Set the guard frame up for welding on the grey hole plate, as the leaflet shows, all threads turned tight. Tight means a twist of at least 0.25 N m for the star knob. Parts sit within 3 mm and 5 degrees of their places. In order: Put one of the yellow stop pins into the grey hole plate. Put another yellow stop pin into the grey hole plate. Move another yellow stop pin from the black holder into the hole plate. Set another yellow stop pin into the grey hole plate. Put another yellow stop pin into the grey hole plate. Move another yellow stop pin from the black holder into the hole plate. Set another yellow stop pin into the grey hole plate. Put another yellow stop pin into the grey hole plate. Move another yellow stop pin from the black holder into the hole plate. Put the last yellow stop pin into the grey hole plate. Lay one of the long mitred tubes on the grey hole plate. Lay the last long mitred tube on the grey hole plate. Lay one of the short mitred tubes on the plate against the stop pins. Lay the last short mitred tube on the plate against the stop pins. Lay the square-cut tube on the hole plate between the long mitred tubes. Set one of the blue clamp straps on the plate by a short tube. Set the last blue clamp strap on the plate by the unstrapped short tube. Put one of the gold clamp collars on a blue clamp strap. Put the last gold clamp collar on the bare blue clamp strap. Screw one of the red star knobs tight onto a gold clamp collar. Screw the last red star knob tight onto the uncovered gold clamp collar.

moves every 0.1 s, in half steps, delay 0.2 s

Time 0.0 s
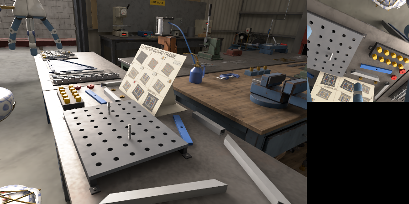C523 R408527420500600501459499591142t500418647i571541647m429541647e327452421

hold
R497496505t500506500i495497500m505497500
R491492516t500512500i490494500m510494500
R484490532t500511500i490494500m510494500
R477492549t500509499i491495499m509495499
R468494565t500506500i491495500m509495500
R464496576t500505500i490495500m510495500
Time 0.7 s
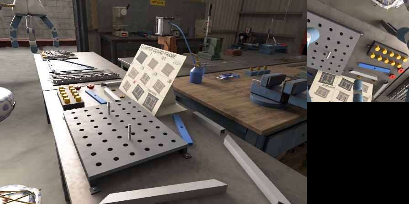C523 R405526426500600500459500591120t500431647i559534647m441534647e324452421

R459498585t500506500i490494500m510494500
R456500590t500507500i490494500m510494500
R454500594t500508500i490494500m510494500
R452500597t500508500i490494500m510494500
R454500598t500508500i490494500m510494500
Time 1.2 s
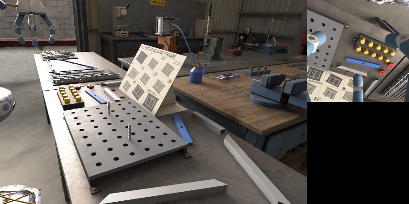C523 R394525448500600500459500591091t500442647i544525647m456525647e318452419

R455500596503500499500t500508500i490494500m510494500
R456502595t500508500i489494500m511494500
R456508590t500511500i489494500m511494500
R460516583t500512500i490494500m510494500
R465524574t500512500i495497500m505497500
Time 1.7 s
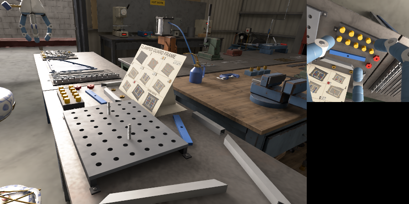C523 R382526470501600500459500591061t500454647i530517647m470517647e317452421

R473534556t500512500i497498500m503498500
R481546538t500503499i498499499m502499499
R491552520t500507497i488493495m512493495
R498550508t500503500i499500500m501500500
R499548502m498501501
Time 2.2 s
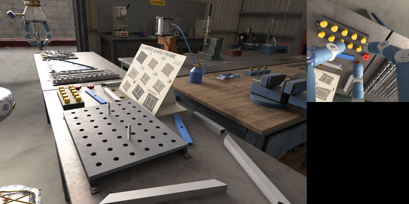C523 R375535485500600500459500591039t500469646i522513646m478513646e322452425

R500546500t500502501i505503502
R500546500t500504499i496497498m504497498
R500546500t500502500i501500500m499501500
R500546500
R500546500
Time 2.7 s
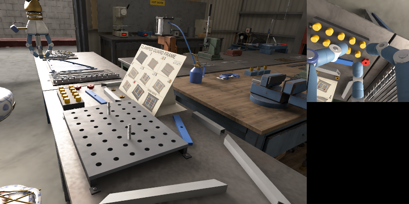C523 R375549486500600501459499591030t500475646i519511645m481511645e327452429

R498546499m498501501
R500546500
R501546498
R501548498
R500546500
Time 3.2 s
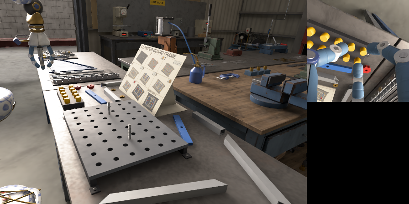C523 R375560486500600501459499591035t500474646i521512646m478513647e331453432

R499546502
R500544500
R500544500
R500540500
R500534500
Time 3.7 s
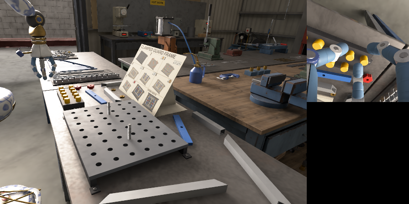C523 R375573486500600501459500591035t500474646i521512646m478513647e338455438

R498522499
R498510499
hold
hold
hold
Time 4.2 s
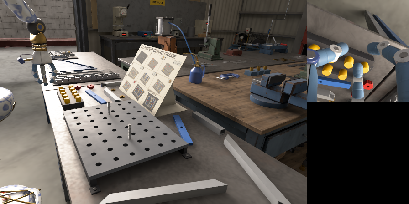C523 R375578486500600501459499591035t500474646i521512646m478513647e341456441

B502496501
B508487505
B515474510
B522463514
B527455518
B531450520
R503500499 B532448520
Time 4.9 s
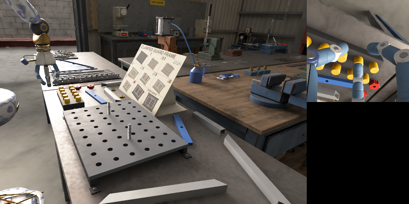C523 R384578480500600501457500590035t500474646i521512646m478513647e354456433

B530451519
B526458516
B520467513
B512479508
hold
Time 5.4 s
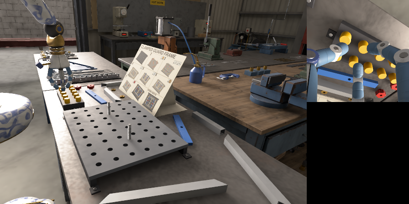C523 R404578469500600501451499587035t500474646i521512646m478513647e376456421

hold
hold
hold
hold
hold
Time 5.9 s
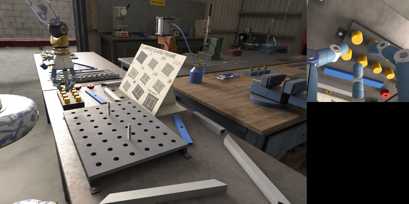C523 R406578468500600501450499587035t500474646i521512646m478513647e378456420

R500512500
R501524498
R501528498
R500526500500502500500
R500516500
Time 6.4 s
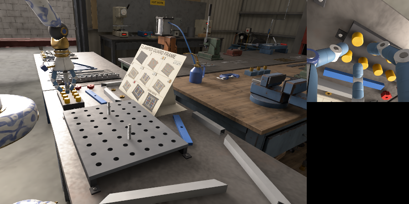C523 R407582468500600501450499587035t500474646i521512646m478513647e380457422

hold
hold
R500500500
R500502500
R497508496
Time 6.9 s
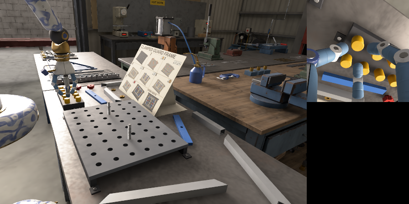C523 R406584468500600501451500587035t500474646i521512646m478513647e381458423

R497516494
R496524495
R497526496500498500500t500502500i498499500m503498500
R497526496t500503499i496498499m505497498
R498522499500500500500t500512495i485492493m516491492
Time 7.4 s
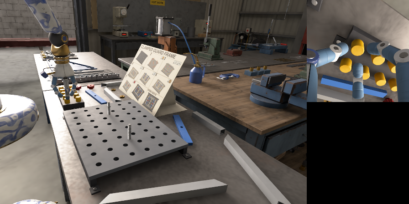C523 R406588467500600501451500587035t500474646i521512646m478513647e382459425

R500512500t500502500i497499499m503498499
Rt500507498i491495496m510494496
Rt500507497i492495496
R500502500t500510495i488493493m513492493
Rt500514493i483490490m517490489
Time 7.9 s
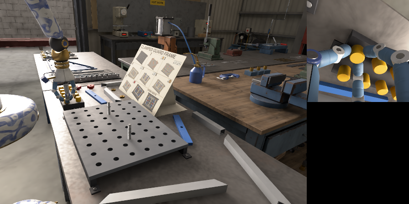C523 R406592466500600500450500587019t500481645i514508644m486508644e385460428

Rt500515493i482490490m518489489
Ri483490490m518489489
Rt500516492i481489488m520488487
Rt500515492i483490489m518489488
hold
R500498500
R500486500
R500470500
R502454497
R508446491
R526448466t500517491i480488487m521487486
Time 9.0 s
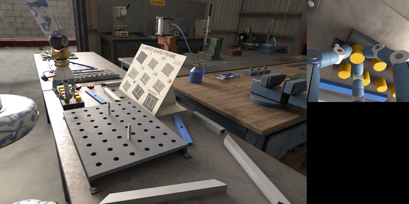C523 R406588466500600501450500587018t500481644i514508644m486508644e382458424

R546454439t500520489i477486484m524485483
R565472413500498500500t500522487i475485481m526484480
R576488398
R580498391497496501500
R581500389t500522487
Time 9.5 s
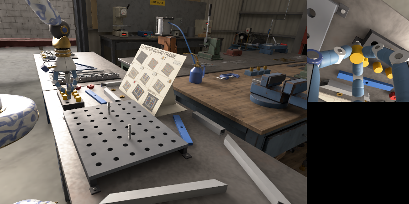C523 R417578452500600501449499586017t500481644i514508643m487508644e378454412

R582500388498496499500
R582500388498496499500
R581500389498496499500
R581500389497496498500
R581500389497496498500
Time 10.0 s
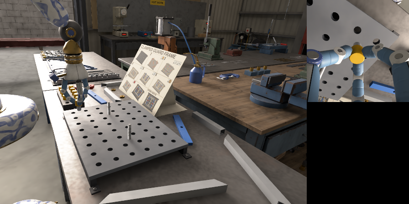C523 R438577424499600501447498584017t500482644i514508643m487508644e386456406

R582500390498496499500
R583500388498496499500
R583500388498496499500
R582500390
R581500392498498499500
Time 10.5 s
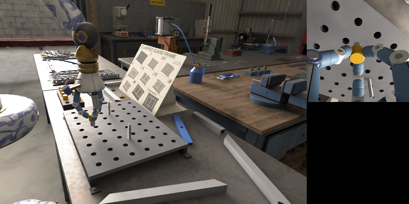C523 R459577395499600501443499582017t500482644i514508643m487508644e400462398

R575504400
R565508413
R546516439i475486482m525483480
R527522465
R512516486
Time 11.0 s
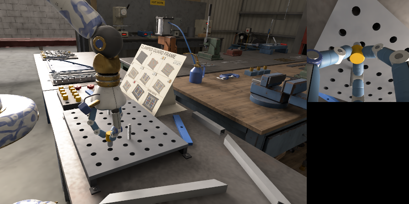C523 R477578372499600501442498582017t500482644i514508643m487508644e412470389

R505506496498498499500
hold
R499500502498500499500
hold
hold
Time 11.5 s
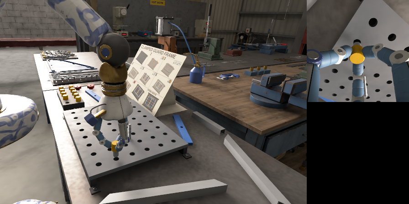C523 R480581367500600501442499581017t500482644i514508643m487508644e416473387

R499504497501500498500
R499512497e505504503
R500514500501500498500
R502514505
R501516503
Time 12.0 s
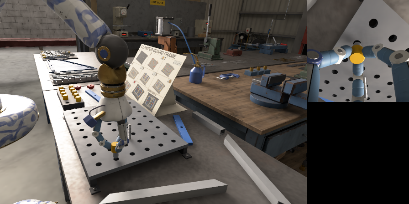C523 R480582367501600501442500581017t500482644i514508643m487508644e416473387

R500522500
R500526500
R500524500
R500514500
Rm525482480
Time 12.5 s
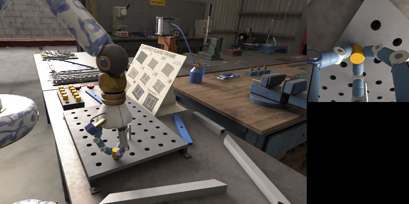C523 R480589367501600501442500581017t500482644i514508643m487508644e419476387

hold
hold
Rt500512494i487492492m514490491
Rt500501500i499500500m501500500
Rt500499500i501500500m499500500
Rt500499500i501501500m499501500
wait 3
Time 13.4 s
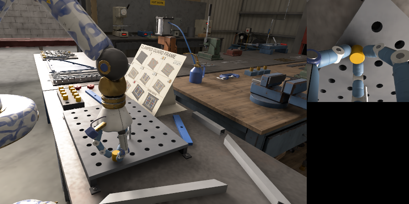C523 R480589367501600501442500581021t500479645i516509644m485509644e419476387

Rt500500499
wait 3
R500486500
R499470502m500499499
R493456512t500501500
R482454529t500500501i501501500m498501500
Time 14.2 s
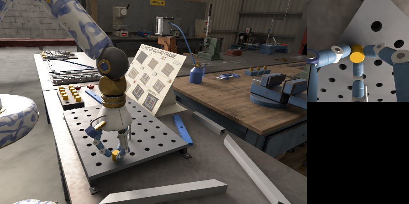C523 R480587367501600501442500581022t500479644i516509644m485509644e418475387

R464466560500498500500t500498502i504502502m496503502
R448482588500496500500t500497502i505503502m495503503
R440494604500496500500t500497501m496503502
R436498611502494501500t500498501i503502501m497502501
R435500612501492503500m498501501
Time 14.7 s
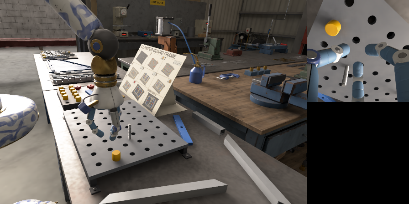C523 R472580381502600500441501580029t500477646i519511645m481511646e409467393

R435500612501492503500
R435500612502492501500t500499500
R435500612502492501500
R435500612502492501500
R435500612502490501500
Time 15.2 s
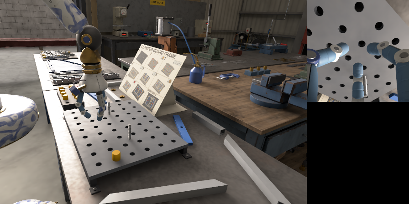C523 R453580413502600500435501576034t500475646i521512646m478513647e395459405

R435498612502490501500
R435498612502490501500
R435500612501492503500
R436500611502492501500
R435500612502494501500
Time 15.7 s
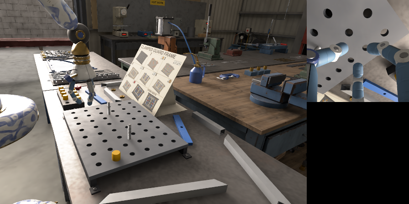C523 R435580443502600500429501570034t500474646i521512646m478513647e387457413

R436500611502494501500
R441506600e492510546
R450514584
R468522558
R483526530
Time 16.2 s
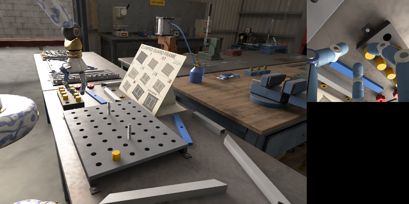C523 R420581467501600500426501567034t500474646i521512646m478513647e385458421

R493518512
hold
hold
hold
hold
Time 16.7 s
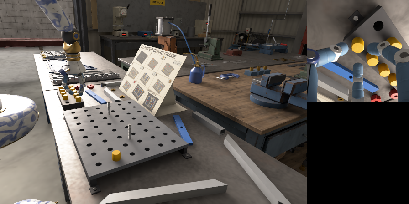C523 R417585473501600501426500567034t500474646i521512646m478513647e386461428

hold
R503498499
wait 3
R498510499500498500500
R497520498
R497526498
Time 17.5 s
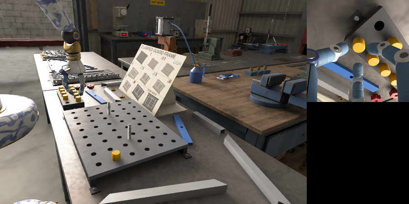C523 R417585473501600501426500567034t500474646i521512646m478513647e387461428

R498526499501500503500t500502500i499499500m502498500
R498524499t500504499i496498499m505497498
R500520500t500512495i485491493m516491492
R500512500t500501500i499499500m502499500
Rt500507498i492495497m509495497
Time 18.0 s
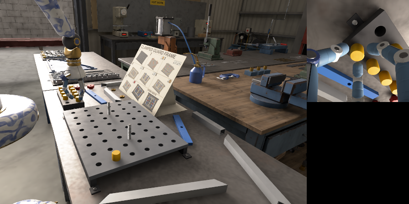C523 R416591473499600501425499567031t500476646i520512646m480511646e390463430

Rt500507498i492496497m509495496
Rt500509496i489494494m512493493
Rt500516492i481489488m520488487
Rt500520489i477487484m524485483
Rt500520489i477487484m525485482
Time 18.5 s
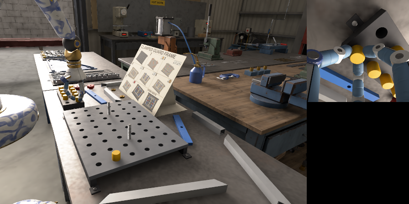C523 R416592473500600501426499567019t500481645i514508644m486509644e390464431

Ri476487483m525484481
Rt500521488
Ri475486482m526484480
R500496500t500522487i475486481m527483479
R500484500i474485481
R500470500
R498458499
R500448500
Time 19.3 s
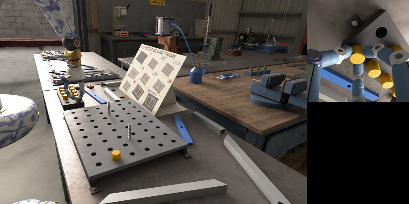C523 R416591473500600501425499567017t500482644i514508644m486508644e390463431

R501432498
R506418494498498499500
R524416477
R546426459500498500500
R570452436499496502500
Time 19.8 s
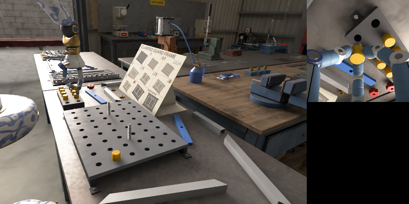C523 R417573472500600501425500566017t500482644i514508643m486508644e381457420

R586480420499494502500
R596496411500494500500
R598500411498494499500
R598500411498494499500
R598500411498494499500
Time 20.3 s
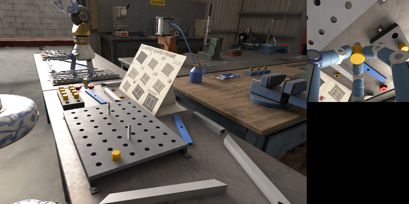C523 R435565456500600502422498563017t500482644i514508643m486508644e382456414

R598500408498492499500
R597500410498492499500
R598500411499492497500i475486481m526482478
R598500411499494497500
R597500410498494499500
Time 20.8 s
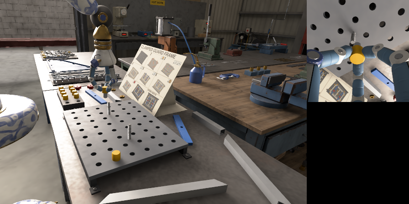C523 R463565430499600501418499557017t500482644i514508643m486508644e398461409

R597500412498494499500
R598500411499492497500e568546476
R598500411501494498500
R597500412499494497500
R596504414
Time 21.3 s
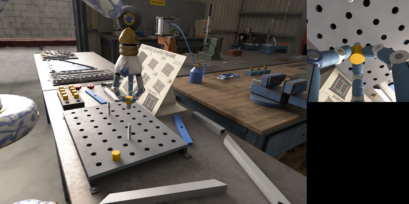C523 R487565409499600501415499553017t500482644i513508643m486508644e412470404

R585520426499496497500
R568540440
R544556463
R523562483
R509554496
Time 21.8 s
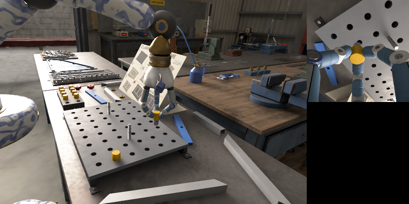C523 R511571387499600502413499549017t500482644i513508643m486508644e432492394

R502542501
R501522503
Ri475486482
R500500500
hold
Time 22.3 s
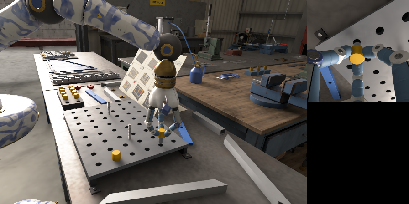C523 R512581386500600501413499549017t500482644i513508643m486508644e434496393

hold
hold
R498504499
R499510497
R500514500
R501514503
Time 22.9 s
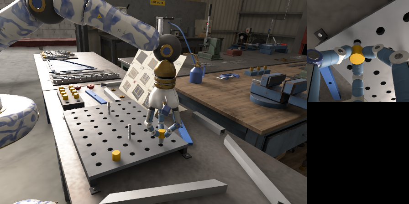C523 R512582386500600501413500549017t500482644i513508643m486508644e434496393

R498516503
R499520502
R500524500
R500524500
R500514500
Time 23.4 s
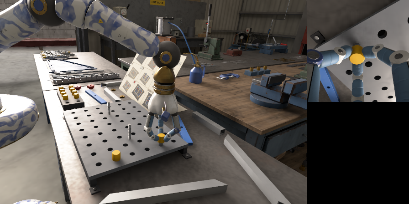C523 R512587386500600501413500549017t500482644i513508643m486508644e436498393

R500504500
hold
hold
R500502500t500512494i487493493m515490491
Rt500501500i499500500m501500500
Rt500499500i501500500m499500500
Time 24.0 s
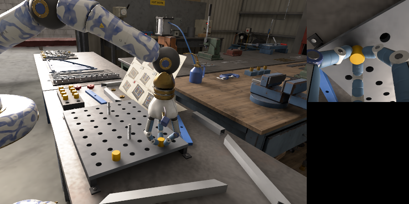C523 R512590386501600501413500549017t500482644i513508643m486508644e436498393

Rt500499500i501500500m499500500
Rt500499500i501500500m499500500
hold
Ri500500499m500500499
Rt500500499
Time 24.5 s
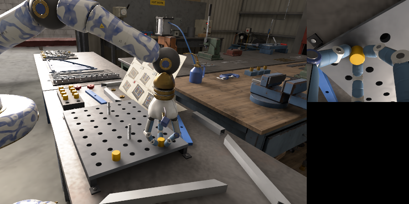C523 R512590386500600501413500549023t500479644i516509643m484509644e436499393

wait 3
R500484500
R499466502
R496446503
R488436509t500499501i502501501m498501501
R464434528t500498502i504502502m496502502
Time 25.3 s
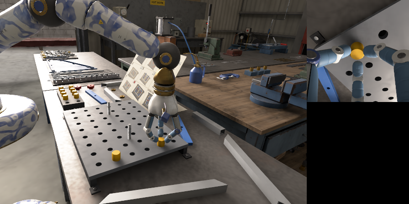C523 R512584386501600501413500549023t500479644i516509643m484509644e435496393

R435442551t500497502i505503503m496503503e445418533
R413464568t500497501m496502502
R402486580i503502501
R396498584501502503500
R392500586501504503500m499501500
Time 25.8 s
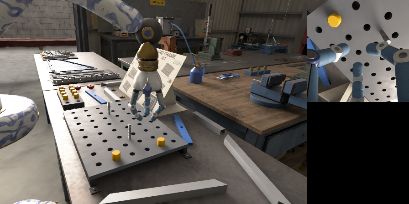C523 R495572400501600501413501549033t500475646i521512646m479512646e420476400

R395500585
R395500585501502503500
R395500585501502503500
R394500587501504503500
R394500587
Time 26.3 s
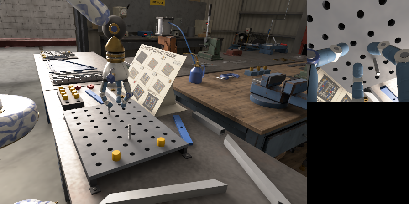C523 R468572422501600501414500551034t500475646i522513646m478513646e401463408

R394500587502504501500
R395500585
R395500585501502503500
R394500587501502503500
R395500588501504503500
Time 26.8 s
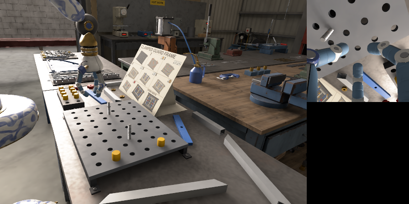C523 R440572444501600501416500554035t500475646i522513646m478513646e386457412

R395500588
R396502586
R396506584502502501500
R402512580
R423532564
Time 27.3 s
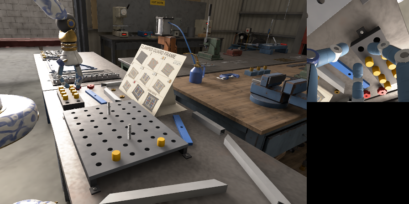C523 R413573466501600501417500556035t500475646i522513646m478513646e377455416

R447554546
R470556525
R487544511
R496524503e507506520
Re500502509
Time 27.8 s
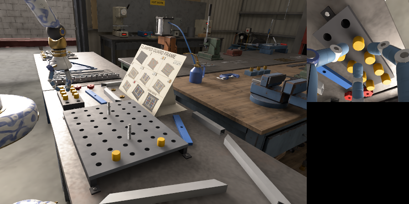C523 R400583476500600501417500556035t500475646i522513646m478513646e380459426

hold
hold
R501508498
R501518498
R500526500
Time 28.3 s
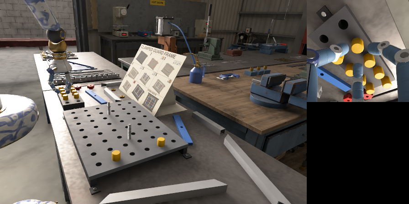C523 R400585476500600501417499556035t500475646i522513646m478513646e380459428

R500526500t500502500i498499500m502499500
R500524500499500502500i496498499m504498499
R500520500t500511496i485491493m515491493
R500512500t500501500i499499500m502499500
Rt500508497i490494496m510494495
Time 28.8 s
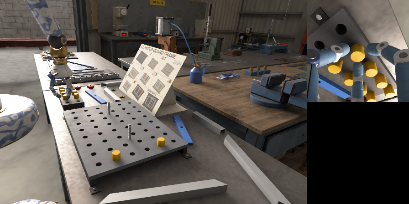C523 R400591476499600501417499556029t500477646i519511646m481511646e383461431

Ri492496497m508495497
Rt500513494i484491491m516491491
Rt500515493i482490489m518489489
Rt500516492i481489488m519489488
Rm520489487
Ri480488487m520488487
Rt500517491i480488486m521488486
Ri479488486
R500492500t500518490i478487485m522487485
R500478500m522487484
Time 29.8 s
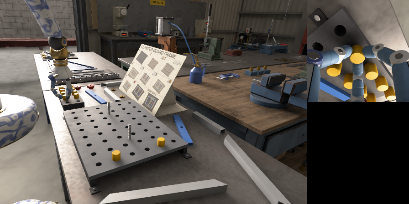C523 R400592476499600501417499556018t500482645i514508644m486508644e384462432

R500462500t500519490i477487484m523486484
R501450498t500519489i477486483m523486483
R502434497t500521488i475485481m525485481
R504418497t500522487i474484480m526485480
R521414487500500500500
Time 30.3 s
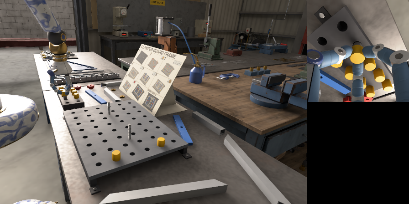C523 R400584476499600501417499556017t500482644i514508644m486508644e379458425

R549422470
R579444450
R600472437
R612492427500498500500
R617500426498496499500
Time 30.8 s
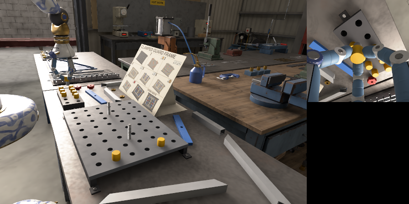C523 R412565468499600502417499556017t500482644i514508644m486508644e375454414

R617500426
R617500426498498499500
R617500423498496499500
R618502424
R617502426
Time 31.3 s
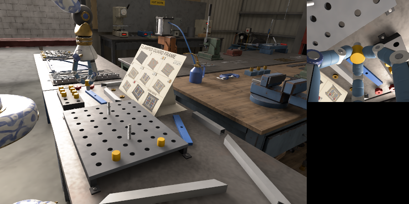C523 R442565449499600502416498554017t500482644i514508644m486508644e387457413

R617500426499498497500
R617500426499496497500
R617502426e575542494
R616502428498498499500
R616500428498498499500
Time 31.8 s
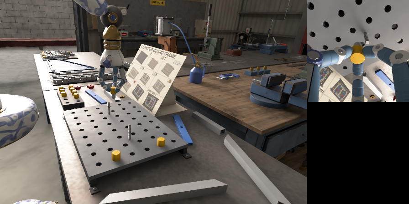C523 R473565430499600501414498552017t500482644i514508644m486508644e406466411

R618500424499498497500
R618502424499498497500
R610512431499498497500
R598528440
R575548457
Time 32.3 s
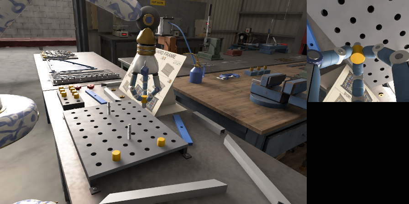C523 R500565413498600501414498550017t500482644i514508644m486508644e423480406

R544562474
R519564490
R507554499
R503536502
hold
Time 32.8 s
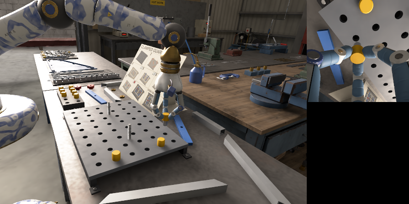C523 R516577403499600501413498550017t500482644i514508644m486508644e437499401

hold
hold
hold
R500506500
R500512500501498498500
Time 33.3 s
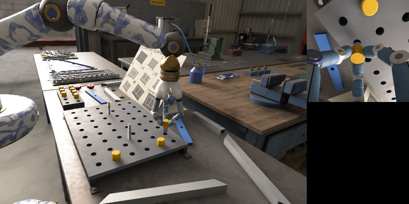C523 R517581403500600501413499550017t500482644i514508644m486508644e437501401

R500514500
R499512502
R501516503
R501520503
R500524500
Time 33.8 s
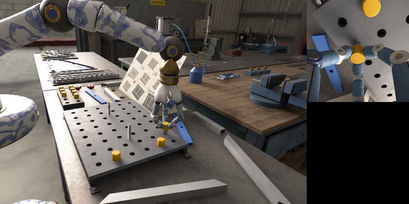C523 R517585403500600501413500549017t500482644i514508644m486508644e438501401

R500524500
R500516500
hold
hold
Rt500516492i479487486m520488487
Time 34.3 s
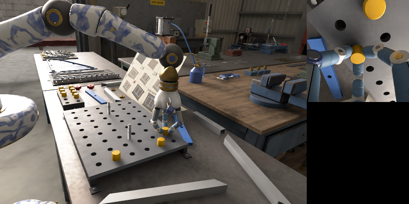C523 R517589403501600501413500549018t500482644i514508644m486508644e439503401

Rt500506497i492495496m507495496
Rt500499500i500500501m499500500
Rt500499500i501501500m499501500
Rt500499500i501501500m499501500
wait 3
R500484500i500499499
R497466501
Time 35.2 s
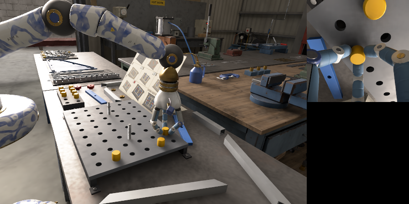C523 R517590403500600501413500549023t500480645i516510644m484510644e439503401

R496444503
R488434509500502500500t500499500i501501500m498501500
R461434529t500497501i504502502m496502501
R430444550500504500500t500496502i505503503m495502502e443410532
R409466568500506500500m496502502
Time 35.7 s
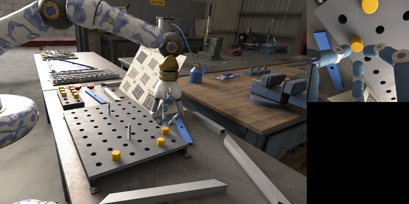C523 R515578405501600501413500550024t500479645i517509644m483510644e434494402

R396486579499510502500t500498501
R389498582501510503500i502501501
R389498584501512503500t500499500
R389500582501514503500i501501500
R389500582501514503500
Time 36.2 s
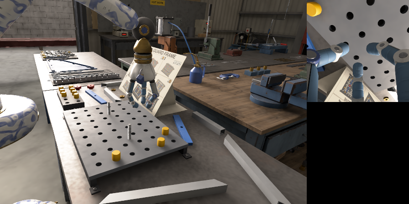C523 R493572421501600501416501555033t500476646i521512646m479512646e418476410

R391500583501514503500
R389500584501516503500
R389500584502516501500
R391498583502516501500
R391500583501514503500
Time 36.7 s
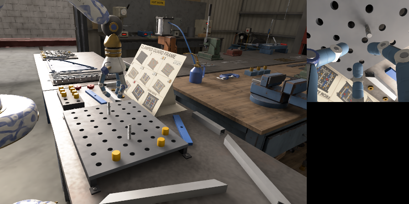C523 R461572445501600501425500567034t500475646i522513646m479512646e397462418

R391500583501514503500
R391500583501512503500
R391500583501512503500
R392504582501510503500
R400510577502508501500
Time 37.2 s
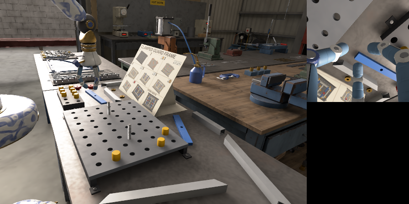C523 R432572466501600501434500575034t500475646i522513646m479512646e384458422

R420532561e486506538
R444554542e500514546
R471556523
R489544508
R497524501502502501500
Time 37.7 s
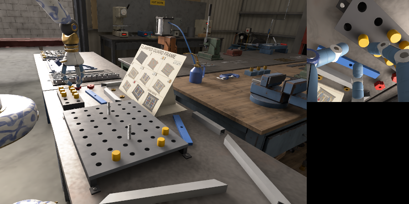C523 R412579481501600501438499578034t500475646i522513646m479512646e381460430

hold
hold
hold
R502508501
R502518501
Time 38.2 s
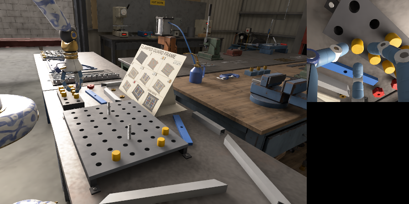C523 R411585482500600502439499579034t500475646i522513646m479512646e383462433

R502524501497500501500
R502526501t500502500i498499500m501499500
R502526501t500503499i495497498m504498499
R500522500t500512495i485491493m515492493
Rt500502499i497498499m502499499
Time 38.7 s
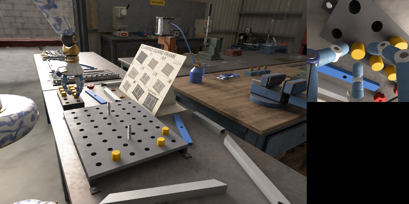C523 R411590482500600501439499579032t500476646i521512646m479512646e385464436

Rt500508498i490494496m509494496
Rt500511496i486492493m514492493
R500502500t500519490i476487484m524487484
Rt500522487i473485480m527485480
Rm527485480
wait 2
R500486500
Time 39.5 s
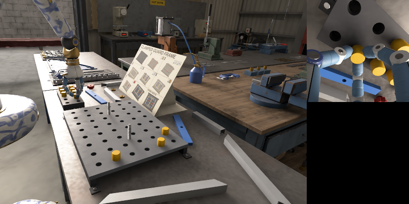C523 R411592482500600501439499579017t500483644i514508644m486508643e386465438

R500470500
R500454496
R504448489
R517448461500502500500
R532452431500504500500
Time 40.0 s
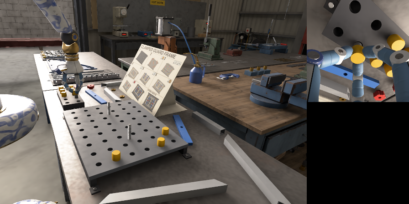C523 R411585482500600501439499579017t500483644i514508644m486508643e384463435

R545470404500506500500
R554488388499508502500
R557498378499512502500
R556500376497514501500
R556500376498516499500
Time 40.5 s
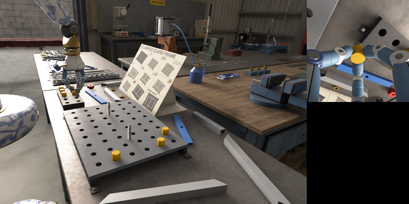C523 R422577460499600502443498582017t500483644i514508644m486508643e381457420

R557500378498516499500
R557500378498518499500
R558500377497518501500
R558500377497518501500
R556500376498516499500
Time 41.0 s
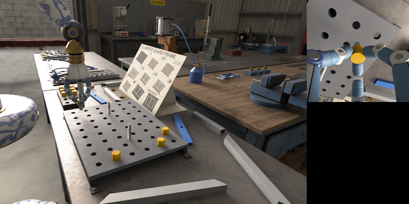C523 R438578425499600502457498590017t500483644i514508644m486508643e384456409

R556500376498516499500
R558500377498516499500e545516482
R559500375497512501500i474484480m527486481
R558502377497510501500
R552504387497508498500
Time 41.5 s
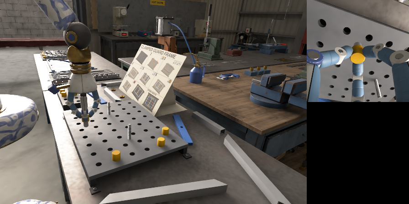C523 R453578393499600502469498595017t500483644i514508644m486508643e395459403

R545508404
R531516433498502499500
R520522461
R509514484
R503504495
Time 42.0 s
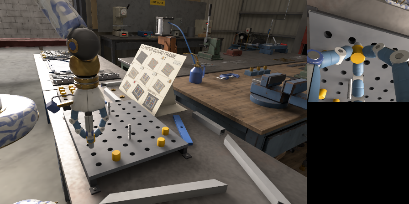C523 R463581372499600502473498596017t500483644i514508644m486508643e406465396

hold
hold
hold
R502506501498500499500
R503512499
R503514502498500499500
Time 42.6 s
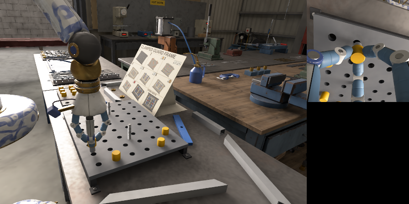C523 R463582371499600501473499596017t500483644i514508644m486508643e407466395

R503512502
R501516503
R500520500
R500524500
R500524500
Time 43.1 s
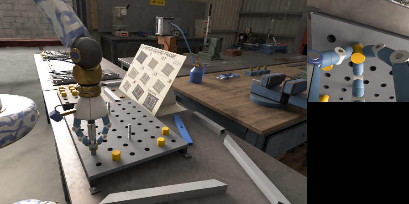C523 R464585371500600500473500596017t500483644i515508644m486508643e409467396

Ri472485479m526486481
R500504500
hold
hold
Rt500511494i485492491m514492492
Rt500501500i499500500m501500500
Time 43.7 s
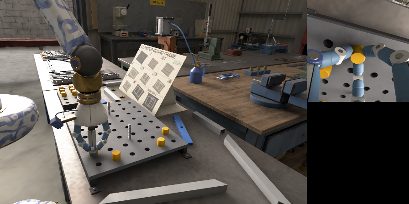C523 R464589371500600500473500596018t500482644i515508644m486508643e411469395

Rt500499500i501500500m499500500
Rt500499500i501501500m499501500
Rt500499500
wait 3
R500484500t500500499
R498468503
R490456517
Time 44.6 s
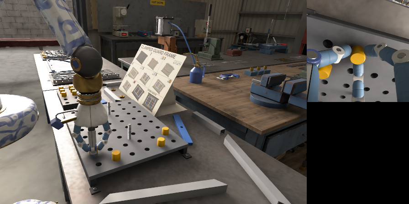C523 R464590371500600500473500596022t500480645i517509644m484510644e411468395

R479454537t500499501i501501501m498501501
R460466567t500497502i503502502m496502502
R442484596502498501500t500496502i504502502m495502502
R432496613502496501500i504502502m496502502
R431500619t500498501i503502501m497501501
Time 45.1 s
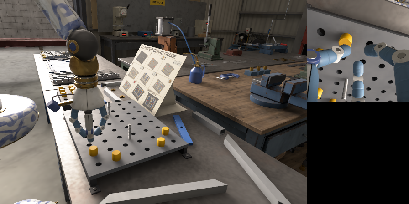C523 R457580382501600500473500596027t500478645i518511645m482511645e398461401

R431500619500496500500t500498501m498501501
R431500619500494500500
R429500618502494501500
R429500618502494501500
R428500620502494501500
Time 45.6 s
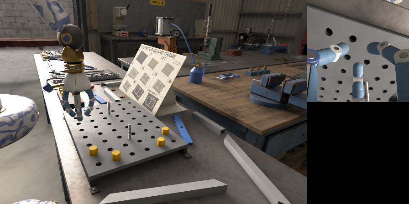C523 R439580412501600499469501595034t500475647i522513647m479512647e384455407

R430500621502494501500
R430500621
R431500619503496502500
R430500621503494502500
R430500621502494501500e491508545
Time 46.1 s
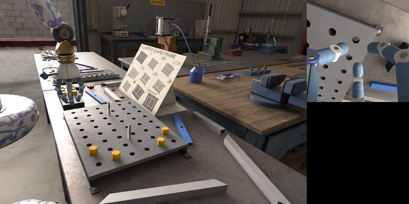C523 R420580443502600499465501594034t500475647i522513647m479512647e377455413

R430500621502496501500e491510552
R431502619
R436506611503498502500
R443514597
R462522568
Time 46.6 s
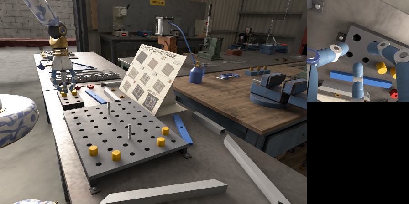C523 R402580473502600499462501592034t500475647i522513647m479512647e375457427

R480526539
R493518517
R498508503
hold
hold
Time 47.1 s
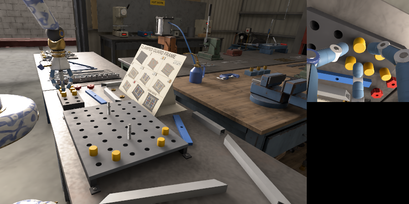C523 R395585486501600500461500592034t500475647i522513647m479513647e376461435

R498508499500498500500
R497518501502498501500
R497524501
R498524499t500503500i498498500m502499500
R498524499t500506498i493496497m507496497
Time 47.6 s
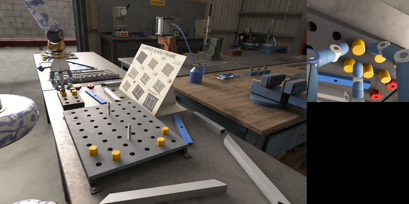C523 R394587486500600501461499592034t500475647i522513647m479513647e377462437

R500520500t500502500i498499500m502499500
R500512500t500505498i493496497m507496497
Rt500499501i502501501m498501501
hold
Rt500500501i501500501
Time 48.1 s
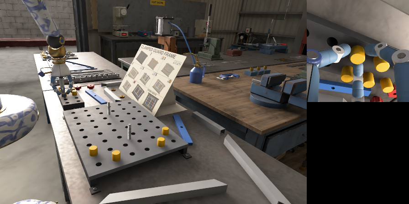C523 R394592486500600501461499592023t500480645i516509645m484510645e378464439

Rt500504501i497499501
Rt500505500
Rt500505500i496498500
Rt500502499i499499499m501499500
Rt500509496i489493494m511494495
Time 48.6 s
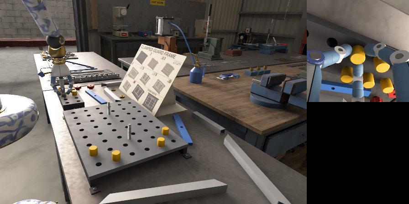C523 R394592485500600501461499592024t500481647i516510647m481511646e378464439

Rt500515492i482489489m518489490
Rt500517491i479487487m520488488
Rt500519490i477486485m522488487
hold
Rt500518490i478487485
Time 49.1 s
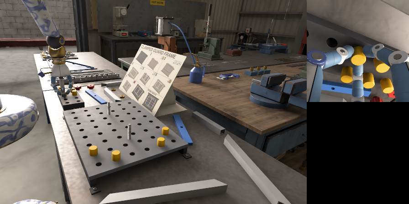C523 R394592485500600501461499592018t500485646i514508646m484509645e378464439

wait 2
R500486500
R500470500
R501458498
R505450496
R520440481499502502500
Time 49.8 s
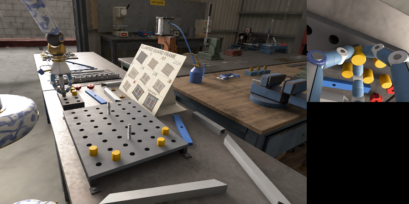C523 R394587485500600501461499592018t500485646i514509646m484509645e377461436

R535436462t500519489i477485483m523487485
R558454438500506500500t500522487i474484480m526485482
R577478420500508500500t500524485i471482477m529484479
R586494408497512501500t500525484i470482476m530483478
R589498408497514501500
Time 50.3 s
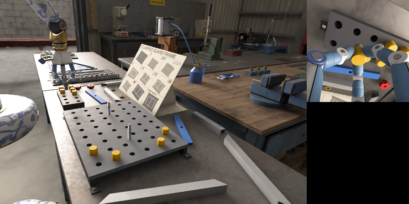C523 R406575474500600502464498593017t500485646i514508645m484509645e375456422

R588500405498516499500
R591500404498518499500
R590500406498518499500
R589500408498518499500
R589500408498518499500
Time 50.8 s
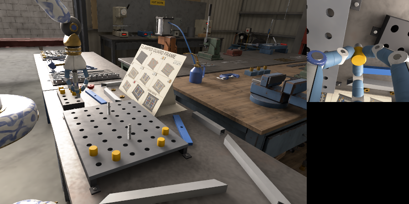C523 R429575449499600502478498598017t500485645i514508645m484509645e381456415

R590500406498518499500
R590500406498516499500
R590500406498514499500e550518496
R589500408498514499500
R588502409498512499500
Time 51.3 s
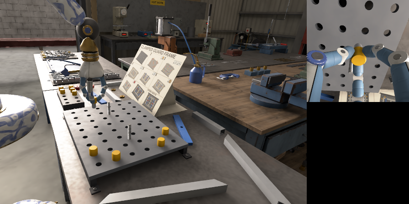C523 R450575428499600501491499600017t500485645i514508645m484509645e389458413

R578512418
R566520432499504497500
R541528456
R521530480
R506520494
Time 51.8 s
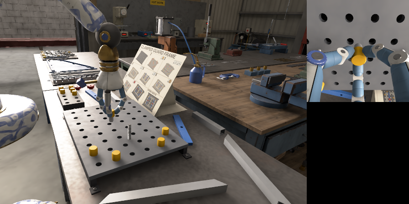C523 R470578407499600501499499600017t500485645i514508645m484509645e405465410

R503506499
hold
hold
hold
R497504496
R496510495
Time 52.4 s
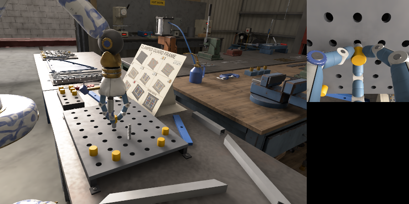C523 R472582405500600501499499600017t500485645i514508645m484509645e409467409

R499514497
R504514500
R503518502
R500522500
R498524499
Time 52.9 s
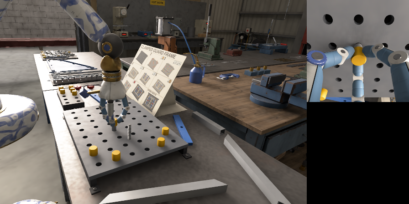C523 R472585405500600501499499600017t500485645i514508645m484509645e411469409

R500524500
R500516500
hold
hold
Rt500519490i476485483m524487485
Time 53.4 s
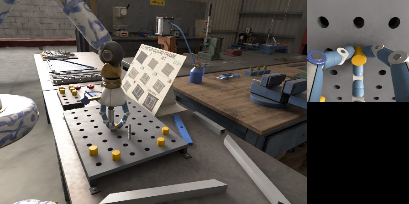C523 R472590405500600501499499600018t500484646i515509646m484510645e413471409

Rt500507497i491495496m509495496
Rt500499500i500500501m500500501
Rt500499500i501501500m499500500
Rt500499500i501501500m499501500
Rt500498499i501501499m499501499
Rt500494500i504502500m496502500
Rt500493500i506503500m494503500
Rt500494501m495503501
Rm498501501
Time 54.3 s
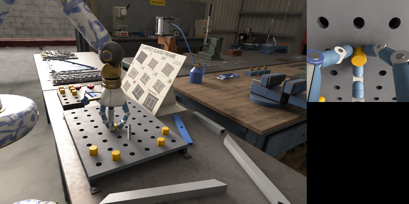C523 R472590405500600501499499600027t500479646i518511646m480512645e413471409

Rm501499501
hold
hold
R500484500
R499468502
R498450503
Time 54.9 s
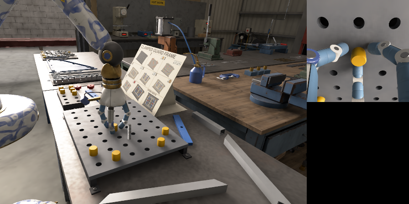C523 R472590405500600501499499600035t500475646i522513646m478512647e413471409

R492440509
R476436530
R457440556
R440462583500498500500
R427486597
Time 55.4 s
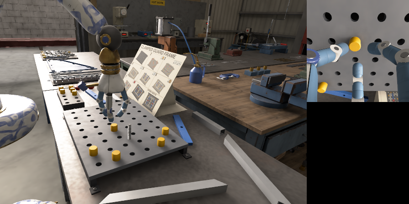C523 R468576409501600501499499600035t500475646i522513646m478512646e401463410

R422498603501496503500
R423500604
R423500604502496501500
R423500604500496500500
R422500603
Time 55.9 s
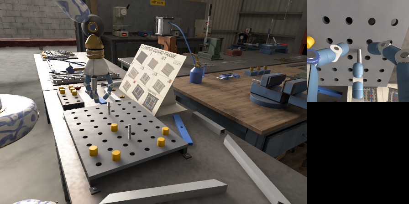C523 R449573435500600501497499600035t500475646i522513646m478512646e388458415

R422500603501496503500
R421500605e473500531
R423500604502496501500
R423500604
R423500604502496501500
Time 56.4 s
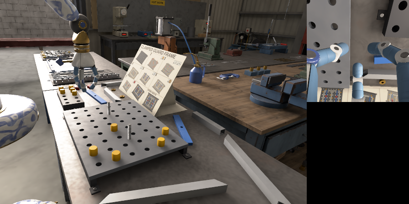C523 R428573462500600500493500600035t500475646i522513646m478512646e380457422

R425504600
R430514596
R445534573502498501500
R463552550
R483552527
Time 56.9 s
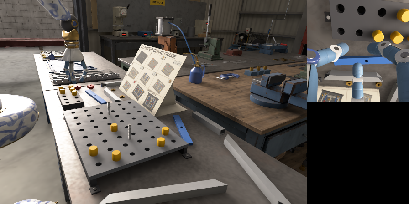C523 R409575487500600500491500600035t500475646i522513646m478512646e378461434

R494542510
R500522500
hold
hold
R500500500
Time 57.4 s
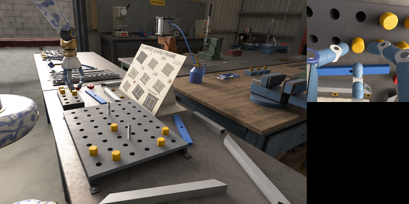C523 R405585492500600500491500600035t500475646i522513646m478512646e380464440

R500502500
R498508499
R498516499
R499524502
R499528502t500502500i499499500m502499500
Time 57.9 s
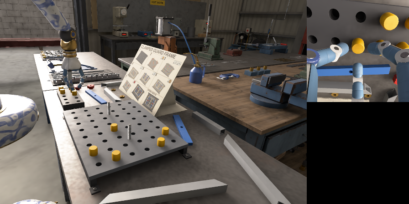C523 R405585492500600501491499600035t500475646i522513646m478512646e380465440

R500524500t500503499i497498499m504498499
R499520497t500512496i486492494m515492493
R500512500t500501500i498499500m501500500
Rt500505498i493496497m508496497
Rt500505498i494497498m508495497
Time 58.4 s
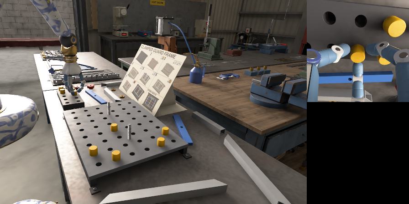C523 R405592492500600501491499600020t500481645i516509644m485509644e382467444

Rt500506497i493496497
Rt500512495i487492493m514491492
Rt500515492i483490489m518489488
Ri483490489m518489488
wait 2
R500486500
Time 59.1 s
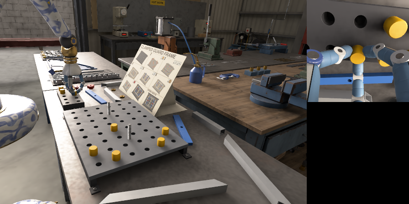C523 R405592492500600501491499600018t500482644i514508643m486508644e382468444

R500470500
R500456500
R500448500
R501432498500502500500t500516492i482489489m519488487
R504418493500504500500t500518490i479488486m522486484
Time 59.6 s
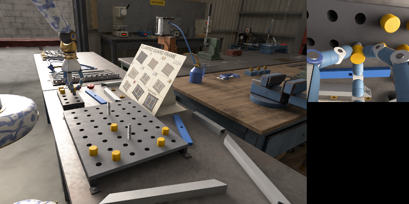C523 R405584492500600501490499600018t500482644i515508643m486508644e379464440

R522416478500506500500t500521488i476486483m525484481
R541424459500510500500t500522487i475485481m526484479
R565452438499516502500i475485482
R582478420499520502500m526484480
R589494410498522499500
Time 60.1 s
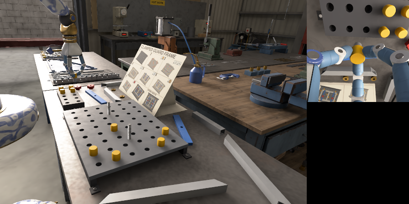C523 R413566484500600502498498600017t500482644i514508643m487508644e376458426

R591498407498524499500
R591500407498526499500
R593500408500526500500
R593500408500526500500
R591498407498528499500
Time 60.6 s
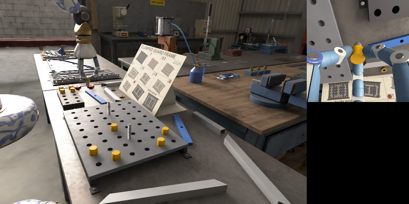C523 R437565461500600502520498598017t500482644i514508643m487508644e382457420

R591500407498526499500e538514501
R590500409498524499500
R593500408498522499500
R589502410498520499500
R579520421498514499500
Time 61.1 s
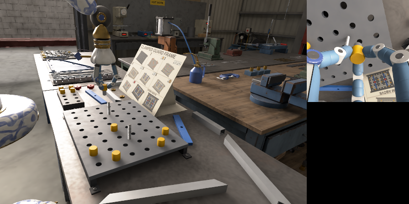C523 R461565437499600501541499591017t500482644i514508643m487508644e393461419

R563540437498510499500
R539554462499506497500
R519560483
R505552496
R500540500
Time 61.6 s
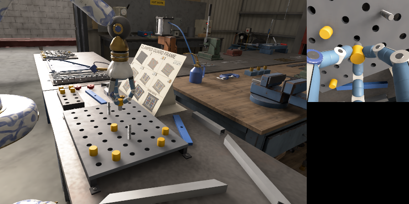C523 R475574423500600501549499587017t500482644i514508643m487508644e406467418

R499522502500500500500m525483480
hold
R500500500
hold
hold
hold
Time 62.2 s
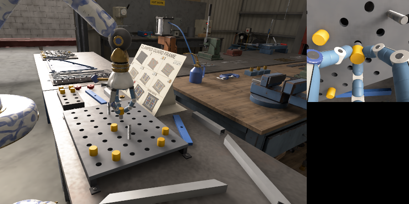C523 R476581422500600501549499587017t500482644i514508643m486508644e410470419

R502506501
R502512501
R504514500
R504512500
R502516501
R500520500
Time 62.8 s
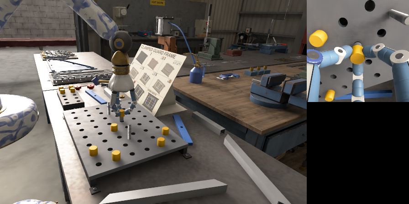C523 R476584423500600501549499587017t500482644i514508643m486508644e411472420

R500524500
R500524500
R500516500
hold
hold
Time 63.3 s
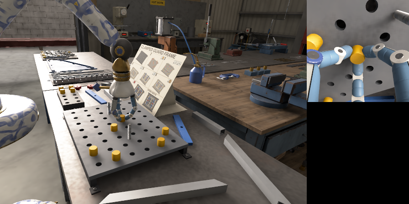C523 R476590423500600501549499587017t500482644i514508643m486508644e414474420

Rt500512495i487492493m514490492
Rt500500501i499500500m501500500
Rt500499500i501500500m499500500
Rt500499500i501501500m499501500
Rt500499499
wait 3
R500484500i499499499m500499499
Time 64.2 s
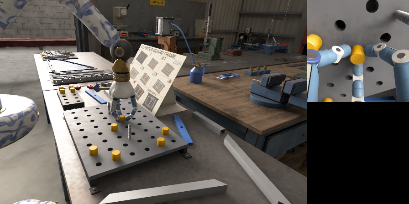C523 R477590423500600501549499587023t500479644i516509644m484509644e414474420

R498466499
R496448503500502500500
R488436509i501501501m498502501
R465436529500504500500t500498501i504502502m496503502
R439444551500506500500t500497502i505503502m495503502
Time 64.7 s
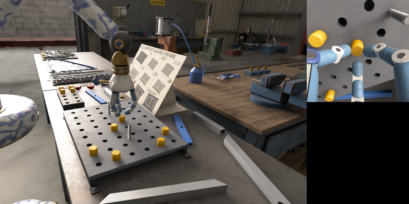C523 R476580423500600501550499587022t500479644i516509644m484509644e409470419

R417464570500510500500t500496502i504503502m496502502
R405486580499514502500i503502501m497502501
R399498586501518503500i502501501
R398500587502522501500e439480519
R398500587502524501500
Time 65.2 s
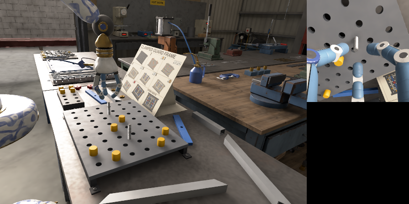C523 R455572441501600501559499581033t500475646i521512646m479512646e392461421

R398500587500524500500
R398500587501524503500
R398500587501524503500
R398500587502526501500
R398500587502524501500
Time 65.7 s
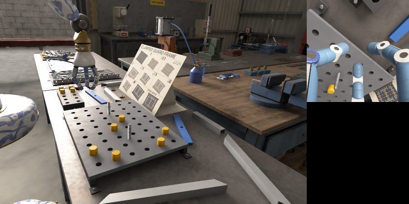C523 R428572464501600501575499566034t500475646i522512646m478513646e378457425

R397500585502522501500
R399500586502520501500
R402504585502516501500
R408512579501514503500
R426534562501510503500
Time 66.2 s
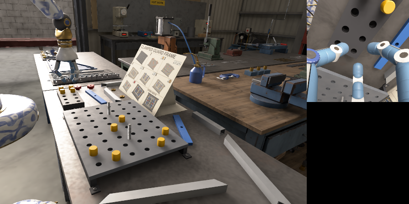C523 R401573486501600501586499551034t500475646i522512646m478513646e369458431

R451554542
R476556523502502501500
R491544509
R499524502
hold
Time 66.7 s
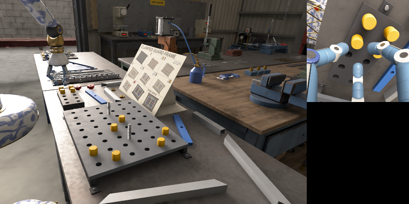C523 R389584496500600500589500546034t500475646i522512646m478513646e367463442

hold
hold
R498508499
R498518499
R498524499500498500500
R500526500t500502500i498499500m502499500
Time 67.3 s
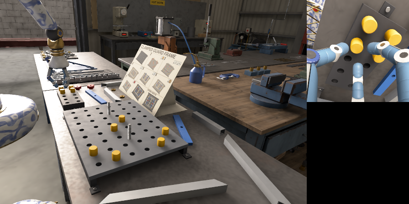C523 R389585496500600501589499546034t500475646i522512646m478513646e367464443

R501524498t500503499i496498499m504498499
R500520500502500501500t500511496i485492494m514492494
R500512500t500501500i498499500m501499500
R500504500t500507498i491495496m509495496
Rt500496502i505503503m495502503
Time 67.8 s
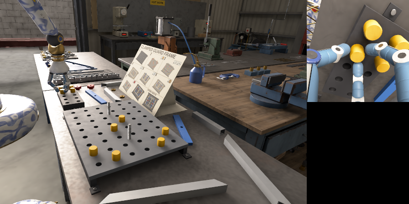C523 R389592496500600501588500547023t500480645i516510645m483510645e369466447

Rt500501500i499499500m501499500
Rt500511495i485491492m515491492
Rt500523488i472484480m528484481
Rt500525486i470483477m530483478
Rt500524486
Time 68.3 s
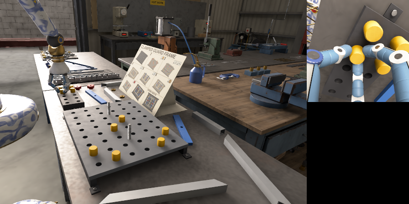C523 R389592496500600501588500547018t500482645i514508644m485508644e369467447

hold
Ri472484478
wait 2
R500484500
R501468498
R502454497
R506448490
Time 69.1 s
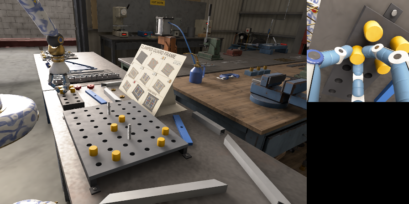C523 R389591496500600501588500547017t500483645i513508644m486509644e369466446

R522448462498498499500
R539454430498494499500
R556472405499490502500
R566488390499486502500
R571498382498482499500
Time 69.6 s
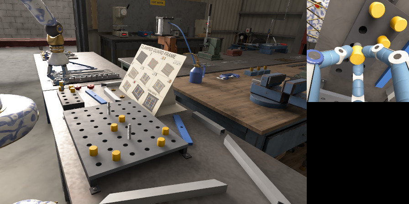C523 R393579488500600501587499549017t500483645i513508644m486509644e368459434

R569500381498480499500m528482478
R569500381498480499500
R569500381497480501500
R569500381497482501500
R568502382498484499500
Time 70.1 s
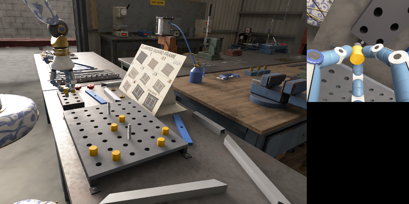C523 R413578455500600502577499563017t500482645i513508644m486508644e373454416

R563504391498490499500
R556508405498494499500
R540516433497496498500
R524522461e524510518
R512516484
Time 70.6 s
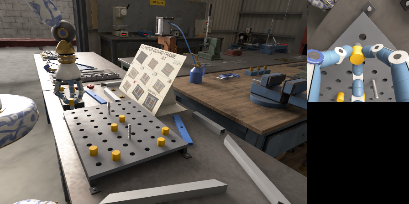C523 R427578430499600502571499571017t500482645i513508644m486508644e377454411

hold
hold
hold
R502506501
R502512501
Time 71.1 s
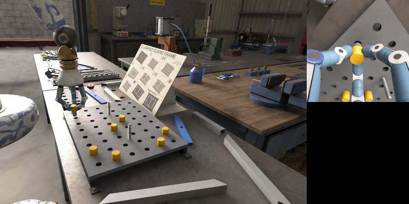C523 R431582425500600501570499571017t500482645i513508644m486508644e381455414

R502514501
R504512500
R503516499
R500520500
R500524500
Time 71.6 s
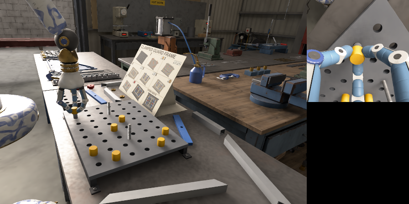C523 R431584425500600501570500571017t500482645i513508644m486508644e383456416

R500522500
R500514500
hold
hold
R500502500t500518490i478488485m522485485
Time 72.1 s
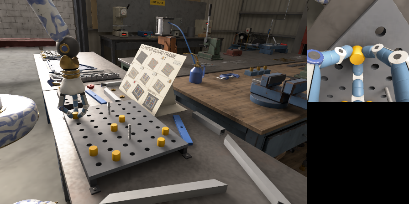C523 R431589425500600501570500571017t500483645i513508644m486508644e387458419

Rt500506497i492496496m508495496
Rt500499500i501500500m500500501
Rt500499500m499501500
Rt500499500i501501500m499501500
Rt500498500i501501500m499501499
Ri501501500m498501500
Ri501501500m498501500
Rm499500500
Rt500499501i504502501m498501501
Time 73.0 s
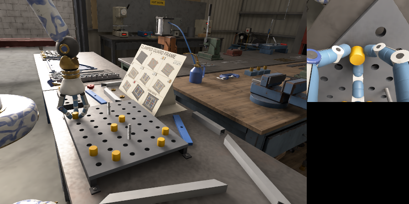C523 R431590425500600501570499571025t500478645i516510645m482511645e388458419

Rt500497501i504502501m497501501
Ri504502501m497502501
Ri503502501
R500498500t500499501m498501501
R500486500
R498472503t500499500
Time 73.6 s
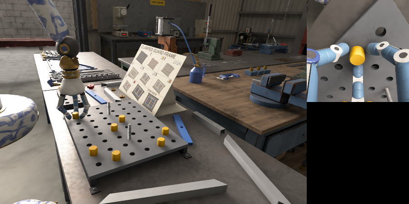C523 R431590425500600501570499571033t500475646i521512646m479512646e388458419

R493464517
R485466535
R474480566500504500500
R463492594500508500500
R457498609500512500500
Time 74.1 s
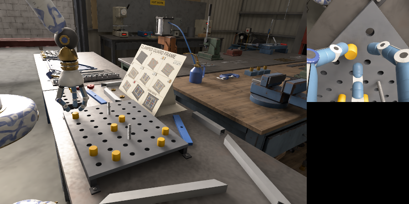C523 R428582432500600501571499571034t500474646i521513646m478512647e380456416

R453498616502516501500
R452500618502518501500
R453500620502518501500
R453500620502520501500
R451500619502520501500e476520560
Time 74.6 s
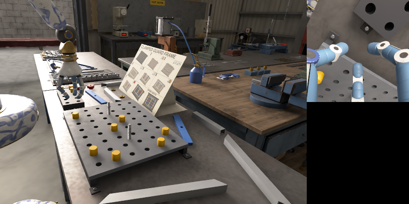C523 R416582462500600500580500560035t500474646i521513646m478512647e376458427

R452500618502518501500
R452500618503514499500
R459502605503510499500
R465504591502506501500
R474510566
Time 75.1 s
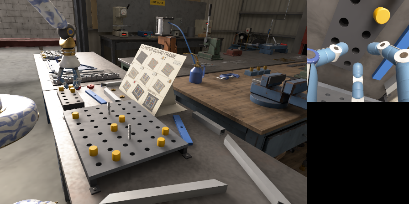C523 R404582492500600500588500548035t500474646i521513646m478512647e370464443

R485514540
R493510517503500499500
hold
hold
hold
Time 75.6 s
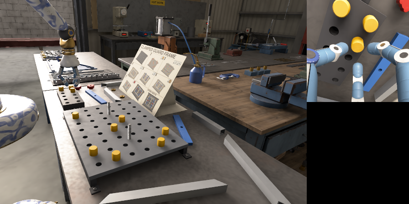C523 R400585502500600500588500547035t500474646i521513646m478512647e369468449

R500508500
R500518500
R499526502
R500528500t500502500i498499500m503499500
R500526500t500503499i496498498m505497498
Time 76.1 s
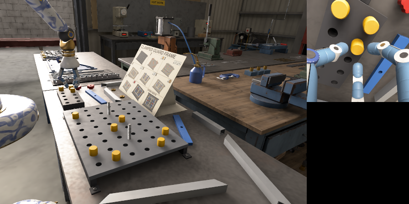C523 R400588502500600500588500547035t500474646i521513646m478512647e369469451

R500522500t500512495i485491493m516491492
Rt500501500i499499500m502499500
R500504500t500506498i492495497m509495496
Rt500512495i486492492m515491492
Rt500521488i475486482m525485481
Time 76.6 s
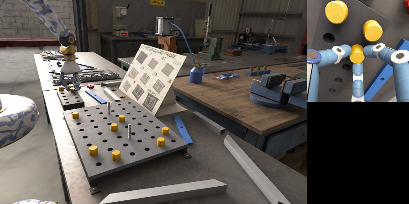C523 R400592502500600500588500547022t500479645i516509644m485509645e370471453

Rt500522487i474485480m527484479
hold
Ri475485481m526484480
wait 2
R500486500
R500472500
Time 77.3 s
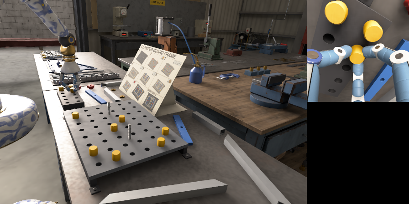C523 R400592502500600500588500547017t500482644i514508643m487508643e370471453

R501460498
R504456493
R514448476
R526448453
R544464426
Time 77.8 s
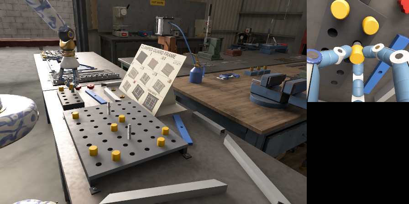C523 R400584501500600501588500547017t500482644i514508643m487508643e369466446

R556484405499498502500
R561496395
R562498393499498502500
R562500393
R562500393498496499500
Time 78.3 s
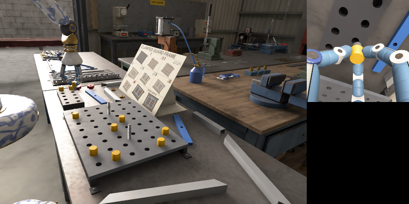C523 R413578479500600501588500548017t500482644i514508643m487508643e374459432

R562500393
R560500396
R555504407
R546510423497498501500i474486482m525483480e520502493
R532516447e519506506
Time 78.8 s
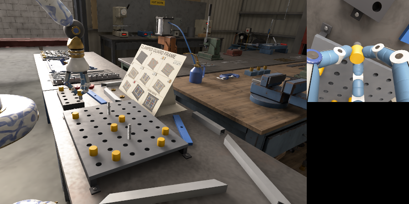C523 R428578454500600501587500550017t500482644i514508643m487508643e379457424

R518518471
R507512488
R503506495
hold
hold
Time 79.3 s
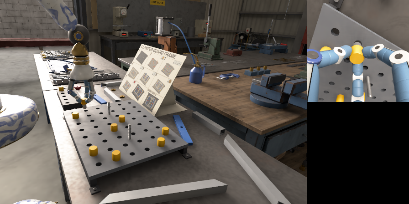C523 R435581442499600501586500551017t500482644i513508643m486508643e384459424

hold
R501504503
R502510505501500498500
R503512504
R503512499
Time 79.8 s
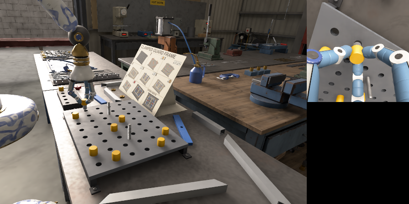C523 R436583442500600500586500551017t500482644i513508643m486508643e384459425

R502516497
R501522498
R500530500
R498536503i477486483m527485480
R495534504
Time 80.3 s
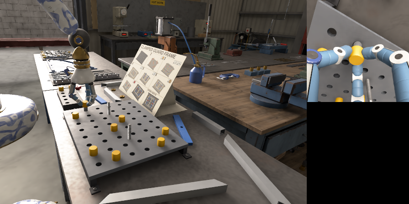C523 R436585442500600501586499550017t500482643i511508641m485507644e386460426

R496522503
Ri483487489
hold
R497512505
R497502505
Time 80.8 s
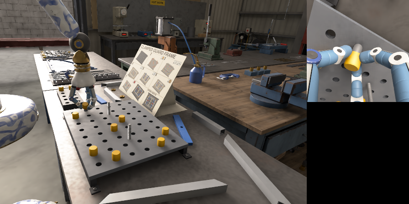C523 R436588441500600501586499551016t500481644i506507637m482508644e388461427

R497492505
R498482503
R497472501i482486486m531484478
R498468499
R500474500
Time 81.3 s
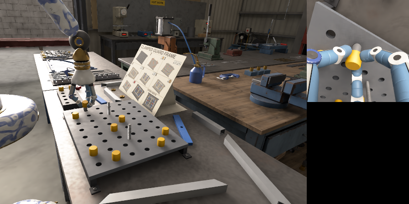C523 R436584442500600501586499551016t500481644i507507640m483508645e385460425

R502484501
hold
hold
Ri481487485m530484479
hold
hold
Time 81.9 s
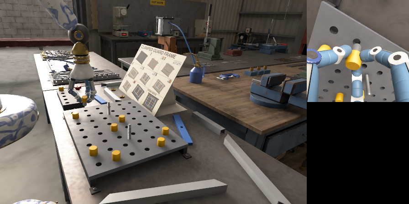C523 R436581442500600501586499551016t500481644i507507640m483508645e383458423

hold
hold
R499504502490500497500
R498508503482500492500
R498512508475500488500
R498512508474500485500
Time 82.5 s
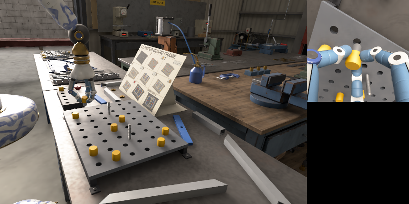C523 R436581442502600496586500551016t500481644i507507639m482508645e382459426

R498512508474500485500i480487484
R497508505477500487500
R498504503486500492500
hold
hold
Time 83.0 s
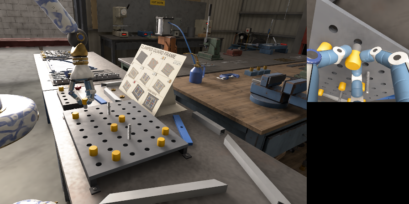C523 R435584443513596475586502550016t500481644i507507639m482508645e378463437

hold
R499506502
R499510502498500499500
R500510500
R500508500
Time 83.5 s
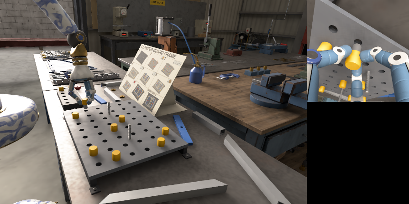C523 R435585444513596475586501550016t500481644i507507639m482508645e378463439

R501508498
R501510498
R501512498
R500514500
R500514500
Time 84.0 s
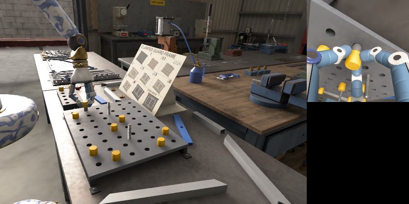C523 R436588443514596474586502550016t500481644i507507639m482508645e379464440

R500514500t500522488i479486483
hold
R500502500
hold
hold
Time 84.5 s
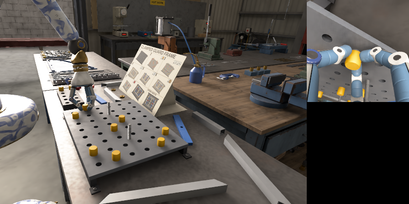C523 R436591443514596474586501550016t500481644i507507639m482507645e381466442

R501500498503500502500t500512495i489493493m516492492
R501498498505500503500t500501500i499500500m501500500
R500498496510500506500t500499500i501500500m499500500
R500496496514500508500i501500500m500500499
R501494494517500510500t500500499
R501494494519500511500
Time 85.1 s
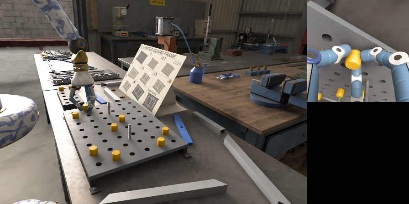C523 R435591443510597479586501550020t500479645i508508640m480509646e383464438

R504494493520500509500
R504496493520500509500i498499499
R501498494517500510500i497499498
R500500496514500508500i496498498
Ri495498497
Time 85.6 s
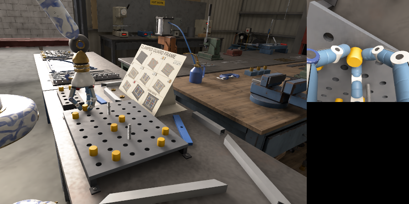C523 R436590442502600496586500550022t500478644i511509641m481508645e389462428

hold
Rt500502500i494497497
hold
Ri493497496
R501502498i493496496
R499504497t500501499
R499506497i493496495
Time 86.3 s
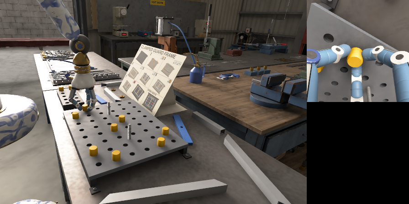C523 R436590442500600500586500550021t500479645i510509641m481508645e390462426

R499506497i492496495
R499506497
Rt500498500i495497497m497502501
Rt500497499i496497497m496502500
Rt500497500i497497498
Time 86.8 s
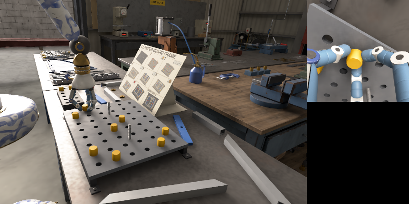C523 R436591443500600500586500551021t500479644i509509639m481508645e390462427

Rt500499501i497497498m497502501
Rt500501501i497497498m498502501
Ri498497498
R499502497
Ri498497499
hold
Rt500498500i500499500m496502501
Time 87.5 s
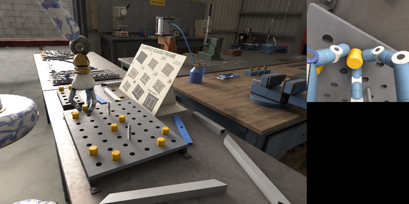C523 R436591442500600500586500551025t500477644i510509639m478510645e390462426

R499498497t500495501i508502504m493505502
R500494500502502501500t500494502i514504506m493507502
R500492500t500495502i516505507m494507502
R499492502t500497501i510504504m499502500
Rt500498500i504503501m501499499
R500498500m502498499
Rt500499500
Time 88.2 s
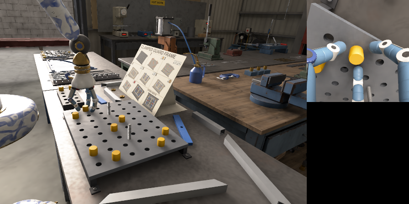C523 R436589442500600501587500550046t500470646i526514647m471517647e390461425

hold
R500498500t500502500i498499500m502499500
R500486500t500504500i497498500m504498500
R499472502t500504500i497498500
R490464513t500503500i497498500m504498500
R477466528t500503499i496498499m504498499
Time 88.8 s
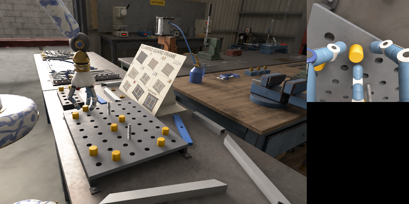C523 R436586443500600501587500550040t500473646i524514646m475514646e388460424

R455480555t500511496i486492494m514492494
R438492578499502502500t500501500i498499500m502499500
R426498591499506502500t500506498i492495497m508495497
R421500596500506500500t500495502i507504503m494504503e464502532
R420500597500506500500
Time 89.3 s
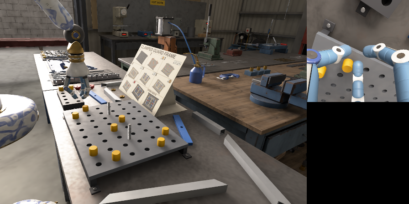C523 R425582455499600500587500549023t500479645i516509644m483510644e381458424

R419500599500508500500t500495502
R420500597502508501500
R419498599502508501500
R420500597502508501500
R423500597
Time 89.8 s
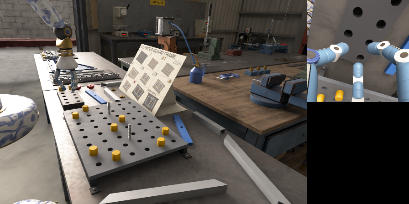C523 R402581483500600499591500542034t500475646i522513646m479513646e371461436

R430502587502504501500
R440506574
R458514550
R477518528
R490512513
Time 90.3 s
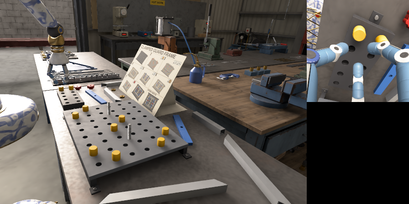C523 R385583503500600499592501539034t500475646i522513646m479513646e365465445

hold
R500500500
hold
R501502498
R501508498
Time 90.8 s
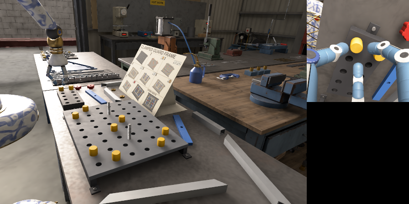C523 R383585505499600500592501539034t500475646i522513646m479513646e364467448

R499518497
R498524499
R498528499501500498500t500502500i498499500m501499500
R498526499t500503499i496498499m504497499
R498522499t500512495i485492493m515491493
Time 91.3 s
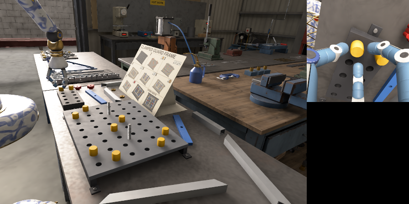C523 R383590505500600500592500539034t500475646i522512646m479513646e364469451

R500512500t500501500i499499500m501499500
Rt500507498i491495496m509495496
Rt500511495i487492493m513492493
Rt500520489i477487484m524486484
Rt500523487i474485481m527484480
Ri474485481
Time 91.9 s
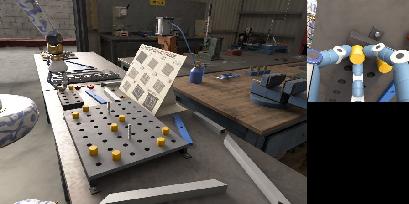C523 R383593505500600500592500539018t500482644i514508644m485509644e364470452

hold
hold
R500484500
R501468498
R502454497
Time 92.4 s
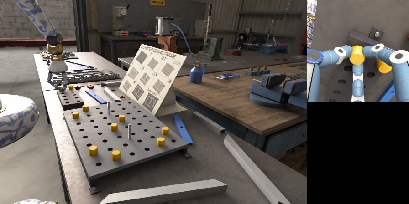C523 R383592505500600500592500539017t500482644i513508643m486508644e364470452

R510450494
R536448481500502500500
R569452463
R598470447499504502500
R612488439499506502500e536494481
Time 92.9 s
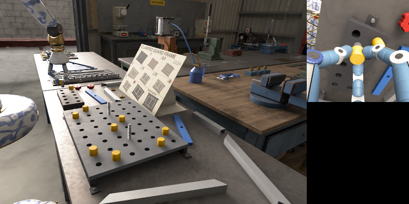C523 R390579501500600501592499538017t500482644i513508643m486508644e366464443

R618498438498506499500e538500489
R619500436498506499500
R620500434498508499500
R619500436500508500500
R619498436500508500500
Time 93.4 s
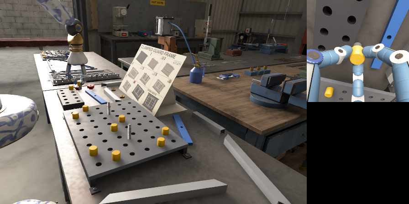C523 R421578485499600501594500533017t500482644i513508643m486508644e378464439

R619498436498506499500
R621500435499506497500
R616500437499506497500
R607502441t500522487i475486482m526483480
R592506451
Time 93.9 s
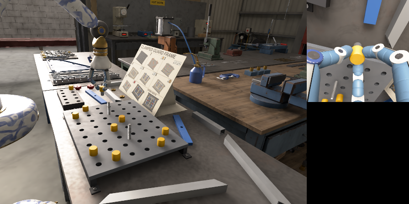C523 R452578469499600500596500527017t500482644i513508643m486508644e393468438

R565516466
R537520479
R516514493
hold
hold
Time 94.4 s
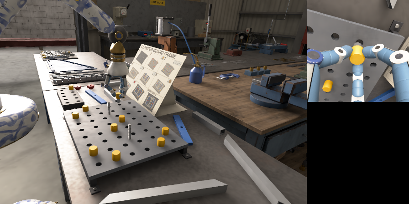C523 R468582461500600500596500527017t500482644i513508643m486508644e404474437

R498500499500502500500
hold
hold
R500504504499500502500
R498508508
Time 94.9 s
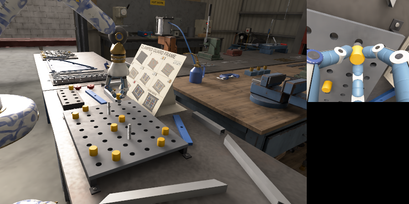C523 R468582461500600500597500526017t500482644i513508643m486508644e404474437

R501512507497500501500
R502512501
R503516499
R501522498
R500524500
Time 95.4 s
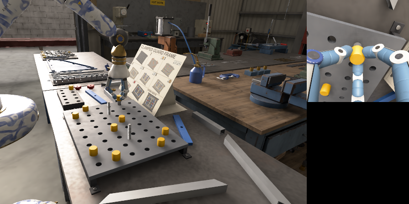C523 R468585461499600499597501526017t500482644i513508643m486508644e405476439

R500524500
R500514500i476485483
R498506499
hold
hold
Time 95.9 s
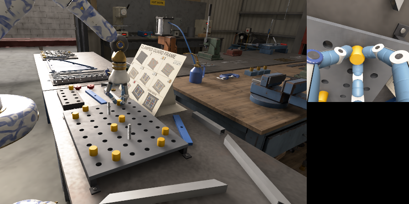C523 R468590461499600499597501526017t500482644i513508643m486508644e407478440

Rt500512494i487492493m514491491
Rt500500501i499500500m501500500
Rt500499500i501500500m499500500
Rt500499500i501500500m499500500
Rt500499499i501500499
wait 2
Rm500500499
hold
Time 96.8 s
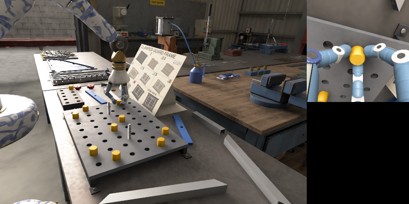C523 R468590461499600499597501526023t500480644i516509643m483510644e407478440

hold
R500484500
R498466503
R485454510
R467454523t500499501i502501501m499501501
R436468544t500497501i504502502m497502502
R408484565500502500500t500496502i505503503m496502503e439476519
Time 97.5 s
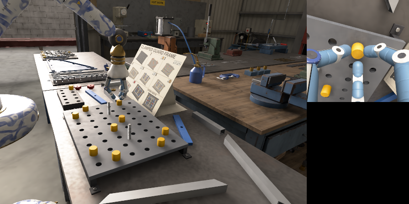C523 R464582464499600499597501526023t500480644i516509643m483510644e402474439

R392496574502506501500e434480523
R387500579502508501500t500498501i503501501m498501501
R388500577500508500500
R387500579500506500500t500499500m499501500
R387498579502508501500
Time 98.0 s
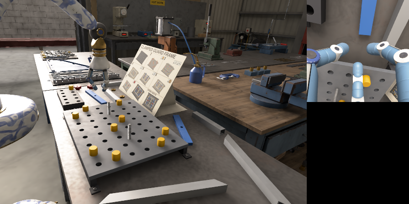C523 R438580482500600500598500521033t500476646i521512646m479512647e385468443

R388498577502508501500
R388500577502506501500
R391502576502506501500
R398506571
R412512563502502501500
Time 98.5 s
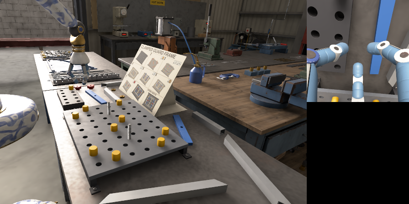C523 R408580502500600500599500515034t500475646i522512646m478513647e371468449

R440520542
R467524523
R489518508
hold
R500500500
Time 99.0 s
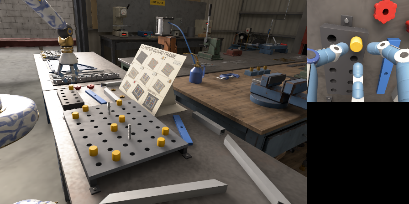C523 R394584512500600500599500514034t500475646i522512646m478513647e366471453

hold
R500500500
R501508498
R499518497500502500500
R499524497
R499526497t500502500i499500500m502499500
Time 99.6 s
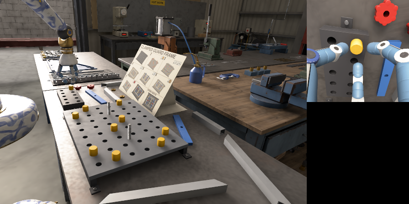C523 R394585512499600501599500514034t500475646i522512646m478513647e366472454

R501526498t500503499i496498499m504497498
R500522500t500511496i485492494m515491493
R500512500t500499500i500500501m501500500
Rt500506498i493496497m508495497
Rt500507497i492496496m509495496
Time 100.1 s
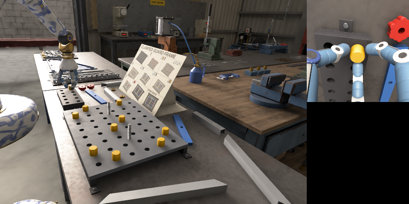C523 R394592512500600501599500513020t500481644i515509644m485509644e367475457

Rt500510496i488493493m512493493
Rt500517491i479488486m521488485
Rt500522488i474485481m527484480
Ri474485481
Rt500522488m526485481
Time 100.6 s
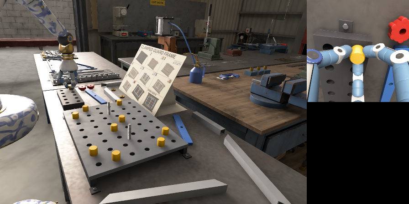C523 R394592512499600501599500513018t500482644i514508644m486508643e367475457

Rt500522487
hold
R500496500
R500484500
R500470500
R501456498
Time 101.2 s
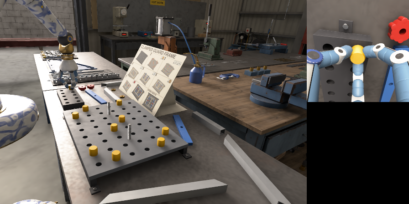C523 R394592512499600501599500513017t500482644i514509644m487508643e366474457

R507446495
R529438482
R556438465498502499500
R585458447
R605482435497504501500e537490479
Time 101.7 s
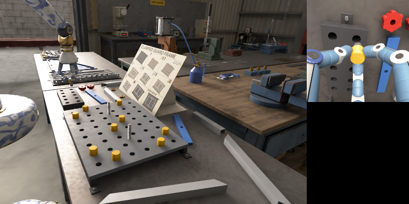C523 R396581510500600501599500513017t500482644i514509644m487508643e366469451

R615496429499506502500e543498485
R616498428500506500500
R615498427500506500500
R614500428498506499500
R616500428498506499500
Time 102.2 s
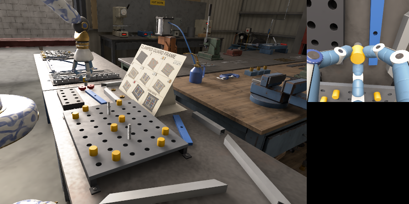C523 R426575492499600501600501509017t500482644i514509644m487508643e379467444

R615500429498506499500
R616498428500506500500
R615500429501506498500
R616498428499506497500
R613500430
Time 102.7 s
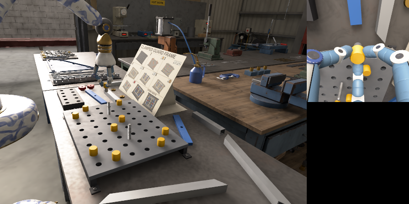C523 R456575474499600501600501504017t500482644i514509644m487508643e396472441

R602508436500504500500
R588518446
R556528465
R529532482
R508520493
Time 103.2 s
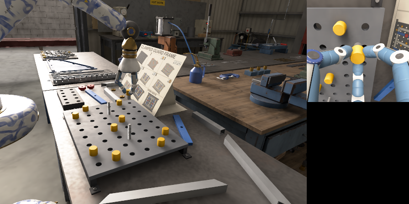C523 R482578458498600500600502500017t500482644i514509644m487508643e412482438

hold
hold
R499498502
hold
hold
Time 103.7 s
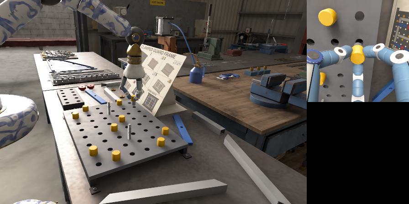C523 R484582456499600501600501500017t500482644i514509644m487508643e414483438

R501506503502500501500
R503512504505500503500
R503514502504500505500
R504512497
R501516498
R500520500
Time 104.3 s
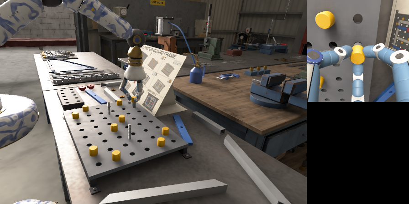C523 R485584457497600503600503500017t500482644i514509644m487508643e416485438

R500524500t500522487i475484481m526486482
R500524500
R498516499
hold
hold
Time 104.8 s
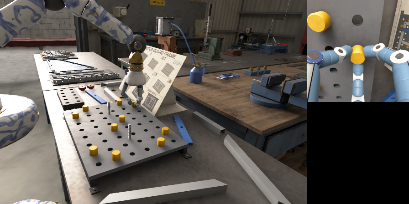C523 R485590457497600503600503500017t500483644i514508644m487508643e418487439

hold
R500502500t500512494i486491492m514492492
Rt500501500i499500500m501500500
Rt500499500i501500500m499500500
Rt500499500i501500500m499501500
Rt500499500i501500500
hold
Rt500500499
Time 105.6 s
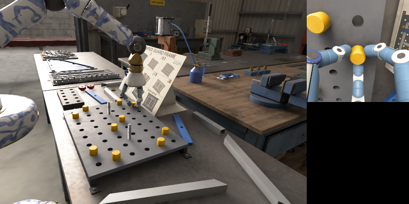C523 R485590457497600503600503500023t500480644i517510644m485510644e418487439

hold
Ri499500499
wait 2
R500488500t500494501i506503501m493503500
R500478500t500487502i513507502m486507501
R500472500m487507502
R500476500m492504502
R500484500t500497501i503502501
hold
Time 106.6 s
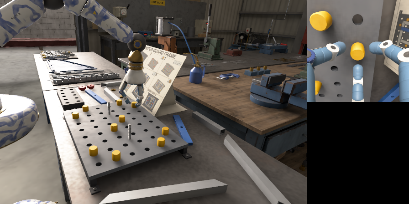C523 R485586457497600503600503500045t500469646i526515645m474515645e417486438

hold
hold
R500496500e496496507
R500482500e496484507
R499466502e498466503
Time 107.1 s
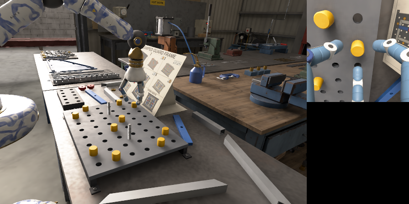C523 R485584457497600503600503500052t500466646i529517646m471517646e416485438

R499452497e498454499
R501446498e497450498
R500446500e497452498
R500454500e498456499
R500464500e502460501
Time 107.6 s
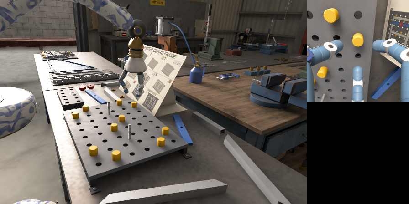C523 R485572457497600503600503500052t500466646i529517646m471517646e415474438

R500476500e503468502
hold
hold
hold
hold
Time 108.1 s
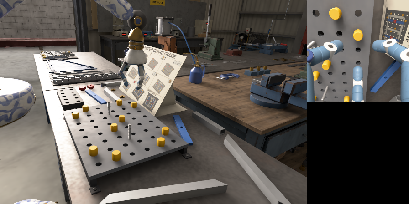C523 R485567457497600503600503500052t500466646i529517646m471517646e416468439

hold
R500500500 B501498500
B502492500
B503483500
B505474500
B507465500
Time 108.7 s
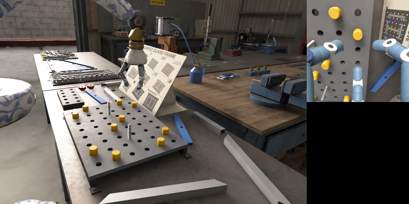C523 R486567456497600503600503500052t500466646i529517646m471517646e417468438

B509457500
B511449500
B512442500
B513438500
B514434500
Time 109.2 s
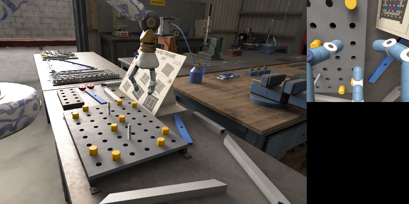C523 R499567441497600503600503500052t500466646i529517646m471517646e430468423

B514431500
B515429500
B515430500
B514431500
B513434500
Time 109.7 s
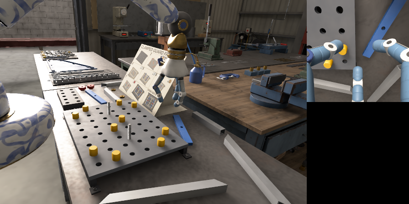C523 R526567412497600503600503500052t500466646i529517646m471517646e459468391

B513438500
B512444500
B511449500
B509457500
B507466500
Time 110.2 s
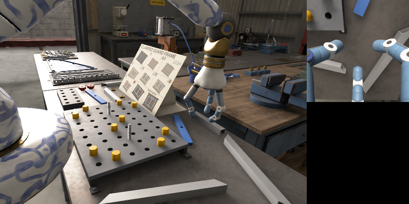C523 R546567390497600503600503500052t500466646i529517646m471517646e477468372

B505475500
B503484500
hold
hold
hold
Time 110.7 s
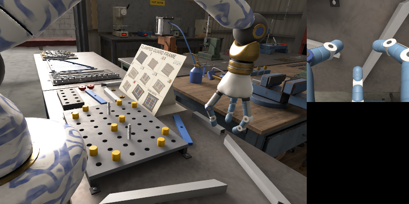C523 R558567377497600503600503500052t500466646i529517646m471517646e489468359

hold
R503498499
R513492498
R531486494500498500500
R564490488498494499500
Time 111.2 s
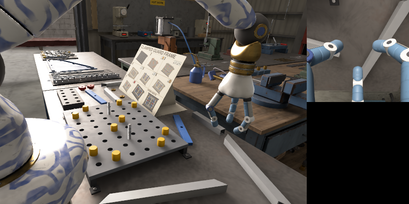C523 R558567377497600503600503500052t500466646i529517646m471517646e488468359

R588502485499492497500
R591526485499490497500
R579548487499488497500
R551562492499488497500
R525566496500490496500
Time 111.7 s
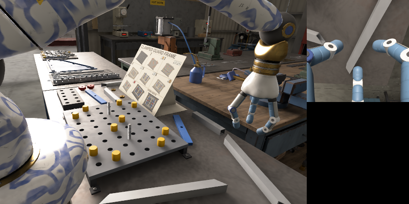C523 R574567374497600502600503506052t500466646i529517646m471517646e500481356

R507564499500492496500
R502562501499494497500
R500554500
R500542500
R500524500
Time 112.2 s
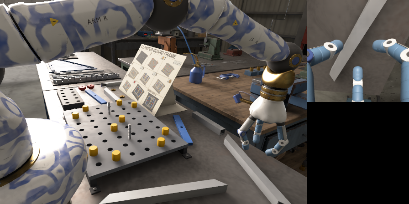C523 R581585373499600500599501514052t500466646i529517646m471517646e507497355

hold
hold
hold
hold
R500512500
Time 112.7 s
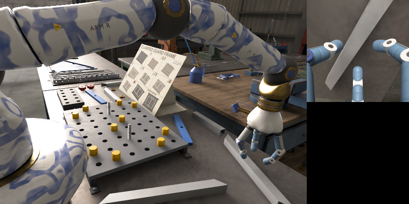C523 R581589373499600501599501514052t500466646i529517646m471517646e507498355

R500524500501498498500
R500534500
R500536500t500502500i498499500m502499500
R500534500i497498500
R500528500t500506498i492495498m508496498
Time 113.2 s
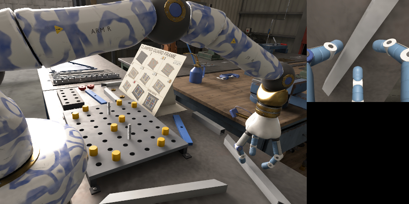C523 R581596373500600501599500515051t500467646i529517646m471516646e508501356

R500516500t500501500i499499500m501500500
Rt500506499i494496498m506496498
R499500502t500499501i503502501m497501501
Rt500500501i500500501m500500501
Rt500498501i496498502m504498502
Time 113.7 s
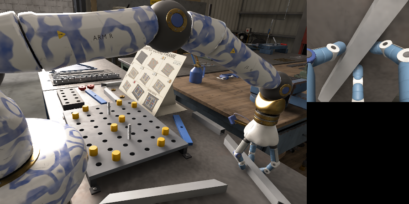C523 R581600373500600501599500515038t500472646i523513645m477513645e509504356

Ri491495501m509495501
Ri490494500m510494500
Rt500506499i496498498m503498498
Rt500510497i494496495m506496495
Rt500514495i489493492m510494492
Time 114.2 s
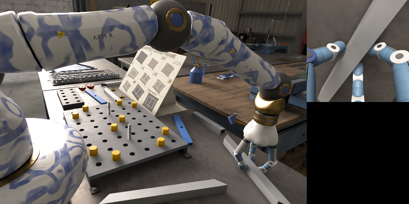C523 R581600373500600501599500515030t500470647i517510647m483510647e509504356

Rt500514495i489492493m511493493
Rt500514495i491492495m508492495
Rt500515495i495492497m504493498
Ri497492497
Ri497492497m503492498
hold
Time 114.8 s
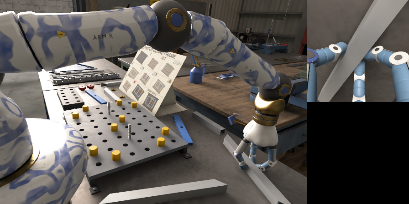C523 R581600373500600501599500515021t500474646i510510643m489510643e509504356

R500496500
R500486500
R500472500t500516493i498491497m502491497
R500448500
R495428502
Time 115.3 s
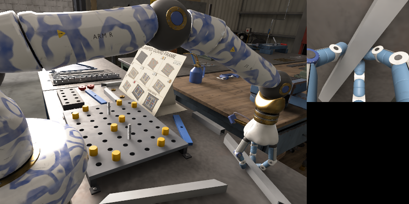C523 R581597374500600501599500515021t500474647i511510643m489510643e508502356

R481418510500496500500
R462422522499494502500i499491498m501491498
R438446541499492502500
R420472553499490502500e446436539
R408488561499488502500e443444541
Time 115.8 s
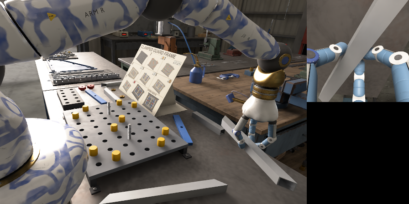C523 R574580378500600501598499519021t500474647i511510644m489509643e501486358

R407494560498486503500e444454538
R407496560500484504500i500490498m500490498
R407498560500484504500
R406498562498484503500
R407498560499484502500
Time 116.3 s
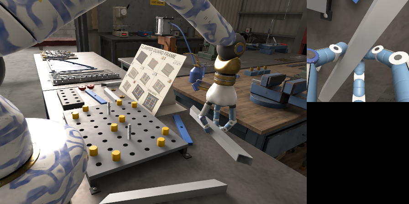C523 R550579394499600501595501531021t500474647i511509644m489509644e486473367

R406496562499484502500
R407496560500486504500
R408498561500486504500i501490498m499490498
R408498561499486502500
R407498560499488502500
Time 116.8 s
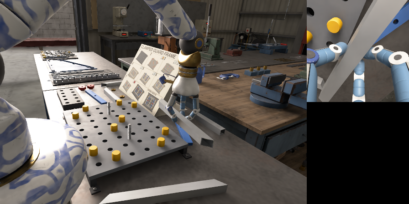C523 R525579410497600500590503544021t500474647i511509644m489509644e473467373

R407496560499492502500
R413498557501494503500
R421502552
R442508538
R464512523
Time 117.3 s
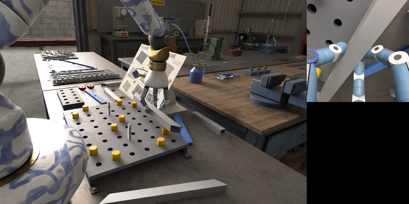C523 R502579425497600499586503550021t500473647i511509644m489509644e461465379

R485508510
R496502503500498500500
R500498500t500514495i493493495m507494495
hold
hold
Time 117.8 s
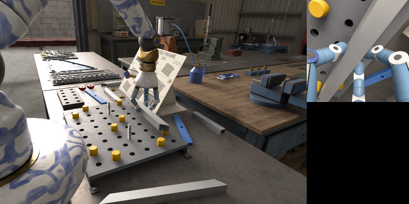C523 R497581428496600499586504551021t500473647i511509644m489509644e459466381

hold
R497502496500502500500t500514494m504492497
R496510495498504499500
R497518498
R498522499m505493496e497514514
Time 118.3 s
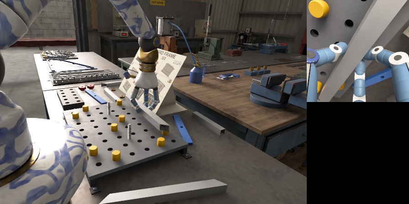C523 R497582427497600499586504550020t500474647i510510643m490510643e459466381

R498524499
R500524500
R502518501
R505510503
hold
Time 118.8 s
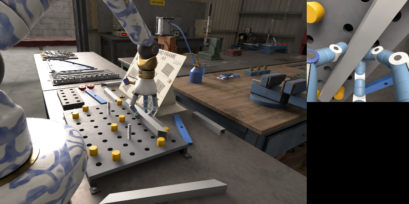C523 R497589427497600498587504549020t500474647i510510643m491510643e459470384

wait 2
R500500500t500507497i498497498m502497498
Rt500501500i500500501m500500501
Rt500499500i501500500m499500500
Rt500499500i502501500m498501500
R501500498t500498500i502501500m498501500
Rt500498499i503501500m497501500
Rt500495499i511504502m489504502
Rt500497500i513504503m487504503
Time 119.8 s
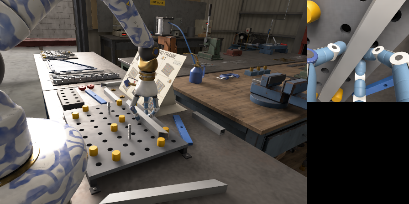C523 R497590428497600498587504549025t500470647i511511643m489511643e460471385

Rt500499500i511503502m489503503
Rt500502500i507502501m493502502
Ri504501501m496501501
hold
hold
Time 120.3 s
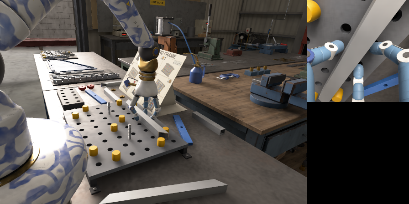C523 R497590428497600498587504549044t500468646i525515646m475515646e460471385

R500484500t500497500i503502500m496502500
R501470498
R501458489
R504456472500496500500
R512466438500486500500
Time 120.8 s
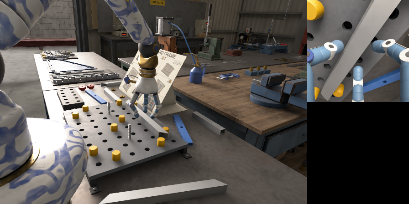C523 R497585427497600498587504549051t500466646i529517646m471517646e459468382

R520480408500476500500
R522492386502462501500
R522498379502448501500
R523500382500440500500
R522500386500436500500
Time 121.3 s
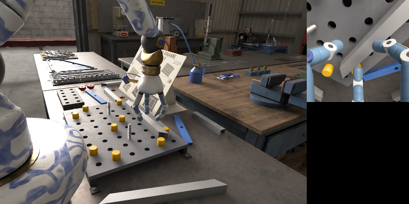C523 R502580403498600500570502571052t500466646i529517646m470517646e463456368

R521500393500436500500
R521498393500434500500
R521500390500434500500
R521500385500436500500
R523502382500444500500
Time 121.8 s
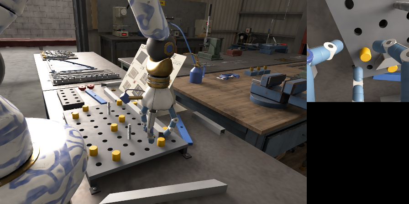C523 R508580374499600500519500598052t500466646i529517646m470517646e471449350

R522506384500450500500
R518522402500464500500
R513538427498478499500
R508542457498490499500
R504536481
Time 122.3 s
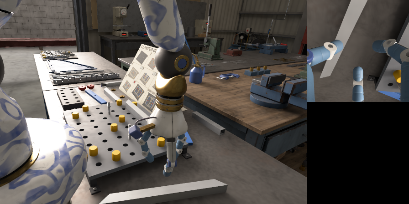C523 R513583350499600501482499598052t500466646i529517646m470517646e477448335

R500520496
hold
R500500500500500500500
hold
R500500500
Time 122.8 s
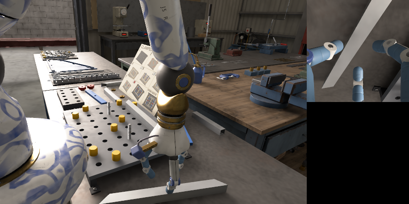C523 R514589346499600501479499598052t500466646i529517646m470517646e483452334

R500502500
R500512500
R502524501
R503532502
R502536501501498498500t500502500i498499500m502499500
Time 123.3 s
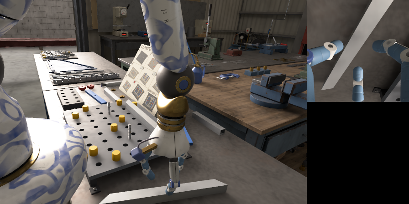C523 R514592346499600501479499598052t500466646i529517646m470517646e485454334

R500534500i498498500m502498500
R500528500t500506499i492495498m508495498
R500516500t500501500i499499500m501500500
Rt500506498i494496498m506497498
Rt500499500i503501501m498501501
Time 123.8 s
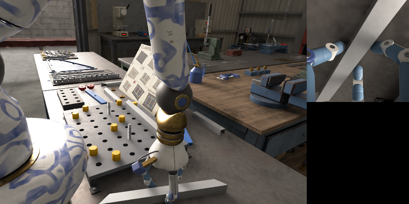C523 R514599346500600501478499598042t500470646i524514645m475514645e491459336

Rt500501501i500500501m500500501
Rt500497501i496498501m504498501
Ri491495501m509495501
Ri490495500m510494500
Rt500504500i498499499m501499499
Rt500510498i495497496m504497496
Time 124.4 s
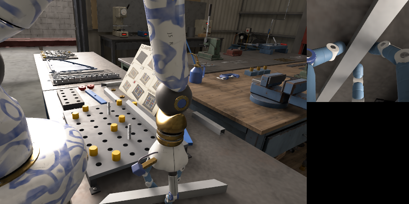C523 R514599346500600501478499598035t500469646i519511647m481512647e491459336

Rt500515496i489493493m510494494
Rt500515495i487492493m513492493
R500500500t500514495m510492495
Rt500515494i494491496m506492496
Ri497491497m504492497
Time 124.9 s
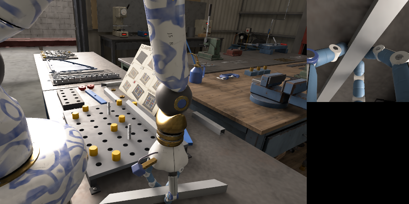C523 R514599346500600501478499598021t500474646i510510643m489510643e491459336

Rm503491497
hold
R500498500t500514495i498490497
R500486500
R500472500
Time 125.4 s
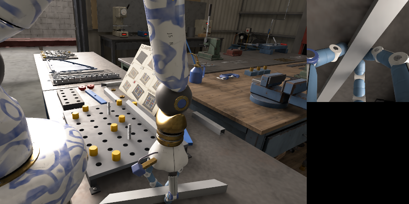C523 R514599346500600501478499598020t500474646i510510643m489510643e491459336

R500450500500502500500i493493496m506493496
R500428500500506500500e443454491
R500414500500510500500
R500410500499514502500
R497408501499518502500
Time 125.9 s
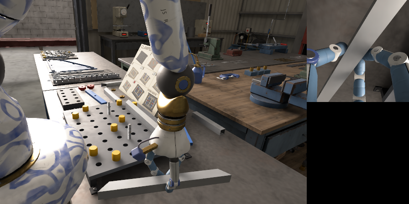C523 R514585346500600501482499598019t500473647i508509643m490509643e480450334

R493408508499522502500i496492496
R475420525499528502500
R455436544499534502500
R435460562499538502500
R425482573499542502500
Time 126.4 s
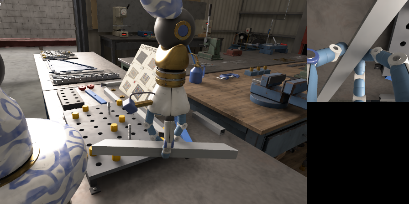C523 R509564351500600501504499600019t500473647i508509643m490509643e460439331

R422496578499546502500
R421500579499548502500
R419500579499548502500i497491496
R420498577499548502500
R417498578499548502500
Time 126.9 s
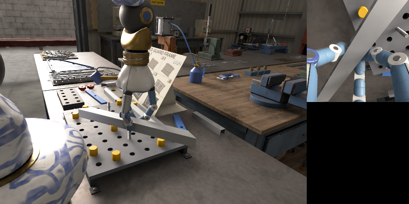C523 R489562370499600499544501590019t500473647i508509643m491509643e450437335

R417500578501546503500i495493496
R419500579501542503500
R419500579499538502500
R421504575499534502500
R429514570501528503500
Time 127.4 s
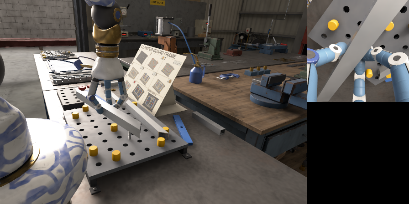C523 R467562390498600498575503566019t500473647i508509643m491509643e446438342

R444534555501522503500
R460552539502516501500
R478560522502510501500
R491558509
R497552501502502501500
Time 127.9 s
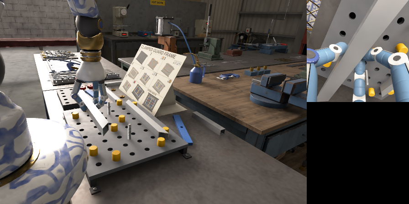C523 R454572402497600498586504551019t500473647i508509643m491509643e446444356

R500540500
R500520500
R500506500500500500500
hold
hold
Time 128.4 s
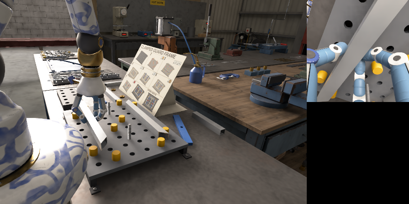C523 R454581402496600498586504550019t500473647i508509643m491509643e448448363

hold
R501502498497500501500
R504510497495500502500
R503518499
R502522501
R500524500
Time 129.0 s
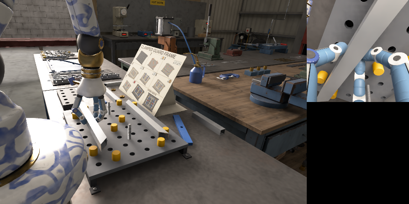C523 R454583402496600496586505550019t500473647i508509643m491509643e449449365

R498524499
R497516498
R495508497
R497502498
hold
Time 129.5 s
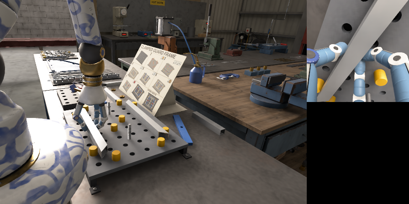C523 R454589402496600496586506550019t500473647i508509643m491509643e450453370

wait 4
R498498499
hold
hold
R498500499t500507497i498496498m503496498
Rt500499500i500499500m500499500
Ri501500500m499500500
Rt500498500i502500500m498500500
Rt500498500i502500500m497500500
Rt500497500i503501500m497501500
Rt500495500i514504502m487504502
Rt500498500i518506503m483505503
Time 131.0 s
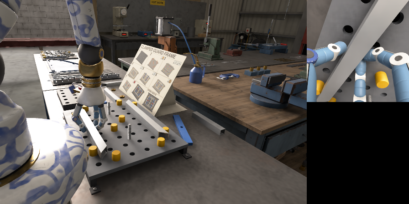C523 R453589402496600496586506550024t500471647i509512643m489512643e450453370

Ri516504503m485504503
Rt500501500i507501502m493501502
Rm499500501
hold
hold
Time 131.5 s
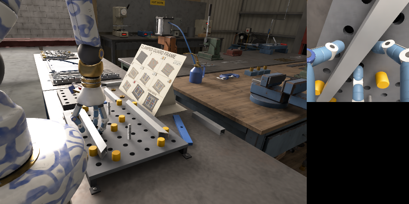C523 R453590402496600496586506550047t500468647i527516646m473516646e450453370

hold
R501484498t500498500i502501500m497501500
R500466500
R504448505500502500500
R511440513498510499500
R530444540498528499500
R547456568499548497500
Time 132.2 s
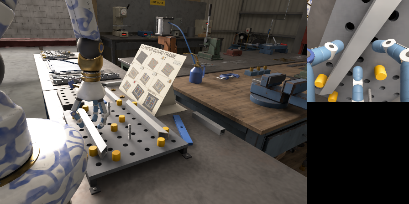C523 R454583402496600496586506550051t500467647i529517646m471517647e449449366

R556476580500562496500
R558492581500568496500
R558500581500570496500
R560500582500568496500
R560502582502558497500
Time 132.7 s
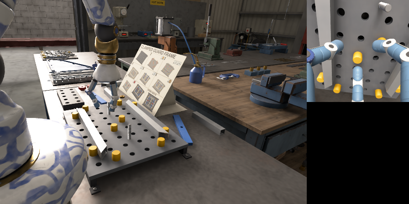C523 R466574420496600497600504503051t500467647i529517646m470517647e449453371

R555504577502544497500
R541512557502528497500
R526516535
R512512516
hold
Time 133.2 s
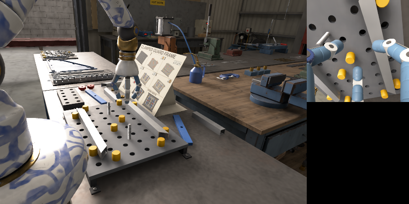C523 R479576438497600498593502463051t500467647i529517646m470517647e452464382

hold
hold
R500500500500502500500 B500501500
B500504500
R500500500500500500500 B501510500
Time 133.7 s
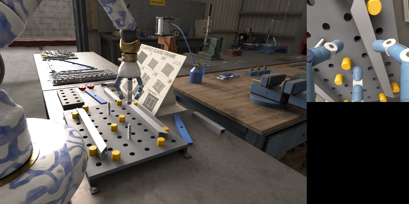C523 R480576440498600498593501463051t500467647i529517646m470517647e452465382

B501516500
B502522500
B502527500
B502531500
B502536500
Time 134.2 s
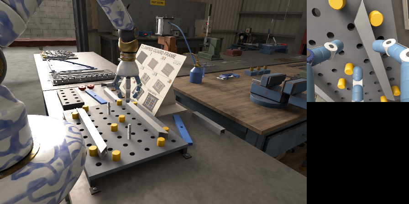C523 R478577445498600498593501462051t500467647i529517646m470517647e450465388

B503540501
B503544501
B503547500
B503550500
B503551500
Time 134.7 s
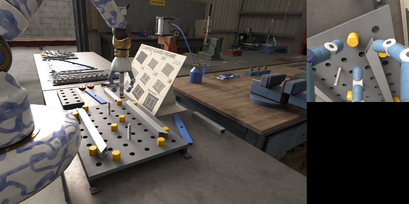C523 R469577463498600498593501463051t500467647i529517646m470517647e441465405

B504553500
B504554500
B504554501
B503553501
B503553500
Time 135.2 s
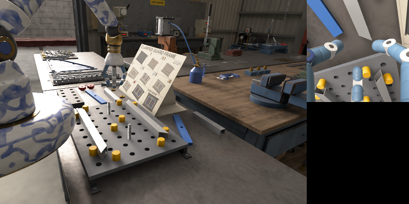C523 R457577487498600498593501463051t500467647i529517646m470517647e429465429

B503551500
B504549500
B504545500
B503542500
B502539501
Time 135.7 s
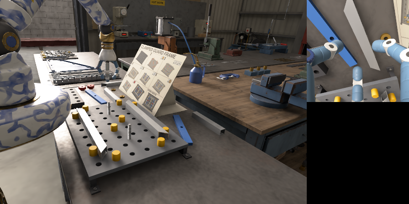C523 R443577513498600498593501463051t500467647i529517646m470517647e414465458

B502534501
B502530500
B502524500
B501519500
B501514500
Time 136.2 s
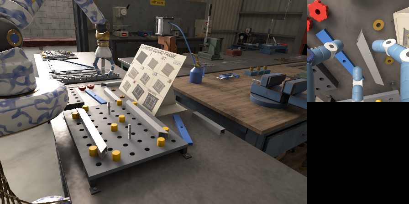C523 R435577530498600498593501463051t500467647i529517646m470517647e406465473

B501508500
hold
hold
hold
hold
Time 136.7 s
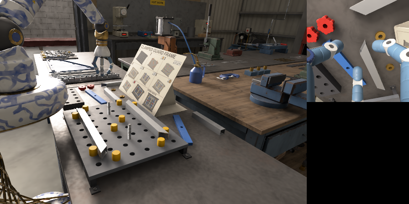C523 R432577534498600498593501463051t500467647i529517646m470517647e405465477

R507492508500502500500
R515486518500504500500
R530490537500514500500
R542494556501526498500
R553500569501542498500
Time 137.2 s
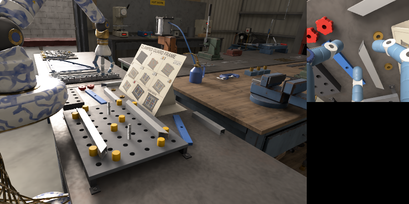C523 R434575536498600498592501462051t500467647i529517646m470517647e405466477

R557504573502554497500
R556518573502558497500
R549534564504554497500
R533550544504540497500
R519558524504526497500
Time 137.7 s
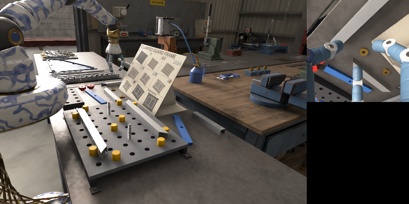C523 R447576553498600499571500430051t500467647i529517646m470517647e411484487

R508552511503514499500
R503538504
R502520501
hold
hold
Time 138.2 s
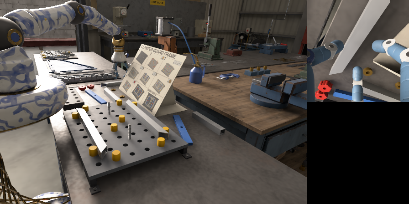C523 R452588559499600500554501416051t500467647i529517646m470517647e415500491

hold
hold
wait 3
R500512500
R500524500
R500534500
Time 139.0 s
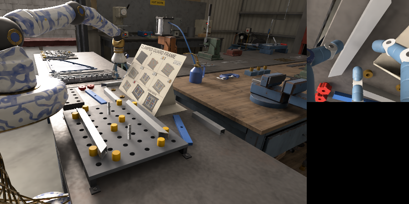C523 R452590559499600500554501416051t500467647i529517646m470517647e415501492

R501536498t500502500i498499500m502499500
R499536497t500504499i497498499m504498499
R500528500t500508498i492495498m509495498
R500518500t500502500i499499500m501500500
Rt500498501i501501501
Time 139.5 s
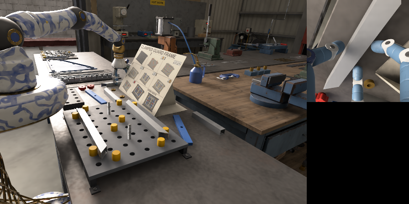C523 R452599559499600500554501416043t500471646i526515646m474514646e416507492

Rm497502501
Rt500502500i499499501m502499501
Rt500509500i493496501m507496501
Rt500513500i490494500m510494500
Rt500504500
Rt500503497i496497497m504497497
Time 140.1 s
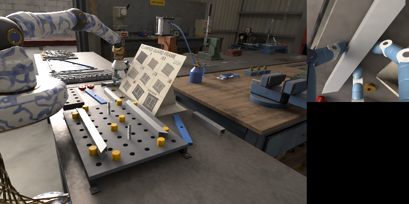C523 R452600559499600500554501416036t500475647i523513647m477513647e416507492

Rt500508495i492493494m508493494
Rt500513494i490491493m510492493
Ri492492495m508492495
Rt500515494i493491496
Ri495491497m504492497
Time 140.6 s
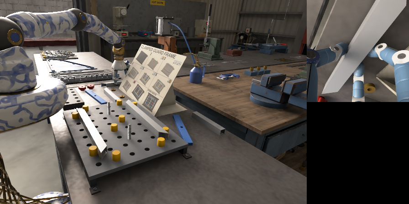C523 R452600559499600500554501416027t500475646i516511645m484511644e416507492

Rt500514495i496491497m504491498
R500496500
R500486500
R500470500t500514494i497490497m503490497
R500446500
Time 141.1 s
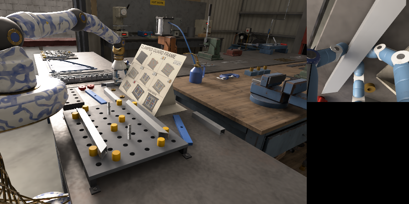C523 R452599559499600500554501416025t500475647i515511644m485511645e416507492

R498426499
R499412497
R499408493500502500500t500515494i498490497m502490497
R495412476
R488422452
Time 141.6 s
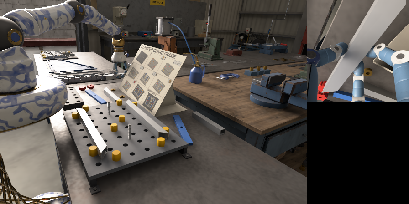C523 R451585559499600501554501416025t500474647i515510645m485510645e414497491

R481444423t500514495i491493495m509493495
R475472401
R475490390499502502500
R475496385501502503500
R480498385
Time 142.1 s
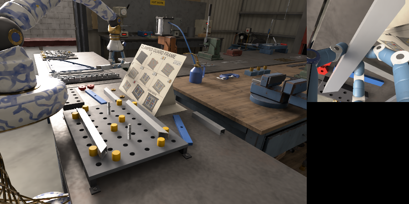C523 R448569545499600501554502416023t500475647i513510644m487511644e408473481

R482498385
R484500386499502502500
R488500386
R494498384499502502500
R498498384
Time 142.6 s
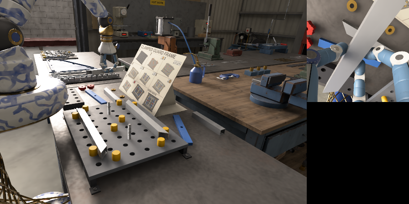C523 R443569515499600503552503415022t500475647i512511643m489511644e404454465

R506500384499502502500
R512500385
R520498387499502502500
R526498388
R530500389
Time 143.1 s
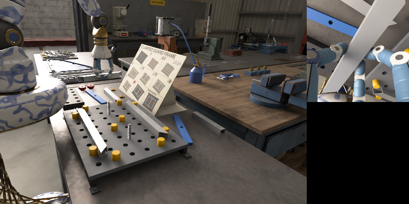C523 R444569482498600504551504414022t500475647i512511643m489511644e405443446

R532500390499500502500
R534504395
R532514401499502502500
R525534422
R517550445
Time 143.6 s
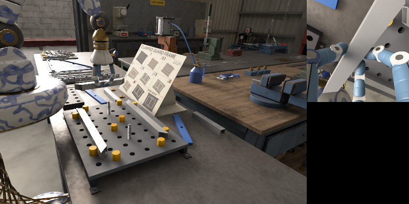C523 R451569457497600505551505414022t500475647i512511643m489511644e408441436

R508552473
R504540489
R502522497
hold
Rt500514494i496493497m504492496
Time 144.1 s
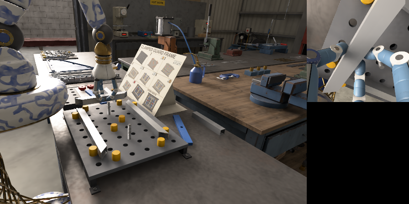C523 R455581444497600504550505414022t500475647i512511643m489511644e421446437

hold
hold
R502502501502500501500
R504506500503500502500
R504510500503502502500
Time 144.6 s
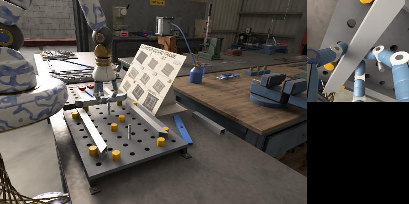C523 R455582444497600504550505414022t500475647i512511643m489511643e422446437

R503510499503502502500
R500510500
R500512500
R500518500
R500522500
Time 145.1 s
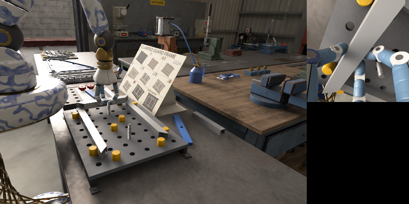C523 R456585444495600506549508413022t500475647i512511643m489511643e426448436

R498522499
R499516502
R499508502i496492496m503491497
hold
hold
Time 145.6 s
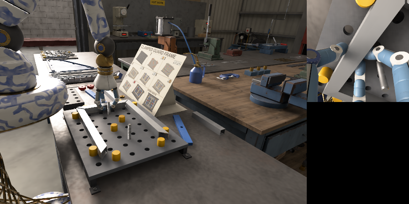C523 R456590445495600506549508413021t500475647i511511643m489511643e430451437

Rt500510496i497494498m503495498
Rt500504499i499498499m501498499
Rt500499500i501500500m499500500
R500500500t500498500i501500500m499500500
Rt500498500i502500500m498500500
Rt500498500i503501500m497500500
Rt500495500i508503501m492503501
Rt500496499i512503502m487504502
Ri511502503m486503503
Rm492501502
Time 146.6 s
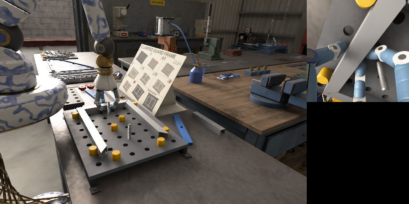C523 R456590445495600506549508413033t500470647i517514644m483514644e431451437

Rt500501500
hold
hold
R500484500t500497500i503502500m497501500
R499468502500498500500
R496456516500488500500i503501500
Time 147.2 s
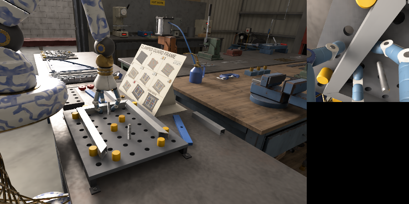C523 R456590445495600506549508413045t500469646i526515646m473516646e429450437

R495456529501474498500
R495468541500456496500
R497484546500440496500
R496496544502430497500
R497498537502430497500
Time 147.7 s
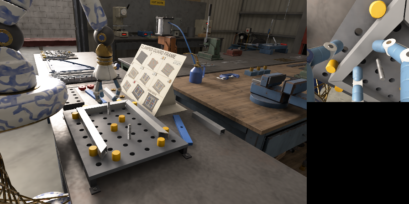C523 R455580451496600506569507428052t500466646i529517646m470517646e420446438

R498498533502430497500
R496500532502430497500
R495500529502430497500
R496500528502430497500
R497500526502430497500
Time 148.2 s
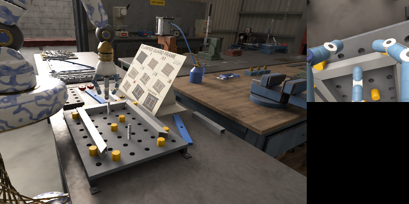C523 R454580460496600505597505477052t500466646i529517646m470517646e421446439

R498500524502430497500
R498500524502430497500
R498500524502430497500
R498500524502430497500
R498498524502430497500
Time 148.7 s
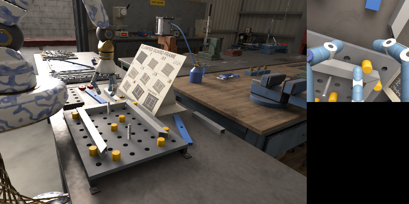C523 R453580467497600504592501540052t500466646i529517646m470517646e423447439

R496498523502430497500
R497500521501430498500
R497500521499430497500
R499500522500430496500
R498500524502430497500
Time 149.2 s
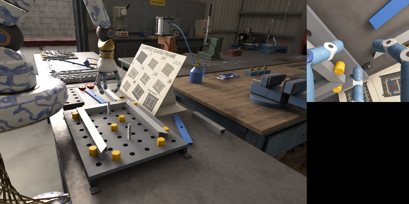C523 R452580473497600504544498590052t500466646i529517646m470517646e425448438

R498500524501432498500
R497500521499432497500
R497500521499430497500
R496500523501430498500
R498500524501430498500
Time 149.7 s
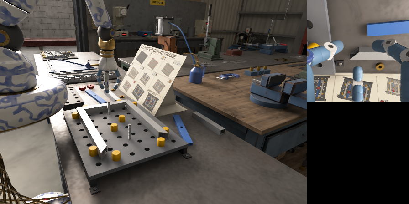C523 R452580479498600503488497599052t500466646i529517646m470517646e428450438

R496500523499430497500
R498500524499430497500
R497500526501430498500
R497498526501430498500
R497500526499430497500
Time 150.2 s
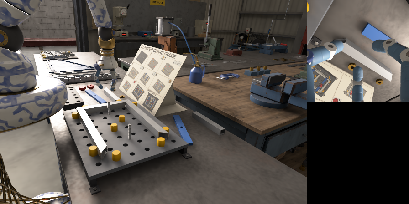C523 R451580485499600502426498567052t500466646i529517646m470517646e433453438

R496500528498430499500
R498500529498432499500
R497500530501432498500
R495504534501430498500
R496510537498430499500
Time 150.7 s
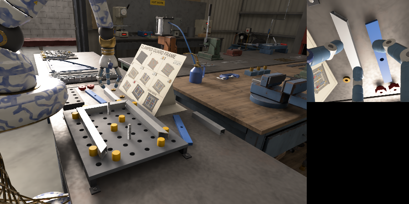C523 R450580492499600501401499516052t500466646i529517646m470517646e437456439

R495520541498432499500
R495530541500440500500
R497538530500460500500
R498536515501480498500
R499522506
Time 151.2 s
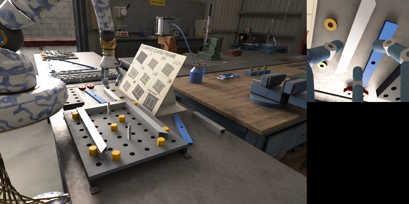C523 R449584502500600500410500456052t500466646i529517646m470517646e444465443

R498508499
hold
R500500500500500500500
hold
hold
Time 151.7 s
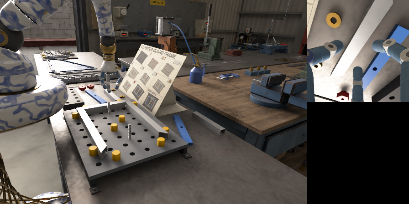C523 R449589504500600500414500449052t500466646i529517646m470517646e445468446

R498510499
R497522496501500503500
R497532496
R497536496t500502500i498499500m502499500
R498534499i497498499m503498499
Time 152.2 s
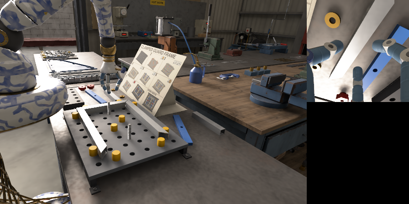C523 R448591504500600500414500448052t500466646i529517646m470517646e446470447

R498528499500498500500t500506499i491495498m508495498
R500516500t500501500i499500500m501500500
Rt500505499i494497499m506497499
R500500500t500499500i503502501m498502501
Rt500501501i500500501m500500501
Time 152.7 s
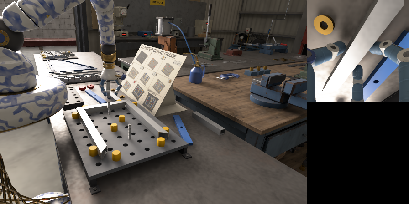C523 R448599503499600500415499448042t500470646i524514646m475514646e448474450

Rt500506501i496498501m504498501
Rt500511501i491495501m509495501
Rt500507500i490494500m510494500
Rt500502498i498498498m502498498
Rt500507495i495494495m505495495
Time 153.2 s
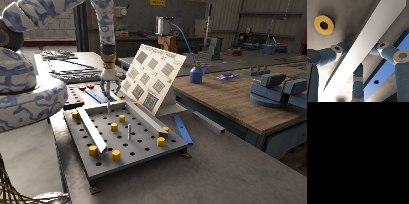C523 R448599503499600500415499448031t500475648i519513648m481512648e448474450

Rt500513494i490491493m509492493
Ri491492495m508492495
Rt500514494i492491495m507492496
Rt500515494i495491496m505492497
Rt500514495m505491497
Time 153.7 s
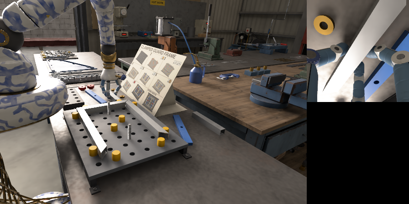C523 R448599503499600500415499448025t500475646i515511644m485511644e448474450

hold
Ri496490497m504490497
R500496500
R500486500
R500470500i497490496m503490497
R500446500500502500500
R501424498500506500500
R500410496500510500500t500515494i498490497m502491497
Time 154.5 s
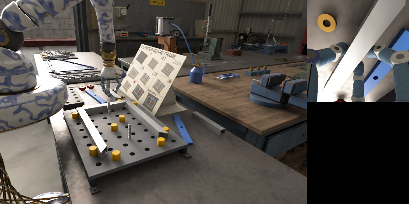C523 R448595503499600501415499448025t500474647i515510644m485510645e447473449

R503408486500514500500
R513420461499520502500
R525438431499524502500i499489497m501490497
R533464408497530501500t500514494i491494495m509494495
R538484395497536501500
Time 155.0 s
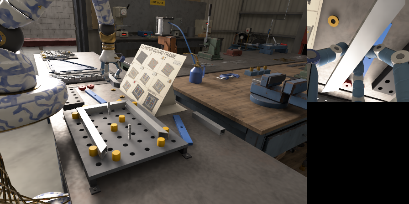C523 R451573496499600501408500461025t500474647i515510644m485510644e439457434

R538496391498542499500
R540498387498546499500
R538500388498548499500
R539500389497550501500
R538498391497550501500
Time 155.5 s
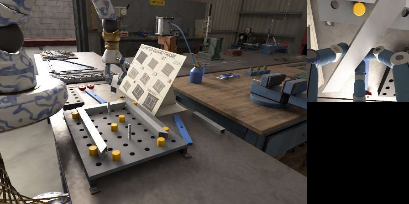C523 R460571470500600500400500494022t500475647i511511643m488511643e434450422

R539498389497552498500
R537498390497552498500
R538498391498552499500
R538498391498548499500
R539498389497548496500
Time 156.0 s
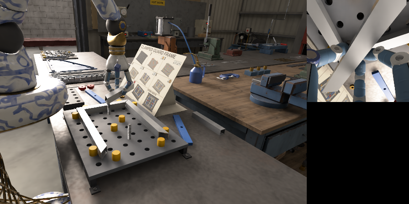C523 R471571439500600499410500544021t500475647i511511643m489511643e429446408

R539498389497546496500
R538498391497542498500
R538498391498538499500
R538498391498534499500
R538500391498528499500
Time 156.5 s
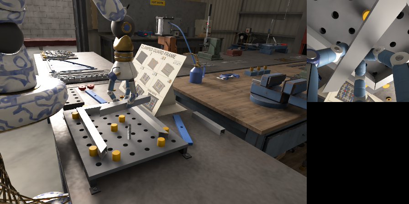C523 R481571413500600498432502573021t500475647i511511643m489511643e428447400

R537504397497522498500
R532520410497516496500
R524538429499508497500
R515544458498504499500
R507540483
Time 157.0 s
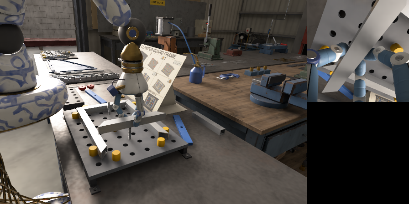C523 R491575385501600498449502586021t500475647i511511643m489511643e433454387

R503522499
hold
hold
R499498502
hold
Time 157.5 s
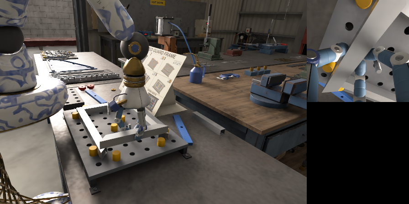C523 R492581383501600497450503586021t500475647i511511643m489511643e436458386

hold
R502502501499498497500
R503506502498498495500
R503510502498500495500
R503510502498500495500
R502512501
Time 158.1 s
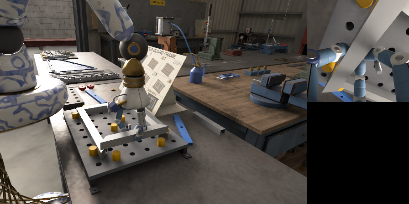C523 R492582383503600496449505586021t500475647i511511643m489511643e437458386

R500512500
R498518499
R500522500i496492497m504493497
R500522500
R501516498
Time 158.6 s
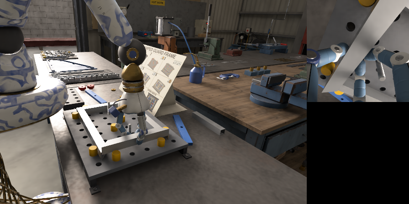C523 R492587383505600496449506586021t500475647i511511643m489511643e440460386

R499510497
hold
hold
R500500500t500510497i497494498m503494498
Rt500503499i499498499m501498499
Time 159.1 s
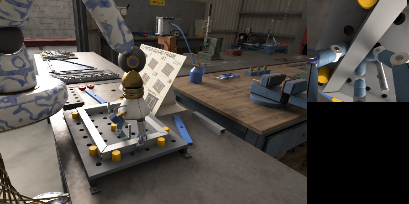C523 R493590383505600495449507586023t500474647i511512643m489512643e441461386

Rt500499500i501500500m499500500
Rt500499500i501501500m499501500
Rt500498500i502501500m498501500
Ri503501500m497501500
Rt500495499i509503501m492503501
Ri511503502m489503502
Rt500498500i510502503m490502503
Ri507501502m493501502
Rm496500501
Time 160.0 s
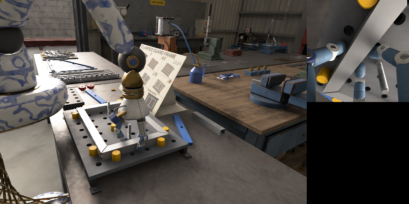C523 R493590383505600495449507586036t500469646i519515644m481515644e441461386

Ri503500501
hold
Rm499500501
hold
R500498500t500497500i503501500m497501500
R500486500m497502500
R500470500
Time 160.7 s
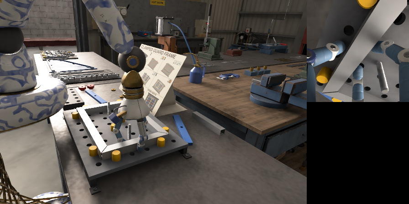C523 R493590383505600495449507586046t500469647i526516647m473515647e441461386

R499454502i501501500m499501500
R500444509500498500500
R500440537501492503500
R501442567503484504500
R502464595504476505500
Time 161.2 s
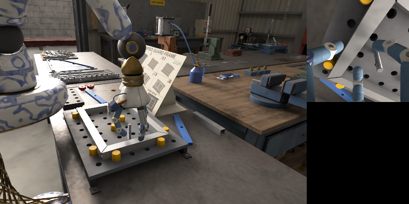C523 R492578386505600496447507585051t500466647i529517647m471517647e434455388

R501486613506466506500
R502498623508458507500e517508519
R501500625509452505500e523512515
R501500625510448506500
R501500625511448504500
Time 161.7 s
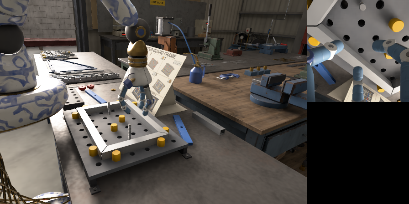C523 R492573415501600501423500564051t500466647i529517647m471517647e436454395

R501500625512450502500
R499500624511452501500
R502500623511458501500
R501500620509464500500
R500500610507474499500
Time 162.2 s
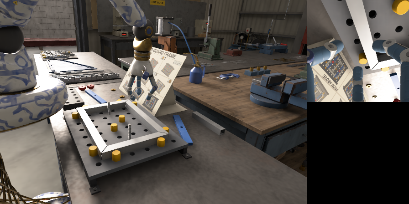C523 R492573447496599509403494524051t500466647i529517647m471517647e445460402

R500500594505484498500
R500500569
R501500544503498499500
R500498521
hold
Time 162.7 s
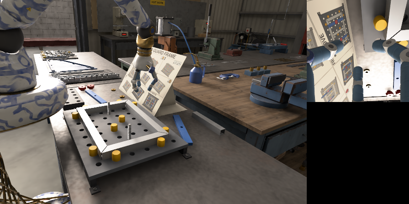C523 R492573469495599512401493511051t500466647i529517647m471517647e450464412

R500500500500500500500
R500500500
hold
hold
B500497500
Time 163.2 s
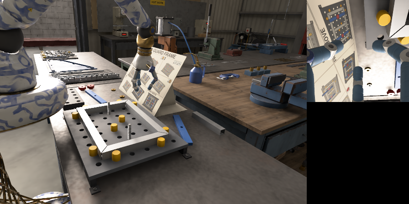C523 R492573470495599513401493510051t500466647i529517647m471517647e451465412

B501491500
B501483500
B501476500
B501469500
B502463500
B503457500
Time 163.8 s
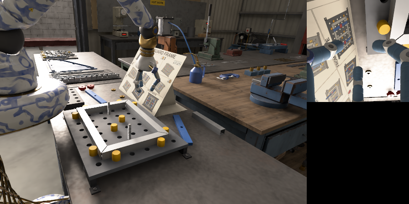C523 R496573465495599513401493510051t500466647i529517647m471517647e454465407

B503452500
B503448500
B503444500
B503441500
B503439500
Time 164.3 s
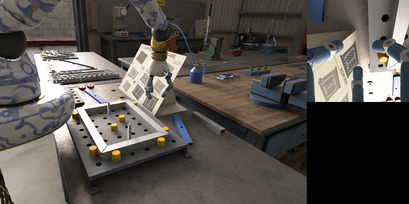C523 R510573443495599513401493510051t500466647i529517647m471517647e470465383

B504438500
B504437500
B504437500
B503439500
B503440501
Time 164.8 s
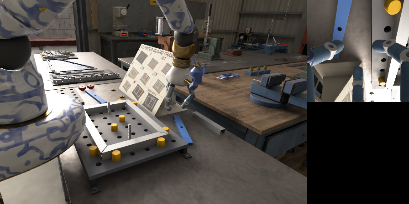C523 R529573417495599513401493510051t500466647i529517647m471517647e489465356

B503444500
B503448500
B503453500
B503458500
B502463500
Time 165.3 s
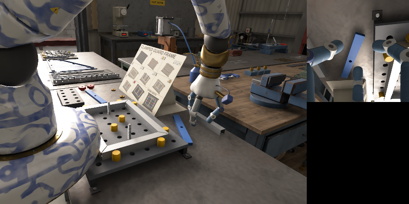C523 R545573392495599513401493510051t500466647i529517647m471517647e505465333

B501469500
B501476500
B501484500
B501491500
hold
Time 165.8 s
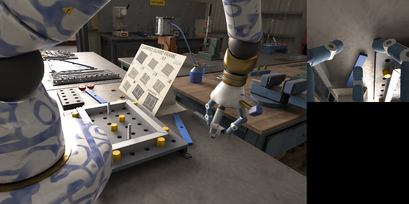C523 R554573379495599513401493510051t500466647i529517647m471517647e513465320

hold
hold
R502492513
R504488530500498500500
R508490559502492501500
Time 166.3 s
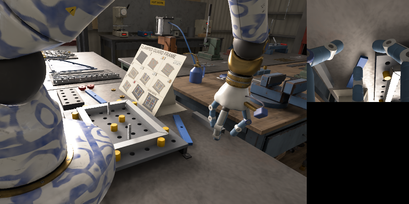C523 R555573378495599513401493510051t500466647i529517647m471517647e514465320

R512494585503486499500
R517498608505478498500
R517500622508468498500
R517500629513460498500
R518500632513458498500
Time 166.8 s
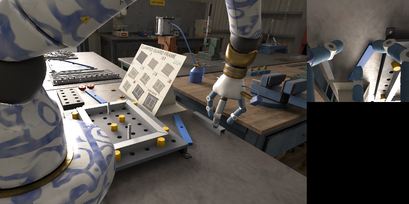C523 R557571395493599514400493500051t500466647i529517647m471517647e518470329

R517504629514458496500
R516510623514460496500
R513528599512468495500
R511550575509478496500
R508562543506486497500
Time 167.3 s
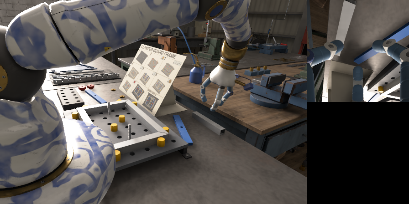C523 R562572431487597521408496461051t500466647i529517647m471517647e522496356

R504562518504492497500
R503552504502496497500
R500540500
R502522501
R500508500
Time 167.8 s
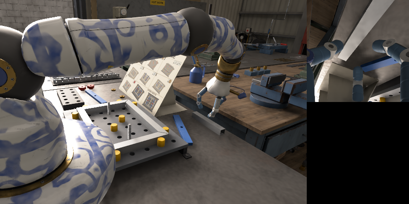C523 R563586439486596523412499452051t500466647i529517647m471517647e522507362

hold
hold
R501512498502500501500
R500526496
R500534496
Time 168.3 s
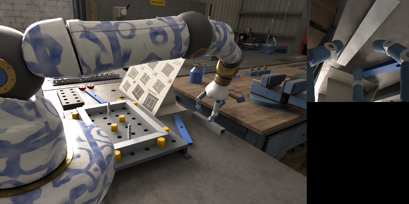C523 R563589439487596523412500452051t500466647i529517647m471517647e522509362

R499536497t500503500i498499500m502498500
R498534499t500506498i493496498m507496498
R500530500t500502500i498499500m502499500
R500518500t500506499i493496498m507496498
Rt500499501i502501501m498501501
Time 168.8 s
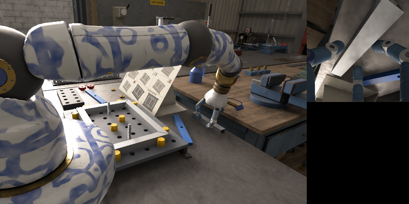C523 R563597438487596524412500452046t500469646i527516646m473515646e522513362

hold
Rt500501501i502500502m500500501
Rt500508500i496497502m507496500
Rt500512500i493495502m510494500
Rt500504500i494496501
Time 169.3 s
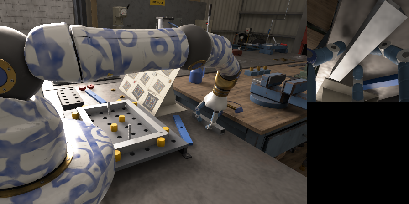C523 R563599438487596524412500452040t500472647i523513645m475514647e522514363

Rt500509496i493495496m508495496
Rt500518490i484488488m517488488
Rt500525487i478484483m522484483
Rt500521489i485486489m514486489
Rt500517491i498488497m501489497
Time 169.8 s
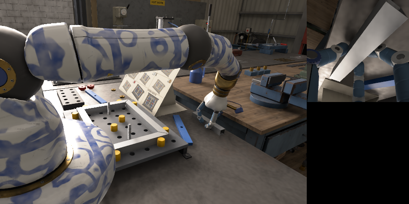C523 R563599438487596524412500452022t500476646i512512643m488511643e522514363

Rt500516492i503488499m497488499
Rt500519491i504487499
Rm497488498
hold
R501498498t500521490i504486498m496487498
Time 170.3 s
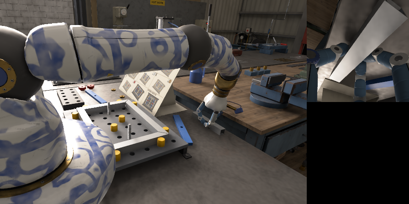C523 R563599438487596524412500452018t500475646i508511641m491511642e522514363

hold
Ri505486498m495487499
Rt500520491i506486499m494487499
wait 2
R500486500
R500468500t500521490m494486499
R498444499500504500500t500517493i494492495m507492495
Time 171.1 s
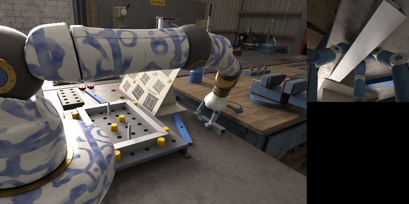C523 R563598438487596524412500452019t500475646i509510642m490510642e522514362

R493426496500508500500
R473420492497516501500t500519491i492490493m510490492
R446426486495528502500t500521490i490488492m511488491
R417450481493540501500t500523489i488487490m512487490
R397476474491548500500m510487491
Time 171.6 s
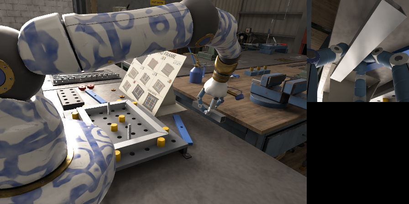C523 R558581437490597523407499463018t500475646i507511641m493511641e522496357

R386492470492558498500i490487491
R383496471494564499500i490487491m511487491
R386498470496568500500
R388498471497570498500
R388498474497570496500
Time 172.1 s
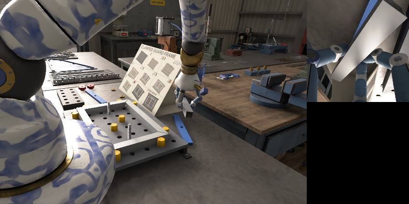C523 R532579430502598520400500509017t500475646i506511641m494511641e511472354

R387496473499568497500
R387496473502566497500
R385496472503562495500
R386498475503554495500
R386498475503546495500
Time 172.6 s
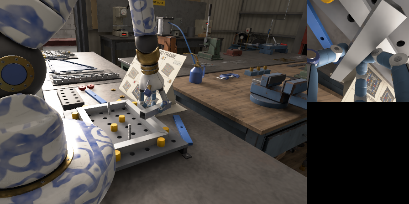C523 R504579422516598515424502565017t500475646i506511641m494511641e483454364

R391500473502534497500
R399504475501522498500
R426510481501512498500
R454514488
R478510494
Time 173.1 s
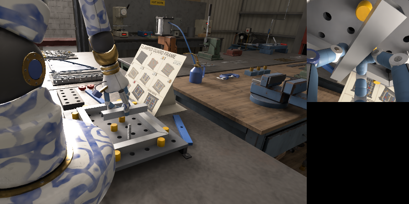C523 R476579415523597511449502586017t500475646i506511641m494511641e455448368

hold
R500500500499500502500
hold
hold
hold
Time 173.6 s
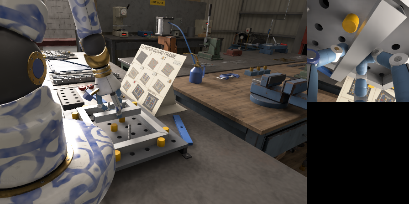C523 R472581414523597511450502586017t500475646i506511641m494511641e450449369

hold
R498504499499504497500
R498508499498508495500
R498510499498508495500
R498510499497506496500
R500512500
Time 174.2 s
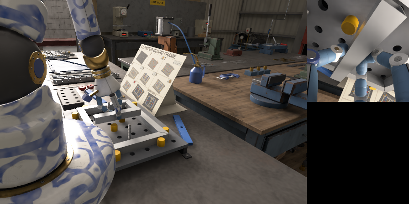C523 R472583414526596509453505588017t500475646i506511641m494511641e448450371

R500512500
R500516500
R498520499500498500500
R500522500
R500520500501496498500
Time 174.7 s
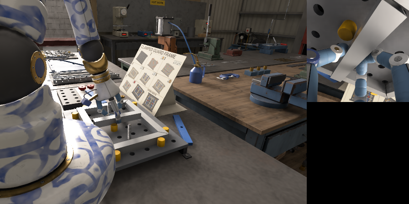C523 R472587414527596508454506589017t500475646i506511641m494511641e446453375

R501512498
R498502499500500500500
Rm509486492
hold
R501502498t500518492i491491493m508492494
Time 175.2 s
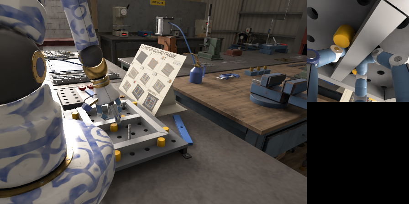C523 R471590414527596508453506588017t500475646i507511641m494511641e444455377

Rt500506498i497496498m502496498
Rt500499500i501500500m499500500
Rt500498500i501500500m499500500
Rt500498500i502501500m498501500
hold
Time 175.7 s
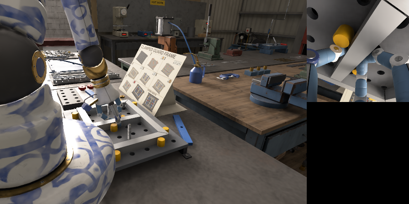C523 R471590414527596508453506588020t500474646i508512641m494511641e444455377

Rt500499500m497501501
hold
R500500500t500499500
R500496500m496501501
R502490501t500498500
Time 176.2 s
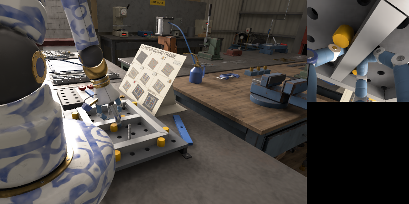C523 R471590414527596508453506588022t500473646i509512641m494512640e444455377

R501482498t500499500m496501502
R500476500m498500501
R500472500t500502500m501500500
R500470500t500503500
R500480500t500502500i507501503m494501502
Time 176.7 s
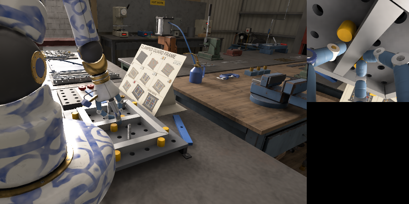C523 R472585414527596508453506588024t500472646i509512641m490513642e446452373

R500492500i510501504m490501504
Rt500499500i511501504m489501504
Ri508501503m492500503
R503498499t500497501i507502502m493501502
R509488500t500492500i510504501m491504501
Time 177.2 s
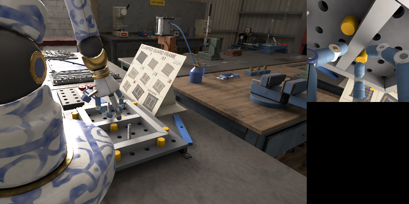C523 R472583414527596508453506588035t500473646i520513645m479514646e447450371

R520478505502506501500t500492500i509504500m491504500
R547478510504518505500m494503500
R572484515507532508500i503502500
R585492516509548512500
R583496515513558514500
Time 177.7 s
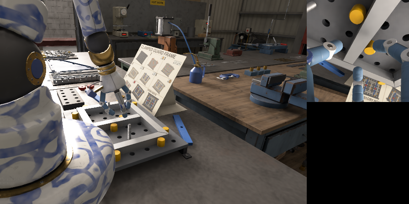C523 R478579416526596508461503592054t500465646i530517646m470517646e452449369

R577498514513564514500
R570498514510566515500
R566500514510566515500
R564500513509564512500
R560498511507564513500
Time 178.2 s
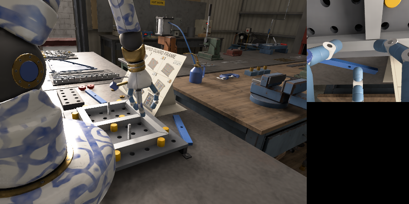C523 R498578420517598505515492599055t500464646i531518646m470518647e467452370

R560498511507566513500
R560500511505566512500
R560500511503564511500
R564500513502564513500
R568500513500564512500
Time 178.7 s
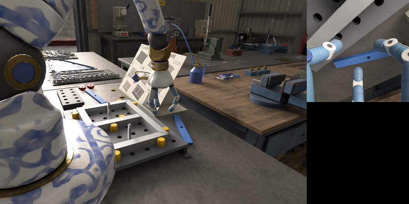C523 R515578423506600502573494568055t500464646i531518646m469518647e478459373

R576508515499566511500
R578518516500562509500
R566538514499550506500
R548554509498536503500
R525554505499520502500
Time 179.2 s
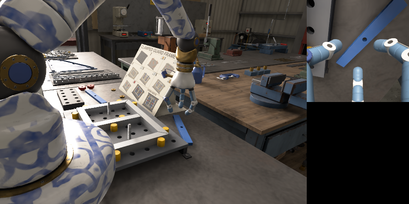C523 R534582427497600500598503520055t500464646i531518646m469518647e489472379

R511542501
R503522499
R500508500
hold
hold
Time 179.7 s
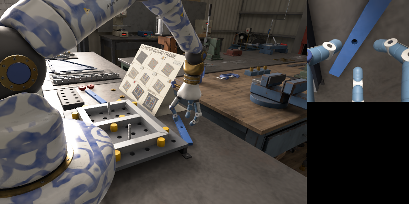C523 R537591428496600500599504511055t500464646i531518646m469518647e493480382

R499510502
R500524504503500499500
R500534504
R499536502
R499534502
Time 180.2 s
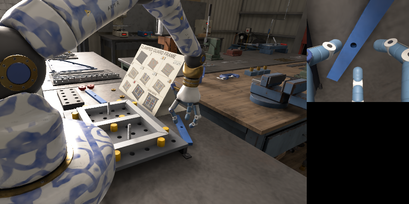C523 R537595429496600501599504511055t500464646i531518646m469518647e494482383

R500530500
R500518500
hold
Rt500505500i496498501m503498501
R498508499
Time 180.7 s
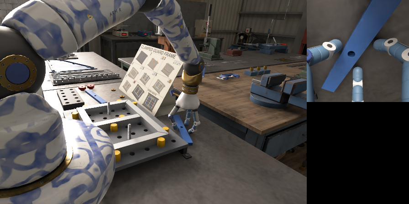C523 R537600429497600501599503511055t500464646i531518646m470517646e495486384

Rt500505500
Rt500499500i495498500m504499500
Rt500499500i495497500m505498500
Ri495497500
Ri495497500
Ri495498500m504498500
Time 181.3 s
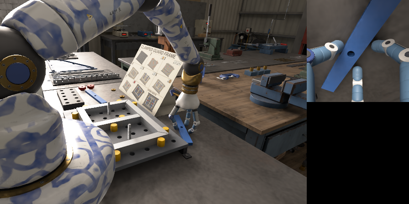C523 R538600429497600501599503511048t500467647i527515647m472516646e495486384

Ri496498500
Ri496498500m504498500
Ri496498500
Ri496498501m504498501
Ri496498501
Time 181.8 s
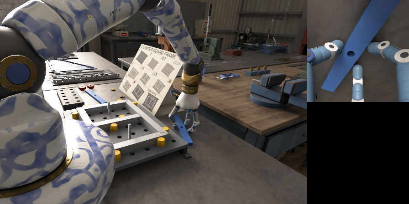C523 R538600429497600501599503511041t500467647i521512646m475514646e495486384

Ri496497501m503498501
Ri495497500m504498500
Ri495497500m505498500
Ri495497500m505498500
Ri495497500m504498500
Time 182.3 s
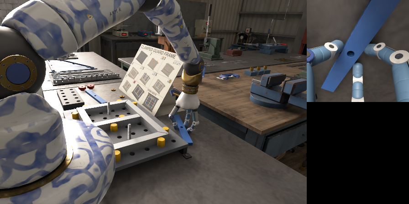C523 R538600429497600501599503511034t500467647i516510647m479512646e495486384

Ri496496500m504498500
Ri495496500m504498500
Rm504498500
Ri495496500m504497500
Ri495496499m504497500
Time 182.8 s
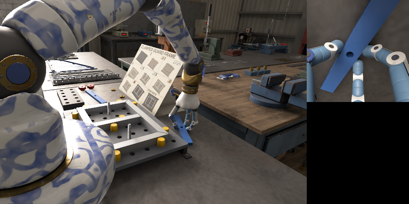C523 R538600429497600502599503511028t500467647i512508647m485509647e495485384

Ri495496499m500499500
Ri495496500m499500500
Ri495496500
hold
Rt500502499i498497498m502499499
Rt500512496i487491491m513492493
Rt500521493i477485482m523486485
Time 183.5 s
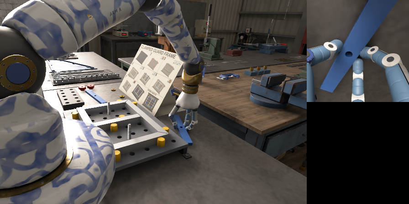C523 R538600429497600502599503511025t500466647i508507648m486508647e495485384

Rt500527489i472481476m526484479
R497506496499500502500i475482478
Rm523485481
Rt500525490
hold
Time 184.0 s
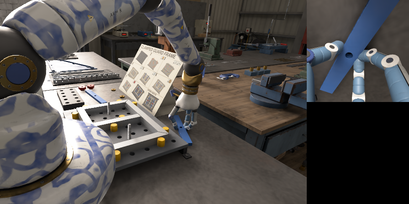C523 R537601429496600501599504511016t500468646i503506645m493506644e495486384

hold
R499492497
R499478497
R501452498500504500500
R498432499500508500500
R498412499500516500500
R497408498500524500500
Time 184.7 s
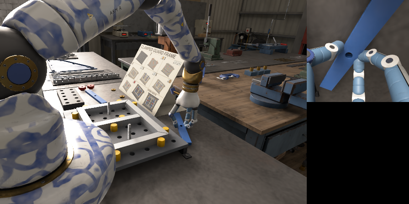C523 R537595429496600501600504509016t500468646i503506645m493506644e493481382

R485410487500532500500
R466420474499540502500
R443444454499550502500
R427470443499556502500
R417488435499560502500
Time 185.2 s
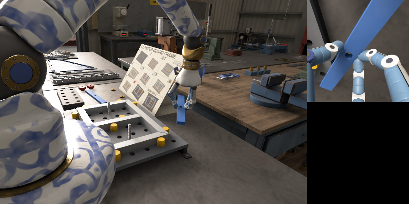C523 R533574425497600503598504482016t500468646i503506645m493506644e483464376

R414494433499562502500
R412496432499560502500
R414496433498558503500
R414498433498552503500
R414498433498542503500
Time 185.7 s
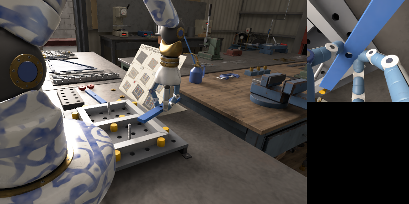C523 R513572410498600504578504437016t500468646i503506645m493506644e471452369

R418500438499530502500
R427502445499520502500
R447508459499510502500
R466510474
R485508489
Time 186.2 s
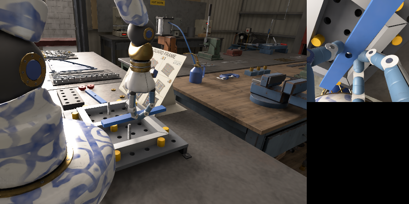C523 R492573393498600505552505415016t500468646i503506645m493506644e459443358

R495500497499500502500
hold
R501496498
hold
hold
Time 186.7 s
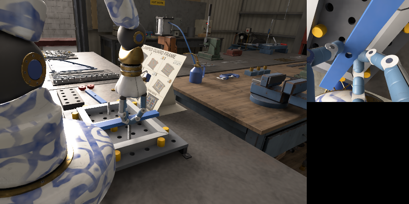C523 R487575390498600504550505414016t500468646i503506645m493506644e458443357

R506498501501498503500
R512500502499496506500
R513502501499494506500
R509502500
R504504497499498502500
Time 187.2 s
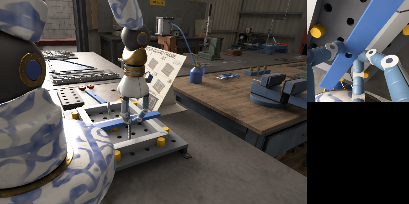C523 R489575390495600503552506415016t500468646i503506645m493506644e461444358

R499504497
R498506499
R500508500
hold
hold
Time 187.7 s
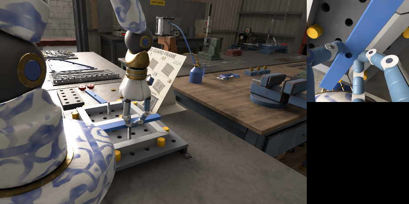C523 R490577390494600503553505415016t500468646i503506645m493506644e462445360

hold
R500504500
R500512500
R500518500
R501518498
R500516500
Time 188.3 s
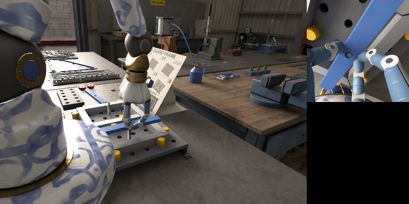C523 R490580390494600503553505415016t500468646i503506645m492506644e464447363

R500512500
R500504500
hold
hold
R500500500t500513496i487490491m512492492
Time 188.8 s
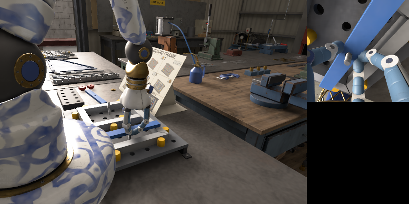C523 R490584390494600502553505415016t500468646i503506645m492506644e466448365

Rt500499500i499500500m501500500
Ri501500500m499500500
Rt500499500i501500500m499500500
Rt500499499i502500499m499500499
Rt500498499i502501499m498501499
Rt500491500i514505500m488506501
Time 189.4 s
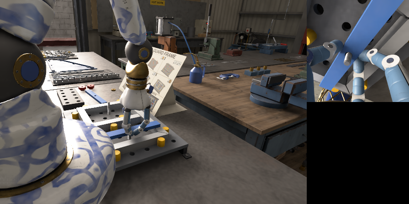C523 R490584390494600503553505415022t500465646i505508646m490508645e466448365

Rt500490501i524510501m480510502
Rt500494501i523509501m483508502
Rt500500501i514506501
Rt500503500
Rt500504500i501500501
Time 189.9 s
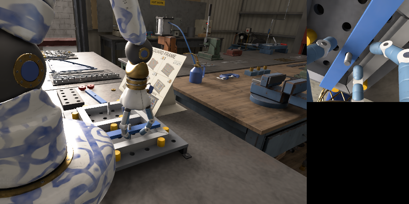C523 R490584390494600503553506415057t500456647i528517646m471517647e466448365

Rt500504499
Rt500504500
Rt500504500
R501490498i502501500m499501500
R501476498
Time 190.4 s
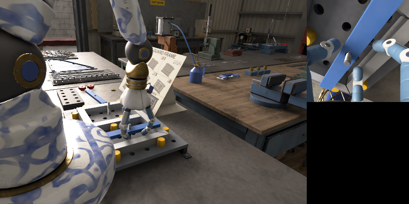C523 R490584390494600503553506415055t500462647i529517647m470517647e466448365

R501460507500494500500m499501500
R501448519500484500500
R501452535501466498500
R502470549501446498500
R503486557501434498500
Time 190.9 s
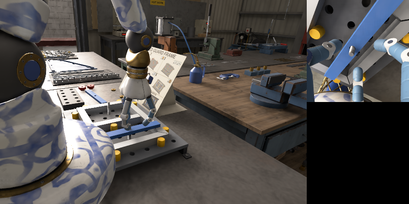C523 R490575393494600503560506420056t500464647i531518647m469518647e462445360

R505494553501430498500
R503498548501428498500
R501500544501428498500
R502500545503430499500
R502500542503430499500
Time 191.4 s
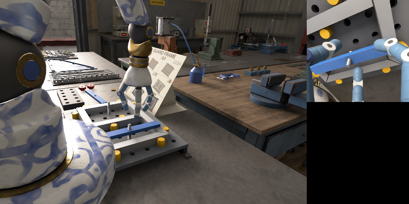C523 R490572407495600500597505475056t500464647i531518647m469518647e463447364

R503498543503430499500
R501498547501430498500
R503500552500430500500
R503502559502432501500
R504506558502446501500
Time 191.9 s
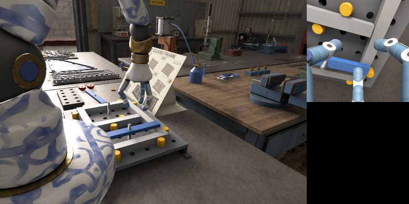C523 R491572419496600498592504538056t500464647i531518647m469518647e467451369

R502514545500468500500
R500514528501484498500
R499508513
hold
hold
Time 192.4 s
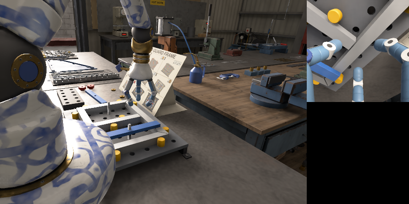C523 R491575429497600498578504563056t500464647i531518647m469518647e470457375

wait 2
B499504500
B499509500
B498514500
B497519500
B497524500
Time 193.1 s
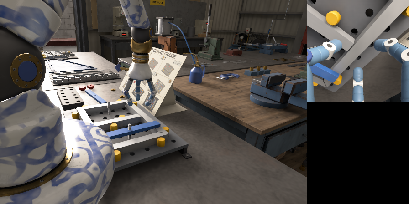C523 R490575431497600498578504562056t500464647i531518647m469518647e468457378

B496528500
B496531500
B495535500
B494539500
B494542500
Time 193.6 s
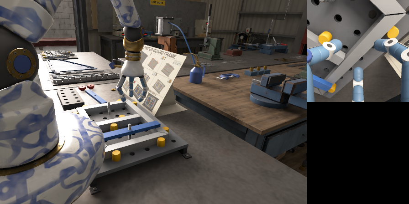C523 R481575442497600498578504562056t500464647i531518647m469518647e458457389

B494544500
B494546500
B493548500
B493548500
B493548500
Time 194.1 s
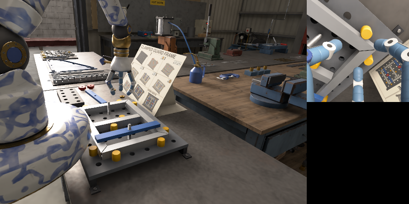C523 R467575460497600498578504562056t500464647i531518647m469518647e443457408

B493548500
B493547500
B493547500
B494545500
B494543500
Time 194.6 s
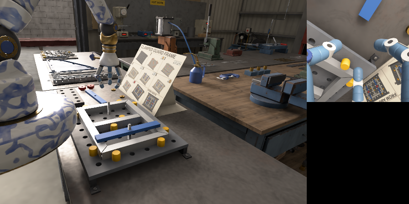C523 R450575479497600498578504562056t500464647i531518647m469518647e428457427

B495540500
B495536500
B495533500
B496529500
B497525500
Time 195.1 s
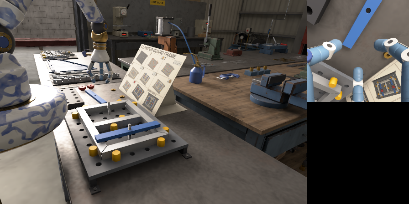C523 R437575496497600498578504562056t500464647i531518647m469518647e415457443

B497520500
B497516499
B498511500
B499506500
hold
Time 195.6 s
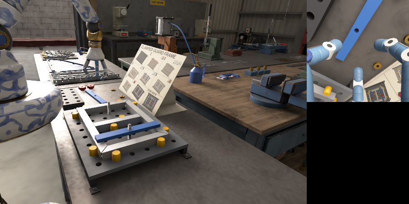C523 R430575504497600498578504562056t500464647i531518647m469518647e408457451

hold
hold
hold
R504508497
R505518496
R504536497
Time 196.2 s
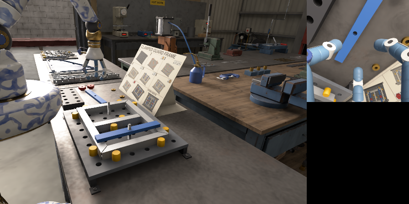C523 R429575505497600498578504562056t500464647i531518647m469518647e408457451

R503548499
R503554499
R501550498502502501500
R500540500
R501528498
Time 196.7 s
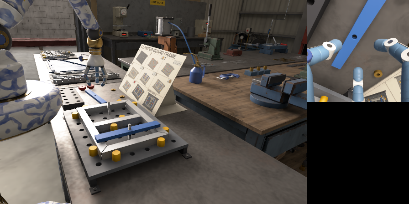C523 R430585505497600498578504562056t500464647i531518647m469518647e411462455

R501514498
hold
R500500500
hold
hold
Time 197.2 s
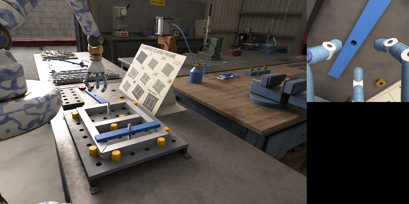C523 R430591504496600498579504561056t500464647i531518647m469518647e412465458

hold
R500512500
R500524500
R499532502
R500536500
R500534500
R498528499
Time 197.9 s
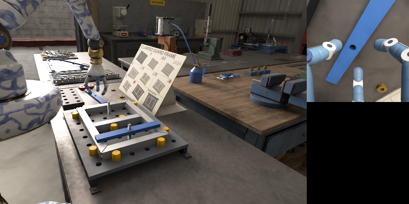C523 R430597505496600498579504561056t500464647i531518647m469518647e413469461

R498516499500500500500
R499510497t500503500i498498500m503499500
Rt500505500i496497500m504498500
Rt500505500
Rt500502500m504498500
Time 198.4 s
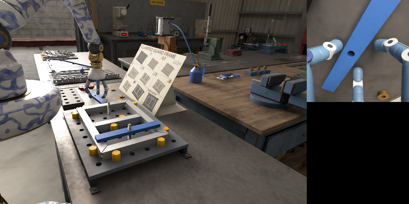C523 R430600505497600499579503561054t500466647i531518646m469518646e414471462

Rt500499500i496498501
Rt500499500
Ri496498501m503498501
Ri496498501m503498501
Ri496497500m503498501
Ri495497500m504498500
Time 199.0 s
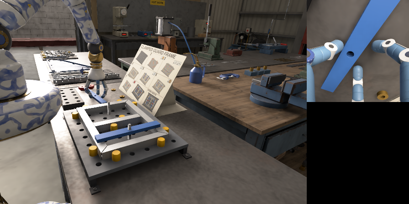C523 R430600505497600500579503561049t500466647i528516647m473516646e414471462

Ri495497500m504497500
Ri495498500m504497500
Ri495498500m504497500
Ri496497500m504498500
Ri496497500m504498500
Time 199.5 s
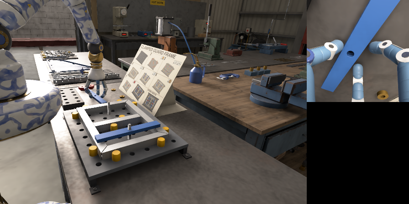C523 R430600505497600499579503562043t500466647i524514646m477513646e414471462

Ri496498500
Rm503498501
Ri497498501m503498501
Ri497498501m503498501
Ri497498501m503498501
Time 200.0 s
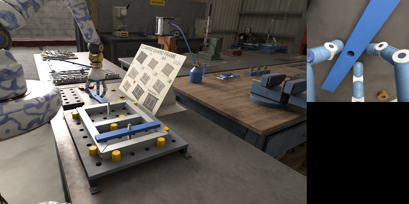C523 R431600505497600499579503561035t500466647i518511646m481511646e414471462

Ri496498500m504497500
Ri496497500m504497500
Ri496497500m504497500
Rm499500500
Ri496497500
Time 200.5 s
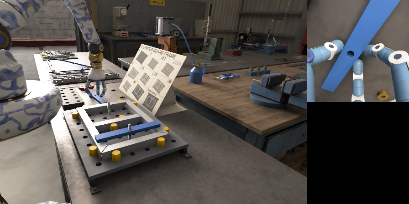C523 R431600505497600499579503561029t500466647i514509646m485509646e414471462

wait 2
Ri497497501
Rm499501501
Ri496497500
Ri496496500
Ri495496500
hold
Ri495496499
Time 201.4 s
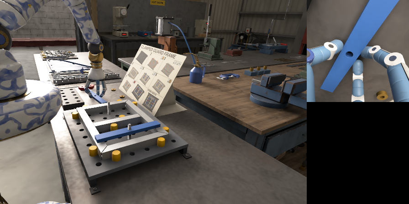C523 R430600505497600499579503562027t500466647i509507647m484509647e414471462

Ri495495499
Rt500511497i489492493m511494495
Rt500520493i479486484m522487487
Rt500527488i473482475m528484479
Rt500526489i477481478m521486483
Rm521486483
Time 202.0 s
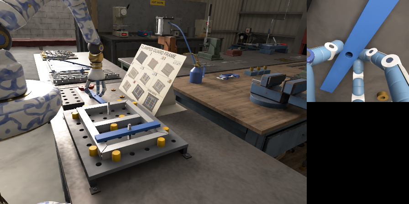C523 R430601505496600499579504561017t500468646i503506645m491507644e414472462

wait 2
R502492497
R502478497498498499500
R500452500500496500500
R498432499500492500500
R501414498500486500500i478480479
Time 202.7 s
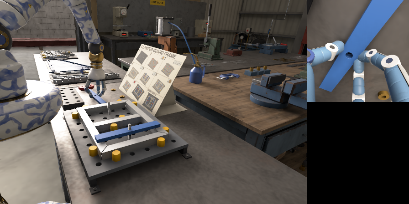C523 R430598504496600498578504562016t500468646i502506644m492507643e413469460

R502408497500476500500
R506412481500466500500
R515422460500458500500
R528444433498450499500
R536468415498442499500i479479479
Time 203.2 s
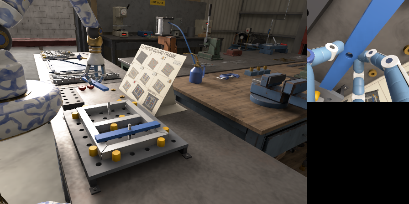C523 R431579503497600498566503575016t500468646i502506645m492506643e411458451

R539488405497436501500
R539496405497434501500
R539498405497434501500
R540496403497434501500
R541496402497436501500
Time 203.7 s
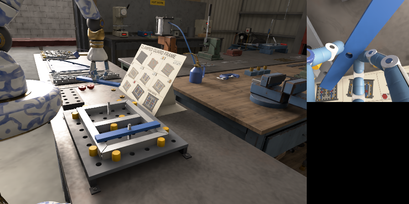C523 R441572480499600498514502599016t500468646i502506645m492506643e416447432

R541496402497440501500
R541498399497448501500
R541496402498456499500i480478479
R538498407497468498500
R535500417497478498500
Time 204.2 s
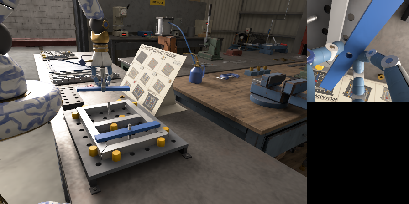C523 R451572457500600498465502594016t500468646i502506645m492506643e420444420

R525508439
R516512463
R507508483
hold
R501494498500500500500
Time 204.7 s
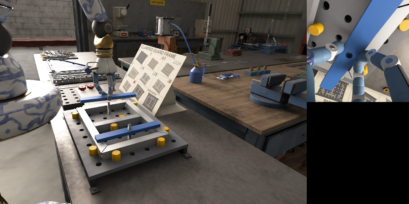C523 R459574438502600497450503586016t500468646i502506645m492506643e423443411

R500494500t500526489i481477480
R500496500
R500498500498500499500
hold
R500496500
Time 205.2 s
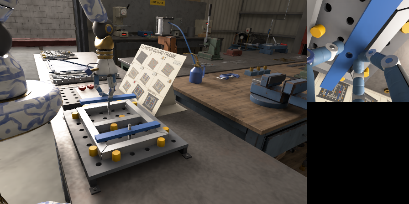C523 R459574437501600497450503586016t500468646i503506645m492506643e423444411

hold
hold
R497496501
hold
hold
hold
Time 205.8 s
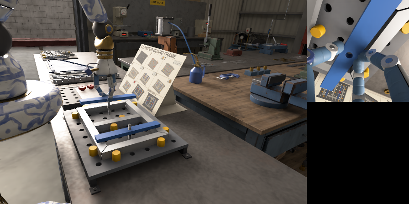C523 R459574437501600497450504586016t500468646i503506645m492506643e423444411

R497500498502498497500
R492504498505496496500
R492506498505498496500
R496506500
R499504502501500498500i482476480
R501504503
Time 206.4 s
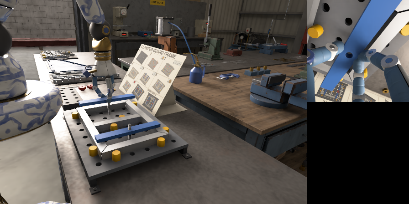C523 R458576437504600499448503586016t500468646i503506645m492506643e423443411

R500506500
R500506500
hold
R500498500
hold
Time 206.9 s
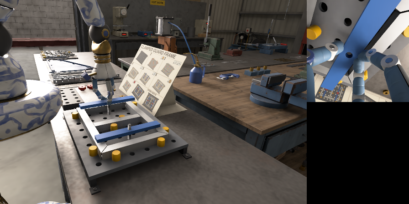C523 R458578438504600500448502586016t500468646i503506645m493506643e425445412

hold
R498504499
R498512499
R500518500
R500518500
R498516499
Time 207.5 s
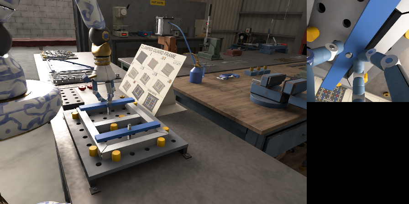C523 R458581437504600500449502586016t500468646i503506645m493506643e427446414

R500510500
R501504498
hold
hold
Ri483476481
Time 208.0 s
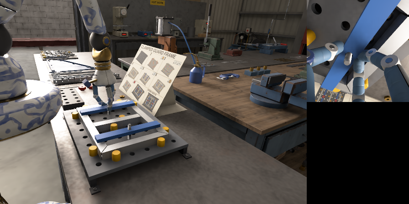C523 R458584437504600500449503586016t500468646i503506645m493506643e429448416

R500500500t500521492i484483485m516489488
Rt500507498i495493496m506496497
Rt500499500i501500500m499500500
Rt500499500i501500500m499501500
Rt500499500i501501500m499501500
Rt500498500i502501500m499501500
Rt500495500i507503500m493503500
Rt500490500i519508500m483508502
Rt500493500i523509500m483508502
Rt500498500i518507501m487506502
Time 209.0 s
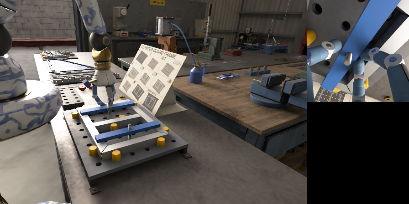C523 R458584437504600499449503586034t500460647i512510646m484511644e429448416

Rt500502500m493503501
Rt500504500
Rt500504500
Rt500504500
Rt500504500
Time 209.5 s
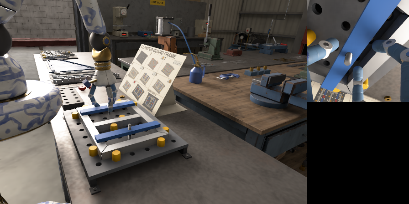C523 R458584437504600499449503586056t500460647i529517646m471517646e429448416

R500498500t500504500
R500488500
R500474500
R497462501
R498454503
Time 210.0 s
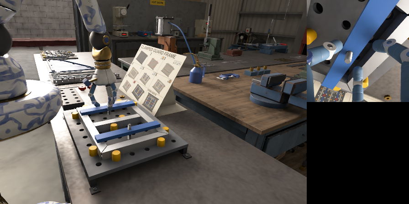C523 R458582437505600499448503586053t500465647i530517646m471517646e427446414

R497456521499498502500
R497464537499496502500
R497488537
R497508526502498501500
R500512512
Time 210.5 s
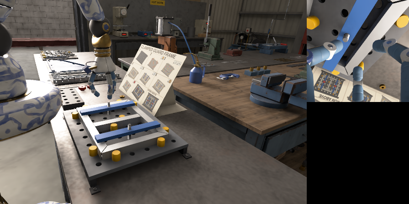C523 R458573443504600499447503585052t500465647i530517646m471517646e421443412

R500506504
R500500500
hold
hold
hold
Rt500498501i502501501m497502501
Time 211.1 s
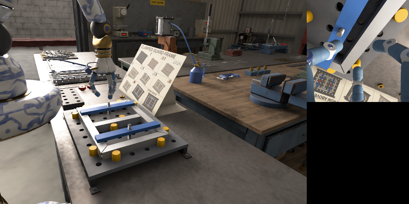C523 R457574445504600500446502584052t500465647i530517646m471517646e422444414

Rt500486504i512507504m487507504
R500500500t500470504i527515504m473515504
Rt500463500i533519500m467519500
Rt500469496i529517496m471517496
Rt500482496
Rt500491497
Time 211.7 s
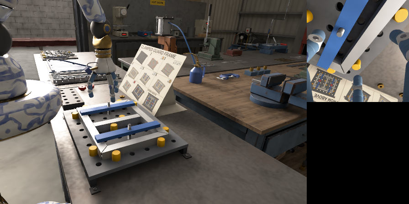C523 R457574445504600500446502584121t500431650i559534650m441534650e422444414

Rt500497499
hold
hold
R500496509t500509500i495497500m505497500
R499492518t500513500i491494500m510495500
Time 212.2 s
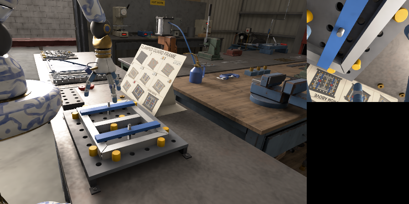C523 R457574445504600500446502584142t500418646i571541647m429541647e422444414

R498490529t500512500i490494500m510495500
R495492538t500508499i491495499m509495499
R495494550500498500500t500506500i491495500m509495500
R494498561t500505500i491495500m509494500
R492500571500498500500t500505500i490494500m510494500
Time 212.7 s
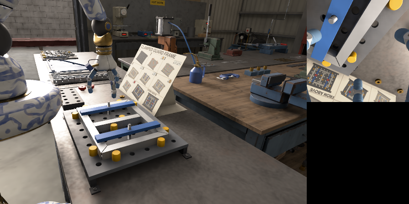C523 R457572453504600500446502584115t500434646i556533647m444533647e422444417

R491500577500496500500t500506500i490495500m509494500
R491498582500494500500t500507500i490494500m510494500
R491498585502494501500t500508500i490494499m510494499
R491500585502494501500t500508500i490494495m510494495
R491500585502494501500t500508500i490494491m510494491
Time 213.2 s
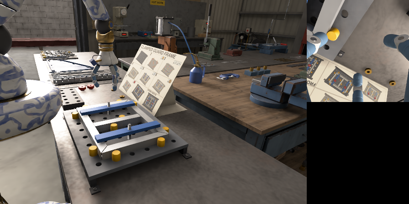C523 R454572473503600499443502582085t500444647i542524647m458524647e424449427

R491500585502494501500t500508500i489494487m511494487
R491500585502492501500t500511496i490494491m510494491
R490500584502492501500t500512491i495497495m505497495
R490500584502492501500t500512488i497498498m503498498
R491500585502492501500t500512490i497498499m503499499
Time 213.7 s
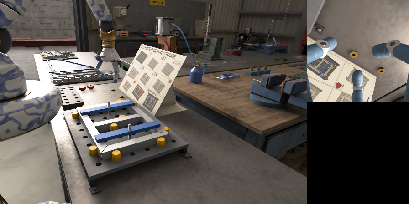C523 R452572496502600500438501578050t500460642i526515633m474515633e427457439

R492500583500492500500t500509495m503499500
R491502582500494500500t500503502i494497498m506497498
R491502582503494499500t500493504i499500500m501499500
R493506578503494499500t500498499
R493510574502494501500t500502497i502501501
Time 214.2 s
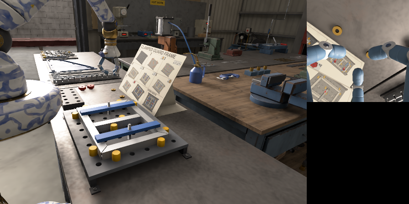C523 R449573515501600499434501575036t500471635i521512632m479513632e428465449

R493522562502496501500
R494534547503496499500t500503499
R498540533t500503499
R499538522503498499500
R499540513502498501500
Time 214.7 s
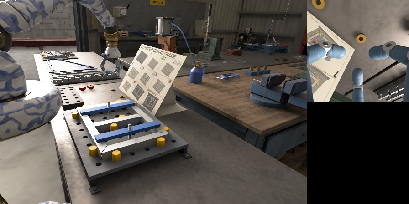C523 R447579532500600500430500572037t500472633i523513632m477513632e427481462

R499540506
R501538503
R500536500501498498500
R500534500
R500532500
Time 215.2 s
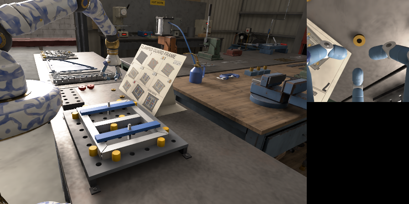C523 R447590534500600500429500571036t500474632i523513632m477513632e428488465

R500528500
R500524500
R500512500
hold
hold
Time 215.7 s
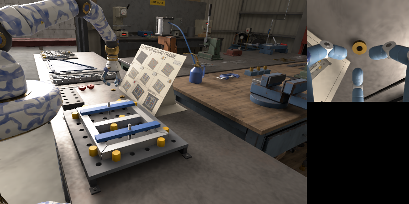C523 R447596534500600500429500570036t500474632i523513632m477513632e429492466

R498510499499500502500
R497522498
R495530497501500503500
R497530498
R498528499
R498524499
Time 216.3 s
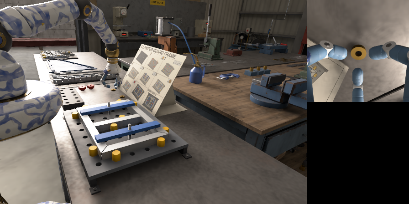C523 R447601534499600500429499570036t500474632i523513632m477513632e429495467

R500512500
hold
Rm499501501
Rt500502501i498499501m502499501
Rt500507501i493496501m507496501
Rt500511501i490494501m510494501
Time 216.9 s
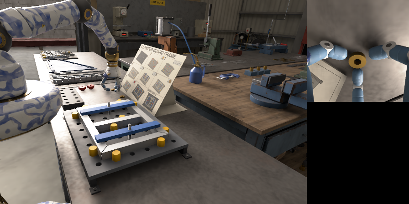C523 R447604534499600501429499570036t500474632i523513632m478513632e429497467

Rt500500499i499499500m501499500
Rt500501499i497498498m503498498
Rt500502497i495497496m505497496
Ri496498497m504498497
Rt500504499i496498498m505498498
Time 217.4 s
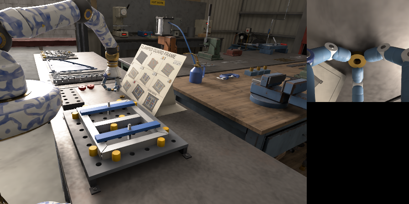C523 R447604534499600501429499570022t500480631i516509631m484509631e429497467

hold
hold
R500492500m504497498
R500476500
R500450500
R498430499
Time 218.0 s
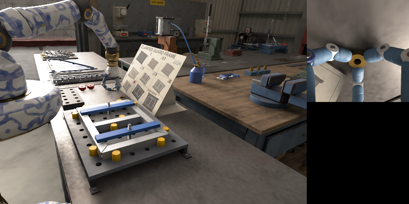C523 R447603534499600501429499570021t500481632i516509631m484509631e429497467

R499416497
R502412492
R510416466
R517428436
R526454405
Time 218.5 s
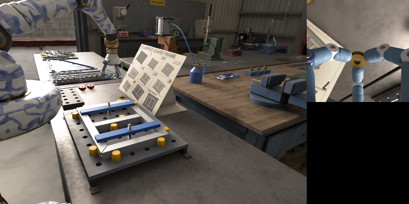C523 R447582531499600501429499570021t500481632i516509631m484509631e429481461

R532480382
R536496371
R535500368
R535500368
R536500371
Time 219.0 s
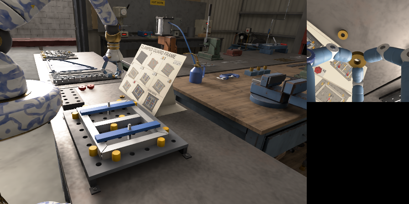C523 R455576502499600502429498570021t500481632i516509631m484509631e432463442

R536500371
R534500370
R534500370
R534500370
R534498370
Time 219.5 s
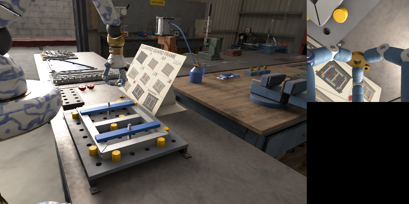C523 R465576469500600502429499570021t500481632i516509631m484509631e434453422

R535498373
R535500373
R535500373497500501500
R535498373
R533498372
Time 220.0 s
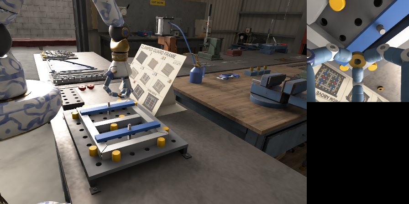C523 R473576438499600502429499570021t500481632i516509631m484509631e434449407

R533500372499500502500
R535500373
R531502384
R525504402
R519510430
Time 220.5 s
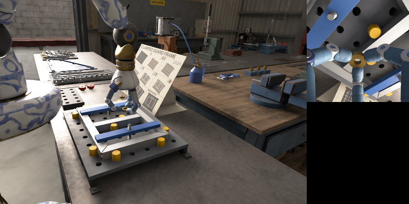C523 R483576402499600501429498570021t500481632i516509631m484509631e435450387

R513514457
R506510481
R501504494
hold
hold
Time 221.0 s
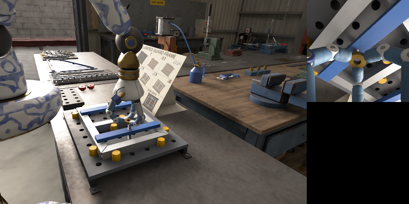C523 R486578392499600501429498570021t500481632i516509631m484509631e436452382

hold
R503504502497500496500
R506508506495500493500t500503498i497497499
R505510507
R502510505
R502510501
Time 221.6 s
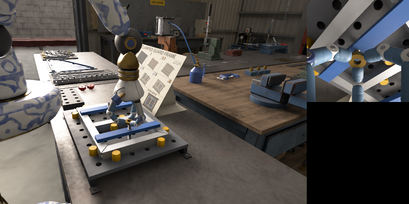C523 R487579392501600499429501570021t500481632i516509631m484509631e437452383

R500510500
hold
hold
R500500500i496497497m503497498
hold
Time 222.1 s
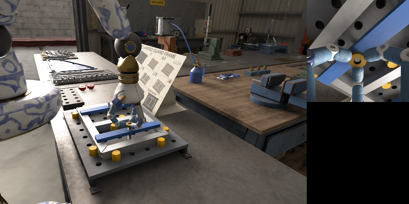C523 R487582393502600499429502570021t500481632i516509632m485509631e438453384

R500502500
R500506500
R500512500
R500514500
R500512500
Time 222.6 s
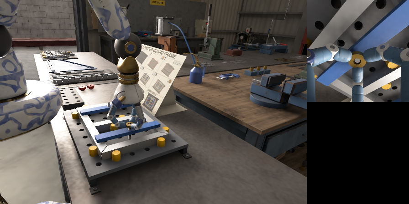C523 R487583393502600499429502570021t500481632i516508631m484509631e439454384

R500508500
hold
hold
Ri497499499m503498499
Rt500501500i499500500m501499500
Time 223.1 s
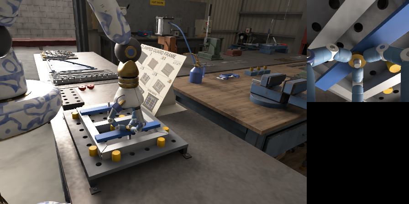C523 R487585393502600499429502570021t500481632i516508631m484508631e441455384

Rt500499500i501500500m499500500
Rt500498500i501500500m499501500
Ri502501500m498501500
Rt500498500i502501500m498501500
Rt500495500i505503500m494503500
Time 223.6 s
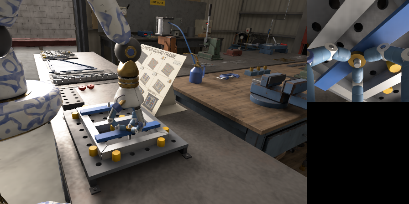C523 R487585393502600499429502570024t500479632i517509631m483509631e441455384

Ri506504501m493504501
Ri506505501m493505501
Ri505504502m496503502
Rt500499501i504503502m497503502
Ri503503502
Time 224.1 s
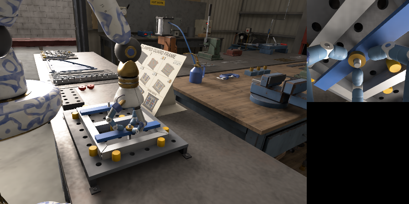C523 R487585393502600499429502570037t500474632i523513632m476513632e441455384

hold
Ri502502502
Rm499501502
R500500500
R500486500i501501502
R498472503
R496458516i499499500m501499500
R493454537i498498499m501499499
R487468576
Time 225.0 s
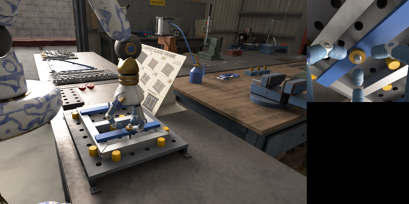C523 R487582393502600499429502570041t500473633i525515634m476515634e438453384

R481484607500498500500m501499499
R478496625502494501500
R477498631502492501500
R476500633502492501500
R476500633502492501500
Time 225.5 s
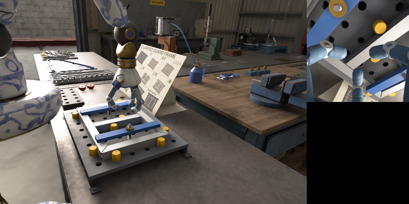C523 R482575417502600499427502568038t500473633i523514633m477513633e435449398

R475500630502490501500e506512567
R476500633502488501500
R476500633502490501500
R477500631502490501500
R477500631502488501500
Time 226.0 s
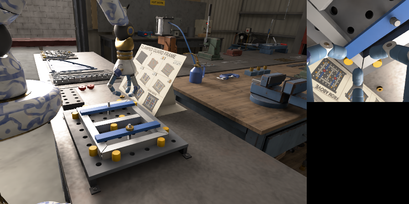C523 R476575452501600499421501562038t500473633i523514633m477513633e436453415

R476500633503488499500
R476500633503490499500
R475502630503492499500
R477512622503492499500
R479524610503494499500
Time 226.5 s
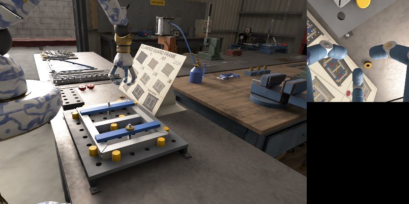C523 R469575487500600500416500554038t500473633i523514633m477513633e438462434

R486544577503496499500
R492562546503496499500
R499568518
R500562504
R501552498
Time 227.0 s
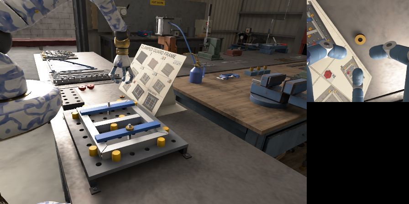C523 R465584507500600500414500550038t500473633i523513633m477513633e439474446

R501542498
R501524498
hold
hold
R500498500
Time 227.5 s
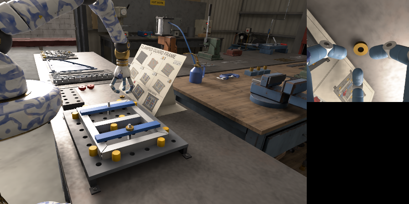C523 R465596508500600501414500550038t500473633i523513633m477513633e441481450

R500500500
R497510501499498502500
R493520501
R493528501
R494530499
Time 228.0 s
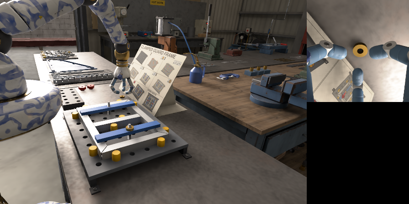C523 R464598508500600500413499550038t500473633i523513633m477513633e442481450

R498526499
R500522500
R500514500
hold
Rt500502500i498499500m502499500
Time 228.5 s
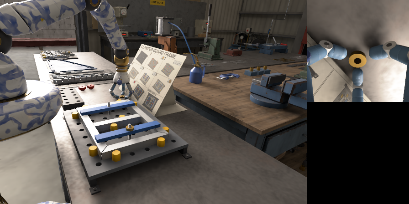C523 R463604508499600500413499549037t500473633i523513632m477513632e442486452

Rt500508500i493496500m507496500
Rt500511500i490494500m510494500
Rt500510501i491495501
Rt500498499i499500499m501500499
Rt500499498i497498497m503498497
Rt500501497i496498496m504498496
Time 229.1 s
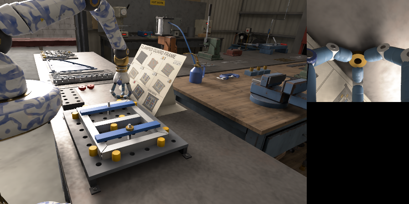C523 R463604508500600501413499549021t500482633i516509633m484509633e442486452

Rt500504499i495497498m505497498
hold
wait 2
R501490498
R501476498
R500454500
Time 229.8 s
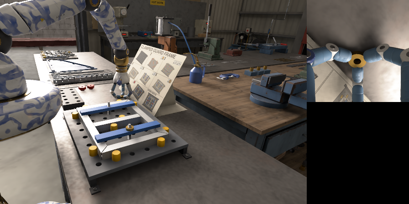C523 R463604508500600500413499549021t500481632i516509631m484509631e442485452

R498436499
R500422500
R501416494
R500416472
R496424445
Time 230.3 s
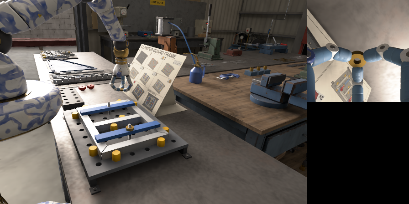C523 R463592508500600501413499549021t500481632i516509632m484509632e440478448

R496448413
R496476388499500502500
R495494374
R495498371
R494500373
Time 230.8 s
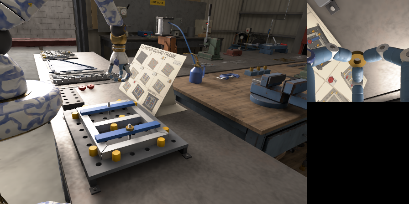C523 R463576488500600501413499549021t500481632i516509632m484509632e436458430

R493500370
R494500368499500502500
R495500374
R496502385
R495506403
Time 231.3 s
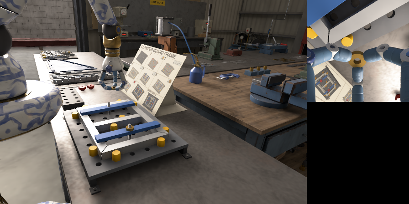C523 R461576454500600502413499549021t500481632i516509632m484509632e431448412

R497510432
R497514460
R499510481t500503498i496496497m504496497
hold
hold
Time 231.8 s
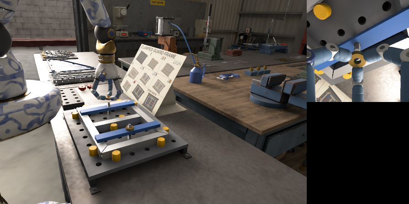C523 R461578435500600501413499549021t500481632i516509632m484509632e430446405

R500500500499500502500
hold
hold
R500506500497500496500
R500510500495502493500
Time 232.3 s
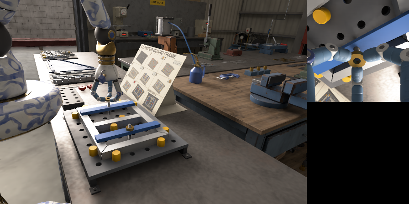C523 R461578435499600501413499549021t500481632i516508631m484508631e430447404

R501510503
R500508504
R501510503
R499510502
R500506500
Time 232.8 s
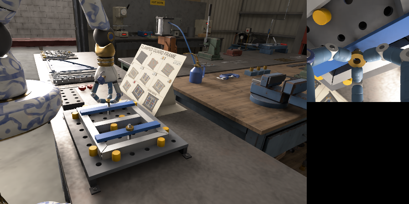C523 R461581435502600498413502550021t500480632i516508631m484508631e431447408

hold
hold
R500500500
hold
R500506500
R500512500
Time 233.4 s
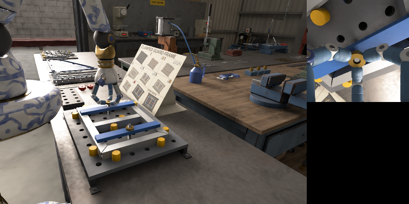C523 R461582436502600498413503550021t500480632i516508631m484508631e432448409

R500514500
R500514500
hold
hold
hold
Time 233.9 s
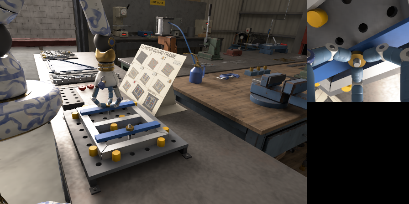C523 R461585436502600498413502550020t500480632i516508631m484508631e434450410

Rt500503498i498498499m503498499
Rt500501500i499499500m501499500
Rt500499500i501500500m499500500
Rt500499500i501501500m499501500
Rt500498500i502501500m498501500
Rt500498500i502501500m498501500
Rt500494500i505503500m494503500
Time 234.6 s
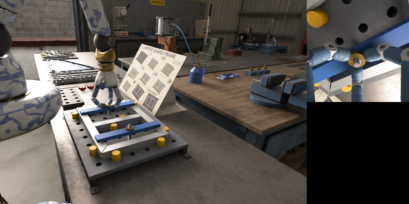C523 R461585436502600498413503550023t500479632i517508631m483508631e434450410

Ri506505501m494504501
Ri506505501
Ri505504502m498502501
Rt500501501i504503502
hold
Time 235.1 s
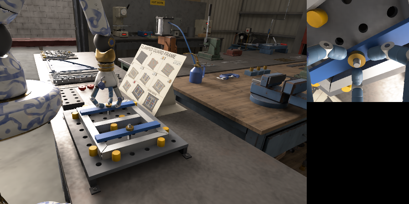C523 R461585436502600498413503550036t500473632i522512631m477512632e434450410

Rt500501500i503503502m500501500
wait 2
R500486500t500496500i505503502m497502500
R498472503t500494501i509505503m495503501
R490464517i505502501
R481468538500502500500i501500500
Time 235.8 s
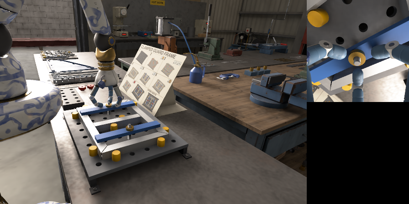C523 R461583436502600498413503550042t500472633i527516633m476514633e433449410

R469480572500506500500i498499499
R456492599500510500500i498499499
R447500615502516501500
R445500618502522501500
R445500618503526499500
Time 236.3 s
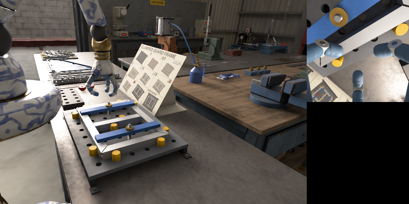C523 R452578455502600498417503556049t500468634i529517633m472516633e426447418

R444500620503530499500
R444500620503532502500
R446500621503534502500
R447500619504536500500
R444500620504536500500
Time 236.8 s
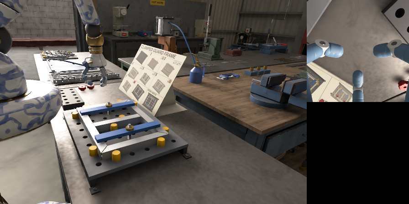C523 R437578486501600498436502577049t500468634i529517633m472516633e422453437

R442500619504534500500e464536572
R445500618504532500500
R444500620504530500500
R446504617502526501500
R454520603502520501500
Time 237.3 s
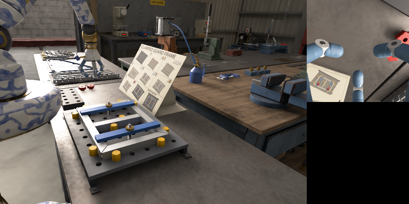C523 R422578518500600500462500592049t500468634i529517633m472516633e413463456

R463538582503514499500
R477554554504510500500
R489562528
R500556509503502499500
R502542501
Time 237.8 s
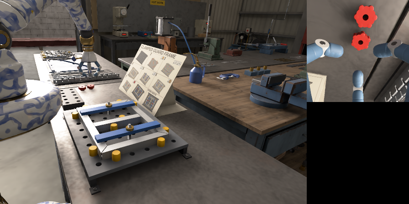C523 R413588536499600500474500597049t500468634i528517633m472516633e408479469

R501522498
R501508498
hold
hold
R500508500500484500500
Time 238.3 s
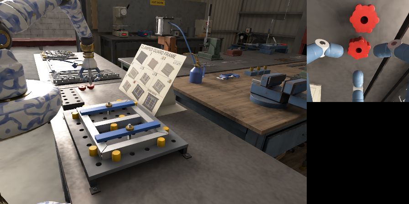C523 R413594537500600501474499597049t500468634i528517633m472516633e408482471

R498518499499466502500
R497528501499458502500
R499530502500462500500
R500530500500476500500
R500526500t500502499i497498499m502499499
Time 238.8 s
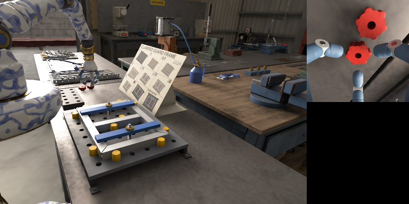C523 R413599537499600500450499587049t500468634i528517633m472516633e411486472

R498516499t500507499i492495499m507496499
Rt500511499i490494499m510494499
Ri490494500m511494500
R501500498500498500500t500509500i490494500m510494500
Rt500501499i498499498m502499498
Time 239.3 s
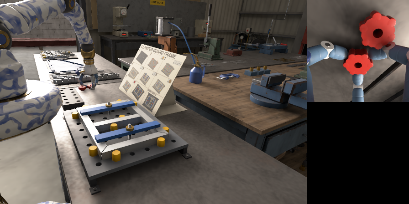C523 R412603537499600500447499585031t500477633i520512633m480512633e411489473

R501502498500500500500t500505496i493496494m507496494
Rt500508493i489493490m512493490
R500500500t500509494i488493491
Rt500508495i489493493
Rt500508496i489494494
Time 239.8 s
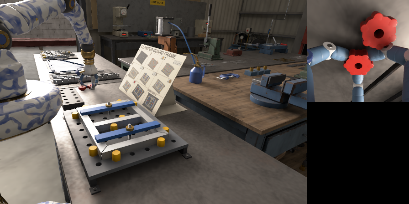C523 R413603536499600500446499584029t500478632i519511631m481511632e411489473

hold
hold
R500486500
R500470500
R500446500500498500500
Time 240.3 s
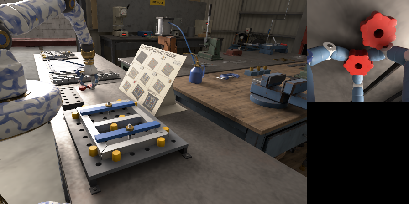C523 R413602537499600500446499584029t500478632i519511631m481511632e411488473

R501428498500494500500
R502412497500490500500
R507408488500486500500
R520418461499480502500
R535436426497472501500
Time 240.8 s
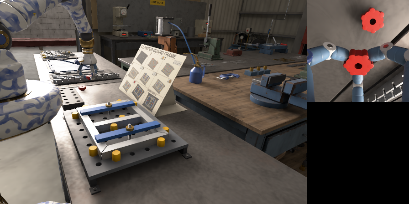C523 R413586536499600501442499581029t500478632i519511631m481511632e411479468

R549462397497462501500
R555486382498456499500
R559498375499450502500
R558500372497446501500
R558500372497446501500
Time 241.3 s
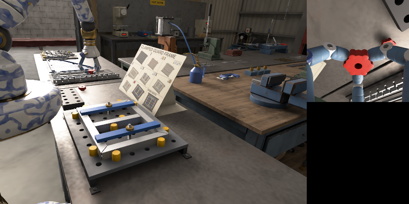C523 R425574510499600501417499555029t500478632i519511631m481511632e420459447

R558500372497446501500
R560500373497446501500
R560500373497446501500
R557500374497450501500
R556500376500456500500
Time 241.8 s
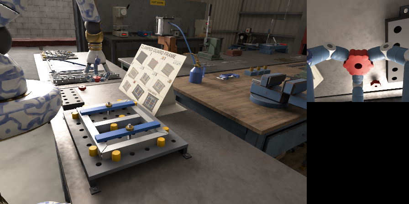C523 R441574477499600501400499509029t500478632i519511631m481511632e428450425

R557500374500462500500
R559500375497468501500
R553502385497478501500
R544504401498486499500
R533510429
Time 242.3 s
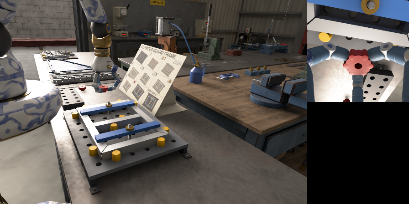C523 R456574445498600501403499478029t500478632i519511631m481511632e430446404

R520514456
R511512481
hold
hold
hold
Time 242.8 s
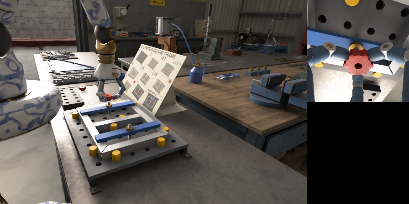C523 R461577435499600501403499475029t500478632i519511631m481511632e432447398

R504504500501498498500
R506508501502496497500
R503510504i490493494m512494493
R497510505
R499510502
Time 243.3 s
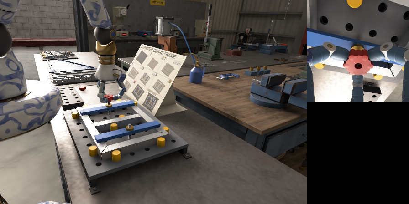C523 R462578435501600501404501473029t500478632i520511631m481511632e433448399

R500512500
hold
R500502500
hold
hold
R500502500500546500500
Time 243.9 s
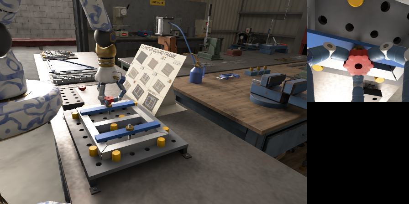C523 R461580435501600501404501474029t500478632i520511631m481511631e434449400

R500502500500594500500
R500500500502616501500
R500500500502620501500
R500500500502620501500i488495494m510493494
R498500499501618503500
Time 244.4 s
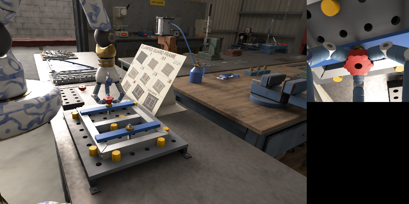C523 R461580435501600501407500536029t500478632i520510631m482512631e432448404

R498500499501616503500
R499500502500616500500
R499500502500618500500
R499500502502618501500
R499500502502616501500
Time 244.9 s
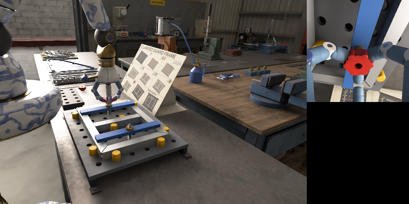C523 R461580435501600501487499599029t500477632i520510631m481512632e428446412

R499498502500616500500
R499498502500616500500e482502536
R499500502500616500500i488495494m510492493
R499498502502616501500
R500498500502618501500
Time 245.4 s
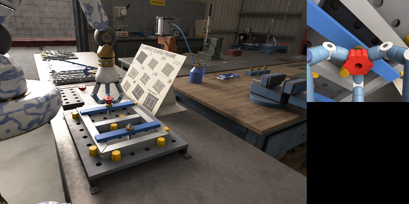C523 R461581435500600501586499551029t500477632i520510632m481511632e424446421

R500498500500618500500
R500498500499616502500
R500498500500618500500
R500498500500616500500
R500498500500616500500
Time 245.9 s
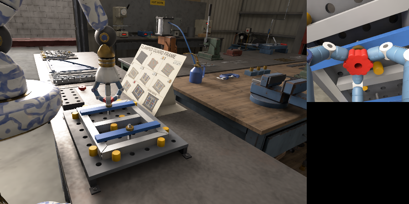C523 R461581435500600501586501449029t500477632i519511632m481511632e420448429

R498498499499616502500
R498498499499616502500
R498498499500616500500
R498498499498618499500
R498498499497618501500
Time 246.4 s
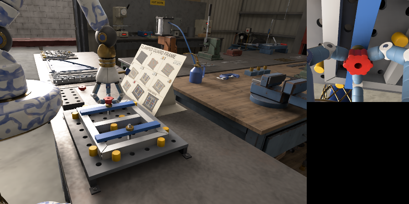C523 R461581435499600501498501400029t500477632i520511632m481511632e416450437

R497496501499618502500
R497496501500608500500
R497498501500570500500
hold
hold
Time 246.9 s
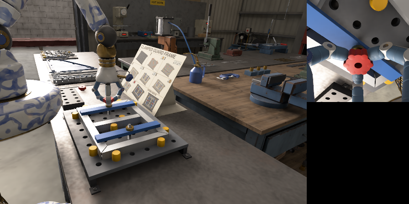C523 R461581435500600501418500442029t500477632i520511632m481511632e412454446

hold
Rt500505498i494497497m505496497
Rt500501500i499500500m501500500
Rt500499500i501500500m499500500
Rt500498500i501501500m499501500
R498498499t500498499i501501499m498501499
Rt500498499i501501499m498501499
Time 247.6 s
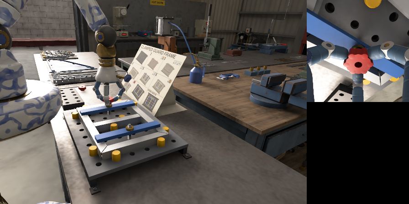C523 R461580435499600501417500444033t500475633i522511633m480512633e412454446

Rt500492500i506505500m493504500
Rt500494501
Rm495503501
Rt500499500
R500500500500474500500t500498502i502501503m497502503e500500500
R500500500500428500500
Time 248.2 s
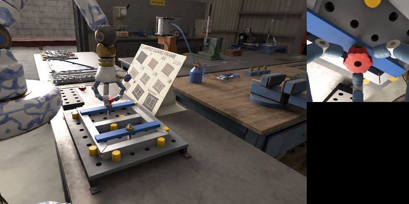C523 R461580435499600501418500443047t500468633i528516633m473515633e412454446

R500500500500394500500
R501500498500380500500
R501500498500380500500
R500500500500380500500
R500498500502380501500
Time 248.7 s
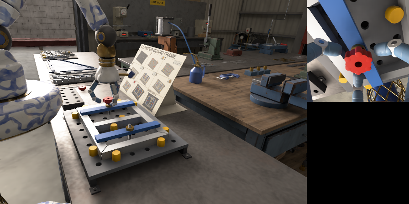C523 R461580435499600500470500405053t500466635i530517636m470517635e414451441

R500498500502380501500
R500500500502380501500
R500500500502380501500
R501500498502380501500
R501498498501380498500
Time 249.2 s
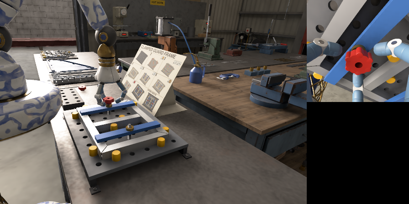C523 R461580435499600500578501437053t500466635i530517636m470517635e420448430

R500498500501380498500
R500500500500380500500
R500500500499380502500
R500500500502380501500
R500500500502380501500
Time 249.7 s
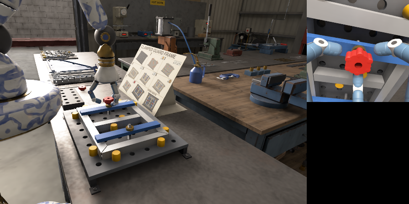C523 R461580435500600500591500541053t500466635i530517636m470517635e424446421

R500500500500382500500
R500500500500380500500
R500500500500380500500
R501500498500380500500
R500500500500380500500
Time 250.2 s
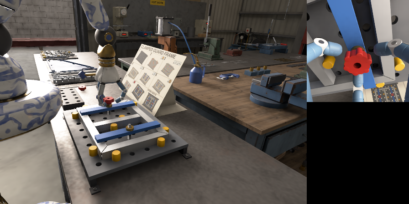C523 R461580435499600501506500600053t500466635i530517636m470517635e428446414

R500500500500382500500
R500500500500380500500e512504475
R500500500502406501500t500507497i495497497m505497497
R500498500502454501500t500513497i491495497m510494497
R500498500500488500500i491495498m510494498
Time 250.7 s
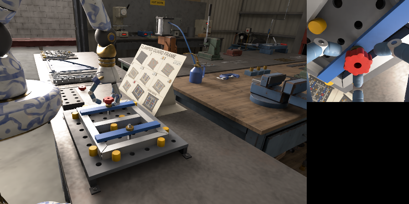C523 R461580435500600500420500560053t500466635i530517636m470517635e431447408

Ri492495499m509495499
Rt500502500i490494500m510494500
R498500499t500507498i496498497m503498497
Rt500511495i491495493m507496493
Rt500514493i488493490m512494490
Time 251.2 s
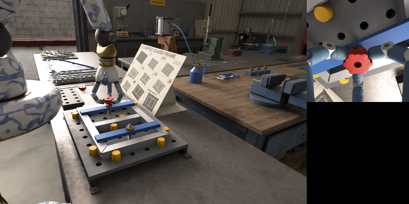C523 R461580435499600501409499542030t500476633i520511635m481511634e431447406

R500500500500526500500t500512494i489494492m511494492
R497500501500572500500i488493492m512492492
R497500501500608500500t500511494
R497500501500620500500
R499498502500622500500
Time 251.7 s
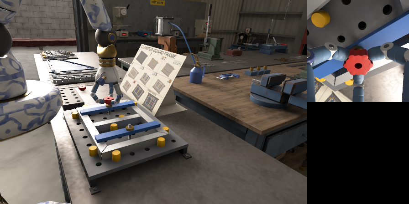C523 R461580435499600501421499562029t500479633i520512633m481512632e431447408

R499498502500622500500
R499500502500622500500
R499500502500622500500
R499498502500624500500
R500498500500622500500
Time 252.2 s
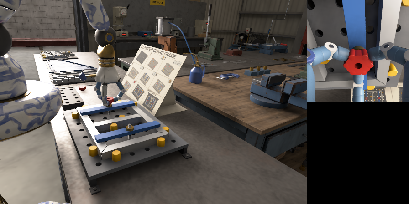C523 R461581435500600501528500596029t500479633i520512632m481512632e426446417

R500500500500622500500
R500500500500620500500
R500498500500620500500
R500500500500620500500e483506539
R500500500500620500500
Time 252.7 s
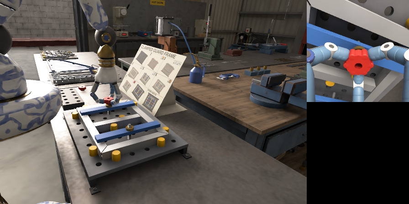C523 R461581435499600501598500518029t500479633i520512632m481512632e423447424

R501500498498620499500t500511494m510491493
R501500498499620502500
R501500498500620500500
R499500497498620499500
R499500497498620499500
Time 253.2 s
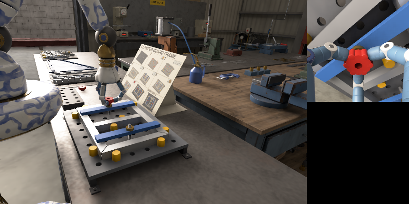C523 R461581435499600501570501428029t500479633i520512632m481512632e419448432

R499500497499620502500
R499500497499620502500
R499500497497620501500
R497500498498620499500
R498500499498594499500
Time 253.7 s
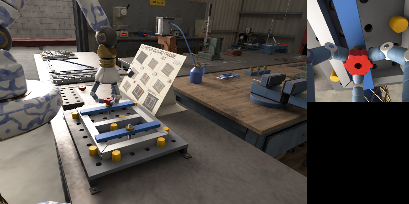C523 R462581435499600501468501405029t500479633i520512632m481512632e415452441

R498500499499548502500
hold
R498500499500500500500t500509496i493495496m507494496
Rt500509495i492494495m508493495
Rm507493495
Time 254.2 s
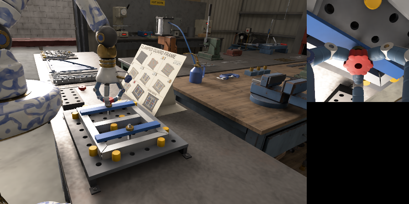C523 R462581435499600501417500444029t500479633i520512632m481512632e412455447

Rt500505498i496497498m504497498
Rt500501500i499500500m501500500
Rt500499500i501500500m499500500
R498500499t500499500i501501500m499501500
Rt500498500i501501500m498501500
Rt500498500i502501500m498501500
Rt500491500i507504501m493504500
Rt500489500i506503500m494503500
Rt500493500
Rt500499500
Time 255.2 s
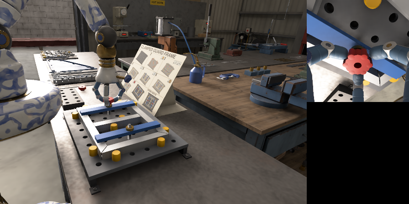C523 R461581435499600501418500443043t500471633i526515633m475515633e412455447

R500500500500474500500t500499502i502501502m497501502
R500500500500428500500
R500498500500394500500m498501502
R500498500500382500500
R500498500502380501500
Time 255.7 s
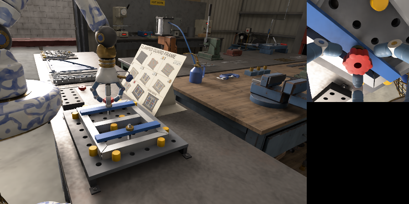C523 R461581435499600500441500420052t500466635i530517635m470517635e414453443

R501500498502378501500
R501500498503380499500
R500500500501380498500
R500498500500380500500
R500498500500380500500
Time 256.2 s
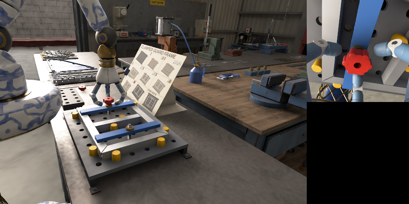C523 R461581435499600501544501410053t500466635i530518635m470517635e419449433

R500500500502380501500
R500500500502380501500
R500498500500380500500
R500498500500382500500
R500500500500382500500
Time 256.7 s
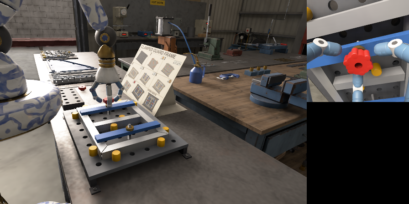C523 R461581435500600501600500498053t500466635i530518635m470517635e423447424

R500500500502380501500
R500500500502380501500
R500500500500380500500
R500500500500380500500e509500480
R500498500500380500500
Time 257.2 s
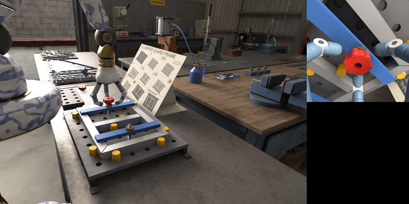C523 R461581435499600501558500582053t500466635i530518635m470517635e426447418

R500498500500380500500
R500500500500382500500
R500500500500382500500
R500500500500380500500
R498500499500406500500t500507497i495497497m505497497
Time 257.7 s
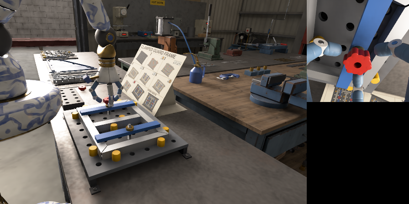C523 R461581435499600500454499589053t500466635i530518635m470517635e429447411

R500500500500452500500t500513497i490494497m510494497
Ri490494498m510494498
Ri491494499m509495499
Rt500491502i490494500m510494500
Rt500507498i497498497m504498497
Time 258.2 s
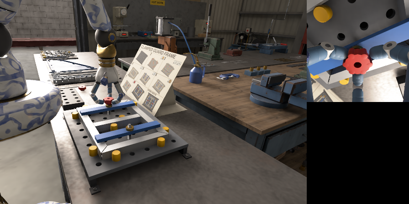C523 R461581435500600500410500543032t500476633i521512633m479512633e431448407

Rt500513495i493496493m508496493
Rt500517493i489494490m512494490
Rt500512494i488493492
Rm512492492
R498498499502526501500
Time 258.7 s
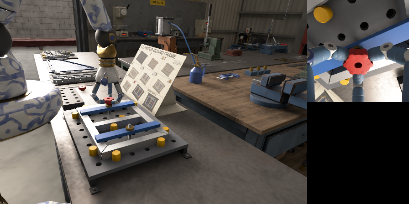C523 R461581435500600500410500543029t500479633i519512632m480512632e431448407

R498498499502572501500
R497498501500608500500
R497498501500620500500
R497500501499620502500
R497500501499622502500
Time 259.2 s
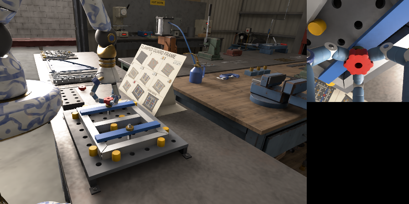C523 R461581435500600501446499584029t500479633i519512632m480512632e429447411

R497498501500622500500
R497498501500622500500
R499498502500622500500
R499498502500622500500
R499500502500622500500
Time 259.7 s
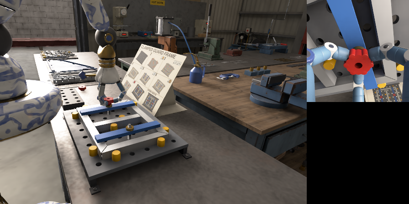C523 R461581435499600501549500587029t500479633i519512632m480512632e426447418

R499500502500620500500
R500498500498620499500t500511494i488494493m512493493
R500498500498620499500
R500500500500622500500
R502500501500620500500e483508539
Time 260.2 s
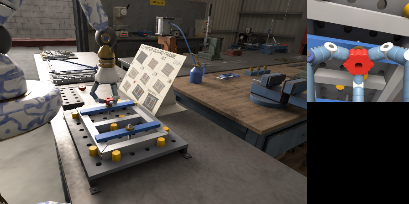C523 R461581435499600501600501507029t500479633i519512632m480513632e423447424

R502500501500620500500
R501500498498620499500
R501500498498620499500
R501500498497618501500
R501500498500620500500
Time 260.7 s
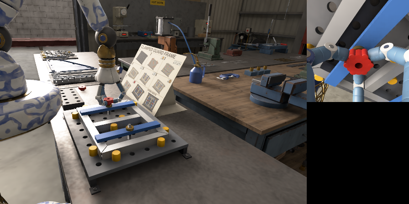C523 R461581435499600501542501409029t500479633i519512632m481513632e417450436

R499500497500620500500
R499500497500620500500
R499500497497620501500
R499500497497594501500
R499500497499548502500
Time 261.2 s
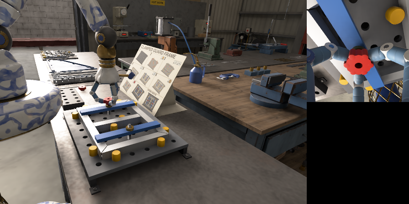C523 R461581435500600501448501414029t500479633i519512632m480513632e414453443

hold
R497500498500500500500i488494493m513493493
hold
hold
Rt500506497i493497497m507496497
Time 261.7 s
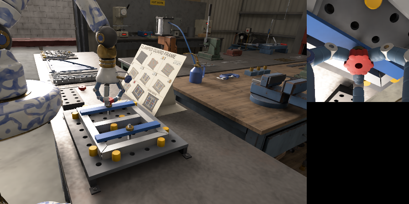C523 R462581435500600501417500444029t500479633i519513632m481513633e412455447

Rt500501500i499500500m500499500
Rt500499500i501500500m499500500
Rt500499500i501501500m499501500
R498500499t500498499i501501499m499501499
Rt500498499i502502499m498502499
Rt500491500i507504501m493504501
Rt500490500i507503501m494502500
Rt500494500m496501500
Ri502500500
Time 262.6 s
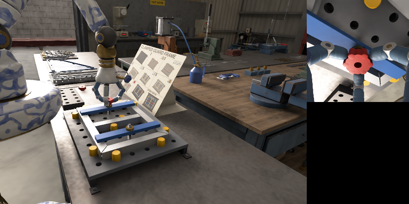C523 R461581435499600501417500444039t500473633i523515632m476515633e412455447

R500500500500474500500t500499502i502501503m497501503
R500500500500428500500
R501500498500394500500
R501498498500380500500i501500500
R500498500502380501500
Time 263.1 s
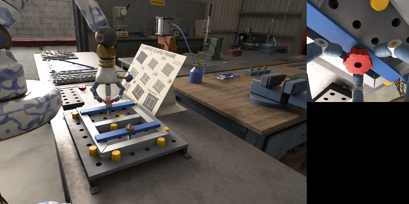C523 R461581435499600500440500420052t500466634i529518636m470517635e414453443

R500500500502380501500
R500500500503380499500t500499501
R500498500501380498500
R500498500500380500500
R500500500500380500500
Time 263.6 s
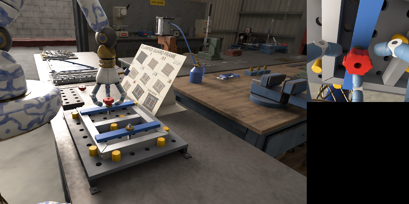C523 R461581435500600501544501410053t500466635i530517635m470517636e419449433

R500500500502380501500
R500498500502380501500
R500498500500380500500
R500500500500382500500
R500500500500382500500
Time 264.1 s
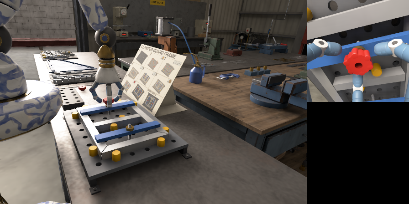C523 R461581435500600501599501487054t500465636i530517635m470517636e422447426

R501500498502380501500e513498477
R500500500500380500500
R500500500500380500500
R500498500500382500500
R500498500500380500500
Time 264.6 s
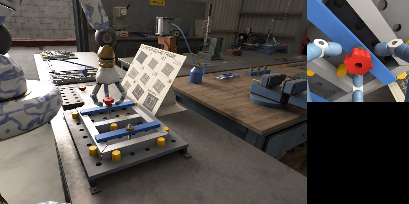C523 R461581435500600500549500587054t500465636i530517635m470517636e426447418

R500500500500380500500
R500500500500380500500
R500500500500382500500
R500500500500382500500
R500500500500408500500t500506497i495497497m505497497
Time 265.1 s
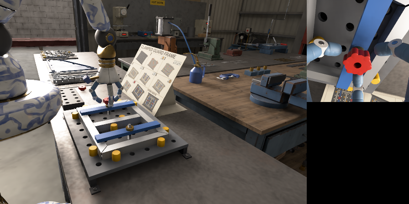C523 R461581435500600500445499583054t500465636i530517635m470517636e430447410

R500500500500454500500t500512497i490494497m510494497
R498500499500488500500i490494498m510494498
Ri491495499m508495499
Rt500491502i490494500m510495500
Rt500494501i498499499m503498498
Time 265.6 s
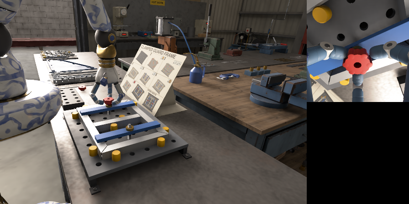C523 R461581435500600500410500544035t500475633i522513633m478513633e432448407

Rt500499499i494497495m507496494
Rt500508496i489495491m512494490
hold
hold
R503496499
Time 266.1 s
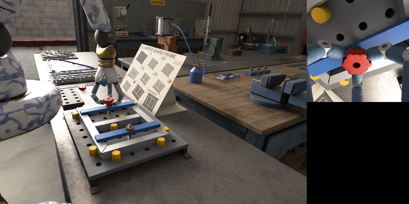C523 R461581435500600500410499544031t500473633i519510632m481510632e431448407

Rt500503499
R503496499500526500500
R503498499500572500500
R503498499500606500500
R503496499500620500500
R501496498500622500500i489496493
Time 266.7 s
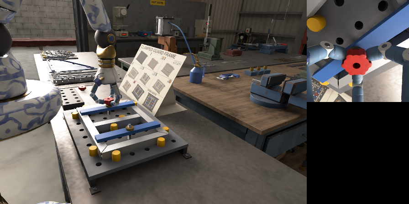C523 R461581435499600500437500578030t500474632i519509632m481510632e430447410

R502498497500622500500
R502498497500624500500
R499496497500624500500
R499496497500622500500
R499498497500622500500
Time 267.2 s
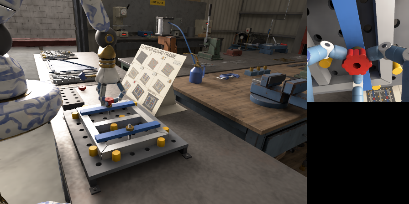C523 R461581436499600500540500592030t500474632i519509632m481511632e427447418

R497498496500622500500i488497493
R497498496500622500500
R497498498500622500500
R497498498500622500500
R497498498500622500500
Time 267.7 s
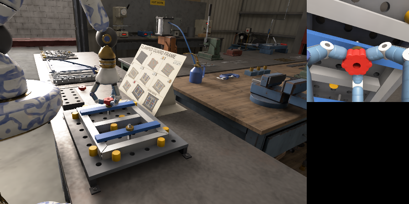C523 R462582435499600501600501508030t500474632i519510632m481511632e423448425

R497498498500622500500
R496498500498624499500
R496498500497622501500e476510542
R497498501500622500500
R497498501500622500500
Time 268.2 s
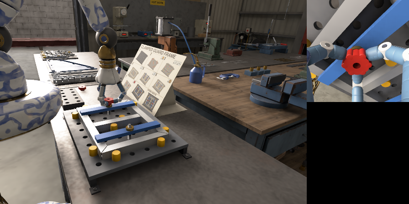C523 R462582435499600500553501415030t500474632i519510632m481510632e419449433

R497498501498622499500i488497493
R498498503498622499500
R498498503498622499500
R499498502500622500500
R501498503500596500500
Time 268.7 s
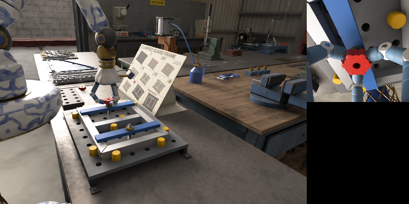C523 R461582435500600501459500409030t500474632i519510631m481510632e415452441

R501498503500550500500
hold
hold
Rt500502499i491498495m509495495
Rt500501500i497499499m503498499
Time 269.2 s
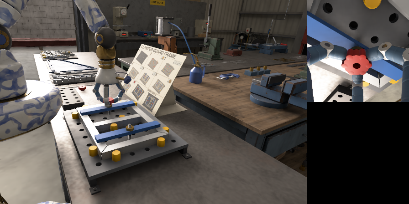C523 R461582435500600501418500443031t500474633i520510632m481511633e413455447

Rt500499500i501500500m499500500
Rt500498500i501500500m499501500
Rt500498500i501501500m499501500
Rt500497499i501501499m498501499
Rt500495500i505503499m494503499
Ri508505500m493504500
Ri506504501
hold
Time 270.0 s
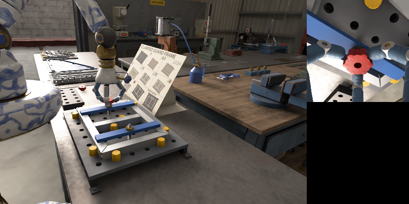C523 R461582435500600501418500443041t500469632i524513631m476513632e412455447

R500498500500492500500t500498502i502502503m497502503
R500498500500452500500i502502503
R500500500500408500500t500499501
R501500498500384500500e515484469
R501498498500378500500
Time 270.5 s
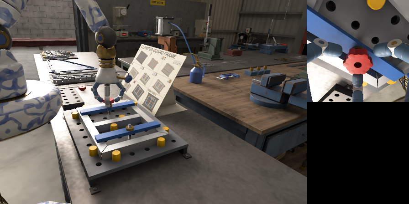C523 R461581435500600501426500433052t500466634i529517634m471517635e413454446

R500498500500378500500
R500500500502380501500
R500500500502380501500
R500498500502378501500
R500498500500380500500
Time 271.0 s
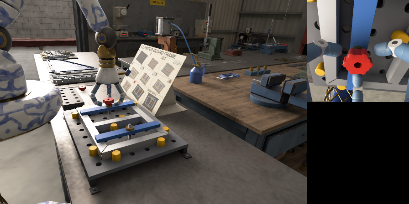C523 R461582435499600500524500403053t500466634i530517635m470517635e417450437

R500500500500380500500
R500500500502380501500
R500500500502378501500
R500498500502378501500
R500498500500378500500
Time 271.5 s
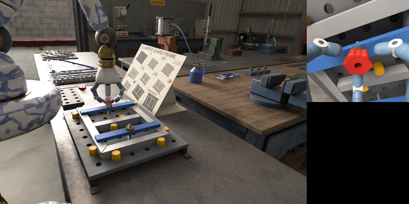C523 R461581435499600500597501478053t500466634i530517635m470517635e422448428

R500500500500380500500
R500500500502380501500
R500500500502380501500
R500500500500380500500
R500500500500380500500
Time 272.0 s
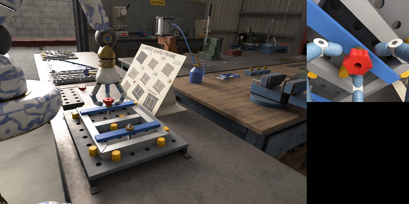C523 R461581435499600501555500584053t500466634i530517635m470517635e427447418

R500498500500380500500
R500498500502380501500
R498500499502380501500
R498500499500380500500
R500500500500386500500t500503499i497498497m503498497e510504478
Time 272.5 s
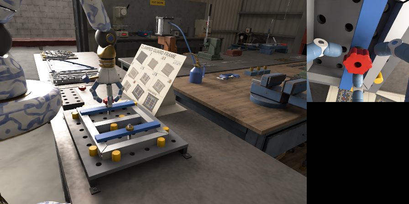C523 R461581435499600501451499587053t500466634i530517635m470517635e430447410

R500500500500428500500t500509498i492495497m508496497
R500500500500472500500t500512499i489494498m511494498
Ri490495499m510495499
Rt500504500i489494500m510494500
Rt500505498i498499498m501499498
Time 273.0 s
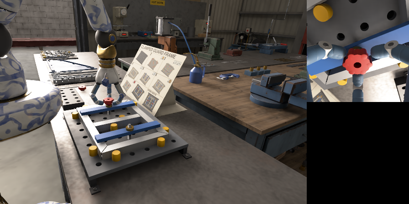C523 R461581435499600500408499539037t500474633i523513633m477514633e432448407

Rt500509496i494496495m505497495
Rt500513493i490494491m510494491
R500500500500508500500t500511494m510494493
R499498502500546500500t500511494i489493492m511493493
R499498502500586500500i489493493
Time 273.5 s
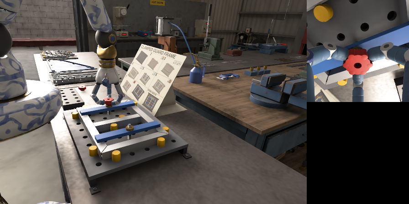C523 R461581435499600500408499539029t500478633i520512632m480512632e432448407

R499498502500606500500m510493494
R500498500500612500500
R500498500500614500500
R500498500500612500500
R499498502500610500500
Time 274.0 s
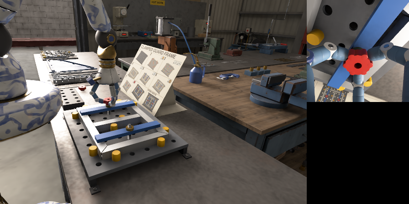C523 R461581435499600501456499590029t500479633i520512632m481512632e430447411

R499498502500612500500
R500498500500612500500
R500498500498612499500
R500498500498612499500
R500498500500612500500
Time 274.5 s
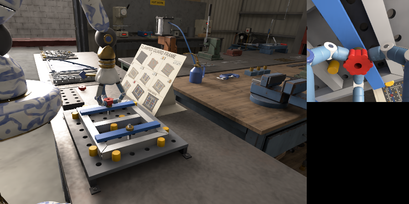C523 R461582435499600501561500579029t500479633i520512632m481512632e425447420

R500498500500612500500
R500498500500610500500
R500498500500610500500
R500498500500610500500
R500498500500612500500e482506536
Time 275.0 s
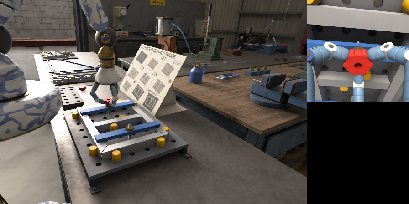C523 R461582435499600501599501489029t500479633i520512632m481512632e422448427

R500498500500612500500
R498498499498612499500
R499498497498612499500
R499498497499612502500
R501498498500604500500t500511494m508491494
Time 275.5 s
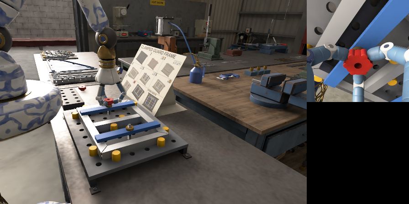C523 R461582435500600501543501410029t500479633i520512632m481513632e418450436

R500498500498566499500
Rt500510494i490495494m506492495
R501498498500504500500i488494493m507491494
Rt500511494m508491494
hold
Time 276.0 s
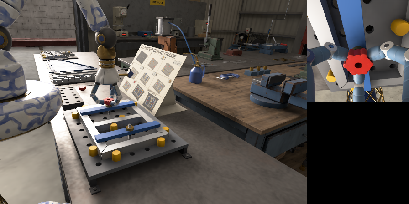C523 R461582435500600500486500401029t500479633i521511632m482513632e416452440

R500498500500504500500i487494493
R498498499500526500500
R499498497499550502500
R501498498499562502500m507490494
R501498498500566500500
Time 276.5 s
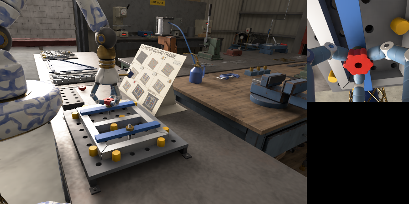C523 R461582435500600501474501403029t500479633i521511632m482513632e415452442

R501498498500566500500
R501498498500564500500t500511493i486496492m505489494
R501498498498542499500
hold
Ri484499492m503487495
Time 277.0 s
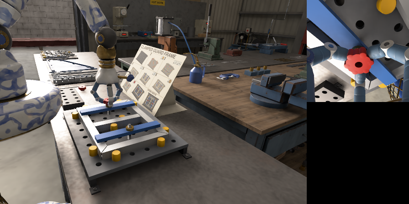C523 R461582436500600501428500431029t500479633i523510632m484514632e412455446

hold
Rt500509495i487499494m504493496
Rt500503499i495499499m501496499
Rt500499500i500500501m499500500
Rt500498500i501500500m498500500
Rt500498499i501501499
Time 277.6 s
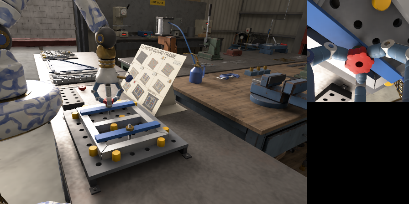C523 R461582436500600500426500433031t500478633i524509633m484515632e412455447

Rt500498499i501502499m498501499
Rt500494500i504504500m494502500
Rt500491501i505505502m489502501
Rt500491500i502504500m491501501
Rt500497500m495499501
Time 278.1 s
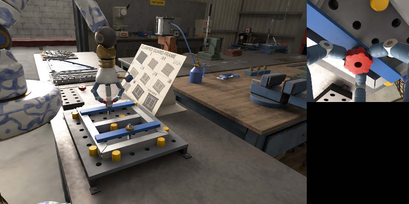C523 R461582435500600500425500433044t500470633i528513633m478517632e412455446

Rt500501499
hold
Ri500501500
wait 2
R500484500
R499468502
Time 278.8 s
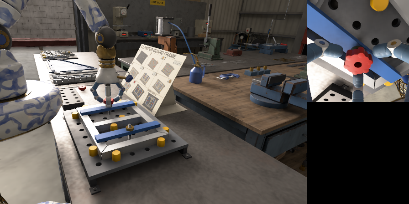C523 R461582435500600500425500433048t500468633i528516633m473516633e412455447

R490456513
R482456529500496500500
R464468560500484500500
R446484589499470502500
R436494606499454502500
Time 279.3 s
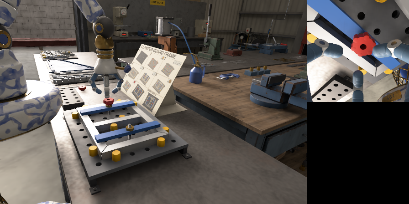C523 R457572442500600501429501430048t500468633i528516633m473516633e402450444

R436498606502442501500
R440500599502434501500
R445500590502432501500
R450500584502432501500
R453500579502432501500
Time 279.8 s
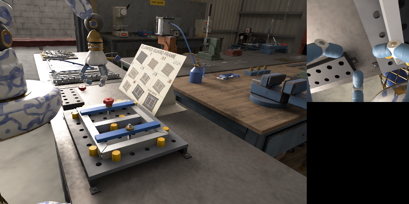C523 R441572468500600500473500404048t500468633i528516633m473516633e390449446

R455500576502430501500
R454500573502430501500
R455500571502432501500e485510515
R455500571502432501500
R456498574502432501500
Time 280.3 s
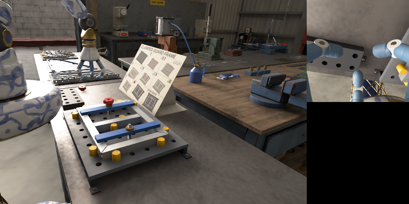C523 R429572488499600500535500406048t500468633i528516633m473516633e386452449

R456498574502432501500
R455500576503432499500
R451500578503432499500
R449500586502432501500
R447502590500434500500
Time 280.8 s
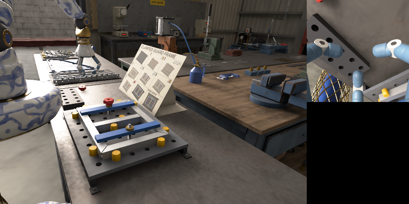C523 R416572507500600500583500445048t500468633i528516633m473516633e383456454

R448518588502440501500
R451536578502450501500
R468554553502462501500
R483562527503474499500
R495564509503484499500
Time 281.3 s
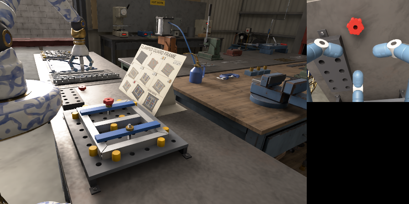C523 R404578528499600499600501492048t500468633i528516633m473516633e382468465

R499560502502490501500
R500550500
R501538498
R501522498
hold
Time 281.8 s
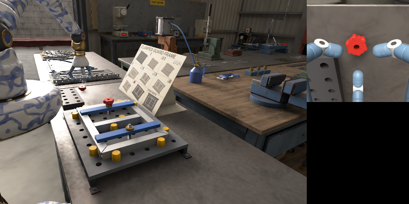C523 R403593529499600500600501500048t500468633i528516633m473516633e384476471

hold
hold
R500508500500516500500
R498520499500530500500
R498530499500538500500
R498532499501536498500
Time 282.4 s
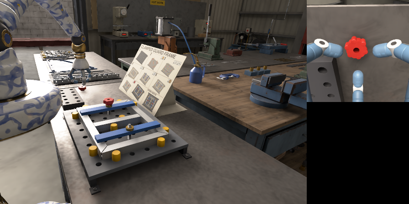C523 R403594529499600500600501496048t500468633i528516633m473516633e384477471

R497532501503522499500
R498526499502508501500
R503514499500502500500
R500506500
hold
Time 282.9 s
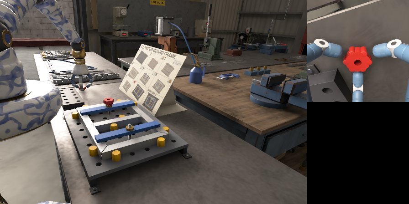C523 R403602529499600501596501473048t500468633i528516633m473516633e382482474

Rt500502500i497499500m502498500
Rt500508500i492496500m507496500
Rt500511500i490494500m510494500
Ri490494500m511494500
Rt500510500i490494500m510494500
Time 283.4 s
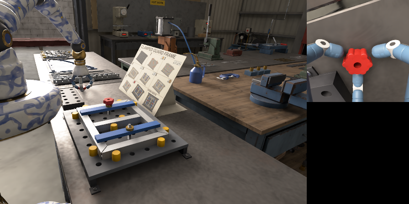C523 R403603529500600500596501472043t500471633i525515633m475515633e382483474

Rt500501498i497498497m503498497
Rt500505495i493496493m508495492
Rt500508493i488493490m513492489
hold
hold
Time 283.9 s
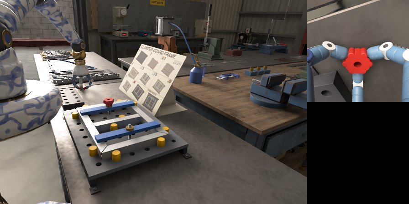C523 R403603529500600500596500472030t500477633i520511633m480511633e382483474

R500486500m512493493
R500470500
R501448498500498500500
R501430498500494500500t500505498i493496496m508495496
R501416498500488500500t500506497i492495495m508494495e491452472
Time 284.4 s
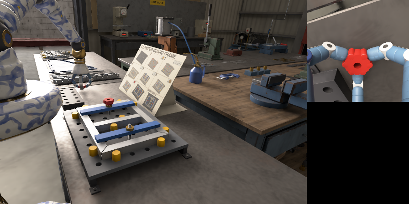C523 R403599529500600501596501473029t500477632i519511632m481511632e381479472

R503410495500482500500t500507497i491495495m510494494
R513410477498474499500t500508496i489494494m511493493
R528420454497466501500i489494493m512493492
R547448425497454501500
R560476401497442501500
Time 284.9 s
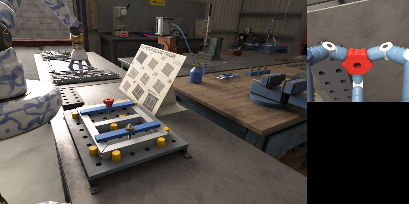C523 R404579527500600501599500486029t500477632i519511632m481511632e381468465

R565492392498434499500
R561498395498432499500
R559500400497430501500
R556500405497430501500
R555500410498430499500
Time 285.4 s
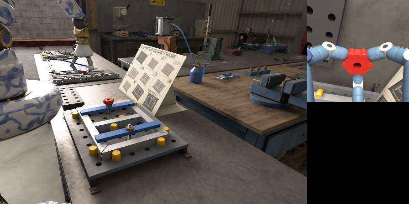C523 R420572501500600501591500542029t500477632i519511631m481511632e395451447

R553500413498430499500
R552500415497430501500
R550502416497430501500
R549500417498430499500
R548500419500430500500t500509495i490494494m511492493
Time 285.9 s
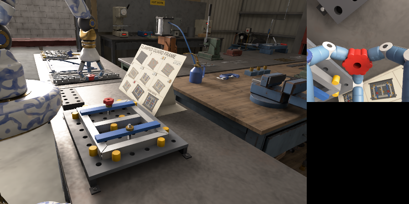C523 R434572478499600501548500588029t500477632i519511631m481511632e406445434

R549500417500430500500
R550500418498430499500
R550500416498430499500
R551500414498430499500
R553500410498430499500
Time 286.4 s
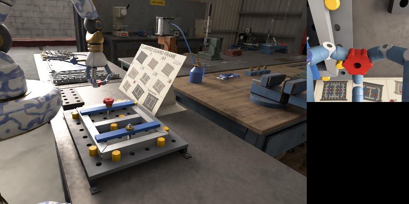C523 R447572456499600501486499599029t500477632i519511632m481511632e415442422

R556498408498430499500
R559498403498430499500
R563500396498430499500e526504453
R564500389498434499500
R567500389498440499500
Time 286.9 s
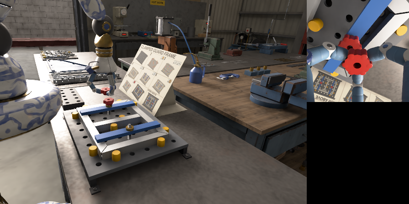C523 R460572435499600501435499576029t500477632i519511632m481511632e420442411

R569500385498448499500
R569500385500458500500
R561506395500470500500
R553512410498482499500
R535522442
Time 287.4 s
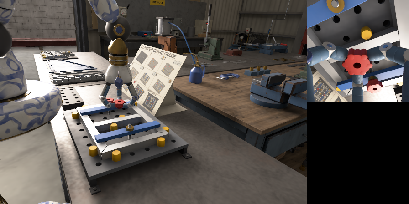C523 R480572403499600502405498532029t500477632i519511632m481511632e431447393

R519526470e524520477
R506518490
R502506497
hold
hold
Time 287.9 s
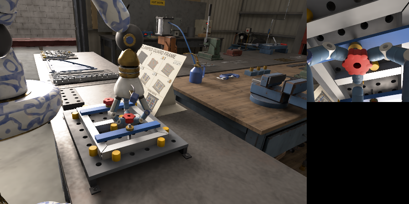C523 R486577392499600501404499527029t500477632i519511632m481511632e436451387

R503504502500498496500
R505510503499496493500
R503510504498496495500e505504491
R500510504e504506489
R499510502e506506494
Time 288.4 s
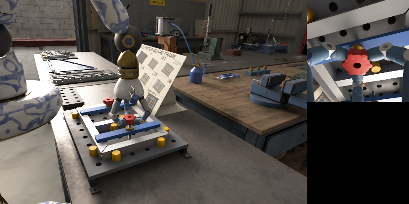C523 R487579392502600500403502525029t500477632i519511632m481511632e436451387

R499510502
R500508500
hold
hold
R501502498502546501500i491493495
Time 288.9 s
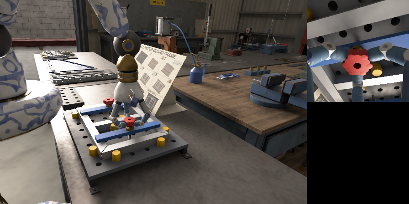C523 R487581392503600500403503525029t500477632i519511631m481511632e437452386

R500500500502594501500
R500500500503616499500
R501502498503618499500
R501500498504618500500
R500500500504618500500
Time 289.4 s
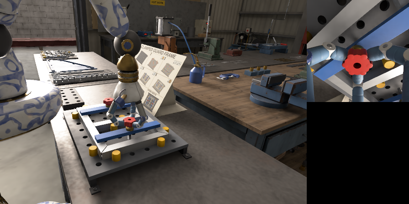C523 R487581393503600500437502578029t500477632i519510631m481511632e438452392

R498500499502618501500
R498500499502618501500
R498500499502618501500e504504541
R498500499503616499500
R497500501503616499500
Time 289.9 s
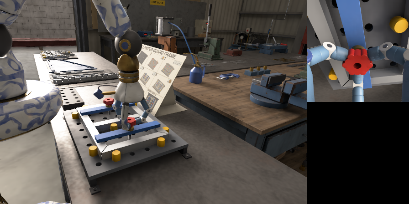C523 R487581392502600500528499596029t500477632i519511632m481511632e438452399

R497500501503616499500
R497500501502618501500
R497498501502618501500
R497498501502616501500
R499498502502616501500e501512547
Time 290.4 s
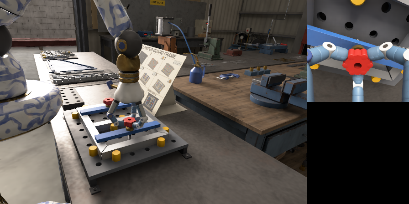C523 R487581392501600500599499512029t500477631i519511632m481511632e439454410

R498498503500618500500
R498498503500616500500
R499498502500616500500
R499498502500618500500i489493493m510491492
R499498502500618500500
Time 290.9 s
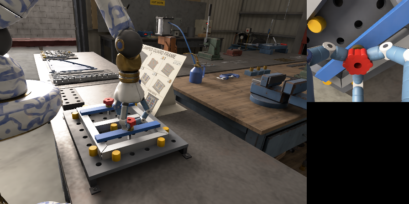C523 R487581392501600501559500419029t500478632i520511632m481512632e440458421

R501498503500616500500
R501498503500616500500
R501496503500618500500
R501496503500618500500
R501496503500618500500e502530542
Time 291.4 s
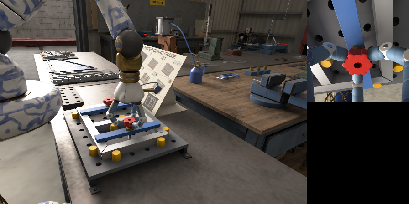C523 R487581392500600500458500409029t500478632i519511632m481511632e441463432

R501496503500616500500
R501496503500608500500
R500496500500570500500
R500496500500528500500
hold
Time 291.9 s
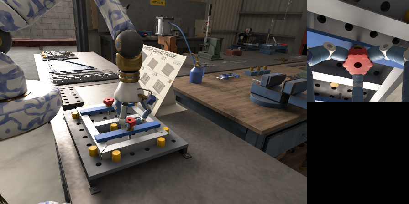C523 R487581392500600500401501487029t500477632i520511632m481511632e441470440

hold
Rt500507496i491495495m508493495
Rt500502499i497498499m503498499
Rt500499500i501500500m499500500
Rt500499500i501500500m499500500
Rt500498499i501501499m499501499
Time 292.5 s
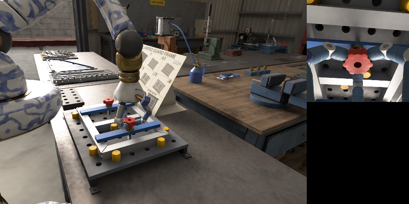C523 R487581392500600500400500492030t500477632i520511633m480512633e441470440

Rt500498499i502501499m498501499
Rt500495500i505503499m495503499
Rt500493501i506504500m493504500
hold
hold
R500500500500492500500t500498502i503502503m497501503
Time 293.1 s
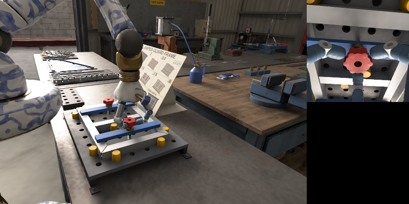C523 R487580392500600500400500492045t500469633i526515632m474515632e441470440

R500500500500452500500t500498503m498501503e500492488
R500500500500408500500
R500500500500384500500
R500498500500380500500
R500500500500380500500e498474462
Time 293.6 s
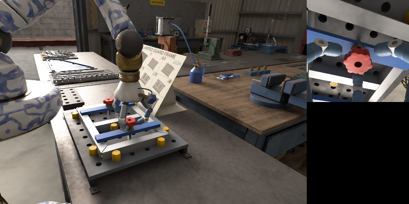C523 R487580392500600500414501450053t500466636i530517635m470517635e441466436

R500500500500380500500
R500500500500380500500
R500498500500380500500
R500498500500380500500
R500498500500378500500e499482461
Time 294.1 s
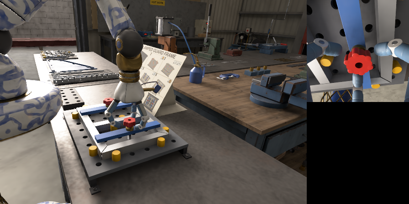C523 R487581392500600500504500400053t500466636i530517635m470517636e440459425

R501500498500380500500
R501500498500380500500
R500500500500380500500
R498500499500380500500
R500500500499380502500
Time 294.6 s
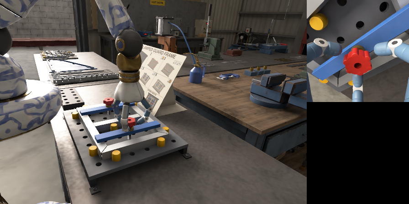C523 R487580392501600500591499458053t500466636i530517635m470517636e440455414

R500498500499380502500
R500498500500380500500
R498500499500380500500e498494467
R500500500500380500500
R500500500500380500500
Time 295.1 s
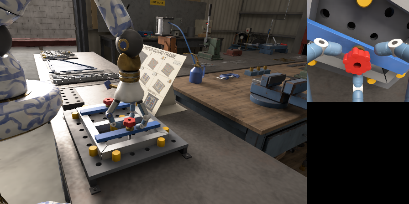C523 R487580392501600500585499553053t500466636i530517635m470517636e439453406

R501500498500380500500
R500500500500380500500
R500500500500380500500
R500500500500388500500t500503497i497498497m503499497
R500500500500430500500t500509497i492496497m507496497
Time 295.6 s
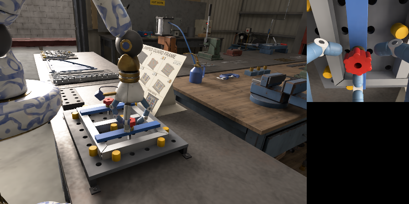C523 R487580392501600501481499598053t500466636i530517635m470517636e439452394

R500500500500474500500t500512498i489494498m510494498
Rt500508499i491495499m509494499
Ri490494500m510494500
Rt500499498i492495498m508496498
R500498500500500500500t500503496i488493494m511494494
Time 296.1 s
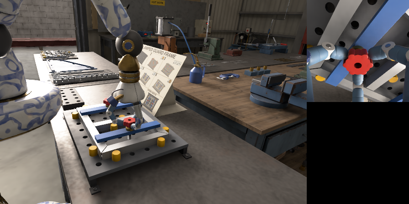C523 R487581392500600501442499582032t500476633i520512633m480512633e439452391

Rt500508494i484491490m515492490
R501500498500508500500t500509495i484491489m516492490
R501500498500548500500
R501498498500594500500t500508496i484492490e501500535
R501498498500618500500
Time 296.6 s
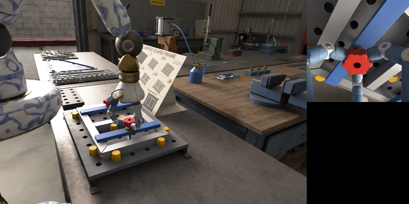C523 R487581393500600501447499585029t500475632i519509633m481510633e439452392

R501498498500622500500m515491490
R501498498500622500500
R499498497500622500500
R499498497500622500500
R498500499500622500500
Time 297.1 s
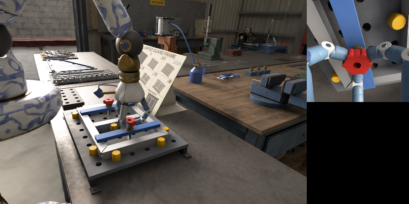C523 R487581393500600501546499589029t500476632i519509633m481510633e439452402

R498500499500622500500
R498498499500622500500e504510546
R498498499502622501500
R498500499502622501500
R498500499500620500500
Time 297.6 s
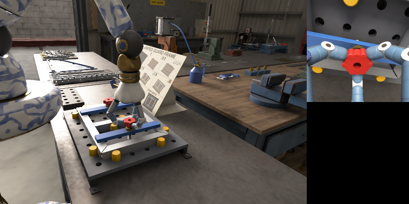C523 R487581392501600501600499499029t500476632i519509633m481510633e440455412

R497498501499620502500t500507497i483492489m515490490
R497498501500622500500
R497500501500622500500
R497500501500622500500e502524549
R499498502500620500500
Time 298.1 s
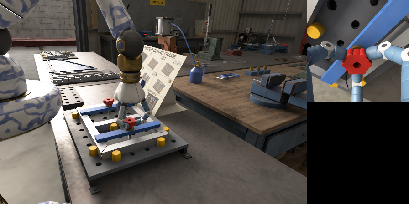C523 R487581392500600501546501411029t500475632i519509633m481509633e441458422

R498498503500620500500
R499500502500622500500
R501500503500622500500
R501500503499620502500
R501500503499620502500
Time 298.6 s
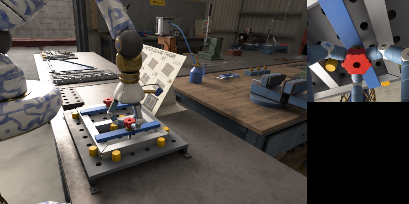C523 R487581392501600501442501419029t500475632i519509633m481509633e442465433

R503500504500612500500
R503498502500572500500e501524526
R502498501500528500500
hold
R502500501500500500500
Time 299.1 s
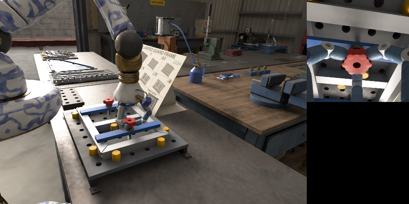C523 R487581392500600501401500489029t500475632i519509633m481509633e442471440

Rt500506498i487494492m512492492
Rt500502500i495498498m504497498
Rt500499500i500500501m500500501
Rt500499500i501500500m499500500
R502500501t500498499i501500499m499500499
Rt500497499i501501499m498501499
Rt500495500i505503499m494503499
Rt500493502i509506499m491506499
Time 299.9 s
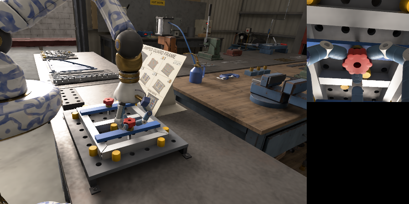C523 R487581392500600501400500492033t500473633i521511634m479511634e442471441

Rt500497501m494505500
Ri504503500
R500500500500492500500t500499501i502502503m498502503
R500500500500452500500t500498502
R500500500500406500500
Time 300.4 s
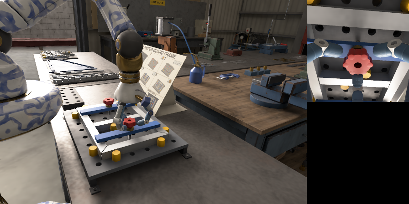C523 R487581392500600501400500491050t500467633i529516633m471516633e442471441

R501498498500384500500
R500498500500380500500
R500498500500380500500e496474466
R500500500501378498500
R500500500501378498500
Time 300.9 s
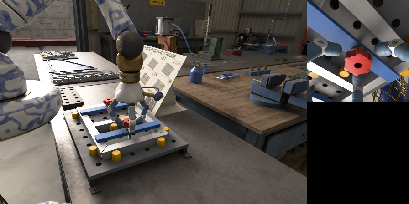C523 R487581392500600501443500418053t500466635i530517636m470517636e441464432

R500498500500380500500
R500498500500380500500
R500500500500380500500
R499500497500380500500e497484464
R500498500500380500500
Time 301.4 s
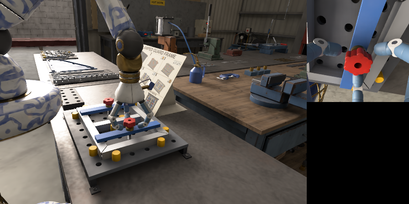C523 R487581392500600501537501407053t500466635i530517636m470517636e441459423

R500498500500380500500
R500500500500380500500
R500500500500380500500
R500500500500380500500
R500498500500382500500
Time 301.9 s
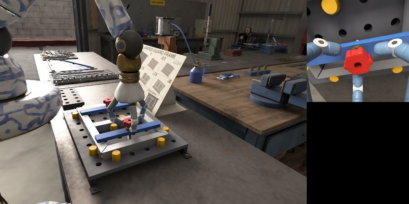C523 R487581392500600501600500501053t500466635i530517636m470517636e440454410

R500498500500382500500
R500500500500380500500
R500500500500380500500
R500500500500380500500e499498469
R500500500500380500500
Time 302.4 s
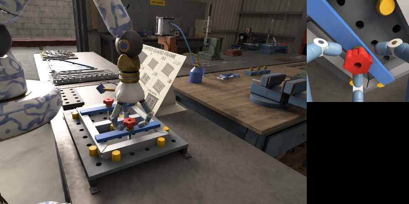C523 R487581392501600501554499584053t500466635i530517636m470517636e439453402

R500500500500380500500
R500498500500388500500t500503498i498499497m503499497
R500498500500428500500t500510498i493496497m507496497
Rt500512498i490494498m510494498
R500500500500496500500i491494499m509494499
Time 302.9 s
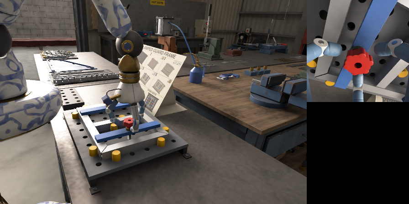C523 R487581392500600501446499584050t500468634i529517634m471517634e439452392

Ri490494499m510494499
Rt500505499i498499499m501499499
Rt500508497i495497496m504498497
Rt500511495i492495493m507496494
R499500502500508500500i491494494m508495494
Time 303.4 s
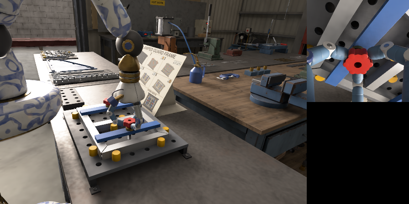C523 R487581392500600501442499581031t500477634i521512634m480511633e439452392

R499500502500546500500
R499500502500586500500t500510495i490494494m509494494
R499500502500608500500t500511494i488494493m510493494
R499500502500612500500t500512494i487493492m511492493
R499500502500612500500
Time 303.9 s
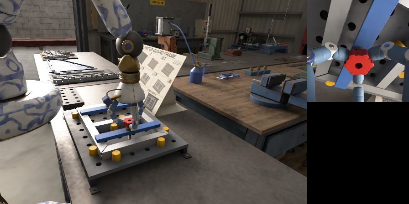C523 R487581392500600501469499595029t500479633i521512633m481512632e439452394

R501498503500612500500e503502540
R501498503500612500500
R501500503500612500500
R502500501500614500500
R502500501500614500500
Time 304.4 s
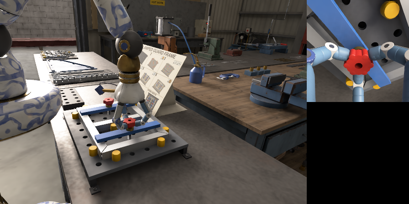C523 R487581392500600500571500570029t500480633i520512632m481512632e440453405

R502500501500612500500
R502498501501612498500e503510540
R502500501501612498500
R503500499500612500500
R503500499500612500500
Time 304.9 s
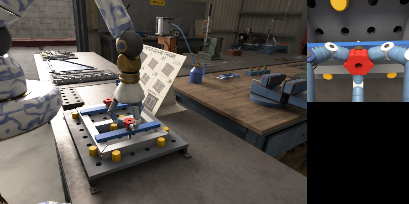C523 R487581392500600501599500487029t500480633i520512632m481512632e440455413

R503500499500612500500
R501500498500612500500
R501500498500612500500
R501500498498610499500
R501500498500610500500e502526545
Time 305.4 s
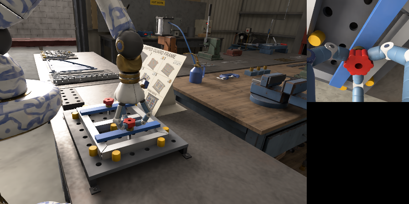C523 R487581393500600501541501409029t500480633i520512632m481512632e441459423

R499500497500612500500
R499500497499612502500
R499500497499612502500t500512493
R499500497500612500500
R498500499500612500500
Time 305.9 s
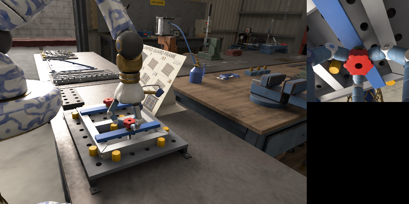C523 R487581392500600501437501423029t500480633i520512632m481512632e442466435

R498500499499604502500
R498500499499566502500
hold
R497498501500504500500t500510494i489494494m509494495
Rt500511493i488494493m510493494
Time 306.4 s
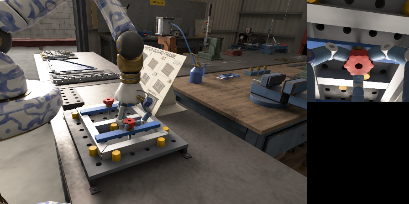C523 R488581392500600501400500491029t500480633i520512632m481512632e442471440

hold
Rt500509495i490495495m508494496
Rt500503499i497498499m503498499
Rt500499500i501500500m499500500
R498500499t500499500m499501500
Rt500499499i501501499m498501499
Rt500498499i502501499
Rt500493501i505503500m495503500
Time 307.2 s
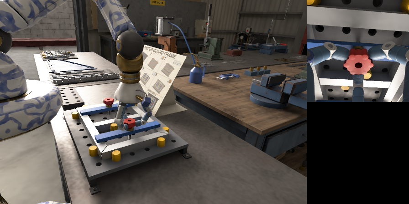C523 R487581392500600501400500492033t500477633i522513633m479513633e442471440

Rt500489501i506504502m494503501
Rt500492500i504502501
Rt500497499i502501500
R500500500500492500500t500498502i502501502m497501503
R500500500500452500500t500499501i502501502e498492492
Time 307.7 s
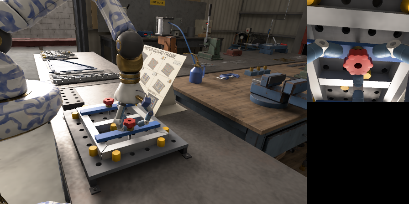C523 R487581392500600501400500492048t500467633i528516634m473516633e442471440

R500500500500408500500
R500498500500384500500
R500498500500380500500
R500500500500378500500e497472464
R498500499500380500500
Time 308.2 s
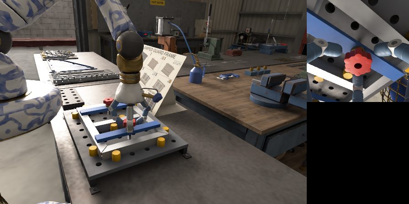C523 R487581392500600501426500432052t500466634i530517635m470517636e442467436

R498498499500380500500
R500498500501380498500
R500500500500380500500e498478462
R500500500500380500500
R500500500500380500500
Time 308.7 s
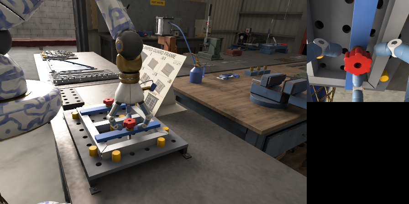C523 R487581392501600500536500407052t500466634i530517635m470517636e441459424

R500498500502380501500
R500498500500380500500
R500498500500380500500
R500500500500380500500e498492467
R500500500500380500500
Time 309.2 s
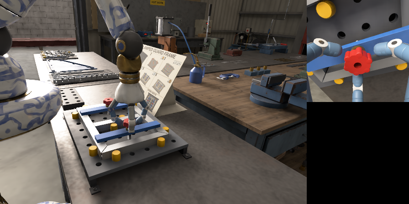C523 R487581392500600501599500490052t500466634i530517635m470517636e440455412

R499500502500380500500
R500498500500382500500
R501500498500382500500
R500500500500380500500
R500500500500380500500
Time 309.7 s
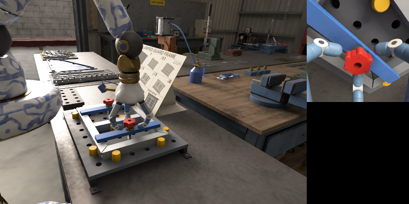C523 R487581392500600501555499583052t500466634i530517635m470517636e440453403

R500498500500380500500
R500498500500382500500
R500500500498390499500t500503499i498499497m502499497
R500500500498428499500t500509498i493496497m507496497
R500500500500472500500t500512499i490494498m510495498
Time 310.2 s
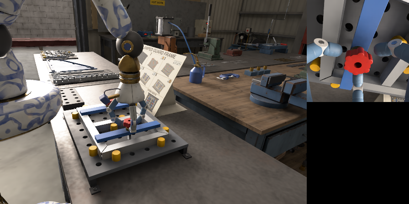C523 R487581392500600501453500589051t500467634i529517635m471517635e439452393

Rt500508499i491495499m509495499
Ri489494500m510494500
Rt500504499i499499499m502499498
Rt500508497i496497496m506497495
Rt500511495i491495493m510494492
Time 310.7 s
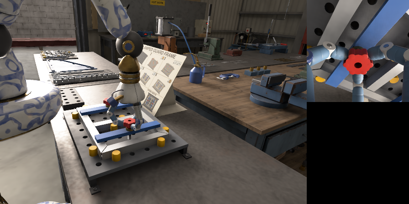C523 R487581392500600501443500582031t500477633i520511634m480512634e439452392

R500500500500508500500t500511494i489494492m512493492
R499498502500548500500i489493493e502498522
R497498501500592500500t500511494m512492492
R497498501500616500500
R497498501500622500500
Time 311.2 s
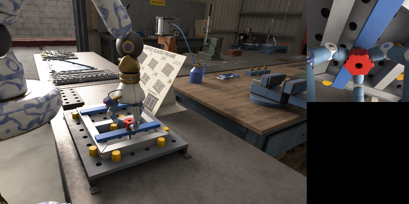C523 R487581392500600501463500593029t500479633i520511632m481512632e439452393

R499498502500622500500
R499498502500622500500
R499498502500622500500
R501498503500622500500e501508544
R501498503501622498500
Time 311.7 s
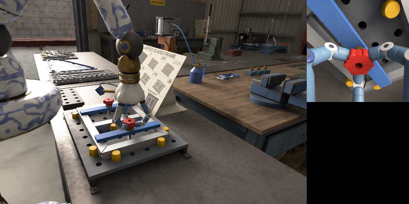C523 R487581392500600500573500569029t500479633i520511632m481512632e440453404

R501498503501620498500
R502498501500620500500
R502498501500622500500
R502498501500622500500
R502498501500622500500e503518548
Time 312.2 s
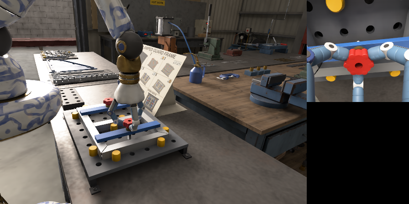C523 R487582392500600501595500468029t500479633i520511632m480512632e440456415

R502498501500622500500i488494493m511492493
R503498499500620500500
R503498499500620500500
R503498499498622499500
R501498498498622499500
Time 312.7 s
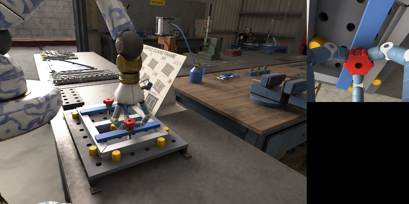C523 R487582392500600501515501401029t500479633i520512632m480512632e441461426

R501498498500620500500e504530546
R501498498500620500500
R501498498499620502500
R499498497499622502500
R499500497500612500500
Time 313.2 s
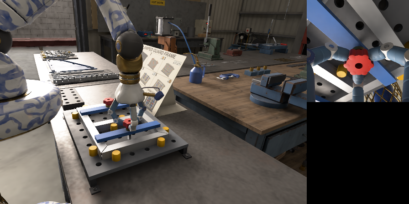C523 R487582392500600501419501442029t500479633i520512632m480512633e442468437

R498498499500572500500
R498498499500528500500
hold
hold
Rt500505497i494497497m506496497
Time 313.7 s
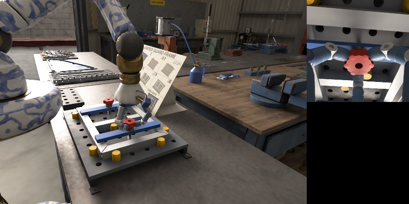C523 R487582392501600501400501492029t500479633i520512632m480512633e442472441

Rt500501500i499500500m501500500
Rt500499500i501500500m499500500
Rt500499500i501501500m499501500
Rt500498499i502501499m498501499
Rt500498499i502501499m498501499
Rt500490500i507504501m493504500
Rt500491500i505503501m494503500
Rt500494500m496502500
Rt500499500
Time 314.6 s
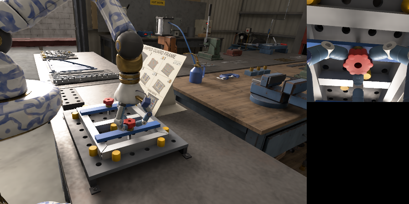C523 R487582392500600501400500491043t500471633i525515633m474515633e442471441

R500500500500474500500t500499502i503501503m498501503
R500500500500428500500e500486484
R500500500500394500500t500499501i502501502
R500498500500382500500
R500498500500380500500
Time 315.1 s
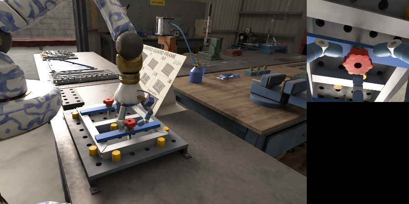C523 R487582392500600501405501469051t500467634i529517635m471517635e442470439

R500498500500378500500
R500500500500378500500e496476463
R501500498501380498500
R500500500500380500500
R500498500500380500500
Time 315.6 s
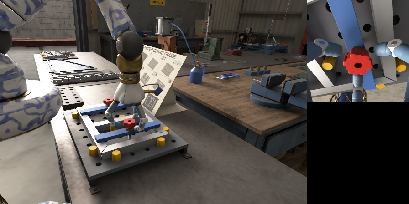C523 R487582392500600501494501400052t500466634i530517636m470517636e441462427

R500498500500380500500
R500498500500380500500e498482462
R500500500500380500500
R500500500500380500500
R501500498500380500500
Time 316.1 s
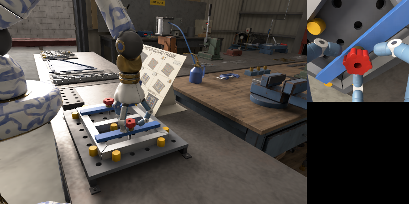C523 R487581392500600500586500449052t500466634i530517636m470517636e441456417

R500498500500378500500
R500498500500380500500
R500500500500380500500
R500500500500380500500e499496469
R500500500499380502500
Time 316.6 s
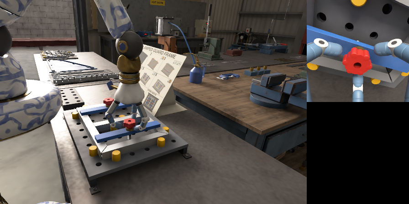C523 R487581392501600501585499553052t500466634i530517636m470517636e440453405

R499500502499380502500
R500500500500380500500
R498498499500380500500
R500498500500380500500
R500500500500406500500t500506498i496497497m505497497
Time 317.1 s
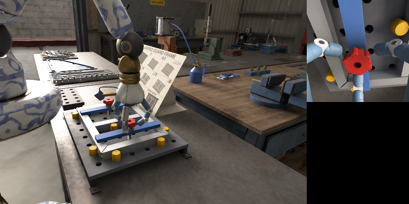C523 R487582392500600501491499600052t500466634i530517636m470517636e439453396

R500500500500452500500t500512498i491494497m509494497
Ri490494498m509494498
Ri492495499m508495499
Rt500491501i490495499m510494499
R500500500t500507498i497499498m502499498
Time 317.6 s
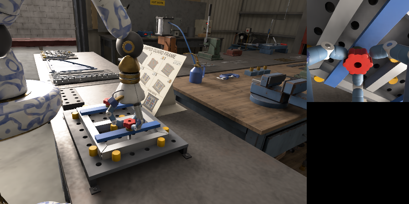C523 R487581392500600500441500581033t500476633i521512633m479512633e439453392

Rt500512496i493496495m507497495
Rt500517493i488494491m511495491
Ri487493491m512493491
Ri487492491
R499498502500524500500t500511494
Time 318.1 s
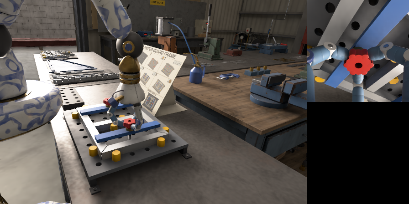C523 R487581392500600500442500581029t500478633i520512633m481512632e439453392

R499498502500568500500
R499498502501600498500
R499498502501610498500
R499498502502614501500
R499498502502614501500e503504540
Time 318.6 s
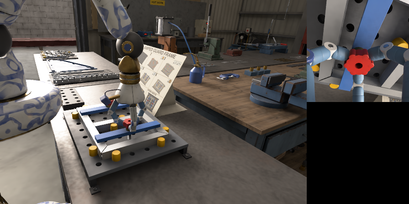C523 R487582392500600500478500598029t500478633i520512633m481512632e439453396

R501498503500614500500
R501498503500614500500
R501498503500612500500
R501498503500612500500i487494492m512493493
R502498501500612500500
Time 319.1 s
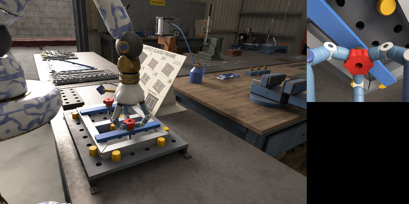C523 R487582392500600501572499569029t500478633i520511633m481512632e440454405

R502498501500612500500
R502498501500612500500
R502498501500614500500
R503498499500614500500e502516545
R503498499498612499500
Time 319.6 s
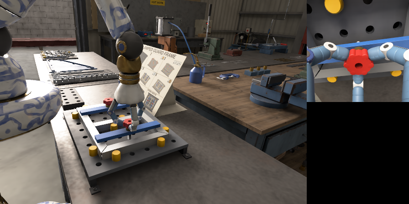C523 R487582392500600501597500476029t500478633i519512633m481512632e441456414

R503498499498612499500
R503498499500612500500
R501498498500612500500
R501498498500614500500
R501498498500614500500
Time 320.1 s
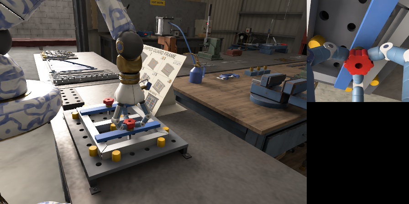C523 R487582392500600501530501405029t500478633i519512633m481512633e441460425

R501498498498612499500e502528542
R499498497498588499500
R499498497500544500500t500512493i486495492
R499498497500512500500
hold
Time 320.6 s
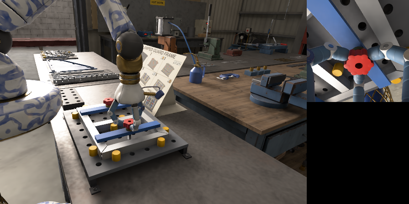C523 R487582392501600501439501421029t500479633i520511633m482513633e442466434

Ri485497492m511491492
R499498497500514500500
R499498497500538500500
R499498497499558502500i485497492m510491493
R499498497499564502500
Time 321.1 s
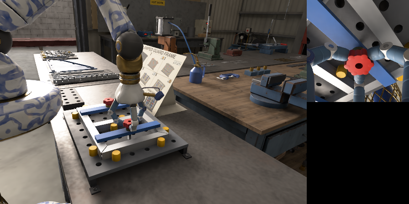C523 R487582392501600501430501429028t500479633i520511633m482514633e442467436

R497498498500564500500
R497496496500566500500i485499492m509489492
R497498496500552500500
R497498496500528500500
Ri483500492m508487493
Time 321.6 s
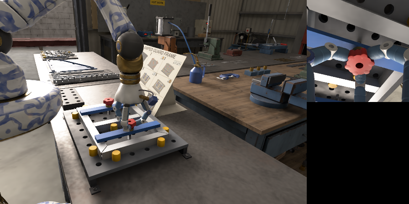C523 R488582392500600500403500476029t500479633i521511633m483515632e442471440

hold
Ri482501492m507486493
Rt500505497i492498497m504494497
Rt500501500i499500500m501500500
Rt500499500i500501500m499500500
R497498496t500499500i501502500m498501500
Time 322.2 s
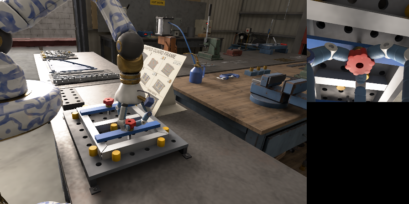C523 R488582392500600500402501482029t500479633i522510633m484516632e442471440

Rt500498499m498501499
Rt500498499i501502499m497501499
Rt500491500i506506500m492502500
Rt500490500i506505501m492500501
Ri503503500m493499501
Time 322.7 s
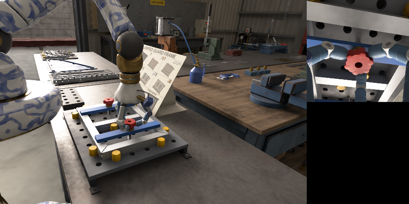C523 R487582392500600500401500484039t500473633i525513633m479518632e442471440

Rt500499499
Rt500501500m498499500
Rt500502500
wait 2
R500486500e495498504
R500470500e488490505
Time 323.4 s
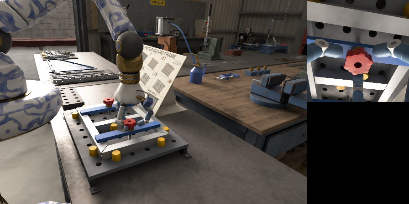C523 R487582392500600500401500484049t500468633i528516633m472516633e442471440

R499454502e480480503
R498444499e475474500
R500430496e471470498
R502422488
R504426461
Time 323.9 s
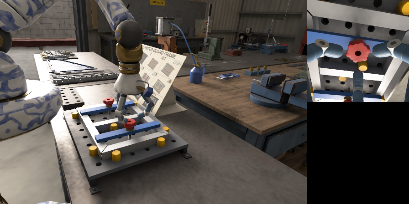C523 R487573392501600500401501484049t500468633i528516633m472516633e438467441

R506440428
R513464399
R515486384
R514498377
R515498375
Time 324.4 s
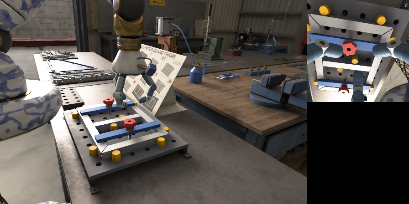C523 R489556375501600501401501483049t500468633i528516633m472516633e441462429

R515500375e555530418
R515500380
R512500390
R511498407
R508500433
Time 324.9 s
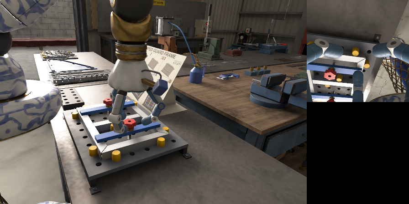C523 R493556343500600501401500483049t500468633i528516633m472516633e454469407

R506500457
R503500479
hold
hold
R500498500
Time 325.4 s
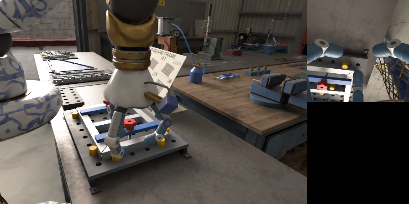C523 R495556330500600501401501483049t500468633i528516633m472516633e457472399

hold
hold
hold
hold
hold
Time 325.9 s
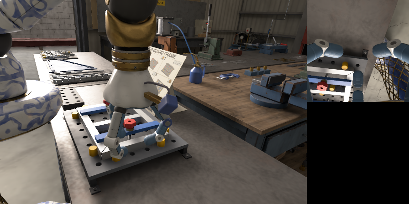C523 R495556330501600501401501483049t500468633i528516633m472516633e457471399

hold
hold
hold
hold
hold
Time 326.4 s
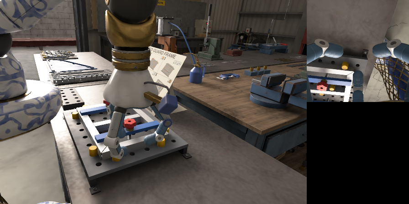C523 R495556330501600501401501483049t500468633i528516633m472516633e457471399

done
